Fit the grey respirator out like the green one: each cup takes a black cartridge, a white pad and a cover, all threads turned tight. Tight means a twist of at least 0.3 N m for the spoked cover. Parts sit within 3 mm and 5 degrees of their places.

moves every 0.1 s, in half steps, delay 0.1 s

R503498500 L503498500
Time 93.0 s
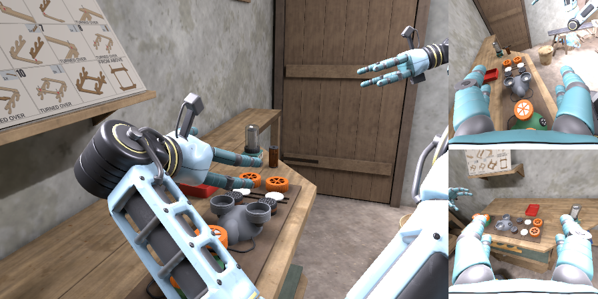C519 R595532481405531502507516598112t519434631i519566631m481566631r481434631e665586459 L497551387548529583580525445112t519566631i519434631m481434631r481566631e523578305

R503494500 L503494500
R503480500e499480502 L501480498e499480502
R501462498e500462500 L501460498e499462502
R501444498e500446500 L501444498e499446502
R502438497e500440503 L504438498e500442500
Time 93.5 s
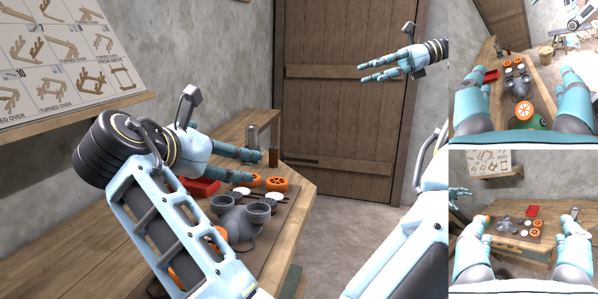C519 R595528482405531502507516598112t519434631i519566631m481566631r481434631e665584459 L497547387548529583580525445112t519566631i519434631m481434631r481566631e523575305

R504442498e500444500 L504444498e500444500
R503458500e499456494 L503456500e503454500
hold
hold
R501496498 L501498498
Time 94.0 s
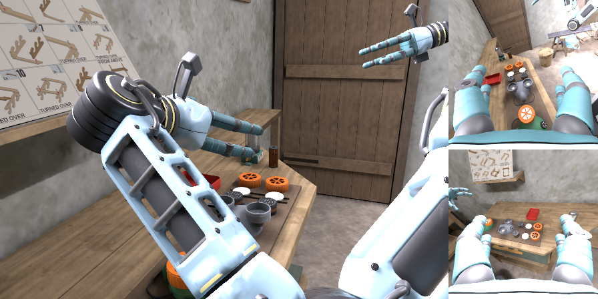C519 R595519482405531502507516598112t519434631i519566631m481566631r481434631e665573459 L497538387548529583580525445112t519566631i519434631m481434631r481566631e523565305

hold
hold
hold
hold
B504501507
B514505523
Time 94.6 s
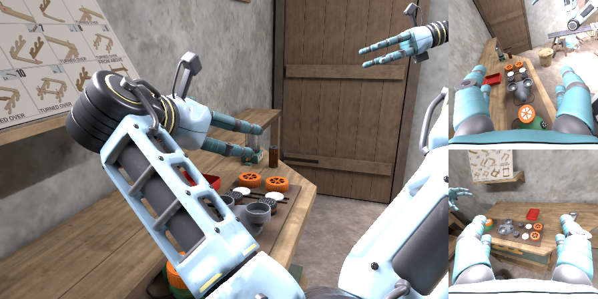C519 R595519481405531502507516598112t519434631i519566631m481566631r481434631e665573459 L497538387548529583580525445112t519566631i519434631m481434631r481566631e523565305

B526510541
B534513554
B536513557
B531512550
B521508535
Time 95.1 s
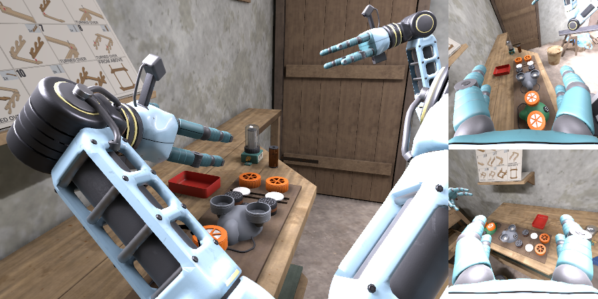C519 R566519482406531488493516598112t519434631i519566631m481566631r481434631e639573469 L482538374536529589587525457112t519566631i519434631m481434631r481566631e520564297

B509504516
hold
hold
hold
hold
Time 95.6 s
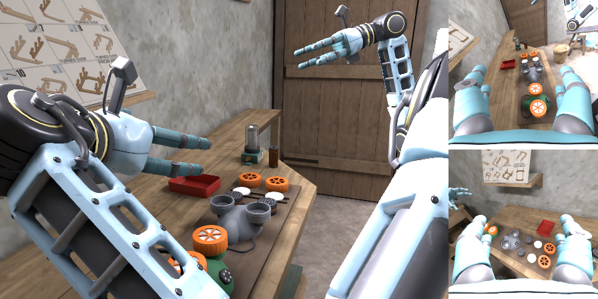C519 R554519480406530483487516598112t519434631i519566631m481566631r481434631e627573472 L477538367530529591589525462112t519566631i519434631m481434631r481566631e519565293

hold
hold
hold
hold
hold
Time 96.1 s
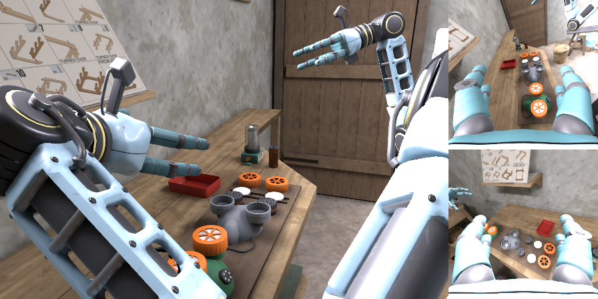C519 R553519480406531482487516598112t519434631i519566631m481566631r481434631e627573472 L477538367530529591589525462112t519566631i519434631m481434631r481566631e519565293

hold
hold
R501502498t500501500i500499500m500499500r500501500
R492512497500500497500t500512500i500488500m500488500r500512500
R479528494498500493500
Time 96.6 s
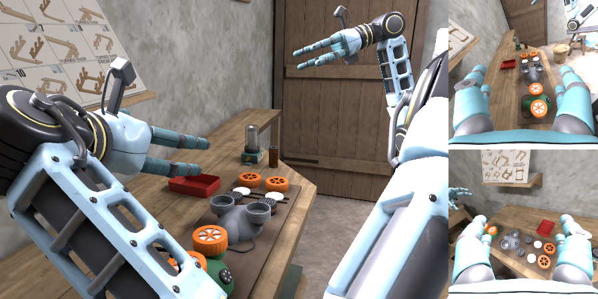C519 R553519480406531482487516598112t519434631i519566631m481566631r481434631e627573472 L477538367530529591589525462112t519566631i519434631m481434631r481566631e519565293

R459552491495500486500t500511500i500489500m500489500r500511500
R444576485493500480500t500510499i500490499m500490499r500510499
R436594479494500475500t500511500i500490500m500490500r500510500
R435604473494500475500t500511500i500489500m500489500r500511500
R440610470497500475500t500503500i500496500m500496500r500504500
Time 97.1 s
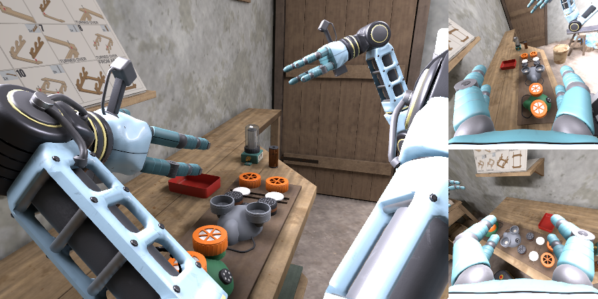C519 R545531478410539481489520597081t519452631i519549631m481549631r481451631e627575470 L477538367530529591589525462112t519566631i519434631m481434631r481566631e519565293

R445612466500500477500t500513499i500480499m500480499r500520499
R452612461502500477500t500503500i500496500m500496500r500504500
R455612456504500478500t500503500i500497500m500497500r500503500
R458614453507500480500t500497500i500504500m500504500r500496500
R462614451510498483500
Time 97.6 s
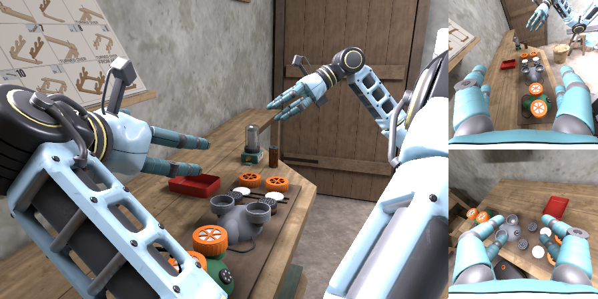C519 R533554471418554481492523597059t519462631i519537631m481537631r481463631e629578465 L477538367530529591589525462112t519566631i519434631m481434631r481566631e519564293

R466614449516496485500
R468614446522496487500
R473606447524494491500
R477596450526494495500
R485572461522492497500
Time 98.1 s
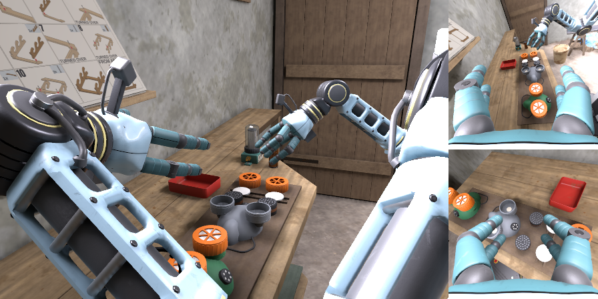C519 R525576462424564486493513599063t519460631i519539631m481539631r481461631e631582459 L477538367530529591589525462112t519566631i519434631m481434631r481566631e519564293

R492550471518494499500
R498526483
hold
R501502498
hold
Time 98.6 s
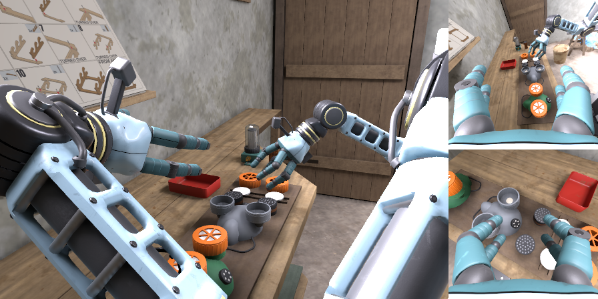C519 R522589455426567492489500599063t519460631i519539631m481539631r481461631e633583456 L477538367530529591589525462112t519566631i519434631m481434631r481566631e519564293

hold
hold
hold
R504498501
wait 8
R505516504
R506534505
R507552508
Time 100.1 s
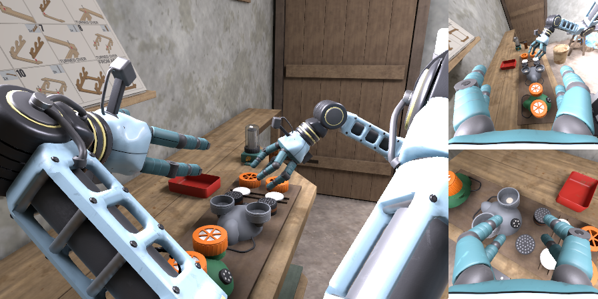C519 R523589455426567492489500599063t519460631i519539631m481539631r481461631e633583455 L477538367530529591589525462112t519566631i519434631m481434631r481566631e519565293

R508560506
R506558505
R506552502
R504544501
R503536500
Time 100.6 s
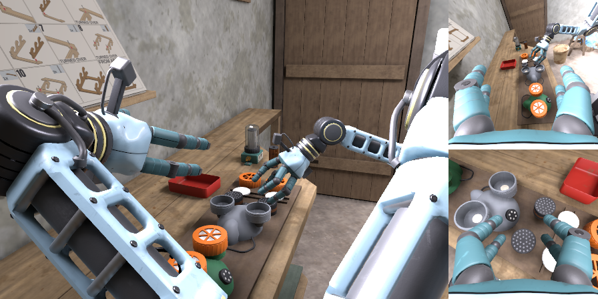C519 R523599456426566491489500599063t519460631i519539631m481539631r481461631e638583453 L477538367530529591589525462112t519566631i519434631m481434631r481566631e519565293

hold
R503510500
hold
Rt500505500i500495500m500495500r500505500
hold
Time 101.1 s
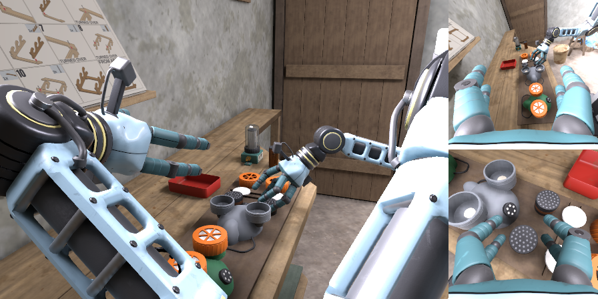C519 R523605456426566491489500599063t519460631i519539631m481539631r481461631e639584452 L477538367530529591589525462112t519566631i519434631m481434631r481566631e519564293

Rt500505500
Rt500505500i500495500m500495500r500505500
Rt500505500i500495500m500495500r500505500
Rt500502500i500496499m500496499r500504499
Rt500505499i500491498m500491498r500509498
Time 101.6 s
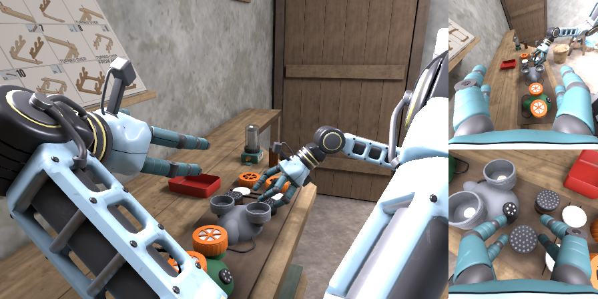C519 R523605456426567492489500599049t519468631i519533631m481533631r481467631e639584452 L477538367530529591589525462112t519566631i519434631m481434631r481566631e519565293

Rt500508498i500487497m500486497r500514497
hold
Rt500498501i500504501m500498500r500502500
hold
hold
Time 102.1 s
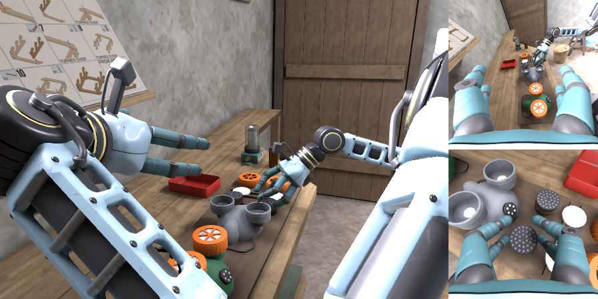C519 R523605456426567492489500599030t519475630i519522629m481531631r481468631e639584452 L477538367530529591589525462112t519566631i519434631m481434631r481566631e519565293

Rm500497500r500503500
Rm500496500r500504500
hold
R503490500r500505500
R504476495m500495500
R509452484500504500500
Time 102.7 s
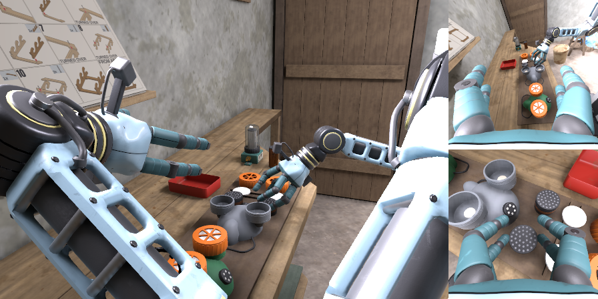C519 R524605456426567491489500599043t519470631i519530631m481532631r481468631e639584452 L477538367530529591589525462112t519566631i519434631m481434631r481566631e519565293

R517426465500510500500m500494499r500506499
R523410440500514500500m500494499
R526406417500516500500
R521420406500516500500m500493499r500507499
R515444404500516500500
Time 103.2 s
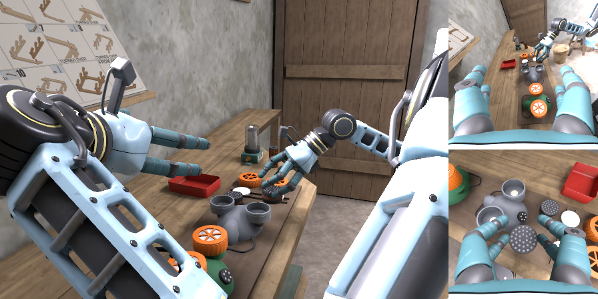C519 R527591448426567496495500600043t519470631i519530631m481532632r481468632e637585448 L477538367531529591589525462112t519566631i519434631m481434631r481566631e519565293

R508468416499514502500
R504486435499510502500m500492499r500508499
R501496458r500508498
Rm500492498
hold
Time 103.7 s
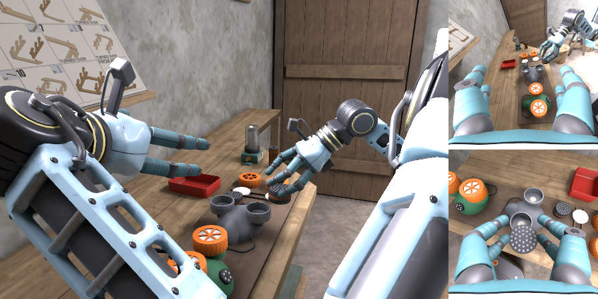C519 R528584432425566503504500600044t519470631i519530631m481532632r481468632e633588438 L476538367531529591589525462112t519566631i519434631m481434631r481566631e519564293

R503500500500500500500m500491498r500509498
hold
hold
Rm500491498
Rm500490498r500510498
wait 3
R486500502m500489498r500511498
R469502504
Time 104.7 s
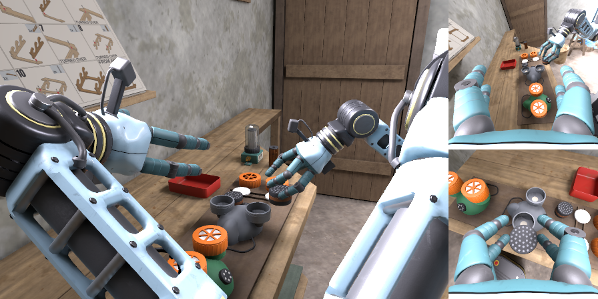C519 R528584431425566503505500600044t519470631i519530631m481531631r481469631e633589438 L477538367530529591589525462112t519566631i519434631m481434631r481566631e519564293

R449502504
R442504504r500512498
R448504503m500488498
R460506503
R479506502
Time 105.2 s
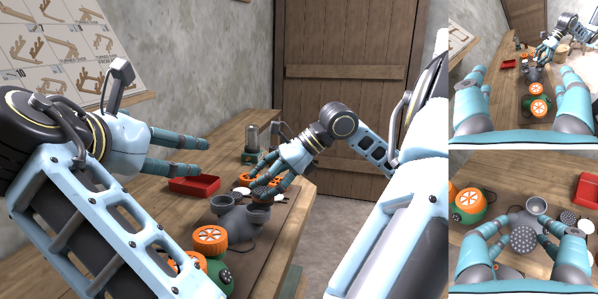C519 R517585432426567504505500600044t519470631i519530631m481531631r481469631e624589437 L476538367530529591589525462112t519566631i519434631m481434631r481566631e519564293

R492508501r500513498
R500510500m500487498
R502512501
R504512501
R503512502r500514498
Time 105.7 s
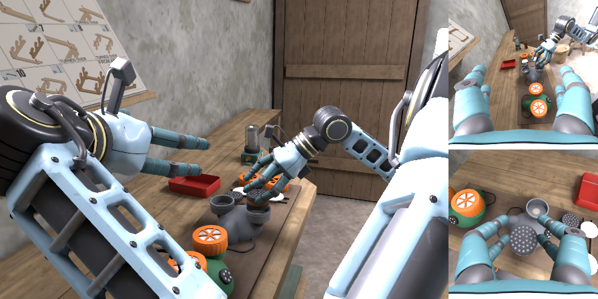C519 R515587432425567503504500600044t519470631i519530631m481531631r481469631e622589437 L477538367530529591589525462112t519566631i519434631m481434631r481566631e519565293

R504518501m500486498
R503524500
R503528500
R502528501e512500507
R502518501r500515497
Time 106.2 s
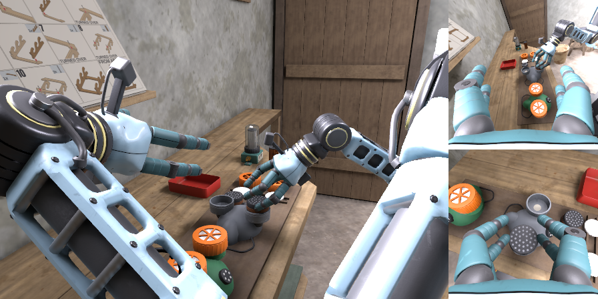C519 R515592432425567503505500600044t519470631i519530631m481531631r481469632e624589437 L477538367530529591589525462112t519566631i519434631m481434631r481566631e519565293

Rm500485497
hold
hold
Rt500494500i500506500m500491498r500509498
Rt500490500i500510500m500496499r500504499
Rm500498499r500503499
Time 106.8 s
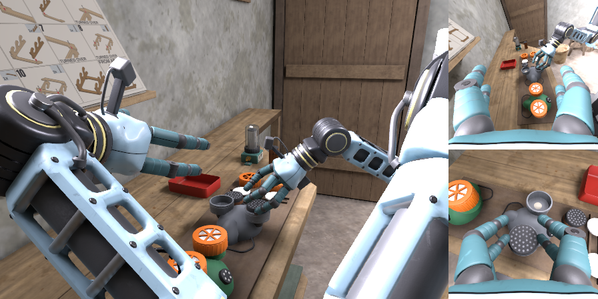C519 R515593432425566503505500600045t519469631i519531631m481531631r481469632e625589438 L477538367530529591589525462112t519566631i519434631m481434631r481566631e519565293

Rm500499499r500502499
Rm500500499r500501499
Ri500501500m500501499r500499499
Rm500502499r500498499
Rm500503500r500497500
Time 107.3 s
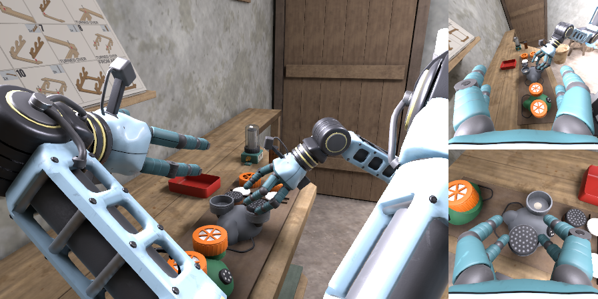C519 R515593432425566503505500600063t519460631i519539631m481533631r481467631e625589438 L477538367530529591589525462112t519566631i519434631m481434631r481566631e519565293

Rm500504500r500495500
R502484504m500505501r500495501
R499468512500504500500r500495501
R489456537500516503500
R479456564500528503500
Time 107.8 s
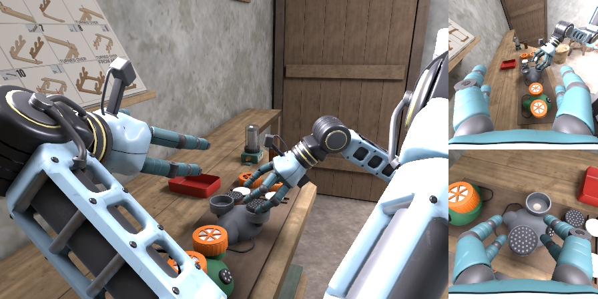C519 R515592433425567504505500600063t519460631i519539631m481538631r481462631e624589438 L477538367530529591589525462112t519566631i519434631m481434631r481566631e519565293

R468472589502540504500
R464494603502544504500
R462514609502548504500e461494498
R464526608502548504500e463494499
R468532599502544504500
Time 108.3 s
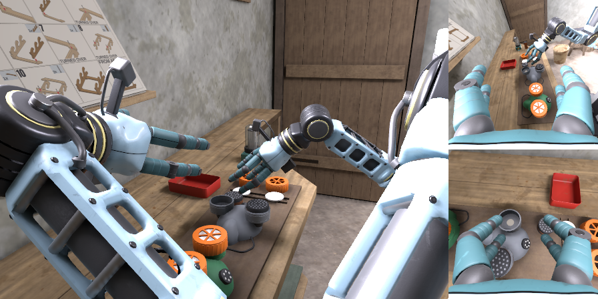C519 R508587450427565523530500595063t519460631i519539631m481539631r481460631e615589437 L476538367530529591589525462112t519566631i519434631m481434631r481566631e519565293

R470532585502540504500
R480526563502530504500
R487516543502522504500
R495510524
hold
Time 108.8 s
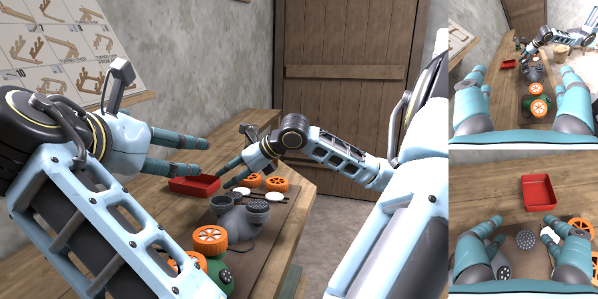C519 R502593467435563542554500584063t519460631i519539631m481539631r481460631e609588436 L476538367530529591589525462112t519566631i519434631m481434631r481566631e519565293

hold
hold
hold
R502510501
R502520504
R501532506
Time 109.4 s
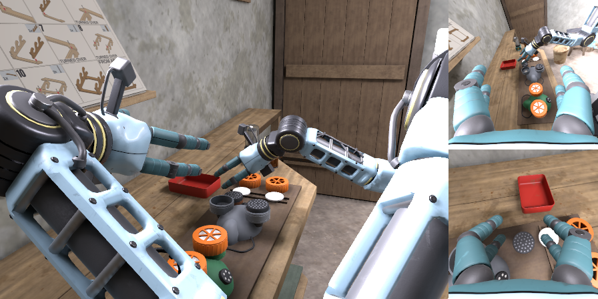C519 R502594468435563543555500583063t519460631i519539631m481539631r481460631e608588436 L476538367530529591589525462112t519566631i519434631m481434631r481566631e519564293

R502536504
R503538502
R503538502
R502532501
R502528501e506500505
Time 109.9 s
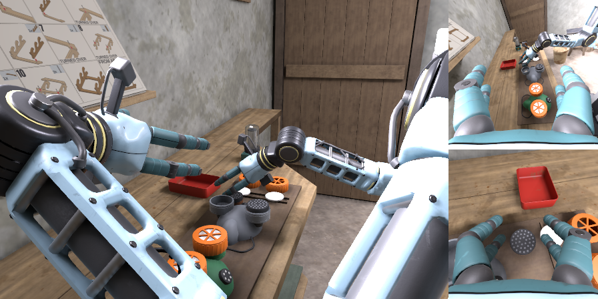C519 R502601469435563543555500583063t519460631i519539631m481539631r481460631e610588435 L477538367530529591589525462112t519566631i519434631m481434631r481566631e519564293

hold
R503508500
hold
Rt500505500i500495500m500495500r500505500
hold
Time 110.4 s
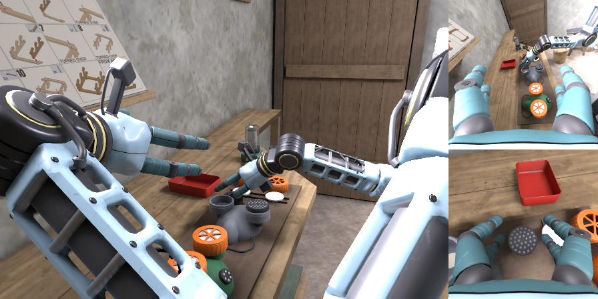C519 R502605469435563543555500583063t519460631i519539631m481539631r481460631e611588436 L477538367530529591589525462112t519566631i519434631m481434631r481566631e519564293

Rt500505500i500495500m500495500
Rt500505500i500495500m500495500r500505500
Rt500505500i500495500m500495500r500505500
Rt500501500i500498500m500498500r500502500
Rt500504499i500493499m500492499r500508499
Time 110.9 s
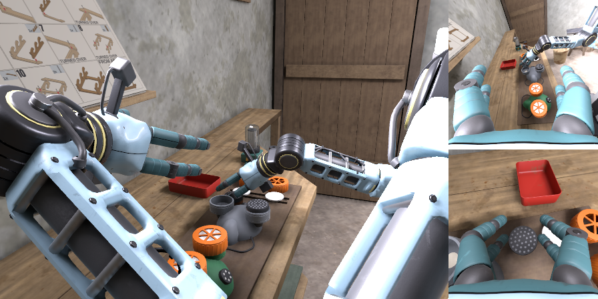C519 R502605469435563543555500583049t519468631i519533631m481533631r481467632e611588436 L477538367530529591589525462112t519566631i519434631m481434631r481566631e519564293

Rt500507499i500488498m500487498r500513498
Rt500508498i500487497m500486497r500514497
Rt500499501i500502501m500499500r500502500
Rt500496501m500499500
Ri500508502r500503500
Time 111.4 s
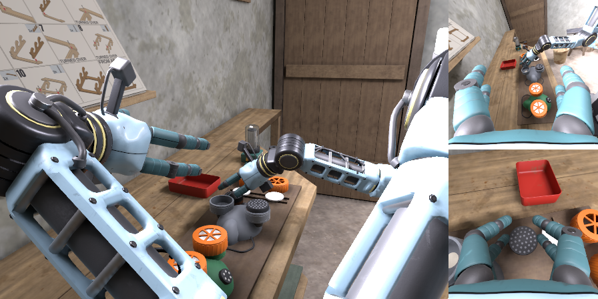C519 R502605469435563543555500583031t519475630i519522629m481531631r481468631e611588436 L476538367530529591589525462112t519566631i519434631m481434631r481566631e519564293

Rr500504499
Rm500497499
Rm500496499r500505499
R504492501
R504480498500498500500m500495499
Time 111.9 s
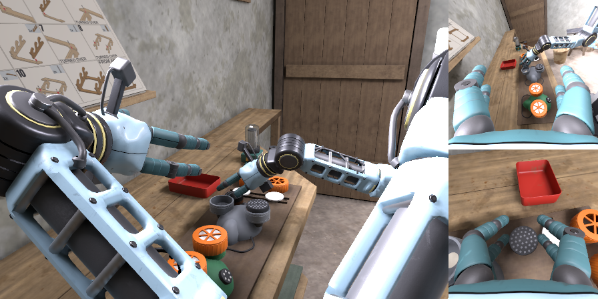C519 R502605469435563543555500583043t519470631i519529631m481532631r481468631e611588436 L476538367530529591589525462112t519566631i519434631m481434631r481566631e519564293

R507458490500492500500r500505499
R512434477500480500500m500494500
R520420460500470500500r500506499
R525416441500462500500e513498525
R525424424500458500500m500493499e513498522
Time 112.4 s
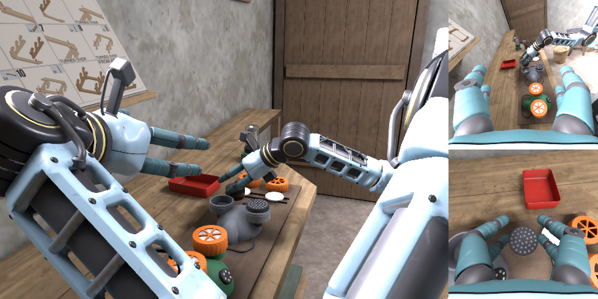C519 R503596466432563538548500588043t519470631i519530631m481532631r481468631e612588437 L476538367531529591589525462112t519566631i519434631m481434631r481566631e519564293

R523436410500458500500r500507499e511500518
R517454408500460500500
R511474413498464499500m500492499
R506488429498470499500r500508499
R503498447499478502500
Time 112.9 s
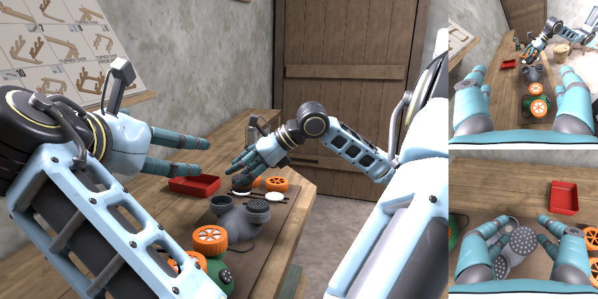C519 R507584448424563517522499598043t519470631i519530631m481532631r481468631e615588440 L477538367531529591589525462112t519566631i519434631m481434631r481566631e519565293

R501500468499488502500m500492498
R502502484m500491498r500509499
hold
hold
Rr500510499
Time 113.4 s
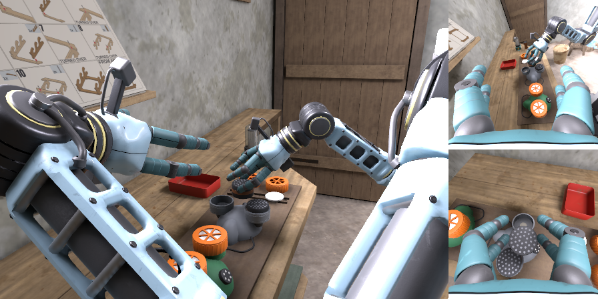C519 R507584441423563510512500599043t519470631i519530631m481531631r481468631e615588440 L477538367530529591589525462112t519566631i519434631m481434631r481566631e519565293

Rm500491499
Rr500511498
Rm500490498
hold
Rr500511498
Rm500489498
R502498501
R488498503r500512498
R471500505
R452502507m500488498
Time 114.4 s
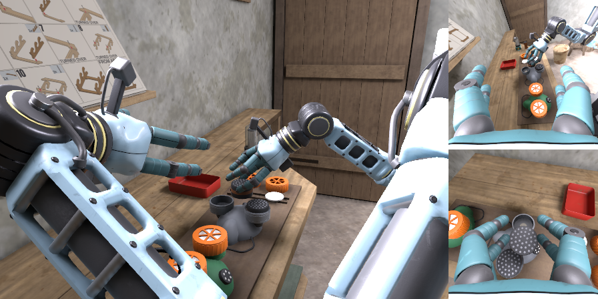C519 R506584441423563510512500599043t519470631i519530631m481531631r481469631e615588440 L477538367530529591589525462112t519566631i519434631m481434631r481566631e519565293

R441502508r500512497
R447504507
R458504506r500513497
R476506505m500487498
R490508503
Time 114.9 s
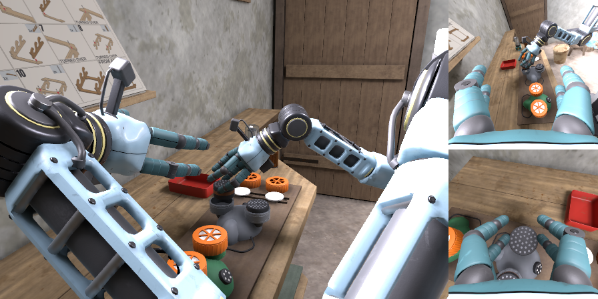C519 R495585442423563510512500599043t519470631i519530631m481531631r481469631e606586439 L476538367530529591589525462112t519566631i519434631m481434631r481566631e519565293

R499510502
R502510501m500486497r500513497
R503510500
R503512500r500514497
R503518500
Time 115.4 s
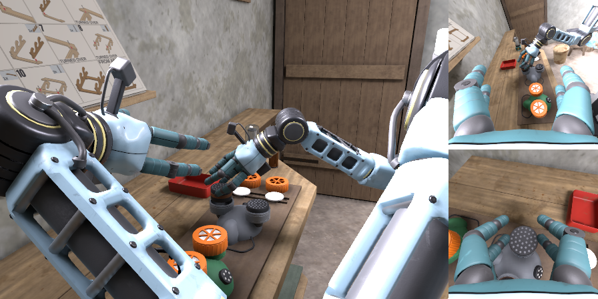C519 R494587442423563510512500599043t519470631i519530631m481531631r481469631e605586439 L477538367530529591589525462112t519566631i519434631m481434631r481566631e519565293

R503522500m500485497
R504526501
R504528501e511500506
R504520501r500515497e507500508
Re502500507
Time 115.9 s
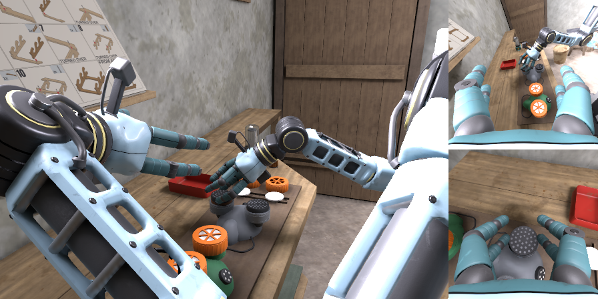C519 R494592442423563510512500599043t519470631i519530631m481531631r481469631e607587439 L476538367530529591589525462112t519566631i519434631m481434631r481566631e519565293

R502502501500498500500m500484497
hold
hold
Rr500516497
Rt500490500i500510500m500494498r500506499
Rm500495499r500504499
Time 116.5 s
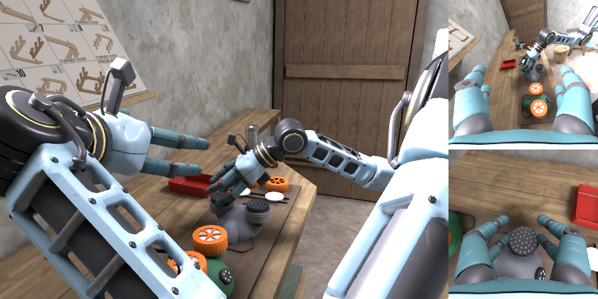C519 R494593443423563509512500599043t519470631i519530631m481531631r481469631e607587440 L476538367530529591589525462112t519566631i519434631m481434631r481566631e519565293

Rm500497499r500503499
Rm500498500r500501500
Rm500499499r500501500
Rm500501500r500499500
Rm500502500r500498500
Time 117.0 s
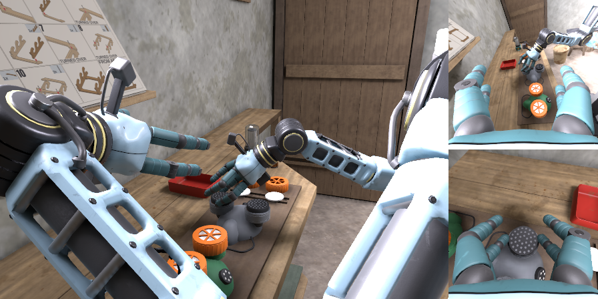C519 R494593443423563509512500599062t519461631i519539631m481532631r481467631e607587440 L476538367530529591589525462112t519566631i519434631m481434631r481566631e519565293

Rm500503500r500497500
Rm500504500r500496500
Rm500505500r500495500
R504492501m500505500
R509478504500502500500r500497500
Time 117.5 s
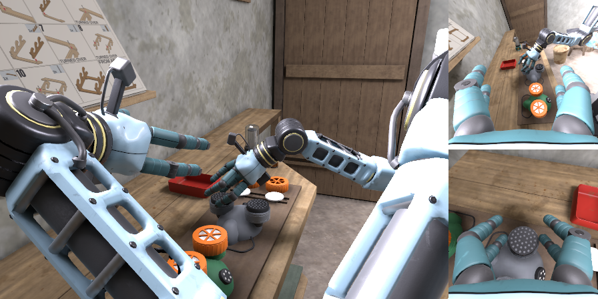C519 R494593442423563509512500599063t519460631i519539631m481536631r481464631e607587440 L477538367530529591589525462112t519566631i519434631m481434631r481566631e519565293

R522464517500508500500
R545460537498522499500
R568470556498536499500
R584488571500544497500
R590506576500548497500
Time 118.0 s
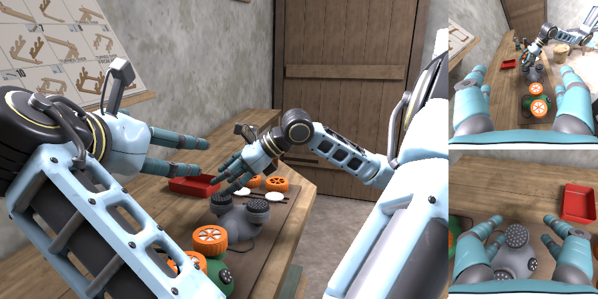C519 R498588446424563514518500598063t519460631i519539631m481539631r481461631e609588439 L476538367531529591589525462112t519566631i519434631m481434631r481566631e519565293

R592520577498550496500e559510482
R592530577498552496500e557506481
R590534576498552496500e556504479
R587536574500550497500e550504477
R579536568500546497500e541502479
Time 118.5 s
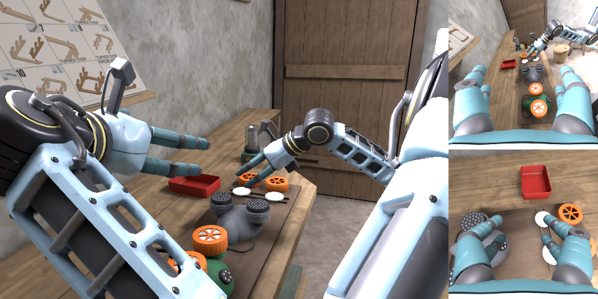C519 R518591463435565539553501585063t519460631i519539631m481539631r481461631e622589435 L477538367531529591589525462112t519566631i519434631m481434631r481566631e519564293

R568530556500538497500
R550522543500528497500
R532514527500518497500
R518508513501510498500
hold
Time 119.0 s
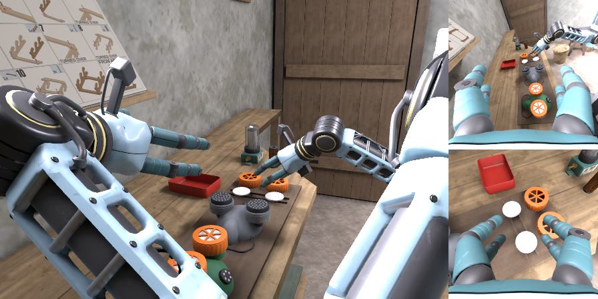C519 R530597475448567553572501569063t519460631i519539631m481539631r481461631e629590432 L477538367530529591589525462112t519566631i519434631m481434631r481566631e519564293

hold
hold
R503510502
R503524502
R505536504
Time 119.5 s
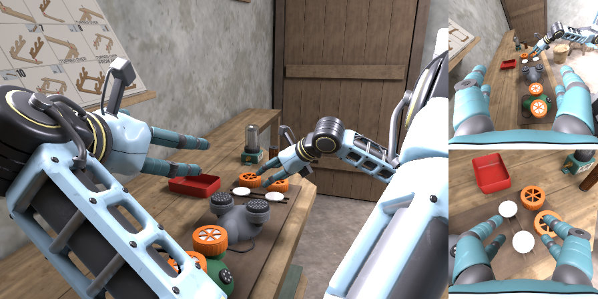C519 R531598475449566555574500568063t519460631i519539631m481539631r481461631e629590432 L477538367530529591589525462112t519566631i519434631m481434631r481566631e519564293

R505540504
R503542502
R504540501
R503536500
R503528500e508500503
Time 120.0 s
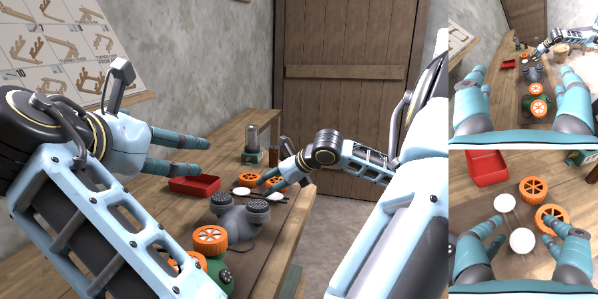C519 R531606476450566555574500568063t519460631i519539631m481539631r481461631e632590430 L477538367530529591589525462112t519566631i519434631m481434631r481566631e519564293

hold
hold
hold
Rt500505500i500495500m500495500r500505500
hold
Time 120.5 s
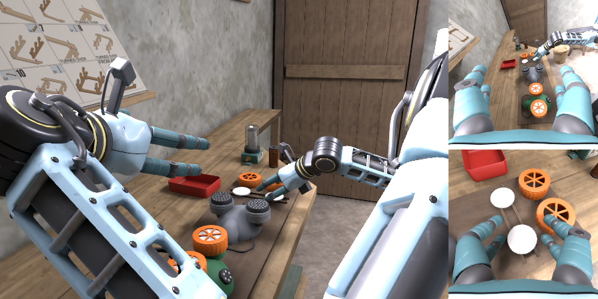C519 R532610476450566555574500568063t519460631i519539631m481539631r481461631e633590431 L477538367530529591589525462112t519566631i519434631m481434631r481566631e519565293

Rt500505500i500495500m500495500r500505500
Rt500505500i500495500m500495500r500505500
Rt500503500
Rt500506499i500491499m500491499r500509499
Ri500492499m500491499r500509499
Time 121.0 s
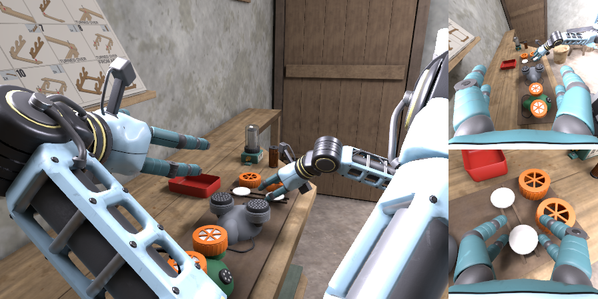C519 R532609476450566555574500568049t519468631i519533631m481533631r481467631e633590431 L477538367530529591589525462112t519566631i519434631m481434631r481566631e519565293

Rt500506499i500491498m500490498r500510498
Rt500498501i500503500m500498500r500501500
Rt500497501i500505501r500502500
hold
Rm500497500
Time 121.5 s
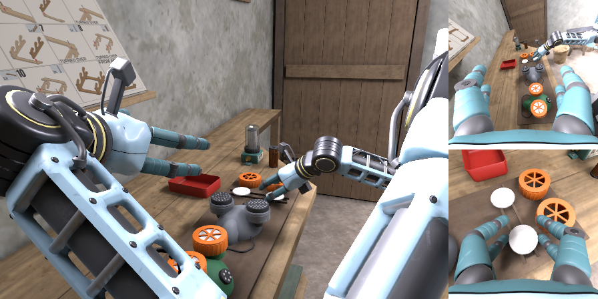C519 R532609476450567555574500568042t519470631i519528630m481533631r481467631e633590431 L477538367530529591589525462112t519566631i519434631m481434631r481566631e519565293

hold
Rm500496500r500504500
hold
R502494497m500495500
R501484488500498500500r500505499
R499470472500490500500
R498458453500478500500m500495500
R497452438500466500500r500505499
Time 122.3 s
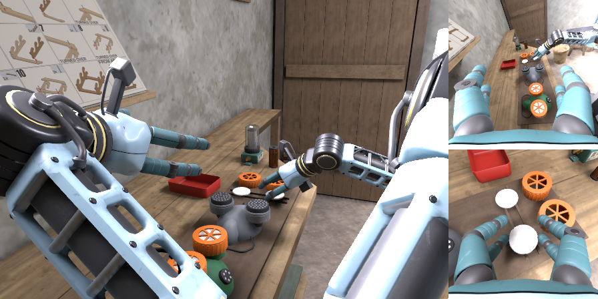C519 R531607473448567554572500570045t519469631i519531631m481533632r481468631e633590430 L476538367530529591589525462112t519566631i519434631m481434631r481566631e519565293

R497450428500460500500m500494499e522494521
R496450422500456500500r500506499
R495450421500454500500m500493499
R494452418500454500500m500493499
R493454417499454502500
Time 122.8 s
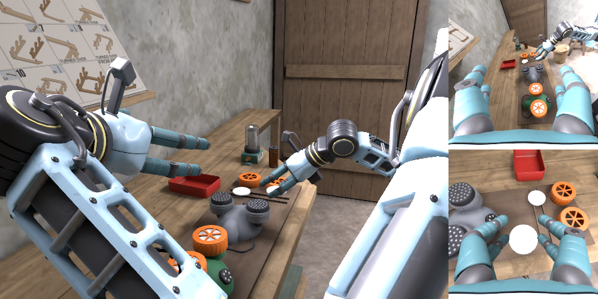C519 R530596457435567537549499587045t519469631i519531631m481533632r481468631e636589433 L477538367531529591589525462112t519566631i519434631m481434631r481566631e519564293

R492458414499454502500
R492460414498452499500
R493466417498456499500m500492498r500507499e483500525
R494472425500460500500
R496482439499468502500m500492498
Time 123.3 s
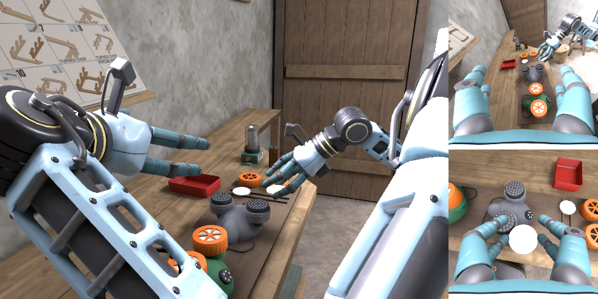C519 R528588439427567514519500598046t519469631i519531631m481532631r481468631e635588437 L477538367530529591589525462112t519566631i519434631m481434631r481566631e519564293

R498488456499476502500r500508499
R501494473m500492499
R500496487500492500500m500491499
hold
Rr500509499
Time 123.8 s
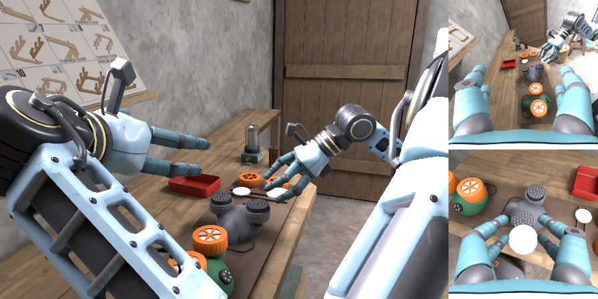C519 R527586431425566504506500600046t519469631i519531631m481532631r481468631e633588439 L477538367530529591589525462112t519566631i519434631m481434631r481566631e519564293

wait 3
Rm500490499r500510499
hold
Rm500490498
hold
R497502500
R483504502m500490498r500511498
R465506503
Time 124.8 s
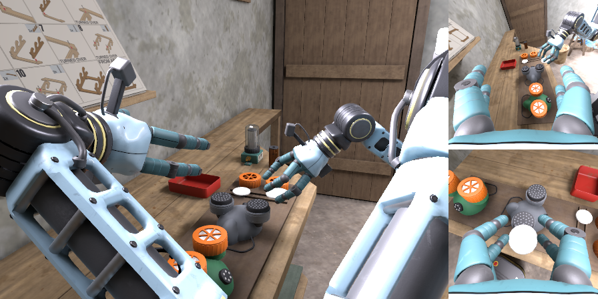C519 R526586431426567504505500600046t519469631i519531631m481532631r481468631e633588439 L477538367530529591589525462112t519566631i519434631m481434631r481566631e519564293

R449508504m500489498
R449510504
R459512504
R475514503r500512498
R489514502
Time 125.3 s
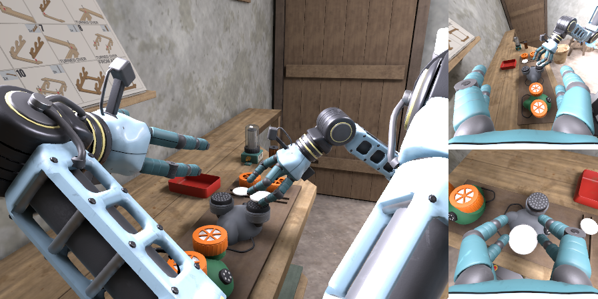C519 R517588432426567504505500600046t519469631i519531631m481532631r481468631e624589439 L476538367530529591589525462112t519566631i519434631m481434631r481566631e519564293

R497514500
R500514500
R502512501t500491500i500509500m500498500r500503499
Rm500499500r500502499
Rt500493500m500500499r500500499
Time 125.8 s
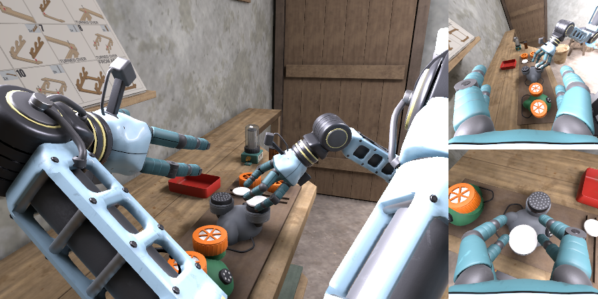C519 R515591432426567504505500600053t519465631i519534631m481533631r481467631e624589438 L477538367530529591589525462112t519566631i519434631m481434631r481566631e519564293

Rm500501500r500499500
Rm500502500r500498500
Rm500503500r500497500
Rm500504500r500496500
Rm500504500r500495500
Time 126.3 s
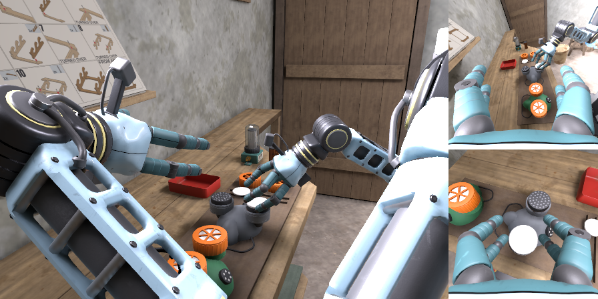C519 R515592432426567504505500600062t519461631i519539631m481535631r481465631e625589438 L477538367530529591589525462112t519566631i519434631m481434631r481566631e519564293

Rm500504500
hold
hold
R504484505t500494500i500506500m500506500r500494500 L503506510498500493500t500489500i500511500m500511500r500489500
R503472512502498497500m500506500r500494500 L501516518496500485500t500488500i500512500m500512500r500488500
R502462527510488493500 L500530533493500472500t500489500i500511500m500511500r500489500
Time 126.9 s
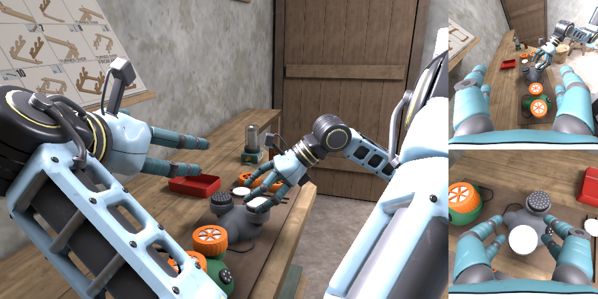C519 R515591432426567504505500600064t519460631i519540631m481540631r481460631e624589438 L477538367531529591589524462112t519564631i519436631m481436631r481564631e519564293

R501464538520480487500 L499542544491500463500t500489500i500511500m500511500r500489500
R501472548528472483500e459480567 L499550554488500456500t500489500i500511500m500511500r500489500
R503480552529470482500e463476572 L501554558487500455500t500489500i500511500m500511500r500489500
R503488552530466480500e468474569 L504558558485500454500t500489500i500511500m500511500r500489500
R503492552527466481500e473472562 L504558558485498454500t500489500i500511500m500511500r500489500
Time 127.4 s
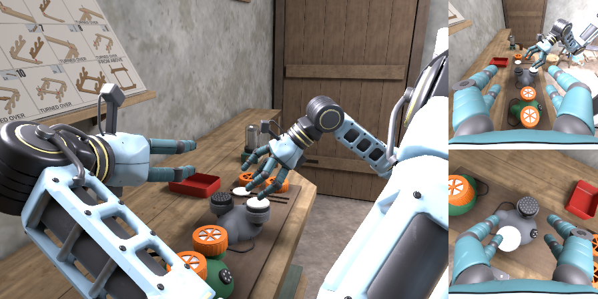C519 R515585440431572503490486599074t519455631i519545631m481545631r481456631e617586448 L476547376538526589592498461075t519545631i519453631m481453631r481547631e517565297

R503496552527466481500 L504558558484498455500t500490500i500511500m500511500r500489500
R503498552527464481500 L505560559482498454500t500495500i500505500m500505500r500495500
R503502552527464481500 L507560560481498456500t500497500i500505500m500505500r500495500
R502502554524464481500 L507560560479498454500t500497499i500504499m500504499r500496499
R503504552524464481500 L507560560478496456500t500490498i500514497m500514497r500486497
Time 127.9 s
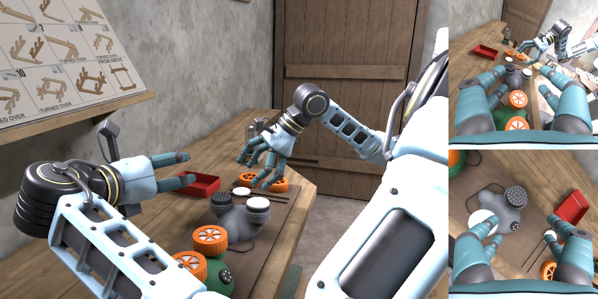C519 R516585449440580503466471590074t519455631i519545631m481545631r481455631e613580460 L476558387546522586586466463053t519533631i519465632m481465632r481535632e515568303

R503504552522462481500 L508560559477496458500t500496499i500505499m500505499r500495499
R503506552522462481500 L507562560477496458500t500502500i500499500m500499500r500501500
R503508552522460481500 L507560560476494459500t500505501i500495501m500495501r500505501
R503508552520460480500 L506560562474494458500
R501508551519460482500 L506560562473494459500
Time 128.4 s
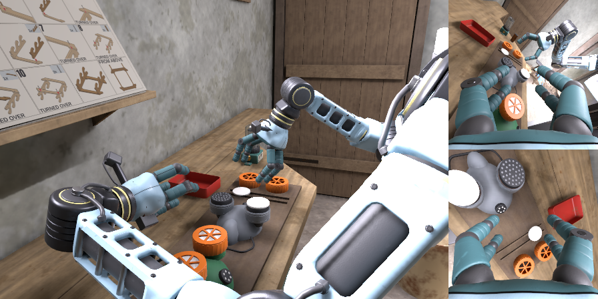C519 R516586461452588502437464569074t519455631i519545631m481545631r481455631e610574469 L477572401551519584569433473044t519530631i519470631m481470631r481530631e513570313

R503508550517460480500 L506560562472494461500
R503510550516458482500 L506560562471492463500
R503510550516458482500 L509560562468492463500
R503512550516458482500 L507560560468492463500
R503512550514458481500 L507560560467492465500
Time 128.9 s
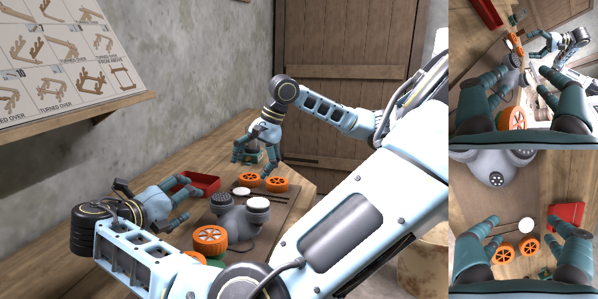C519 R516589472464593501415467541074t519455631i519545631m481545631r481455631e607567475 L478585415553520582546412492047t519531631i519468631m481469631r481531631e511570324

R503512550513458482500 L505558559465490466500
R503512550512458481500 L505554554465490471500
R503512550510456483500 L505548546467490475500
R503512550509456482500 L505536534473492482500
R501512548509456482500 L503524522481494488500
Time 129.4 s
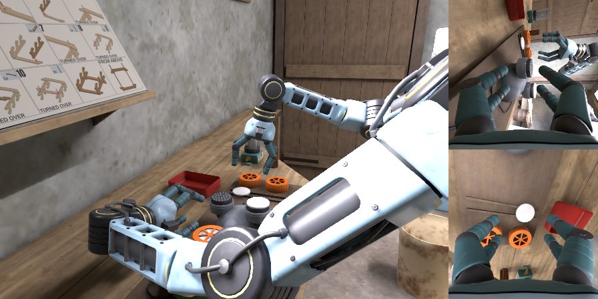C519 R516591482476597501404476514074t519455631i519545631m481545631r481455631e603561479 L479597426554526580525404514047t519531631i519468631m481468631r481531631e509568336

R501514548508456483500 L502514511489496494500
R502514547506456482500
R502516547506456482500
R501514546503456482500
R500514543504458485500
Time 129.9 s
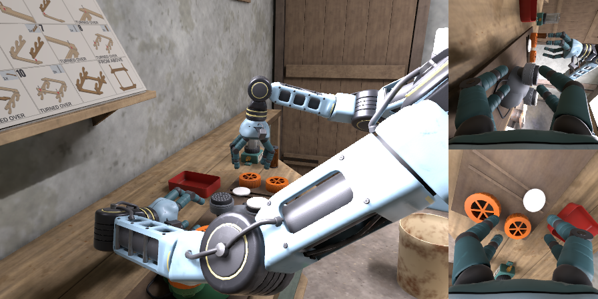C519 R517595492488599500403488481074t519455631i519545631m481545631r481455631e597555481 L479601430554531578517405525047t519531631i519468631m481468631r481531631e508566340

R502512537502464487500
R502510527503472490500
R503506520502482491500
R503502510501490496500
hold
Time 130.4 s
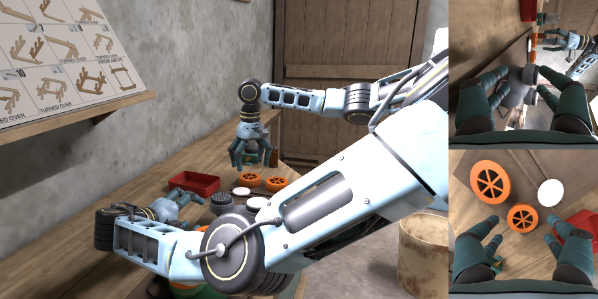C519 R517598501499600500411499455074t519455631i519545631m481545631r481455631e591550480 L479601430554531579517405525047t519531631i519468631m481468631r481531631e508566340

hold
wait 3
R501500496 L504496498
hold
hold
R502498497
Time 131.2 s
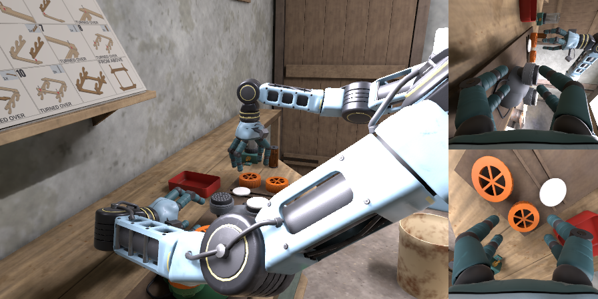C519 R517598501500600500412500453074t519455631i519545631m481545631r481455631e590549480 L479601430554531578518405525047t519531631i519468631m481468631r481531631e508567340

hold
hold
R501510498 L511498508
R501522498 L518498519
R501532498 L529498532
R503536500 L534498538
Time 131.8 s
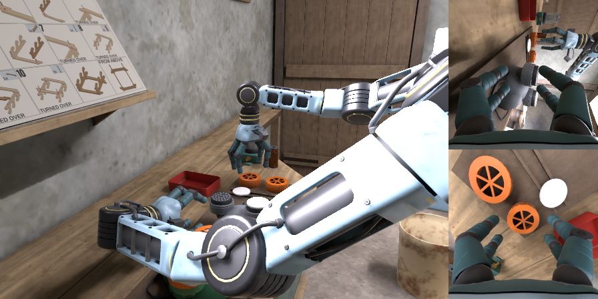C519 R517600501500600500412500453074t519455631i519545631m481545631r481455631e590550480 L481601432554531578518405525047t519531631i519468631m481468631r481531631e509567340

R503538500 L537498541
R501538498 L534500538
R501532498 L529500532
R501526498 L522500524
R501516498 L515498514
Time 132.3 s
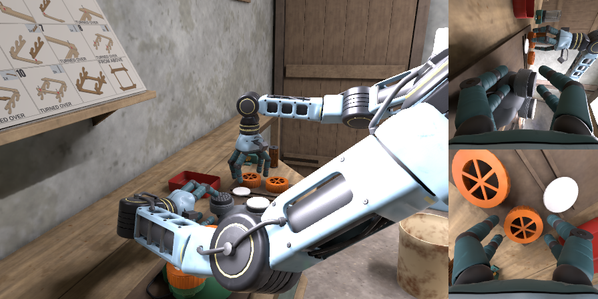C519 R517608501500600500412500453074t519455631i519545631m481545631r481455631e590552478 L487601440554531578517405525047t519531631i519468631m481468631r481531631e511568343

L508498506
hold
Rt500506500i500494500m500494500r500506500 Lt500494500i500506500m500506500r500494500
Rt500512500i500488500m500488500r500512500 Lt500498500i500503500m500503500r500497500
Rm500488500r500512500 Lt500492499i500512498m500512498r500488498
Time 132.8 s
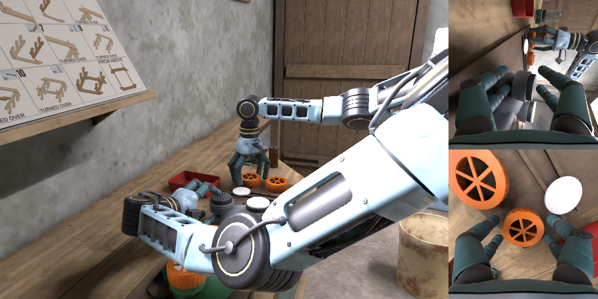C519 R516610501500600500412500453069t519458631i519543631m481543631r481458631e590553478 L488601441554531578518405525043t519529631i519470631m481470631r481530631e511568344

Rt500503500i500498500m500498500r500502500 Lt500495500i500505500m500505500r500495500
Rt500505499i500492499m500491499r500508499 Li500504500m500504500r500496500
Rt500512498i500482497m500481497r500518497 Lt500500501m500501500r500499500
Rt500518496i500472493m500471493r500528493 Lt500494498i500509497m500511497r500489497
Lt500488495i500519493m500521493r500479493
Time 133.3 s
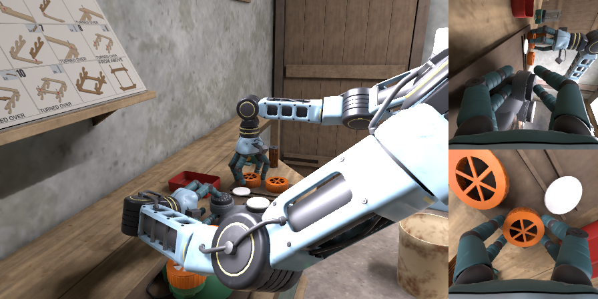C519 R516610501500600500412500453053t519465631i519535631m481535631r481466631e590553478 L488601441554531578517405525031t519524631i519477631m481475631r481525631e511568344

Lt500484494i500523491m500526490r500474490
Ri500475494 Lt500489496i500517493
Lt500497499i500506498m500523492r500478492
Lt500511505i500482508m500503501r500498501
hold
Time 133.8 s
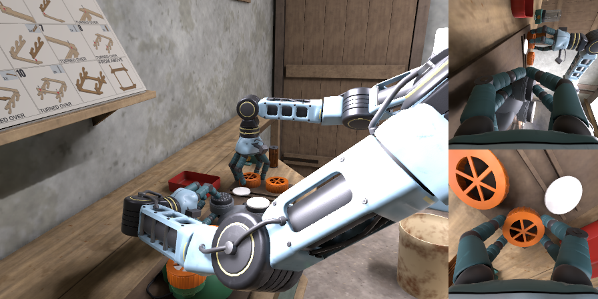C519 R517610501500600500412500453051t519466630i519534631m481535631r481467631e590553478 L488601441554530579517405525000t519510626i519496624m481476631r481523630e511568344

Lt500509504r500497501
Li500493502m500505499r500495500
Lm500506499
Lt500501500i500499500r500494499
R503492492500498500500 Lm500507499r500493499
R503480482500496500500 Lm500508498
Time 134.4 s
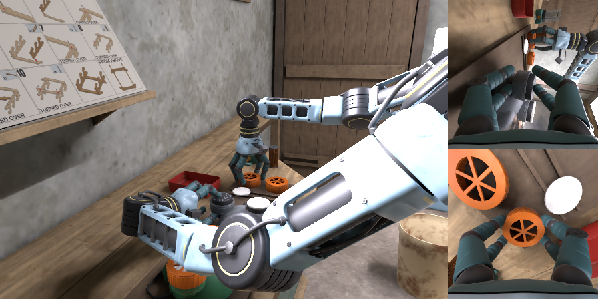C519 R516610501500600500412500453051t519466630i519534631m481535631r481467631e590553478 L488601441554531579517405525026t519521631i519479631m481476632r481524632e511568344

R503472470500486500500 Lr500492499
R504466458500474500500 Lm500509498r500492498
R503466450500462500500 Lm500509497
R503466447500456500500 Lr500491497
R502468444500454500500 Lm500510497
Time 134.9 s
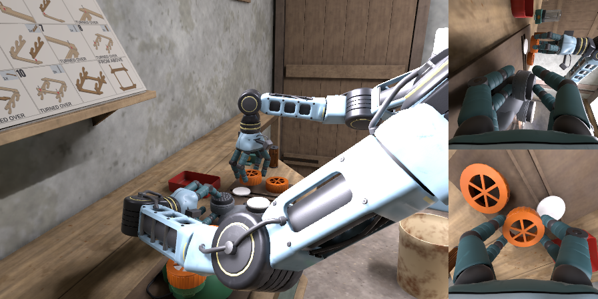C519 R517605495500600500418500443051t519466630i519534631m481535631r481467631e592553479 L488601441554530579517405525026t519521631i519479631m481476632r481524632e511568344

R501468443500452500500 Lr500490497
R501470443500452500500 Lm500511497
R501470443498452499500 Lm500511496r500489497
R501470443498454499500 Lm500512496
R502472441498454499500 Lr500488497
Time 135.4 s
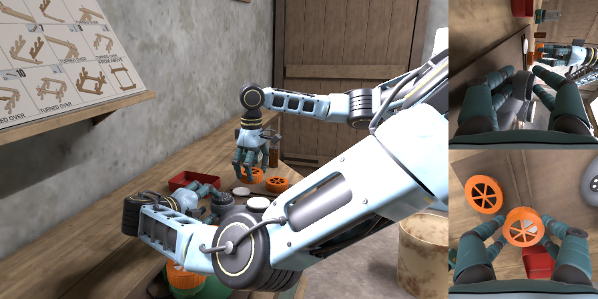C519 R517598483500600500445500417051t519466630i519534631m481535631r481467631e593553479 L488601441554530579517405525026t519521631i519479631m481476632r481524632e511568344

R500472440500452500500 Lm500513496
R500474440500452500500 Lr500487496
R500476440500452500500
R500476440498452499500 Lm500514496r500486496
R500478440498454499500
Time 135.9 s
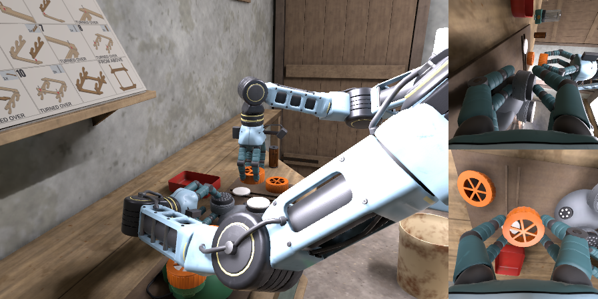C519 R517593471500600501476501403051t519466630i519534631m481535631r481467631e592553479 L488601441554530579517405525026t519521631i519479631m481476632r481524631e511568344

R499478439498454499500e480484497 Lm500515495r500485496
R499480439500452500500e483476502
R499480439500452500500e480474503
R499480439500452500500e480476500 Lm500516495r500484495
R497482438498454499500e477474498
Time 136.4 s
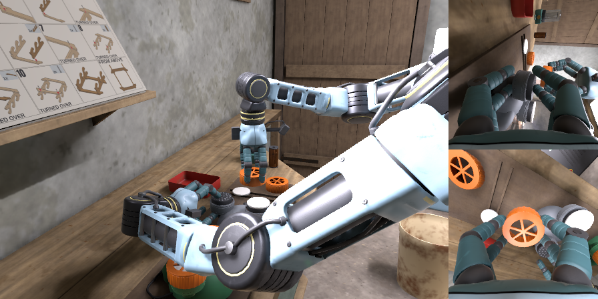C519 R516589459500600501507501400051t519466630i519534631m481535631r481467631e589550479 L488601441554530579517405525026t519521631i519479631m481476631r481524631e511569344

R497484438498454499500e476476495 Lm500517495r500483495
R497486438498452499500e474478491 Lm500517494
R497488438499452502500e475488486 Lr500482495
R497490438499452502500 Lm500518494
R497492438500454500500
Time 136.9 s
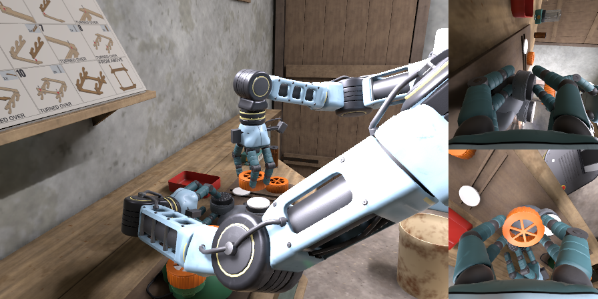C519 R515586445500600500544500410051t519466630i519534631m481535631r481467631e584545477 L488601441554530579517405525027t519521631i519479631m481477631r481524631e511569344

R495494436500452500500 Lm500519494r500481494
R495498436500452500500
R494500435498452499500 Lm500519493
R493502440497456500500 Lm500520493r500480494
R494504445499460502500
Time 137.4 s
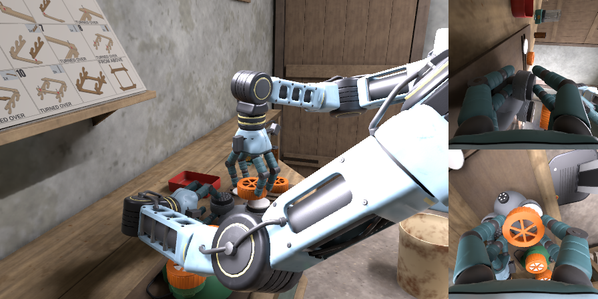C519 R514585432500600500572500430051t519466630i519534631m481535631r481467631e578545473 L488601441554530579517405525027t519521631i519479631m481477631r481523631e511569344

R495504456499468502500 Lr500479493
R499504469500476500500 Lm500521493
R499502482500486500500
Lm500521492r500478493
Lm500522492
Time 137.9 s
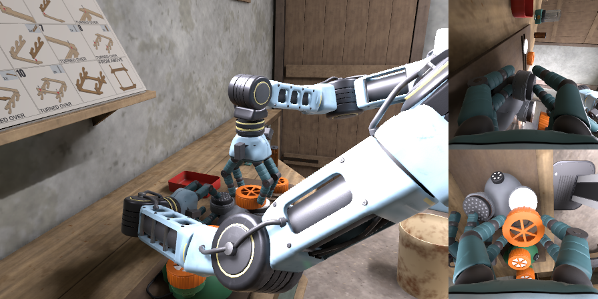C519 R513586425500600500584500446051t519466630i519534631m481535631r481467631e574544468 L488601441554530579517405525026t519521631i519479631m481477631r481523631e511569344

hold
Lr500477492
Lm500523492
Lm500523491
Lr500476492
Ri501475494m501473493r501525494 Lm500524491
R504500501i501475494m501473493r501525494 Lr500476491
Ri501475494m501473493r501525494 Lr500475491
Ri501475494m501473493r501525494
Ri501475494m501473493r501525494 Lm500525490
Ri501475494m501473493r501525494
Ri501475494m501473493r501525494 Lr500474490
Ri501475494m501473493r501525494 L503498500m500526490
Ri501475494m501473493r501525494
Ri502475494m501473493r501525494 Lm500526489r500473490
Ri502475494m502473493r502525494 Lm500527489
Ri502475494m502473493r502525494 Lr500473489
R502498501i502475494m502473493r502525494
R509500512i502475494m502473493r502525494 Lm500528488r500472489
R516500525i502475494m502473493r502525494
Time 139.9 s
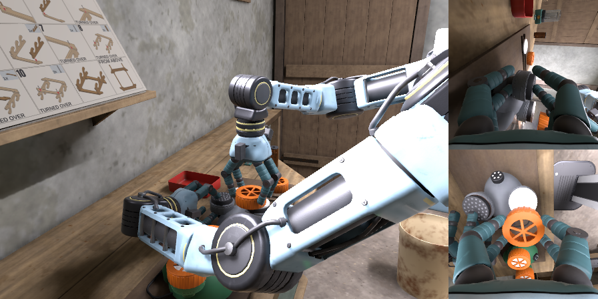C519 R513586425500600500584500446051t519466630i519534631m481535631r481467631e574544469 L488601441554530579517405525027t519521631i519479631m481477631r481523631e511569344

R525502537i502475494m502473493r502525494
R527504541i502475494m502473493r502525494 Lm500529488
R521510531i502475494m502473493r502525494 Lr500471488
R514518518t499515498i502475494m502473493r502525494 Lm500529487
R505522506i502475494m502473493r502525494
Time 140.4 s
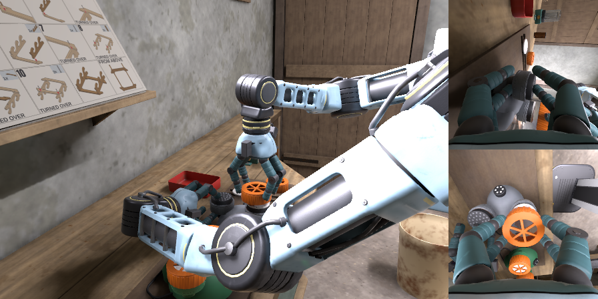C519 R517587431500600500584500446051t519466630i519534631m481535631r481467631e579545473 L488601441554530579517405525026t519521631i519479631m481477631r481523631e511569344

R503524500i502475493m502473492r502525493 Lm500530487
R503524500i502475494m502473493r502525493 Lr500470488
R503524500i502475494m502473493r502525493
R503520500t499516497i502476494m502474493r502526493 Lm500531486r500470487
R503516500i502476494m502474493r502526493
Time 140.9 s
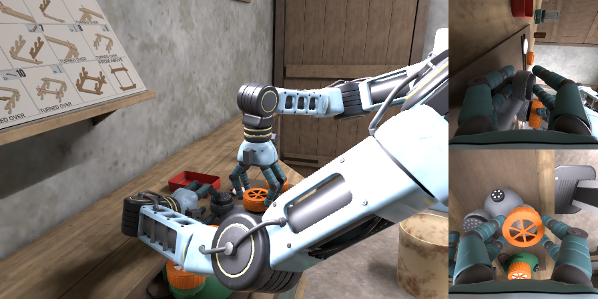C519 R517592432500600500584500446052t519466631i519534631m481534631r481467631e581547474 L488601441554530579517405525027t519521631i519479631m481477631r481523631e511569344

R501510498i502476494m502473493r502526493 Lr500469487
Ri502476494m502473493r502525493
Ri502476494m502473493r502525493 Lm500532486
Ri502475494m502473493r502525493 Lm500532485r500469486
Ri502475494m502473493r502525493
Ri502475494m502473493r502525493 Lm500533485r500468486
R503500500500520500500i502476494m502473493r502525493
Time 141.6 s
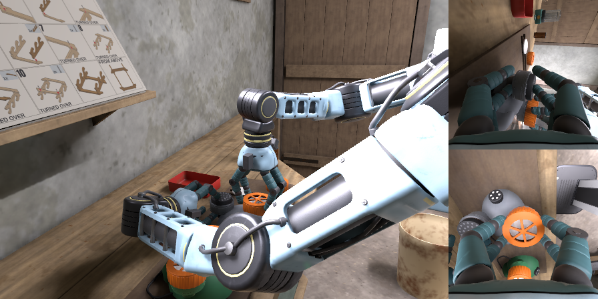C519 R517594432500600500584500446052t518466631i519534631m481535631r481467631e581548473 L488601441554530579517405525027t519521631i519479631m481477631r481523631e511569344

R503500500500560500500i502476494m502473493r502525493 Lm500533484
R503500500500600500500i502476494m502473493r502525493
R503500500500626500500i502476494m502473493r502525493 Lm500534484
R503500500500634500500i502476494m502473493r502525493 Lr500467485
R502500501500636500500i502476494m502473493r502525493e501518488 Lm500534483
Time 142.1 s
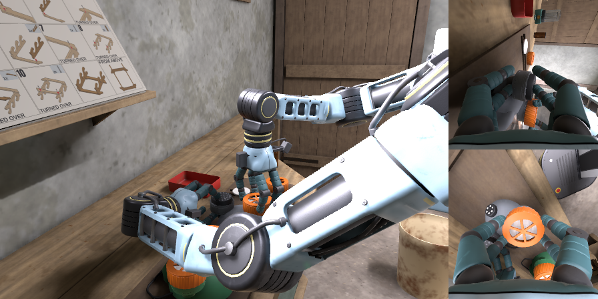C519 R517594432500600500543500410052t518466631i519534631m481535631r481467631e581551472 L488601441554530579517405525027t519521631i519479631m481477631r481523631e511569344

R503500500500636500500i502476494m502473493r502525493e498504496
R502500501500636500500i502476494m502473493r502525493 Lm500535483
R503500500500636500500i502475494m502473493r502525493e498500499
R503500500500636500500i502476494m502473493r502525493e500502497 Lr500466485
R503500500500638500500i502476494m502473493r502525493e498500499 Lm500535482r500466484
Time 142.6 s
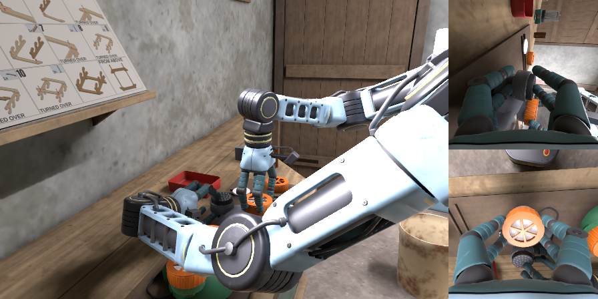C519 R517594432500600500458500409052t518466631i519534631m481535631r481467631e582553471 L488601441554530579517405525027t519521631i519479631m481477631r481523631e511569344

R503500500500638500500i502476494m502473493r502525493e497496500 Lm500536482
R503500500500638500500i502476494m502473493r502525493
R503500500500636500500i502476494m502473493r502525493e497496500
R503500500500636500500i502476494m502473493r502525493 Lm500536481r500465484
R503500500500636500500i502476494m502473493r502525493e498500499
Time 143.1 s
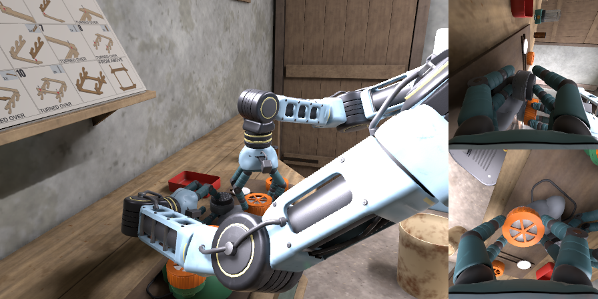C519 R517595432500600500400500495052t518466631i519534631m481535631r481467631e582553471 L488601441554530579517405525027t519521631i519479631m481477631r481523631e511569344

R501500498500636500500i502476494m502473493r502525493e498500499 Lm500537481r500465483
R501500498500636500500i502476494m502473493r502525493
R503500500500636500500i502476494m502473493r502525493e499496502
R503500500500638500500i502476494m502473493r502525493 Lr500464483
R502500501500638500500i502476494m502473493r502525493e499492504
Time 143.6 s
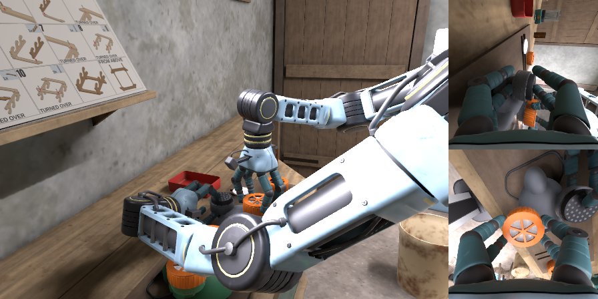C519 R517595432500600500433500574052t518466631i519534631m481535631r481467631e582554470 L488601441554530579517405525027t519521631i519479631m481477631r481523631e511569344

R503500500500638500500i502476494m502473493r502525493e500498500
R502500501502630501500i502476494m502473493r502525493 Lm500538480r500464482
R501500498502618501500t500516497i502476494m502473493r502525493
R501500498500592500500i502476494m502473493r502525493 Lr500463482
R501498498500556500500i502476494m502473493r502525493
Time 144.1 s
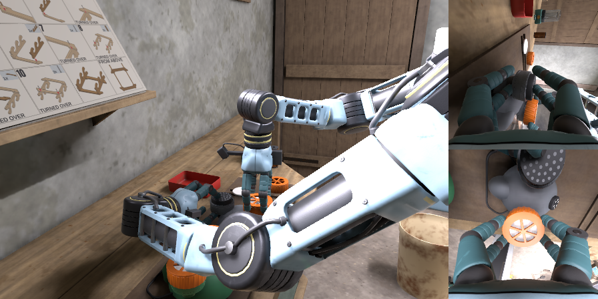C519 R517595432500600500521500598052t518466631i519534631m481535631r481467631e582554470 L488601441554530579517405525027t519521631i519479631m481477631r481523631e511568344

R503498500500526500500i502476494m502473493r502525493
Ri502476494m502473493r502525493 Lr500463481
Ri502476494m502473493r502526493
Ri502476494m502473493r502526493
Rt499513498i501480496m501478495r501521495 Lr500462481
Rt500505500i501492499m501492499r501508499
Rt500499500i500501500m500501500r500499500
Rt500497500i500503500m500503500r500497500
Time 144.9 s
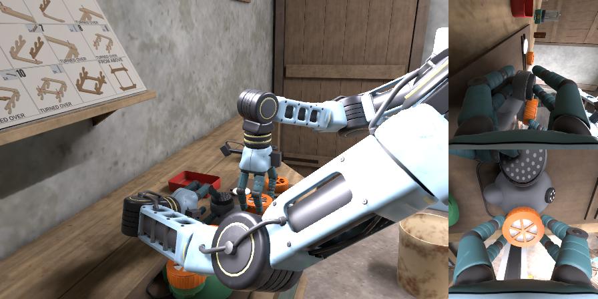C519 R517595432500600500545500589054t519465631i519535631m481536631r481465631e582556469 L488601441554530579517405525027t519521631i519479631m481477631r481523631e511568344

Rt500495500i500505500m500505500r500495500
Rt500495500i500505500m500505500r500495500
Rm500503500
Rt500499500i500502500m500501500
R500500500500496500500r500499500 Lr500462480
R502498501500458500500
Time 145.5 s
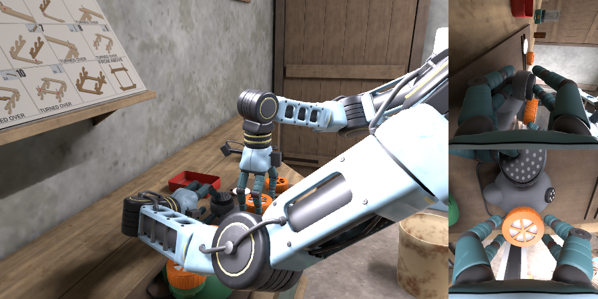C519 R517595432500600500545500589064t519459631i519540631m481540631r481460631e582556469 L488601441554530579517405525027t519521631i519479631m481477631r481523631e511568344

R503496500500414500500e496476515
R503494500500378500500
R501494498499362502500
R501494498500356500500
R502494501500356500500
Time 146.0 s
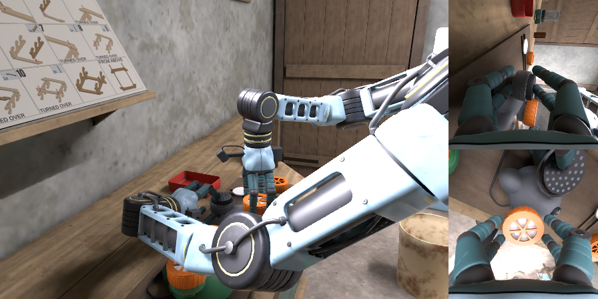C519 R517594432500600500478500598064t519460631i519540631m481540631r481460631e581552471 L488601441554530579517405525027t519521631i519479631m481477631r481522631e511568344

R503494500500356500500
R502492501498356499500e495470514
R503494500498356499500e495468514
R503494500500356500500
R503494500500356500500
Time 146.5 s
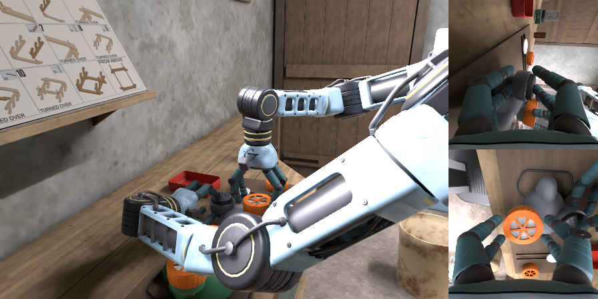C519 R517593432500600500405500530064t519460631i519540631m481540631r481460631e580546474 L488601441554530579517405525027t519521631i519479631m481477631r481522631e511569344

R502496501500356500500
R503500500500354500500
R500502500500356500500
R501504498500356500500
R503504500501356498500
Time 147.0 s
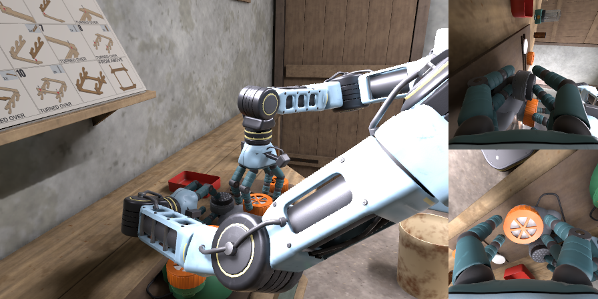C519 R517593432500600500426500433064t519460631i519540631m481540631r481460631e580542476 L488601441554530579517405525027t519521631i519479631m481477631r481522631e511569344

R503504500500356500500e495480504
R503504500500354500500
R501504498500356500500
R501504498500356500500
R503504500500356500500
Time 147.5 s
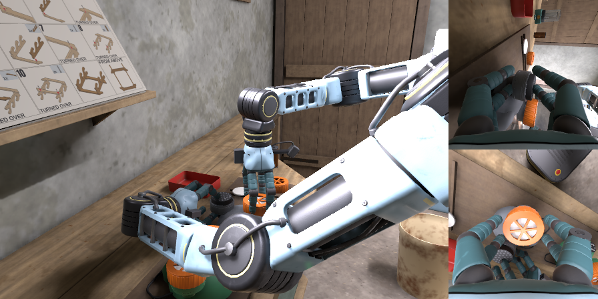C519 R517594432500600500510500400064t519460631i519540631m481540631r481460631e580539477 L488601441554530579517405525027t519521631i519479631m481477631r481522631e511569344

R503502500500360500500
R503502500500396500500
hold
R503500500500478500500
Rt500505500i500495500m500495500r500505500
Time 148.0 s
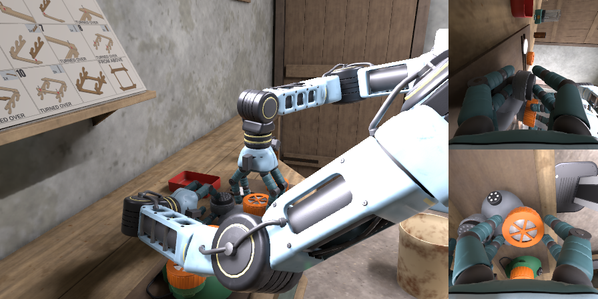C519 R517595432500600500582500443064t519460631i519540631m481540631r481460631e579537477 L488601441554530579517405525027t519521631i519479631m481477631r481522631e511569344

hold
Rt500505500i500495500m500495500r500505500
Rt500505500i500495500m500495500r500505500
Rt499500500i500495500m500499500r500500501
Rt500506499i500491499m500491499r500509499
Rt500512498i500481497m500480497r500520497
Rt500519496i500473493m500472493r500529492
R500498500500506500500i500473493r500528493
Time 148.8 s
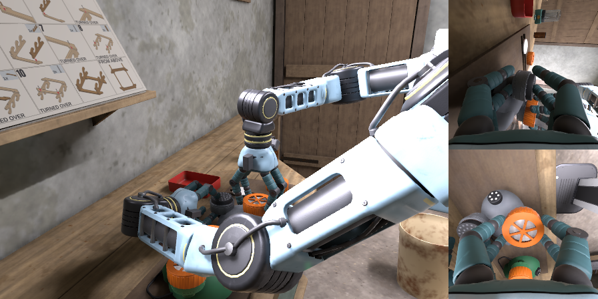C519 R517595432500600500583500444052t519466631i519534631m481535631r481465631e579537477 L488601441554530579517405525027t519521631i519479631m481477631r481522631e511569344

R501498498500542500500e497496498
R501498498500586500500
R503498500502624501500
R503500500502640501500
R503500500502644501500
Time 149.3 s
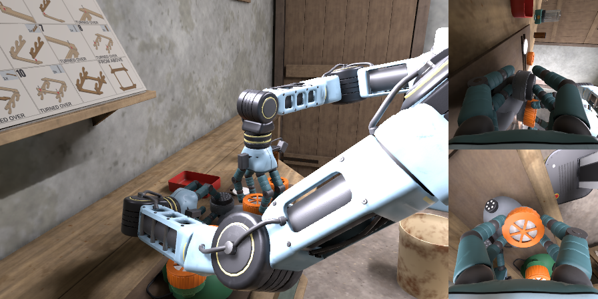C519 R517595432500600500556500417050t519467631i519534631m481534631r481466631e579537477 L488601441554530579517405525027t519521631i519479631m481477631r481522631e511568344

R501498498500644500500
R500498500500644500500e501514496
R502498501500644500500
R503500500500644500500
R503500500500644500500
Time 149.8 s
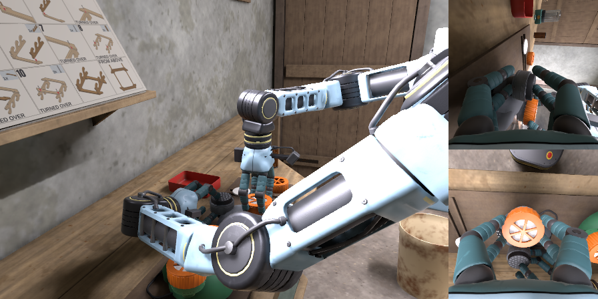C519 R517595432500600500457500410050t519467631i519534631m481534631r481466631e580541476 L488601441554530579517405525027t519521631i519479631m481477631r481522631e511568344

R501500498500644500500
R501500498500644500500e500516493
R502498501500644500500
R502498501500644500500
R503500500500644500500
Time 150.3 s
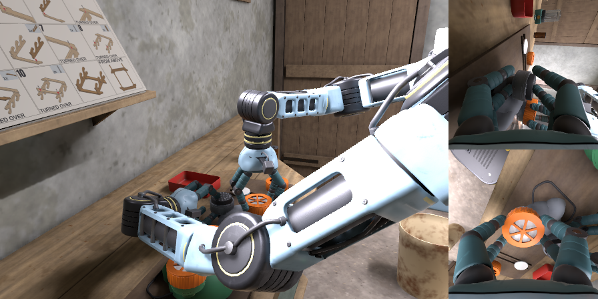C519 R517595432500600500400500491050t519467631i519534631m481534631r481466631e581545475 L488601441554530579517405525027t519521631i519479631m481477631r481522631e511568344

R503500500500644500500
R503500500500644500500e501522488
R503500500500646500500
R501500498500646500500
R501500498500644500500
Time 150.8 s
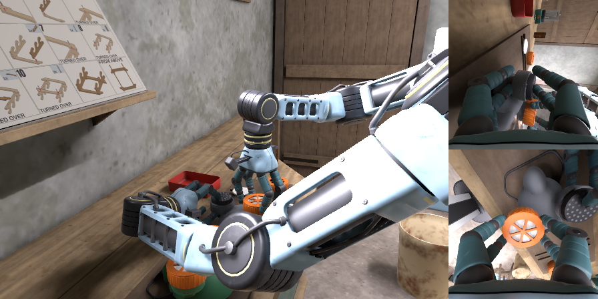C519 R517595432500600500441500581050t519467631i519533631m481534631r481466631e582550473 L488601441554530579517405525027t519521631i519479631m481477631r481522631e511568344

R503498500500630500500
R503498500500612500500e501518488
R503498500500576500500
hold
hold
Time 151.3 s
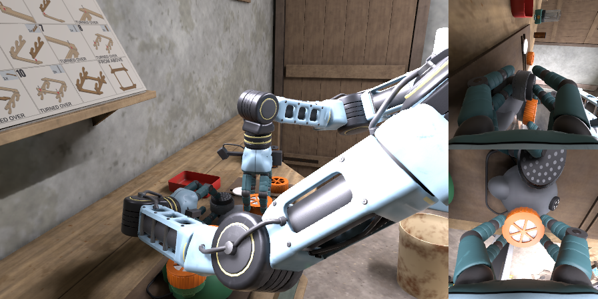C519 R517595432500600500525500597050t519467631i519534631m481534631r481466631e582555470 L488601441554530579517405525027t519521631i519479631m481477631r481523631e511568344

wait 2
Rt500513498i500479495m500478495r500522495
Rt500505499i500492499m500492499r500508499
Rt500499500i500501500m500501500r500499500
Rt500497500i500503500m500503500r500497500
Rt500495500i500505500m500505500r500495500
Rt499494500i500505500m500505500r500495500
hold
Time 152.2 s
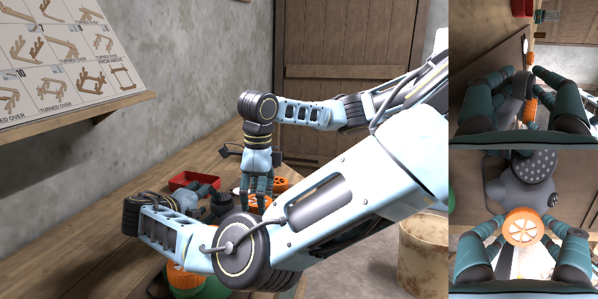C519 R517595432500600500531500595056t519464631i519536631m481537631r481463631e582555470 L488601441554530579517405525027t519521631i519479631m481477631r481522631e511568344

Rt499498500m500502500r500498500
R503500500500496500500i500501500
R503498500500458500500r500501500
R501496498500414500500
R501494498500376500500
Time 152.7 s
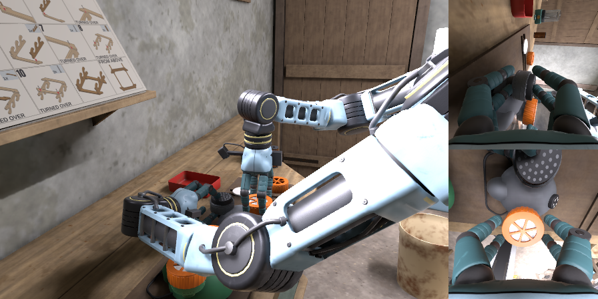C519 R517595432500600500520500598064t518460631i519540631m481540631r481460631e582555470 L488601441554530579517405525027t519521631i519479631m481477631r481522631e511568344

R502494501500362500500
R503494500500356500500e495468516
R502494501500356500500
R503494500500356500500
R503494500500356500500
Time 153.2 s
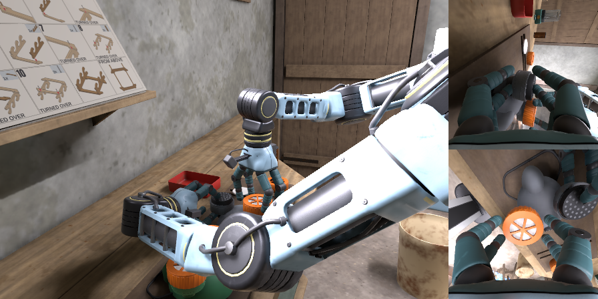C519 R517594432500600500429500570064t518460631i519540631m481540631r481460631e581549473 L488601441554530579517405525027t519521631i519479631m481477631r481522631e511568344

R503494500500356500500
R503494500500356500500
R503496500500356500500e496472509
R500496500498356499500
R500500500500356500500
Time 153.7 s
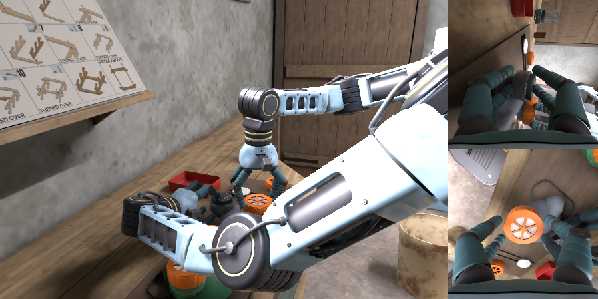C519 R517593432500600500401500485064t518460631i519540631m481540631r481460631e580544475 L488601441554530579517405525027t519521631i519479631m481477631r481522631e511568344

R500502500500356500500
R503504500500356500500
R503502500500354500500
R503504500500354500500
R503504500500356500500e495480504
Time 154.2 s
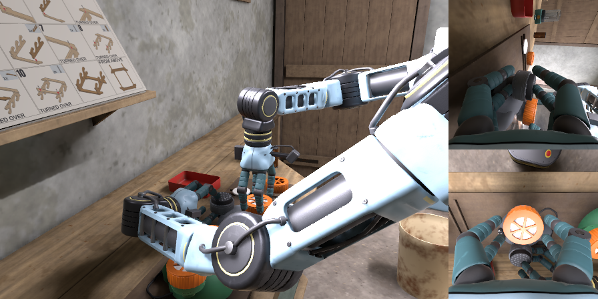C519 R517594432500600500473500404064t518460631i519540631m481540631r481460631e580540476 L488601441554530579517405525027t519521631i519479631m481477631r481522631e511568344

R503504500500356500500
R501502498500356500500
R501504498500356500500
R501504498500360500500
R503504500500396500500
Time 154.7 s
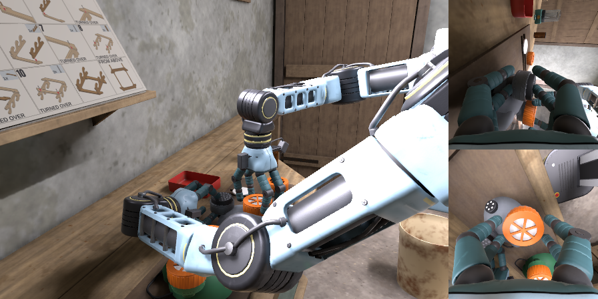C519 R517595432500600500569500428064t518460631i519540631m481540631r481460631e579537477 L488601441554530579517405525027t519521631i519479631m481477631r481522631e511569344

R503500500
hold
Rt500505501i500495500m500495500r500505500
hold
Rt500505500i500495500m500495500r500505500
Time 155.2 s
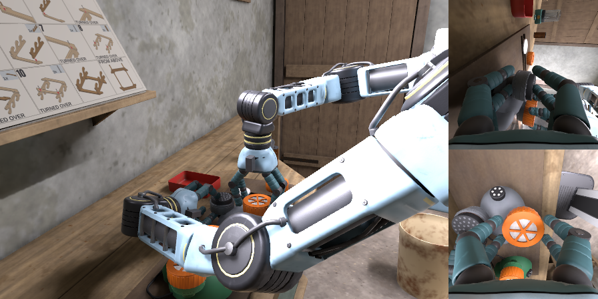C519 R517595432500600500590500457061t518462631i519539631m481539631r481462631e579536477 L488601441554530579517405525027t519521631i519479631m481477631r481522631e511569344

Rt500505500i500495500m500495500r500505500
Rt501500500i500500499m500495500r500501500
Rt500504499i500493499m500493499r500506499
Rt500514497i500479496m500480496r500521496
Rt500523494i500466490m500467490r500534490
R503498500502504501500t500525493i500463488m500464488r500537487
R503498500502540501500m500464488
R503498500500586500500e500506497
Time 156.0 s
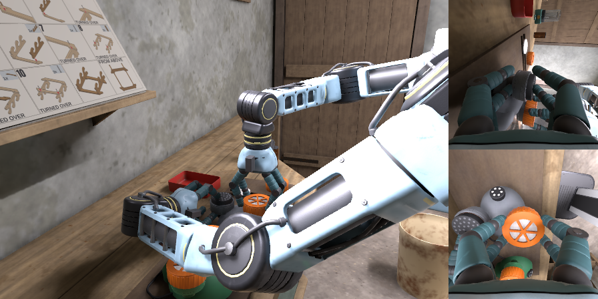C519 R517595432500600500589500455051t519467630i519534631m481534631r481466631e579536477 L488601441554530579517405525027t519521631i519479631m481477631r481523631e511569344

R503498500500624500500r500536488
R503498500500640500500
R503498500502642501500
R503498500502644501500e500510497
R501498498502644501500
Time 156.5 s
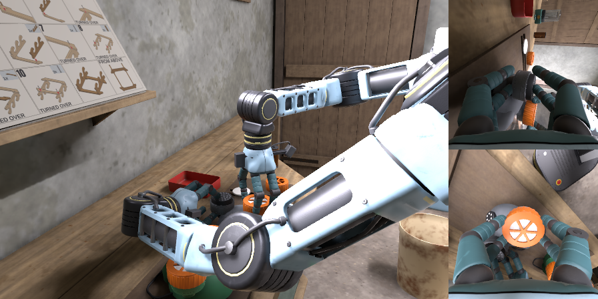C519 R517595432500600500523500403051t519467630i519534631m481534631r481466631e580539476 L488601441554530579517405525027t519521631i519479631m481477631r481522631e511568344

R503498500500644500500
R503498500500644500500
R503498500500644500500
R503500500501644498500
R503500500501644498500
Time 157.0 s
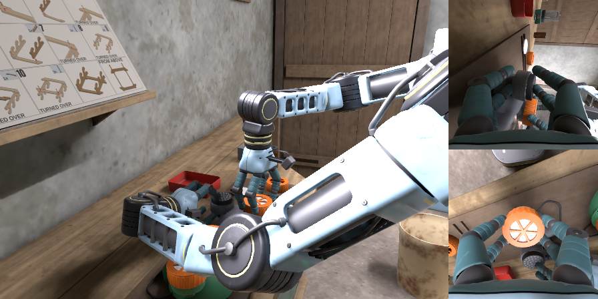C519 R517595432500600500428499431051t519467630i519534631m481534631r481467631e580542476 L488601441554530579517405525027t519521631i519479631m481477631r481522631e511569344

R501500498500644500500e500516493
R503500500500644500500
R503498500500646500500
R502498501500646500500
R501500498501644498500
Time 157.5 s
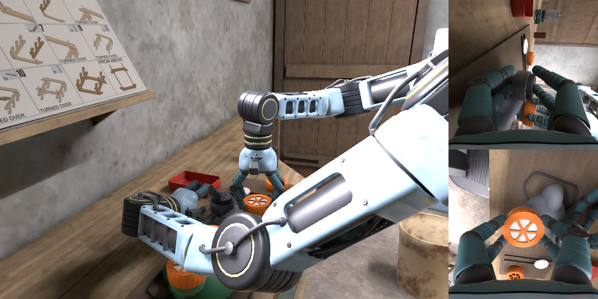C519 R517595432500600500404500527051t519467630i519534631m481534631r481467631e581546474 L488601441554530579517405525027t519521631i519479631m481477631r481522631e511569344

R501500498500644500500
R503500500500644500500e502524487
R503500500502642501500
R502500501500630500500
R503500500500614500500
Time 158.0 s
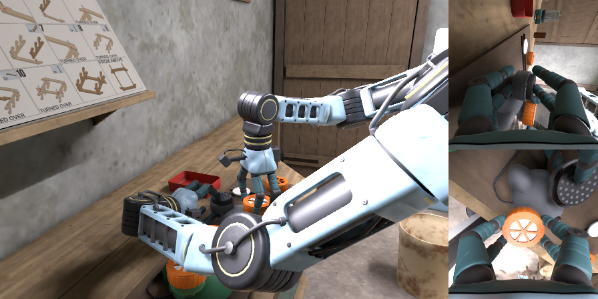C519 R517596432500600500474500597051t519467630i519534631m481534631r481467631e582552472 L488601441554530579517405525027t519521631i519479631m481477631r481523631e511569344

R502498501500578500500
hold
hold
hold
hold
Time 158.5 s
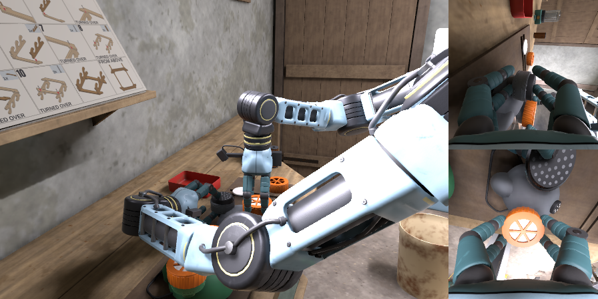C519 R517596431500600499514501599051t519467630i519533631m481534631r481466631e582555470 L488601442554530579517405525027t519521631i519479631m481477631r481523631e511569344

Rt500519496i501471491m501471491r501529491 Lt500505500i500495500m500534482r500466482
Rt500507499i500489498m500488498r500512498 Lt500510500i500489500m500528486r500472486
Rt500499500i500501500m500501500r500499500 Li500490500m500526486r500473486
Rt500497500i500503500m500503500r500497500 Lt500506500m500525487r500475487
Rt500497500i500505500m500505500r500496500 Lm500523488r500476488
Rt500495500i500507500m500507500r500495500 Lm500522489r500478490
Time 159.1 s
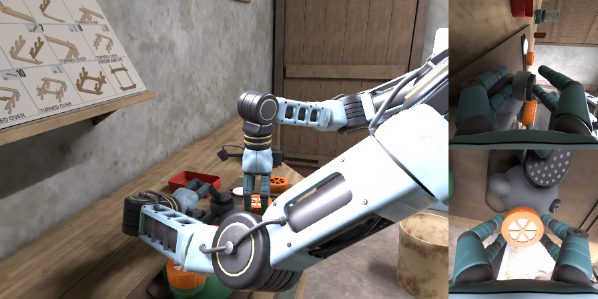C519 R517596432500600500515500599056t519463630i519535631m481535631r481464631e582555470 L488601442554530579517405525045t519531631i519469631m481477630r481523630e511569344

Rr500495500 Lm500521490r500480491
R503500500500502500500t500497501m500503500r500497500 Lm500520491r500481492
Rt500500501i500501500 Lm500519492r500483493
Lm500517493r500484494
R501498498i500499500m500499500r500501500 Lm500516494r500486495
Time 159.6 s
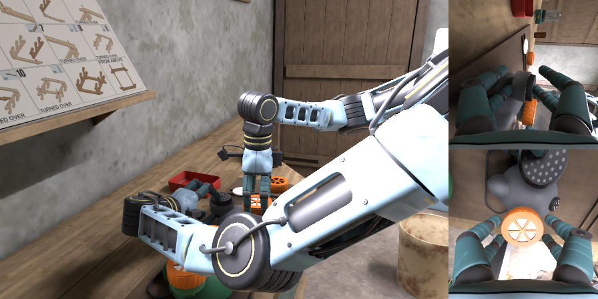C519 R517596432500600500517500599066t519459631i519541631m481541631r481459631e582555470 L488601441554530579517405525047t519531631i519468631m481476629r481523629e511569344

R501484498t500504500i500493500m500493500r500507500e495488504 Lm500515495r500487496
R501464498t500501500i500498500m500499500r500502500e490474510 Lm500513496r500489497
R503430500e483460512 Lm500512497r500490498
R502398501502500501500i500502500m500502500r500498500 Lm500511497r500492499
R503382512504502508500 Lm500509498r500494499
R504386528508506516500 Lm500508498r500495500
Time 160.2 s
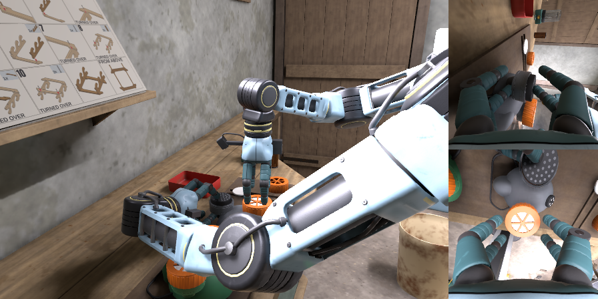C519 R517586432500600500517500599062t519461631i519539631m481539631r481461631e580550472 L488601441554530579517405525047t519531631i519468631m481476629r481523629e511569344

R507418560512510527500 Lm500507499r500496500
R507454590516512535500 Lm500505499r500498500
R506488612517514540500 Lm500504499r500499500
R502512620519514542500 Lm500503500r500500501
R501528618517514543500e606510552 Lm500501500r500502501
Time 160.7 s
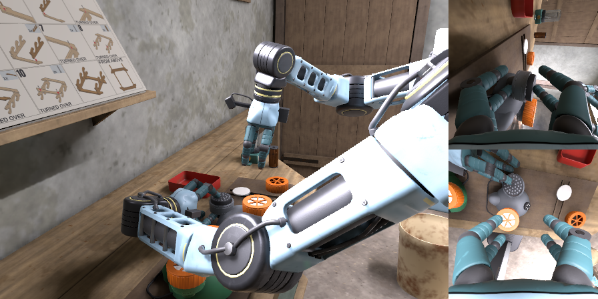C519 R517571445481598509524496597063t519460631i519539631m481539631r481461631e587545480 L488601441554530579517405525047t519531631i519468631m481475630r481524630e511569344

R500538616517514543500 Lm500500501r500503501
R498548612516514545500 Lm500499500r500503500
R494556608516514545500 Lm500498500r500504500
R487566600515512546500 Lm500497500r500504500
R480576590513512545500 Lm500497500r500504500
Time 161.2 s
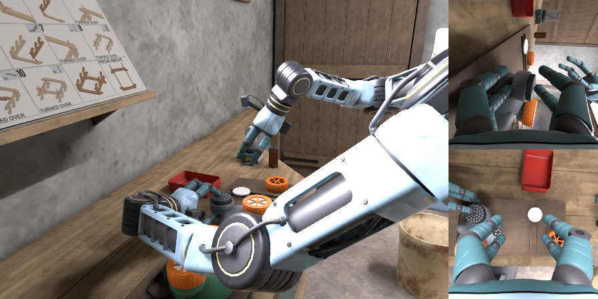C519 R516579470454586523535494593063t519460631i519539631m481539631r481461631e609548489 L488601441554531579518405525047t519531631i519468631m481474631r481528631e511569344

R474582568512510544500 Lm500496500
R471580545510508540500 Lm500496500
R474566521507506530500e515534484
R481548506506504522500
R490528497
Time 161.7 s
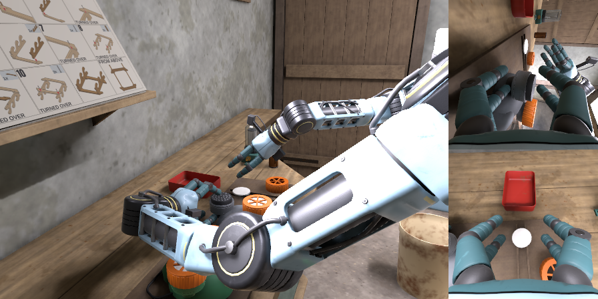C519 R510594484433567533543499590063t519460631i519539631m481539631r481461631e620555487 L488601441554531578518405525047t519531631i519468631m481469631r481532631e511569344

hold
R498504496
hold
hold
hold
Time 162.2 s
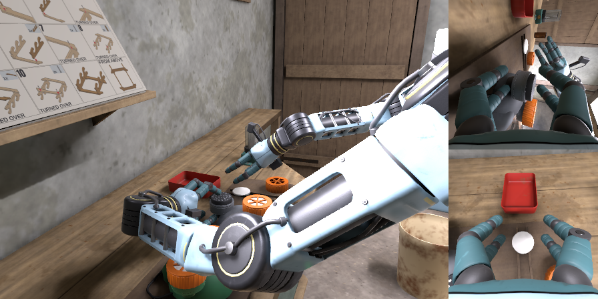C519 R508597484430563534544500590063t519460631i519539631m481539631r481461631e620557486 L488601441554531578518405525047t519531631i519468631m481469631r481532631e511569344

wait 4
R500510497 L490498483
R500522497 L477494465t500505500i500496500m500496500r500504500
R500534497 L461474445500496500500
R500540497 L455450436500492500500t500504500i500496500
R501540496 L475420441500484500500r500502500e499512422
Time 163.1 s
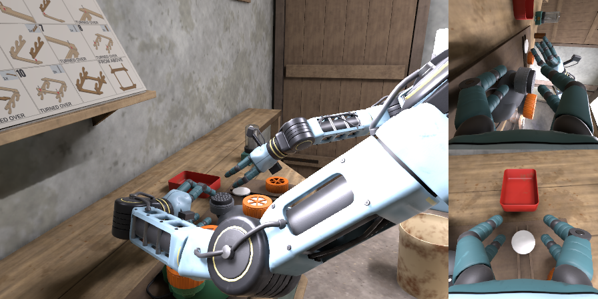C519 R508601484430563534544500590063t519460631i519539631m481539631r481461631e620558485 L484599436553531579517405525054t519535631i519466631m481466631r481534631e510568341

R502538497 L507404450500478500500
R502532497 L553418457500468500500
R503526500t500505500i500495500m500495500r500505500 L591444456500460500500
R503516500 L619472452500456500500
Rt500505500i500495500m500495500r500505500 L633486450503454500500e587516358
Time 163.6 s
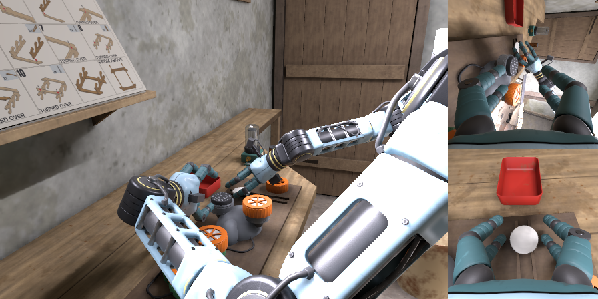C519 R508609484430563534544500590059t519462631i519538631m481538631r481462631e620561483 L489585426535532588512405530056t519536631i519464631m481465631r481535631e514573319

Rt500505500i500495500m500495500r500505500 L640494451503456500500e591504370
Rt500502500i500497500m500497500 L640498451504456498500e602500389
Rt500506499i500491499m500491499r500509499 L631510456504456498500e622508414
Rt500502500i500498500m500497500r500502500 L616528462504456498500
Rt500505499i500494499m500493499r500507499 L585556471503460500500
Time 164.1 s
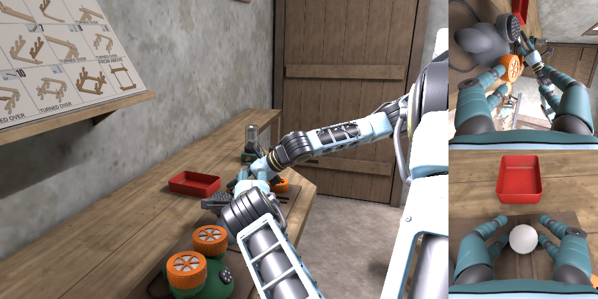C519 R508609484430563534544500590045t519469631i519530631m481533631r481467631e620562482 L516585416504532595502405532056t519536631i519464631m481465631r481535631e534575293

Rt500499500i500502500m500498500r500502500 L554580481502466501500
L528580489500478500500
Rm500497500 L514564495500486500500
Rr500503500 L505538496
hold
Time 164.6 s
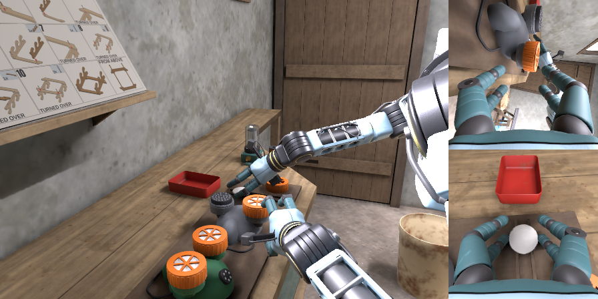C519 R508609484430563534544500590045t519469631i519531631m481533631r481467631e619562482 L525599413486530594495405530056t519536631i519464631m481465631r481535631e559578289

Rm500496500r500504500
L501500498
R501500498m500495500r500505500
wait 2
Rr500505499
Rm500494499 L500500500
Rr500506499
hold
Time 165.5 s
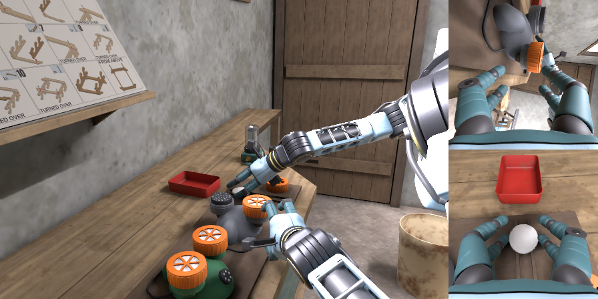C519 R508609484430563534544500590046t519469631i519531631m481533632r481468631e619562482 L525600413485531594495405530056t519536631i519464631m481465631r481535631e560578290

hold
R501486488m500493498r500506499
R499472474500496500500
R498450446499490502500r500507499e496488509 L501498498
R497436418500482500500m500493499e493484510
R497428398500476500500e487486508
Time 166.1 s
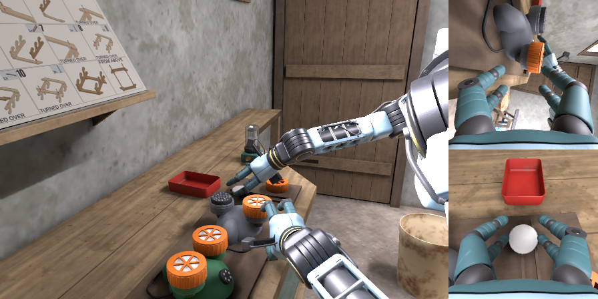C519 R508607482430563534543500590046t519469631i519531631m481532631r481467631e619561483 L525600413485531594495405530056t519536631i519464631m481465631r481535631e560578290

R497428385500472500500m500492499e480490503
R496434379500470500500e473496499
R496438376500470500500r500508498e465500496
R497448385500472500500e463504492
R496458396500476500500r500509498e463506489
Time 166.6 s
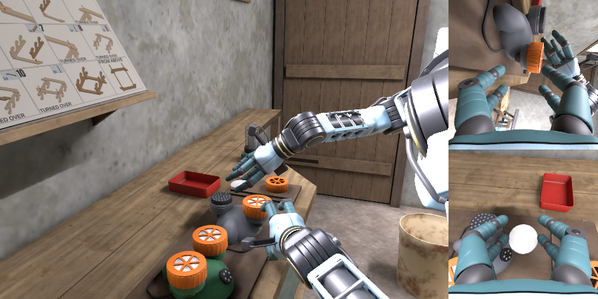C519 R506592457425563519525500597046t519469631i519531631m481532631r481468631e615559483 L525600413485531594495405530056t519536631i519464631m481465631r481535631e560578290

R498474420500482500500m500491500r500509499
R499484444500488500500
R501492468
R501496486499496502500r500509499
hold
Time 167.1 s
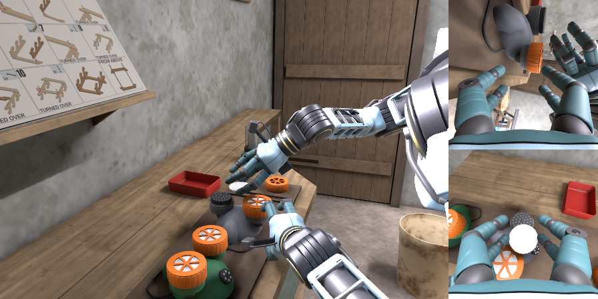C519 R506586441423563510513499599046t519469631i519531631m481532632r481468631e609561481 L525600413485531594495405530056t519536631i519464631m481465631r481535631e560578290

Rm500490498
hold
Rr500510499
Rm500490498
hold
hold
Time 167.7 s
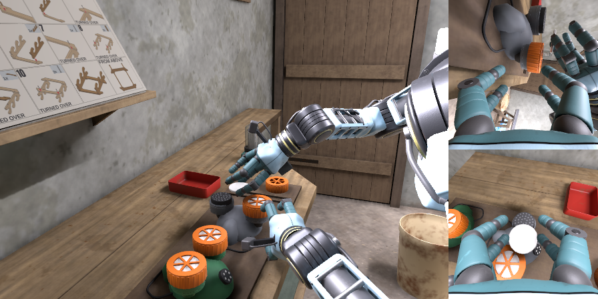C519 R506586441422562509512500599046t519469631i519531631m481532632r481468631e609561481 L525600413485531594495405530056t519536631i519464631m481465631r481535631e560578290

Rr500511498
Rm500490497
R494502501m500489497
R480504503
R464508505r500512498
R450510507
R448512509m500489498
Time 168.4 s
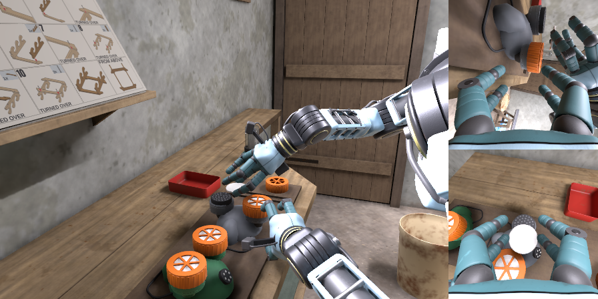C519 R503587441422563509512500599046t519469631i519531631m481532631r481468631e607561480 L525600413485531594495405530056t519536631i519464631m481465631r481535631e560578290

R458514506
R472514504
R486514502e488498496
R496514502m500488498r500513497
R500514500
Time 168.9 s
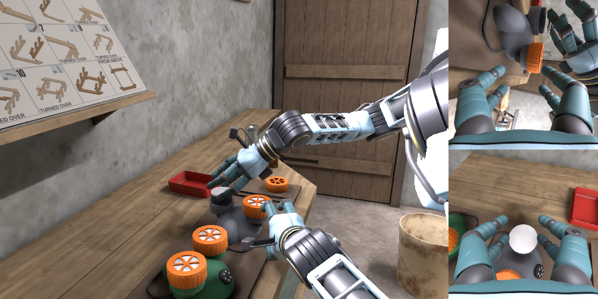C519 R495589442423563509512500599046t519469631i519531631m481532631r481468631e602562478 L525600413485531594495405530056t519536631i519464631m481465631r481535631e560578290

R503512500t500491501i500509501m500497500r500504499
Rt500491500m500499499r500502499
Rt500493500m500500499r500501499
Ri500503500m500501500r500500499
Rm500501500r500498500
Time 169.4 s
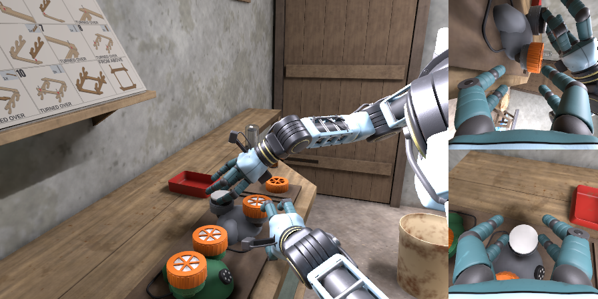C519 R494592442422562509512500599060t519462631i519538631m481533631r481468631e602562478 L525600413485531594495405530056t519536631i519464631m481465631r481535631e560578290

Rm500502500r500497500
Rm500503501r500496501
Rm500504501r500495501
Rm500504500
Rr500497500
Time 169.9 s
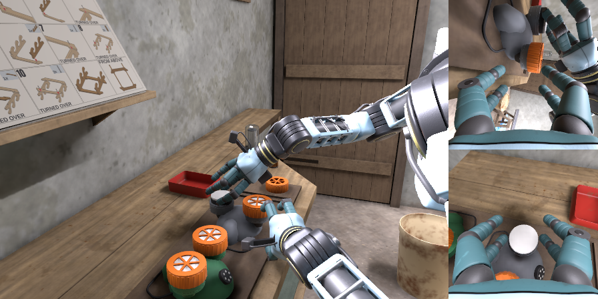C519 R494592442422562509512500599062t519461631i519539631m481537631r481464631e602562478 L525600413485531594495405530056t519536631i519464631m481465631r481535631e560578290

hold
Rm500501500
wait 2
R505484504501500498500t500494500i500506500m500506500r500494500
R510468510504498495500
R522458524510490487500
R534460538517482480500
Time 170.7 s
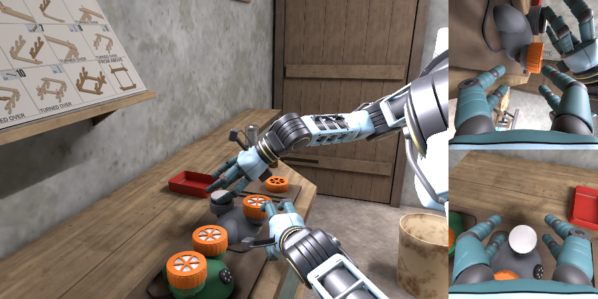C519 R495590443423563509511499599070t519457631i519543632m481543631r481457631e602561478 L525600413485531594495405530056t519536631i519464631m481465631r481535631e560578290

R542470547522474474500
R546482552525472471500
R547492553524470468500e521446536
R547498553524470468500e520448533
R546502552521468468500
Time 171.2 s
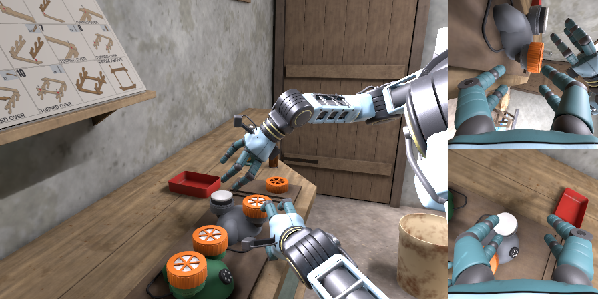C519 R502585451432573508496486599074t519455631i519545631m481545631r481455631e606552486 L525600413485530594495405530056t519536631i519464631m481465631r481535631e560578290

R546504552520466467500
R546508552519466469500
R546510552519466469500
R546512552516466469500
R546514552516464469500
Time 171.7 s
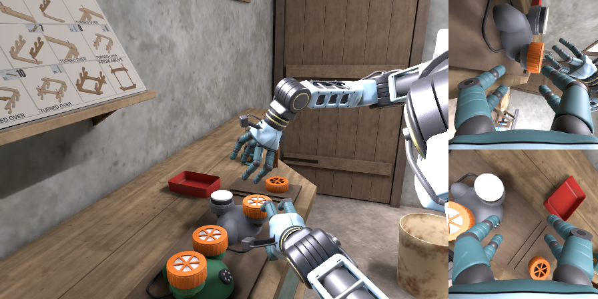C519 R513586464450586506466474591074t519455631i519545631m481545631r481455631e610544491 L525600413485531594495405530056t519536631i519464631m481465631r481535631e560578290

R546516552513462470500
R544516551513462470500
R544516551510462470500
R544518551510462470500
R544520551507460470500
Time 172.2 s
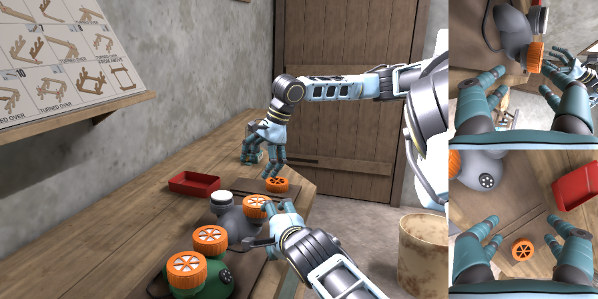C519 R522590475468595503438476575074t519455631i519545631m481545631r481455631e613540492 L525600413485531594495405530056t519536631i519464631m481465631r481535631e560578290

R544520551506460472500
R543520550505460471500
R542522547503462472500
R539522545502464474500
R534520538500468477500
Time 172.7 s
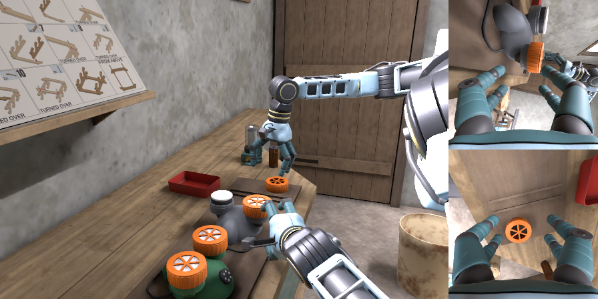C519 R531595485488599501416489553074t519455631i519545631m481545631r481455631e614538493 L525600413485531594495405530056t519536631i519464631m481465631r481535631e560578290

R527514528500474483500
R518510519500476487500e494490501
R510504510502456494500
R505502504502426497500
R503500500501404498500
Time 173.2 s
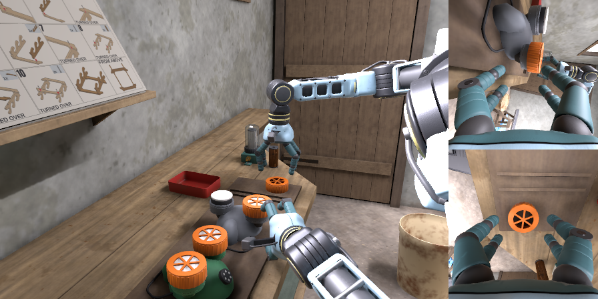C519 R537598491499600499407499536074t519455631i519545631m481545631r481455631e613537493 L525600413485531594495405530056t519536631i519464631m481465631r481535631e560578290

R501498498500392500500
R501498498500390500500
R501498498500390500500
R501498498500398500500
R501498498500410500500
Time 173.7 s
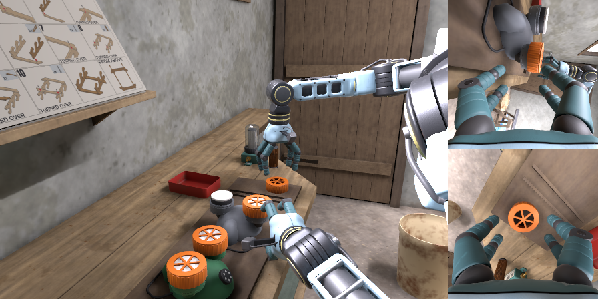C519 R537598492500600500405500468074t519455631i519545631m481545631r481455631e613536493 L525600413485531594495405530056t519536631i519464631m481465631r481535631e560578290

R501498498500440500500
R501500498500468500500
hold
hold
hold
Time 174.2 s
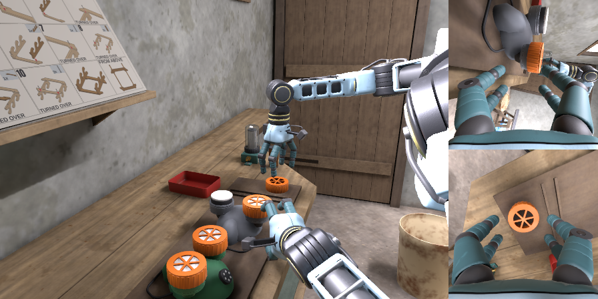C519 R537598492500600500432500426074t519455631i519545631m481545631r481455631e613536493 L525600413485531594495405530056t519536631i519464631m481465631r481535631e560578290

R500510497 L500500510
R500522497 L499500524
R498532499e494504498 L497500540
R500538500 L498500549
R500538500 L499498552
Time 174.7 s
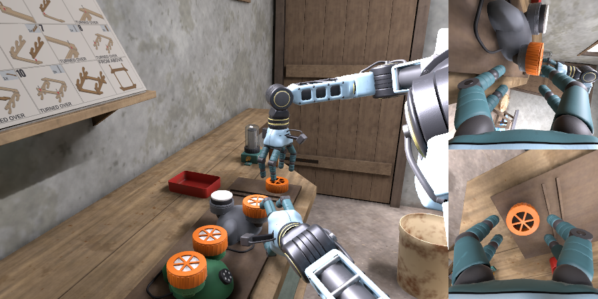C519 R537602492500600500432500426074t519455631i519545631m481545631r481455631e613537493 L524600418485530594495405530056t519536631i519464631m481465631r481535631e560580293

R501538498 L498500549
R501532498 L499498542
R501526498 L497500530
R501516498 L500498517
hold
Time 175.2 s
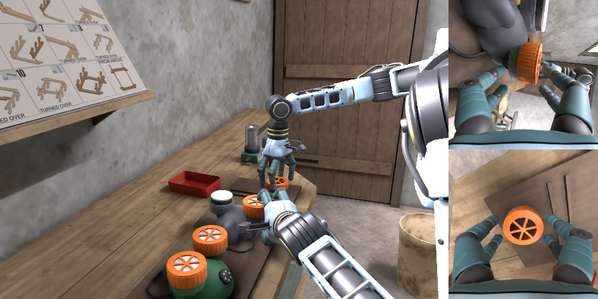C519 R537609492500600499432500426074t519455631i519545631m481545631r481455631e612539492 L524600427485531594495405530056t519536631i519464631m481465631r481535631e562585304

hold
Rt500506500i500495500m500494500r500506500 Lt500495500i500505500m500505501r500495500
Rt500512500i500489500m500488500r500512500
Rt500512500m500488500r500512500 Lt500495500i500505500r500495500
Rt500506500i500489500m500490500r500510500 Lt500495500i500505500m500505500r500495500
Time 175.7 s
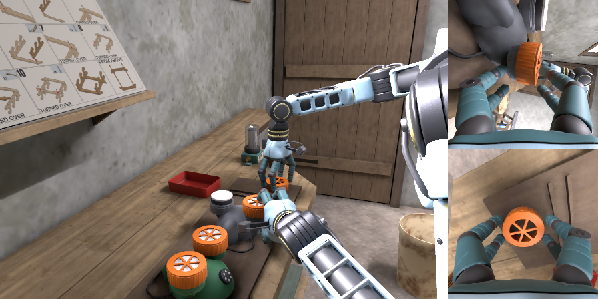C519 R537610492500600500432500426060t519462631i519539632m481538631r481462631e612540492 L524600428485531594495405530048t519532631i519468631m481468631r481532631e562586305

Rt500504499i500493499m500492499r500507499 Lt500498500i500502500m500501500r500498500
Rt500511498i500484497m500482497r500517497 Lt500495499i500508498m500508498r500492499
Rt500518496i500475493m500473493r500526493 Lt500489497i500517495m500517495r500484496
Rm500473493r500526493 Lt500483495i500526492m500526492r500475492
Li500525492m500521493
Ri500476494 Lt500499501i500501501m500489503r500510503
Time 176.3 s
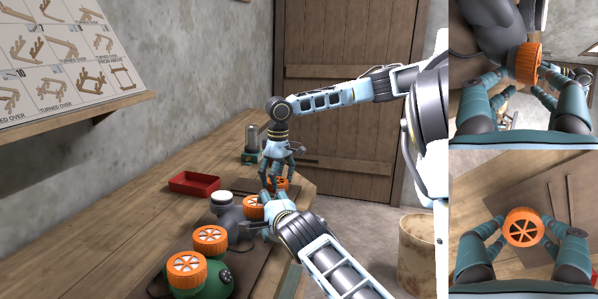C519 R537610492500600500432500427051t519466630i519534631m481534631r481466631e612540492 L524600428485531594495405530039t519527630i519472630m481484628r481517628e562586305

hold
hold
Li500503500
Lt500497500i500504500
hold
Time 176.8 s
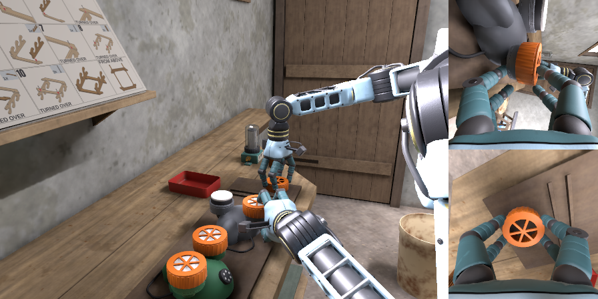C519 R537610492500600500432500427051t519467630i519534631m481534631r481466631e612540492 L524600428485530594495405530042t519529631i519471632m481475631r481525631e562586305

R496492495 Lt500496500i500505499
R491482488500498500500
R481470478502490501500 Li500506499
R473462469502476501500 Lt500496499
R463458462500464500500 Li500506498
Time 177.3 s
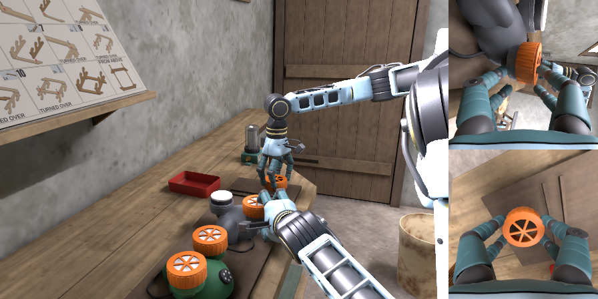C519 R535608491500600500433500426051t519467630i519534631m481534631r481466631e611539492 L524600428485530594495405530041t519528632i519471632m481473631r481526631e562586305

R458458456500456500500 Lt500495499i500507498
R455460453500454500500 Lt500495499
R457462450500454500500 Li500508498
R456462449500454500500
R455464446500454500500 Lt500495499
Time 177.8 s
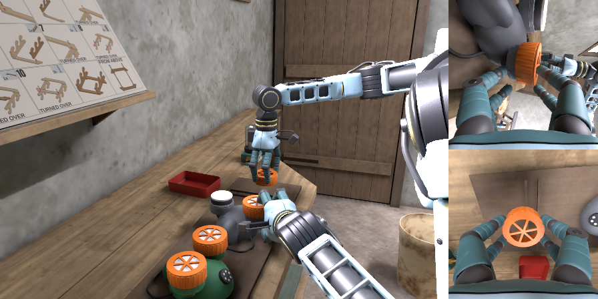C519 R526599481500600500461500408051t519467630i519534631m481534631r481466631e603537490 L524600428485530594495405530040t519528632i519471631m481473631r481526631e562586305

R454468445500454500500 Li500509498
R454470445500454500500 Lt500494498
R454472445500454500500 Li500510498
R455472446500454500500e447482475
R455474443500454500500
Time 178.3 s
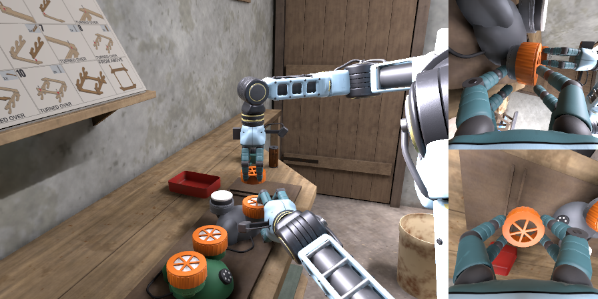C519 R516592470500600500493500400051t519467630i519534631m481534631r481466631e592536486 L524600428485530594495405530040t519528631i519471631m481473631r481526631e562586305

R455476443500454503500 Lt500494499i500511498
R455478441500454503500
R456480442500454503500 Lt500493499
R457482440500454500500 Li500512497
R456486439500454500500
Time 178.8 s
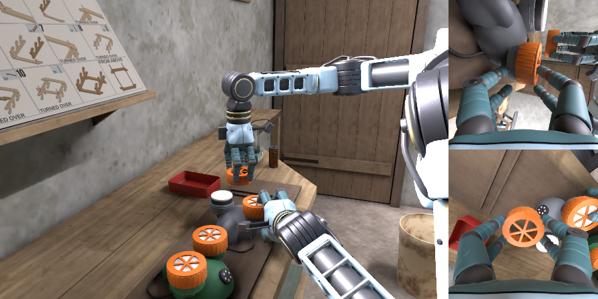C519 R507588460500600500523500403051t519467630i519534631m481534631r481466631e581533480 L524600428485530594495405530040t519528631i519472631m481473631r481526631e562586305

R457488437500454500500
R457490437502454501500 Lt500492499i500512497
R459492439502454501500
R459496439499454502500 Li500513497
R462498441499456502500
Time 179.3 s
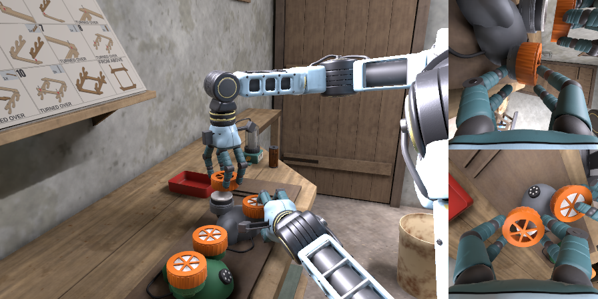C519 R497586446500600500557500418051t519467630i519534631m481534631r481466631e571531470 L524600427485530594495405530040t519528631i519472631m481473631r481526631e562586305

R465500446499460502500
R474500455502468501500 Lt500491498
R481500468502476501500 Li500514497
R490500480
hold
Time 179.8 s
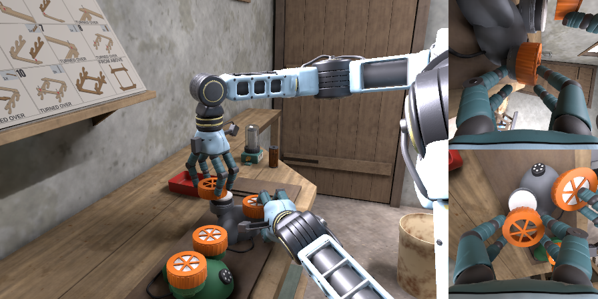C519 R491586436500600500576500434051t519467630i519534631m481534631r481466631e564531459 L524600427485530594495405530039t519528631i519472631m481473631r481526631e562586305

R500498497499498502500 Lt500491498
Lt500490498i500515496
hold
R503500500500500500500
hold
Li500516496
hold
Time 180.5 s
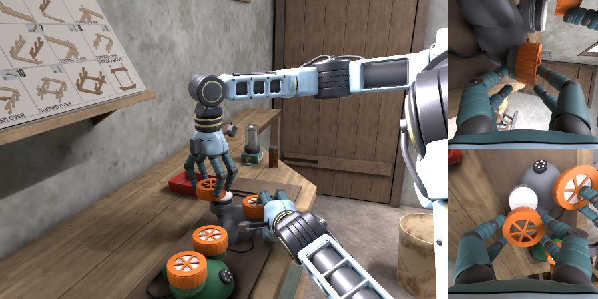C519 R490586435500600500577500436051t519467630i519534631m481534631r481466631e564531458 L524600427485530594495405530039t519527631i519472631m481473631r481526631e562586305

Lt500489498
hold
R504498501
R512498511 Li500517496
R520500523
R530502533e523498540
R534504538 L502500501
R528510529 Lt500488498
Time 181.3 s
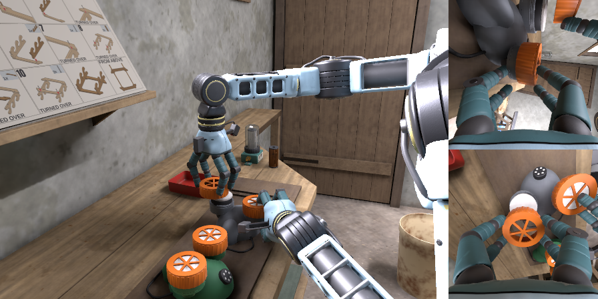C519 R493586438500600500577500436051t519467630i519534631m481534631r481466631e566531462 L524600427485530594495405530039t519527631i519472631m481473631r481526631e562586305

R517516518 Li500518495
R508522506
R503524502 Lt500488497
R502524501
R503524500
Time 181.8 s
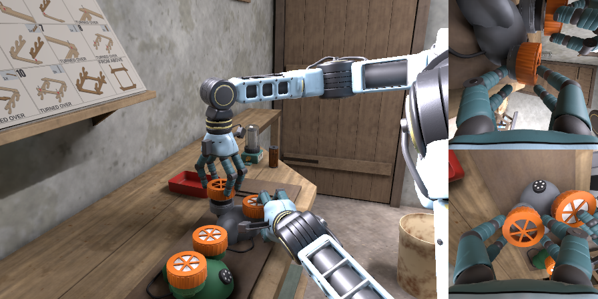C519 R496590442500600500577500436051t519467630i519534631m481534631r481466631e569532466 L524600427485530594495405530039t518527632i519472631m481473631r481526631e562586305

R503520500 Li500519495
R501518498
Li500519494
hold
R503500500 Lt500487497
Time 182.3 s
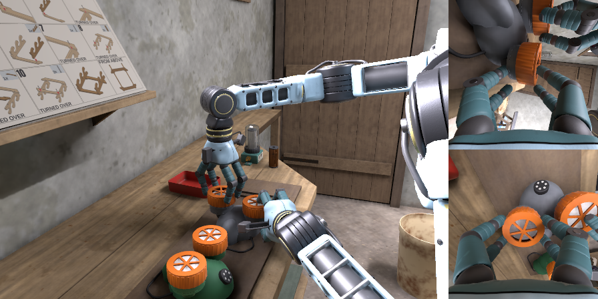C519 R496594442500600500577500436051t519467630i519534631m481534631r481466631e569534466 L524600428485530594495405530039t519527631i519472631m481473631r481526631e562586305

hold
Li500520494
Lt500487496
R503498500500520500500
R503498500500560500500
R503500500500600500500
R503500500500626500500e497502498
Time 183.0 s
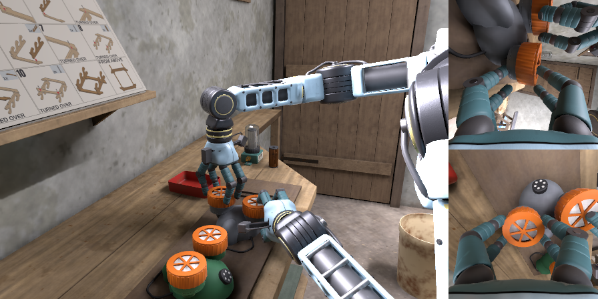C519 R496594442500600500569500428051t519466630i519534631m481534631r481466631e569535466 L524600428485530594495405530039t518527631i519472631m481473631r481526631e562586305

R501500498500634500500t499516497i501476494m501474493r501525493
R501500498500636500500i501476494m501474493r501525493 Li500521493
R503498500500636500500i501476494m501474493r501525493 Lt501486497
R503498500500636500500i501476494m501474493r501525493
R503498500500638500500i501476494m501474493r501525493
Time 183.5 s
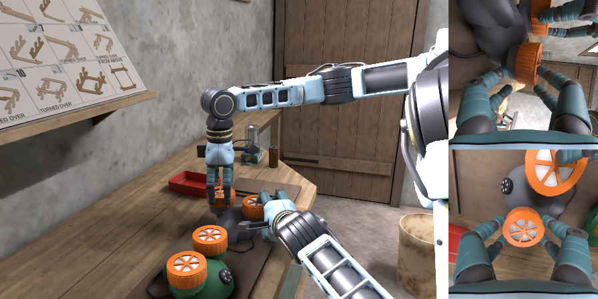C519 R496594442500600500493500400051t519466630i519534631m481534631r481467631e569536466 L524600428485530594495405530039t519527631i519473631m481473631r481526631e562586305

R503500500500638500500i501476494m501474493r501525493e498506496 Lt500486497
R503500500500636500500i501476494m501474493r501525493
R503498500500636500500i501476494m501474493r501525493 Li500521493
R502498497500636500500i501476494m501474493r501525493 Lt500485497
R501498498500636500500i501476494m501473493r501525493 Li500522493
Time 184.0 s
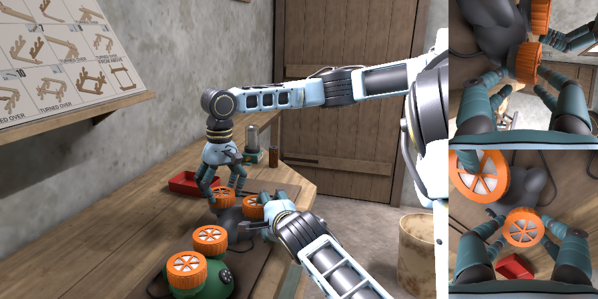C519 R496595442500600500409500459051t519466630i519534631m481534631r481467631e569538465 L524600428485530594495405530039t519527631i519473631m481473631r481526631e562586305

R501500498500636500500i501476494m501474493r501525493
R503500500500636500500i501476494m501473493r501525493e501510496 Lt499485497
R503498500500638500500i501476494m501473493r501525493
R503498500500638500500i501476494m501473493r501525493
R503500500500638500500i501476494m501474493r501525493e501508496 Lt500485496
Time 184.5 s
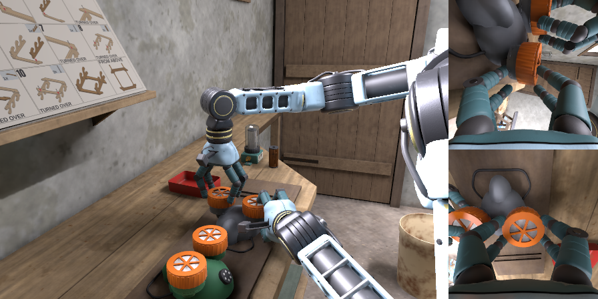C519 R496595442500600500415500553051t519466630i519534631m481534631r481467631e569540464 L524600428485530594495405530039t518527631i519473631m481473631r481526631e562586305

R503500500500636500500i501476494m501473493r501525493
R503500500500636500500i501476494m501473493r501525493 Lt500484496
R503498500500636500500 Li500523493
R503498500500632500500
R503498500500620500500
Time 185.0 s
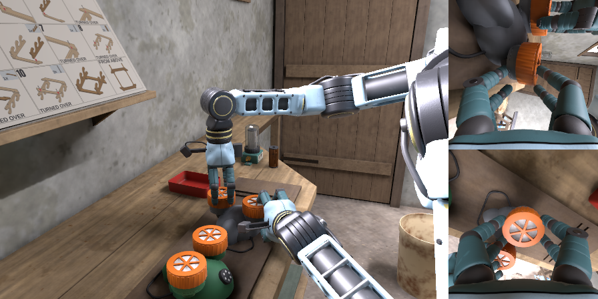C519 R496595442500600500498500600051t519466630i519534631m481534631r481467631e570543463 L523600428485530594495405530038t518527631i519473631m481473631r481526631e562586305

R501500498500594500500e501506496 Li500523492
R502500497500556500500
hold
R503498500
Li500524492
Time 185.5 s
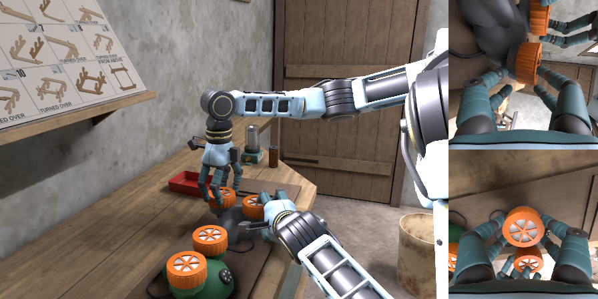C519 R496595442500600500555500583051t519466630i519534631m481534631r481467631e570544462 L524600428485530594495405530039t518527631i519473631m481473631r481526631e562586305

Lt501484495
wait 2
Rt500509499i501486498m501485497r501514497
Rt500501500i500499500m500499500r500501500
Rt500498500i500502500m500502500r500498500
Rt500496500i500504500m500504500r500496500 Lt500483496i500525492
R503498500500502500500t500495500i500505500m500505500r500495500
Rt500495500m500505500r500495500 Li500525491
Rt500497500m500502500r500497500
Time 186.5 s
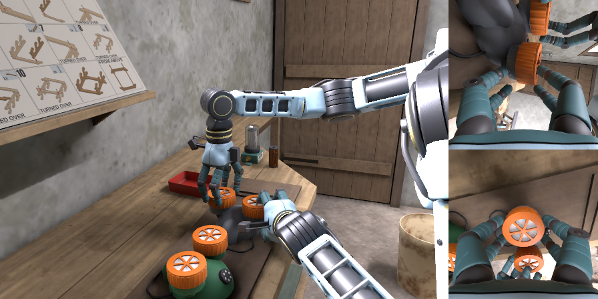C519 R496595442500600500556500583059t519462631i519538631m481538631r481463631e570544462 L524600428485530594496405530038t519527631i519473631m481473631r481526631e562586305

Ri500501500
R501500498500478500500 Lt499483496
R503498500500436500500
R503496500500394500500
R503494500499368502500 Li500526491
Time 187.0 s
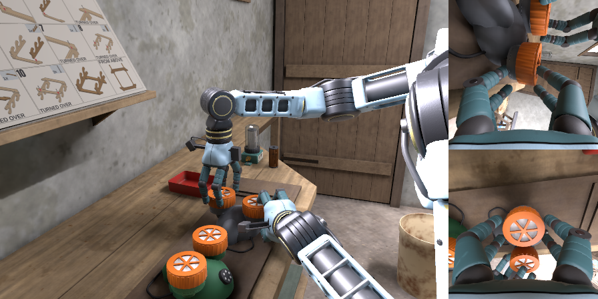C519 R496595442501600500539500592064t519460631i519540631m481540631r481460631e569544462 L523600428485530594495405530038t518527631i519473631m481473631r481526631e562586305

R503494500499360502500e498482509
R502492501499358502500
R502492501500358500500
R502494501500358500500
R502494501500356500500
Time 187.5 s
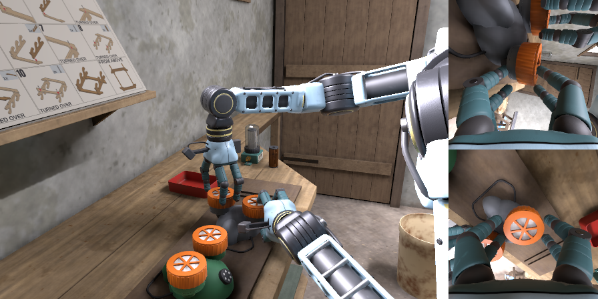C519 R496593442500600500443500582064t519460631i519540631m481540631r481460631e569541464 L524600428485530594495405530038t518527631i519473631m481473631r481526631e562586305

R503494500500356500500e496482505 Lt501482495
R503494500500356500500
R503496500500358500500 Li500527490
R501498498500358500500
R501500498500358500500 Lt500482495
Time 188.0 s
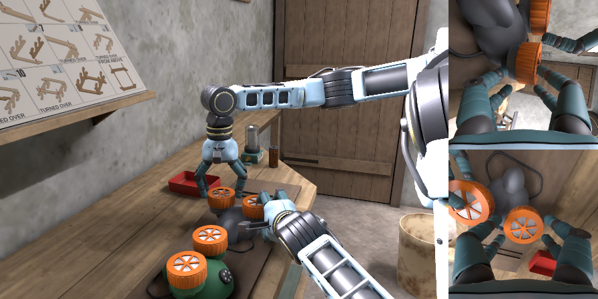C519 R496593442500600500400500494064t519460631i519540631m481540631r481460631e569538465 L524600428485530594495405530038t519527631i519473631m481473631r481526631e562586305

R500502500500358500500
R502504501500356500500e496486502
R503504500500356500500
R503504500500356500500
R503504500500358500500
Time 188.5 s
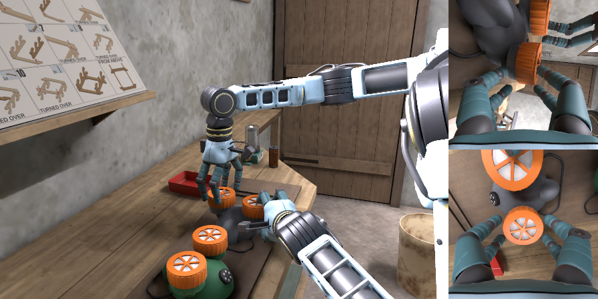C519 R496593442500600500445500416064t519460631i519540631m481540631r481460631e569536466 L524600428485530594496405530038t519527631i519473631m481473631r481526631e562586305

R503504500500358500500
R503504500500358500500 Li500528490
R501504498500356500500e498492499
R501504498500376500500 Lt499481495
R501502498500420500500
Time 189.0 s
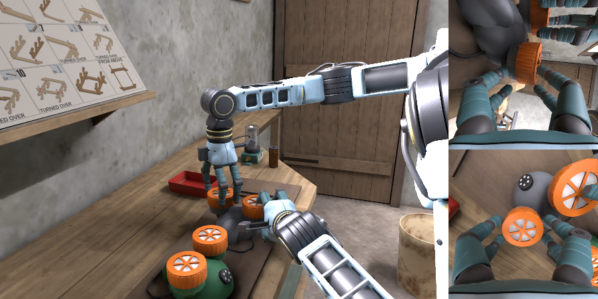C519 R496595442500600500552500415064t519460631i519540631m481540631r481460631e569535466 L524600428485530594495405530038t519527631i519473631m481473631r481526631e562586305

Li500528489
R502498501
R502498501502498501500t500506500i500495500m500495500r500505500
hold
Ri500495500m500495500r500505500
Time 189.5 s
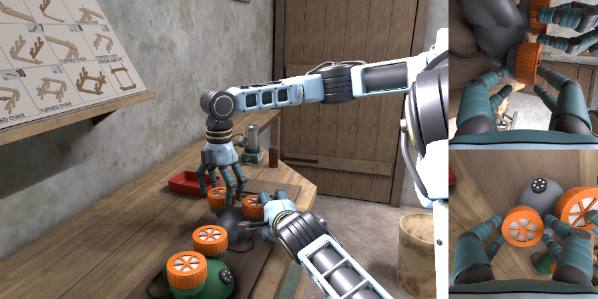C519 R496595442500600500572500430060t519462631i519539631m481539631r481462631e569535466 L523600428485530594495405530038t518527631i519473631m481473631r481526631e562586305

Rt500500501i500495500m500495500r500505500 Li500529489
Ri500500499m500495500r500505500 Lt501481494
Rt500504500i500495500
Rt500512498i500485498m500486498r500515498
Rt500518496i500474494m500475494r500525494
R503498500500520500500t500518496i500472493m500472493r500528493 Lt500492499i500513497m500502500r500497500
R503498500500564500500 Lt500491498i500514496m500511498r500489497
R503498500500606500500 Lt500486496i500522493m500520494r500480493
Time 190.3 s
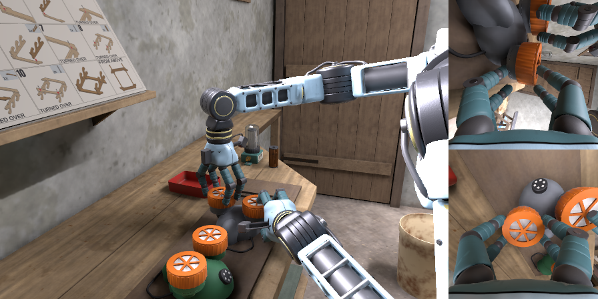C519 R496595442500600500570500429052t519466631i519534631m481534631r481467631e569535466 L524600428485530594495405530038t519527631i519473631m481474631r481526631e562586305

R503498500500634500500e500504497 Lt500481494i500528490m500524491r500476491
R504498498500642500500 Lt500483495i500526491m500516494r500484494
R502498497500644500500 Lt500497500i500504500m500486504r500514505
R502500497500644500500 Lm500482506
R501500498500644500500 Lt500496500i500505499
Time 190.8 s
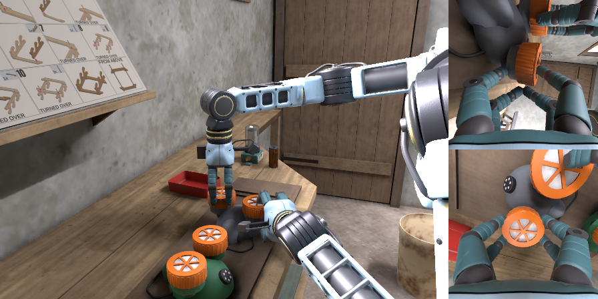C519 R496595442500600500491500400052t519466631i519534631m481533631r481467631e569536465 L524600428485530594495405530039t519527631i519472631m481492626r481508626e562586305

R503500500500644500500e501506498 Lt500495500i500507499
R503498500500644500500 Lt500494500i500508499
R503498500500644500500 Lt500493499
R503498500500644500500 Li500509498
R503498500500646500500 Lt500492499i500510498
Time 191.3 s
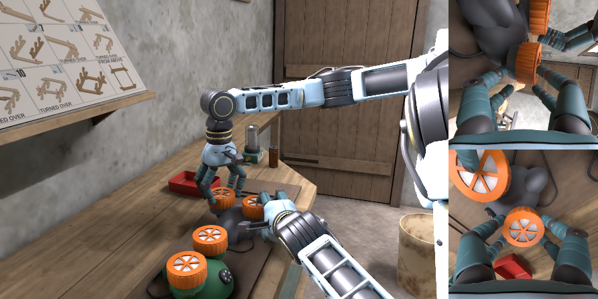C519 R496595442500600500410500457052t519466631i519534631m481533631r481467631e569538465 L524600427485530594495405530040t519528632i519471632m481476631r481524631e562586305

R503498500500646500500e502508497 Li500511498
R503498500500644500500 Lt500491498i500512497
R503498500500644500500
R503498500500644500500 Lt500490498i500513497
R503498500500644500500 Li500514497
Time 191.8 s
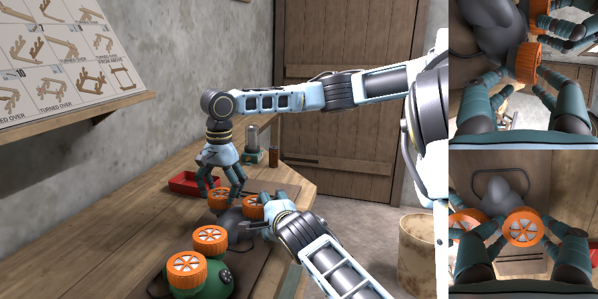C519 R496595442500600500417500556052t519466631i519534631m481533631r481467631e569540464 L524600427485530594495405530039t519527632i519472632m481476631r481524631e562586305

R503498500500644500500e501510496 Lt500489498
R503498500502644501500 Li500515496
R501498498502638501500 Lt500488497i500516496
R501498498500624500500
R501498498500596500500 Lt499487497i500517496
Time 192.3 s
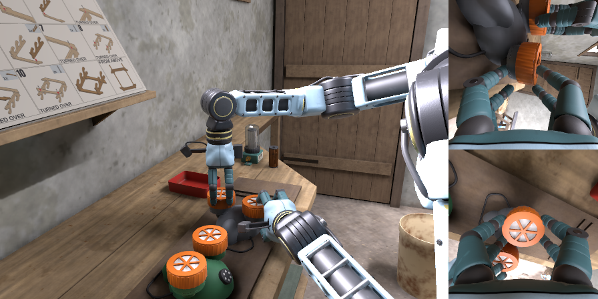C519 R496595442500600500496500600052t519466631i519534631m481533631r481467631e570543463 L523600428485530594495405530039t519527632i519472632m481476631r481524631e562586305

R503498500500558500500 Li500518495
R503498500 Lt500486496
Li500519495
Lt500485496i500520494
hold
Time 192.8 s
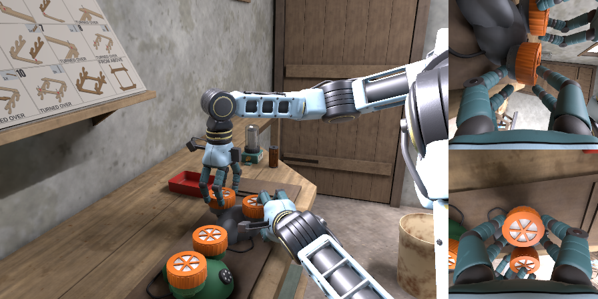C519 R496595442500600500547500588052t519466630i519534631m481533631r481467631e570545462 L523600428485530594495405530039t518527631i519472632m481476631r481524631e562586305

Rt499513498i501478495m501478495r501522495 Lt500485496i500521494
Rt500505500i500492499m500492499r500508499 Lt500484496i500522493
Rt500499500i500501500m500501500r500499500
Rt500497500i500503500m500503500r500497500 Li500523493
Rt500495500i500504500m500504500r500495500 Lt500483496
Rt500495500i500505500m500505500r500494500 Lt500483495i500524492
Rt499496500m500505500 Lt500482495i500525492
Rt499498500i500502500m500503500r500498500
R503500500500496500500t499500500m500501500 Li500526491
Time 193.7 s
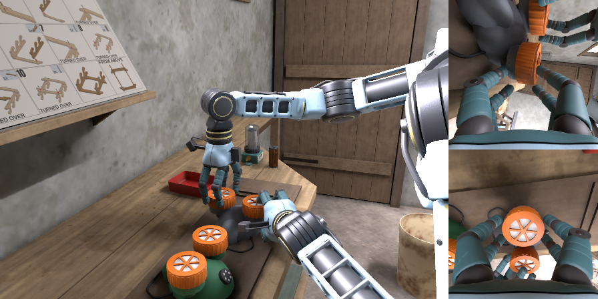C519 R496595442500600500547500588064t519460631i519540631m481539631r481460631e570545462 L523600428485530594495405530038t518527631i519472632m481476631r481524631e562586305

R503498500500458500500 Lt500481495
R503496500500414500500e498484506 Li500527491
R502494501500378500500 Li500528490
R501494498500362500500 Lt500480494
R501494498500358500500 Li500529490
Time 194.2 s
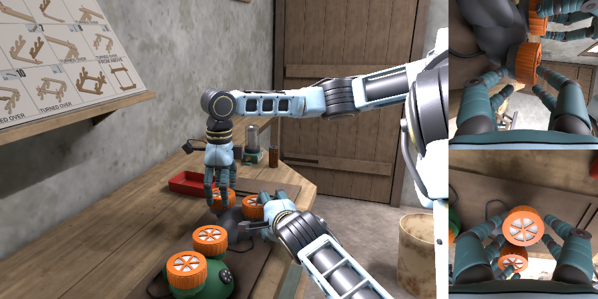C519 R496595442500600500511500599065t518460631i519541631m481540631r481460631e570543463 L523600428485530594495405530038t518526631i519472632m481476631r481524631e562586305

R503494500500358500500 Lt500479494i500529489
R502494501500358500500e497480508 Li500530489
R502494501498358499500
R502492501498356499500 Lt500478494i500531488
R503492500498356499500
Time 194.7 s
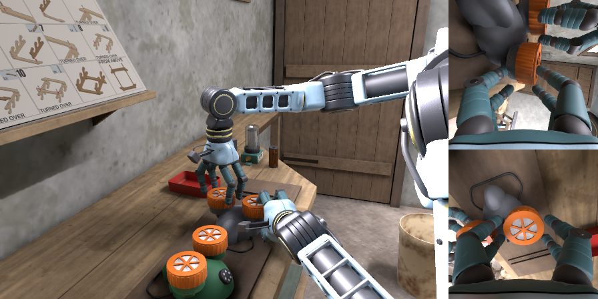C519 R496594442500600501421500561065t518460631i519541631m481540631r481460631e569540464 L523600428485530594495405530038t518526631i519472632m481476631r481524631e562586305

R503494500500356500500 Lt501478493i500532487
R503498500500356500500 Lt501477493
R501500498500358500500e496484502 Li500533487
R501502498500358500500
R502504501500358500500 Lt500477492i500534486
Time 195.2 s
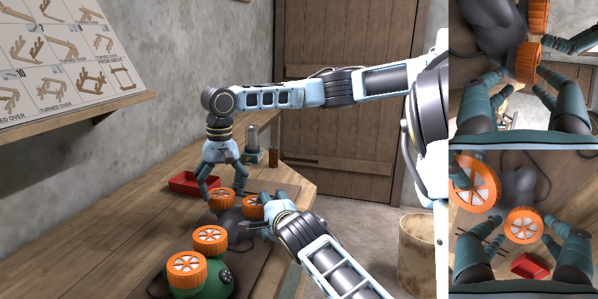C519 R496593442500600500407500463065t518460631i519541631m481540631r481460631e569538465 L524600428485530594496405530038t519526631i519472632m481476631r481524631e562586305

R503504500500356500500 Lt499476492
R502504501500356500500 Li500535485
R501504498500356500500
R503504500500358500500 Lt500475492i500536484
R503504500500358500500e496490499
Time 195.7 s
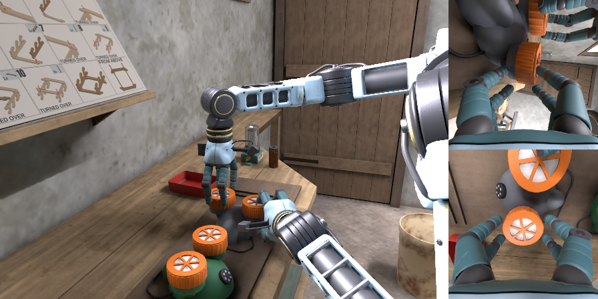C519 R496594442500600500484500401065t518460631i519541631m481540631r481460631e569536466 L523600428485530594495405530038t518526631i519472632m481476631r481524631e562586305

R503504500500356500500 Lt500475491i500537484
R502504501500360500500 Li500537483
R503502500500396500500 Lt500474491i500538483
hold
Li500539482
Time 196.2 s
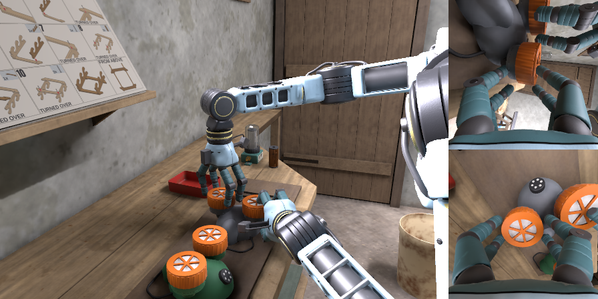C519 R496595442500600500573500432065t518460631i519541631m481540631r481460631e569535466 L523600428485530594495405530038t519526631i519472632m481476631r481524631e562586305

Rt500505500i500495500m500495500r500505500
Lt500473490
Rt500505500i500495500m500495500r500505500 Li500540482
Rt500500501i500495500m500495500r500505500
Rt500499500i500495500m500495500r500499500 Li500540481
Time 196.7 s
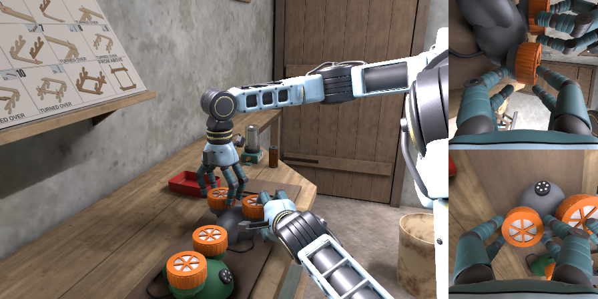C519 R496595442500600500579500438058t518463631i519537631m481537631r481463631e569535466 L524600428485530594495405530038t519526631i519472632m481476631r481524631e562586305

Ri500499500m500499500r500499500 Lt500472490
Rt500510498i500488498m500488498r500513498
Rt500520497i500475494m500475494r500529494 Lt500472489
R500500500500504500500t500527493i500464487m500464487r500540487
R501500498500540500500r500537488 Lt500471489
R501500498500586500500t500523494i500464488m500464488 Li500541481
R503498500500622500500m500464487e498502499
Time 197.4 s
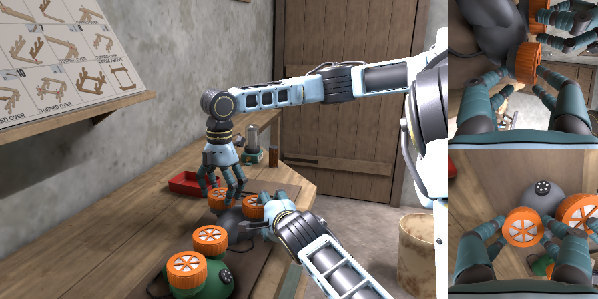C519 R496595442500600500578500437051t519466630i519533631m481533631r481466631e569535466 L524600428485530594495405530038t519526631i519472632m481476631r481524631e562586305

R503498500500638500500
R503500500500644500500
R503500500500644500500
R503500500500644500500
R501500498500644500500e498504496
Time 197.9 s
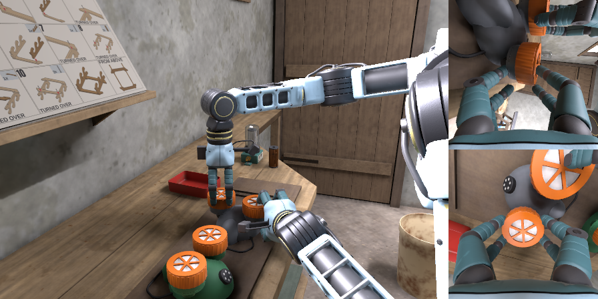C519 R496595442500600500491500400051t519466630i519533631m481533631r481466631e569536466 L524600428485530594495405530037t519526631i519472632m481476631r481524631e562586305

R501498498500644500500
R503498500500644500500
R503498500500644500500 Lt500471488
R503500500500646500500
R501500498500646500500
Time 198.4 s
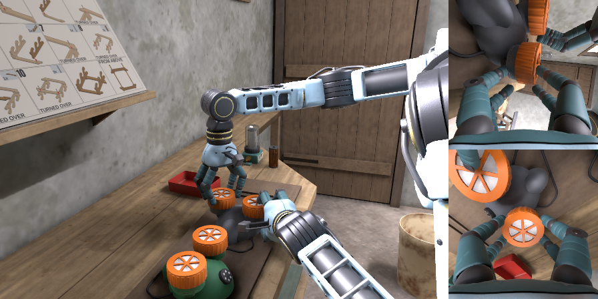C519 R496595442500600500410500456051t519466630i519533631m481533631r481466631e569538465 L524600428485530594495405530037t519526631i519472632m481476631r481524631e562586305

R502500497500644500500e499508494
R504498498500644500500
R503498500500644500500
R503500500500644500500
R503500500500644500500
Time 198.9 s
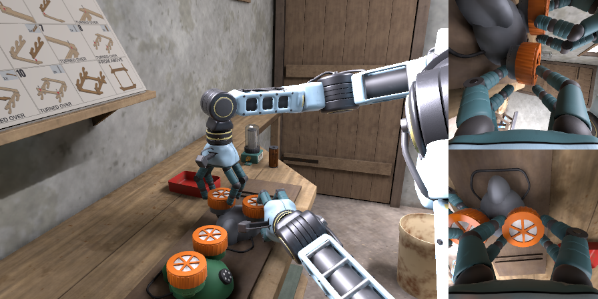C519 R496596442500600500417500556051t519467630i519533631m481533631r481466631e569540464 L524600428485530594495405530037t519526631i519472632m481476631r481524631e562586305

R503500500500644500500e501508496
R503500500500644500500
R503500500499632502500
R502498497499614502500
R502498497500576500500 Li500541481
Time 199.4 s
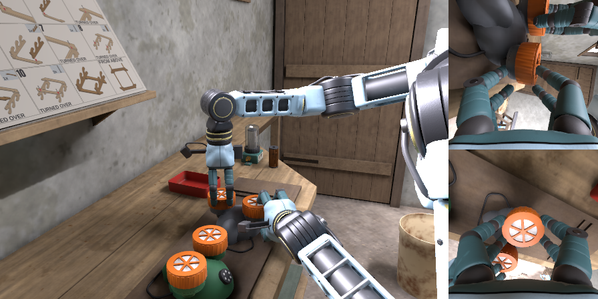C519 R496596442500600500495500600051t519466630i519533631m481533631r481466631e570543463 L524600427485530594495405530037t519526631i519472632m481476631r481524631e562586305

R501498496500542500500
hold
hold
hold
Rt500518496i500470491m500468491r501528492 Lt500477491i500536484m500494500r500506500
Rt500507499i500488498m500488498r500511498 Lt500483493i500530487m500488500r500512500
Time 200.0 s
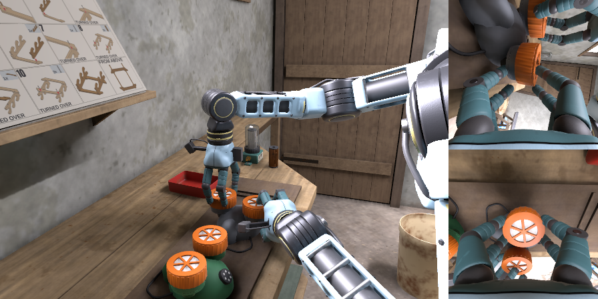C519 R496596443500600501535499594051t518467630i519534631m481535631r481467631e570544463 L523600427485530594496405530037t519525631i519472632m481476631r481524631e562586305

Rt500499500i500501500m500501500r500499500 Lt500485494i500529488
Rt500497500i500503500m500503500r500497500 Lt500487495i500527488
Rt500495500i500504500m500503500r500495500 Lt500488496i500526489
Rt500493500i500505500m500504500r500492500 Lt500489497i500524490
Rt500495501i500505500 Lt500490497i500522491
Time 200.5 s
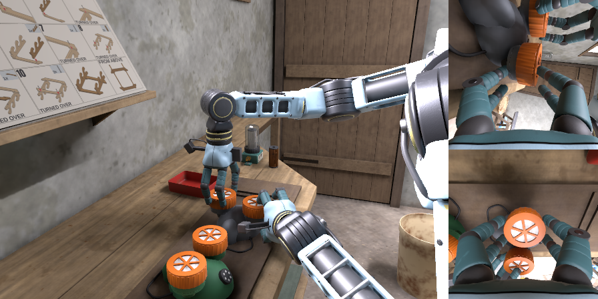C519 R496596442500600500536500593057t518464630i519538631m481539631r481465631e570544462 L523600427485531594495405530038t518528630i519473630m481465631r481535631e562586305

Ri500503500r500496500 Lt500491498i500520492
Ri500501500m500499500 Lt500492498i500518493
Ri500499500m500499500 Lt500493499i500516494
Lt500494499i500515495
Lt500495500i500513496
Lt500496500i500511497
Lt500497500i500509498
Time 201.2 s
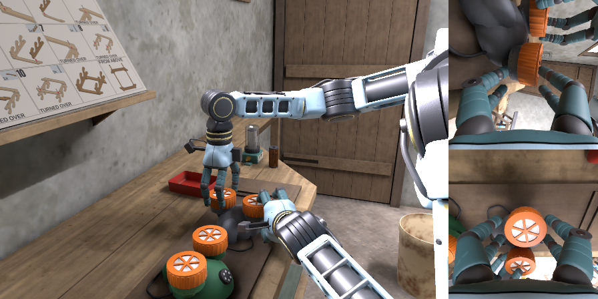C519 R496596442500600500537500593066t518459631i519541631m481541631r481459631e570544462 L523600428485530594495405530040t518530630i519474629m481464631r481535631e562586305

Lt500498501i500507499
Lt500499501i500505499
Lt500500501i500503500
Li500501500
Lt500501500i500499500
Lt500501500i500498500
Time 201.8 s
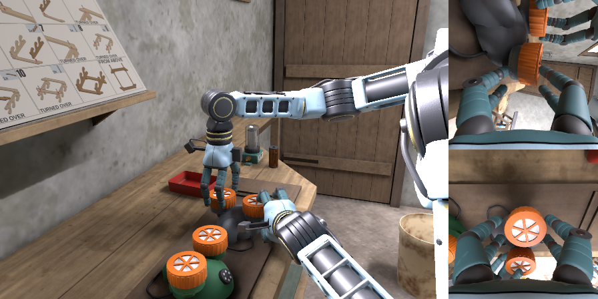C519 R496596442500600500537500593066t518459631i519541631m481541631r481459631e570544462 L524600428485530594495405530042t518532631i519474630m481464631r481535631e562586305

Lt500502499i500496500
Lt500503500i500496501
Lt500503500i500495501
Li500495501
R503498500 L502500497
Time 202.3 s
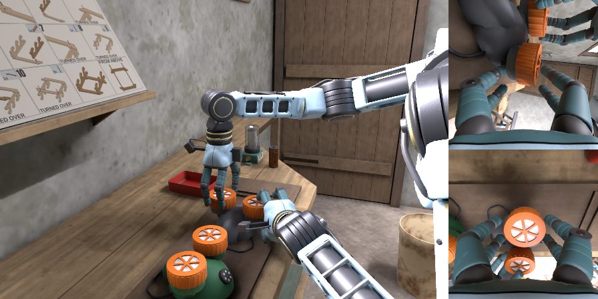C519 R496596442500600500537500593066t518459631i519541631m481541631r481459631e570544462 L523600428485530594495405530051t518535631i519468631m481464631r481535631e562586305

R503482500 L502500484t500501500i500497500
R503462500 L504500465
R511426498 L506498432
R525400497 L508500403
R549398495e518472539 L510500390
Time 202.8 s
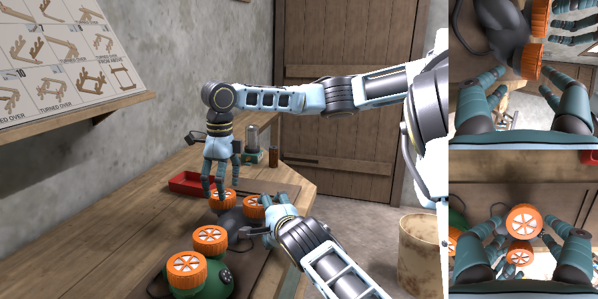C519 R496591442500600500537500593066t518459631i519541631m481541631r481459631e570543463 L524600423485531594495405530055t518536631i519464631m481464631r481535631e561584300

R572414491e532468554 L510500394
R572440491e536466555 L510498417
R559462495e529464545 L506498442
R537480498e519476527 L504498468
Re506484512
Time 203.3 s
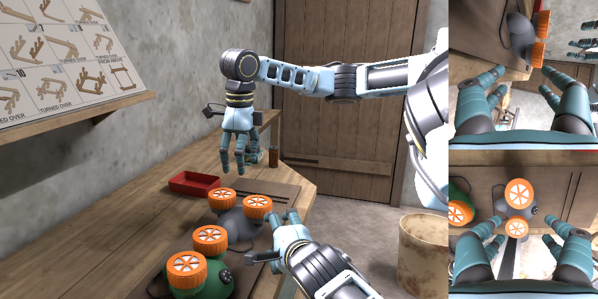C519 R508574440499600501537500593066t518459631i519541631m481541631r481459631e575536473 L525600402485531594495405530056t518536631i519464631m481464631r481535631e557570280

hold
hold
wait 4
R504500501 L504500501
hold
hold
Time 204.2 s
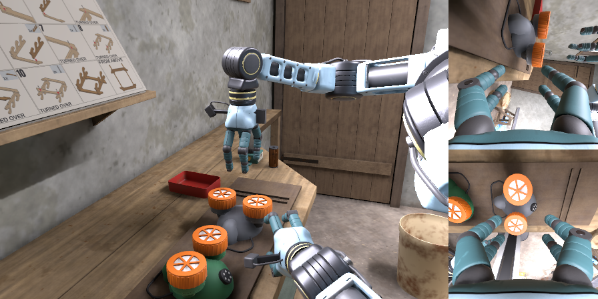C519 R510573440500600500537500593066t518459631i519541631m481541631r481459631e576534475 L525600401485530594495405530056t518536631i519464631m481464631r481535631e556568278

hold
hold
hold
hold
hold
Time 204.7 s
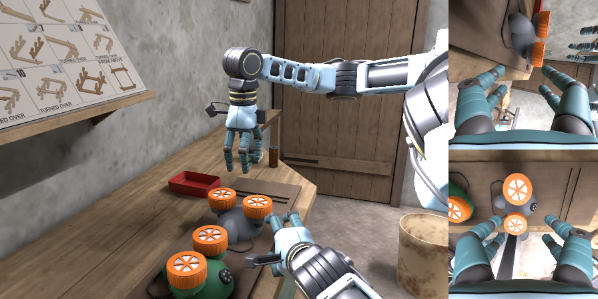C519 R510573440500600500537500593066t518459631i519541631m481541631r481459631e576534475 L526600401485531594495405530056t518536631i519464631m481464631r481535631e556568278

hold
hold
hold
hold
hold
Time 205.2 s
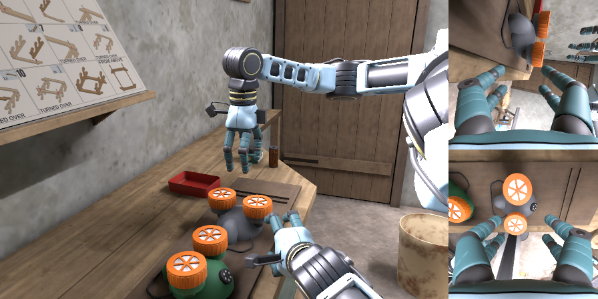C519 R510573440500600500537500593066t518459631i519541631m481541631r481459631e576534475 L526600401485531594495405530056t518536631i519464631m481464631r481535631e556568278

done
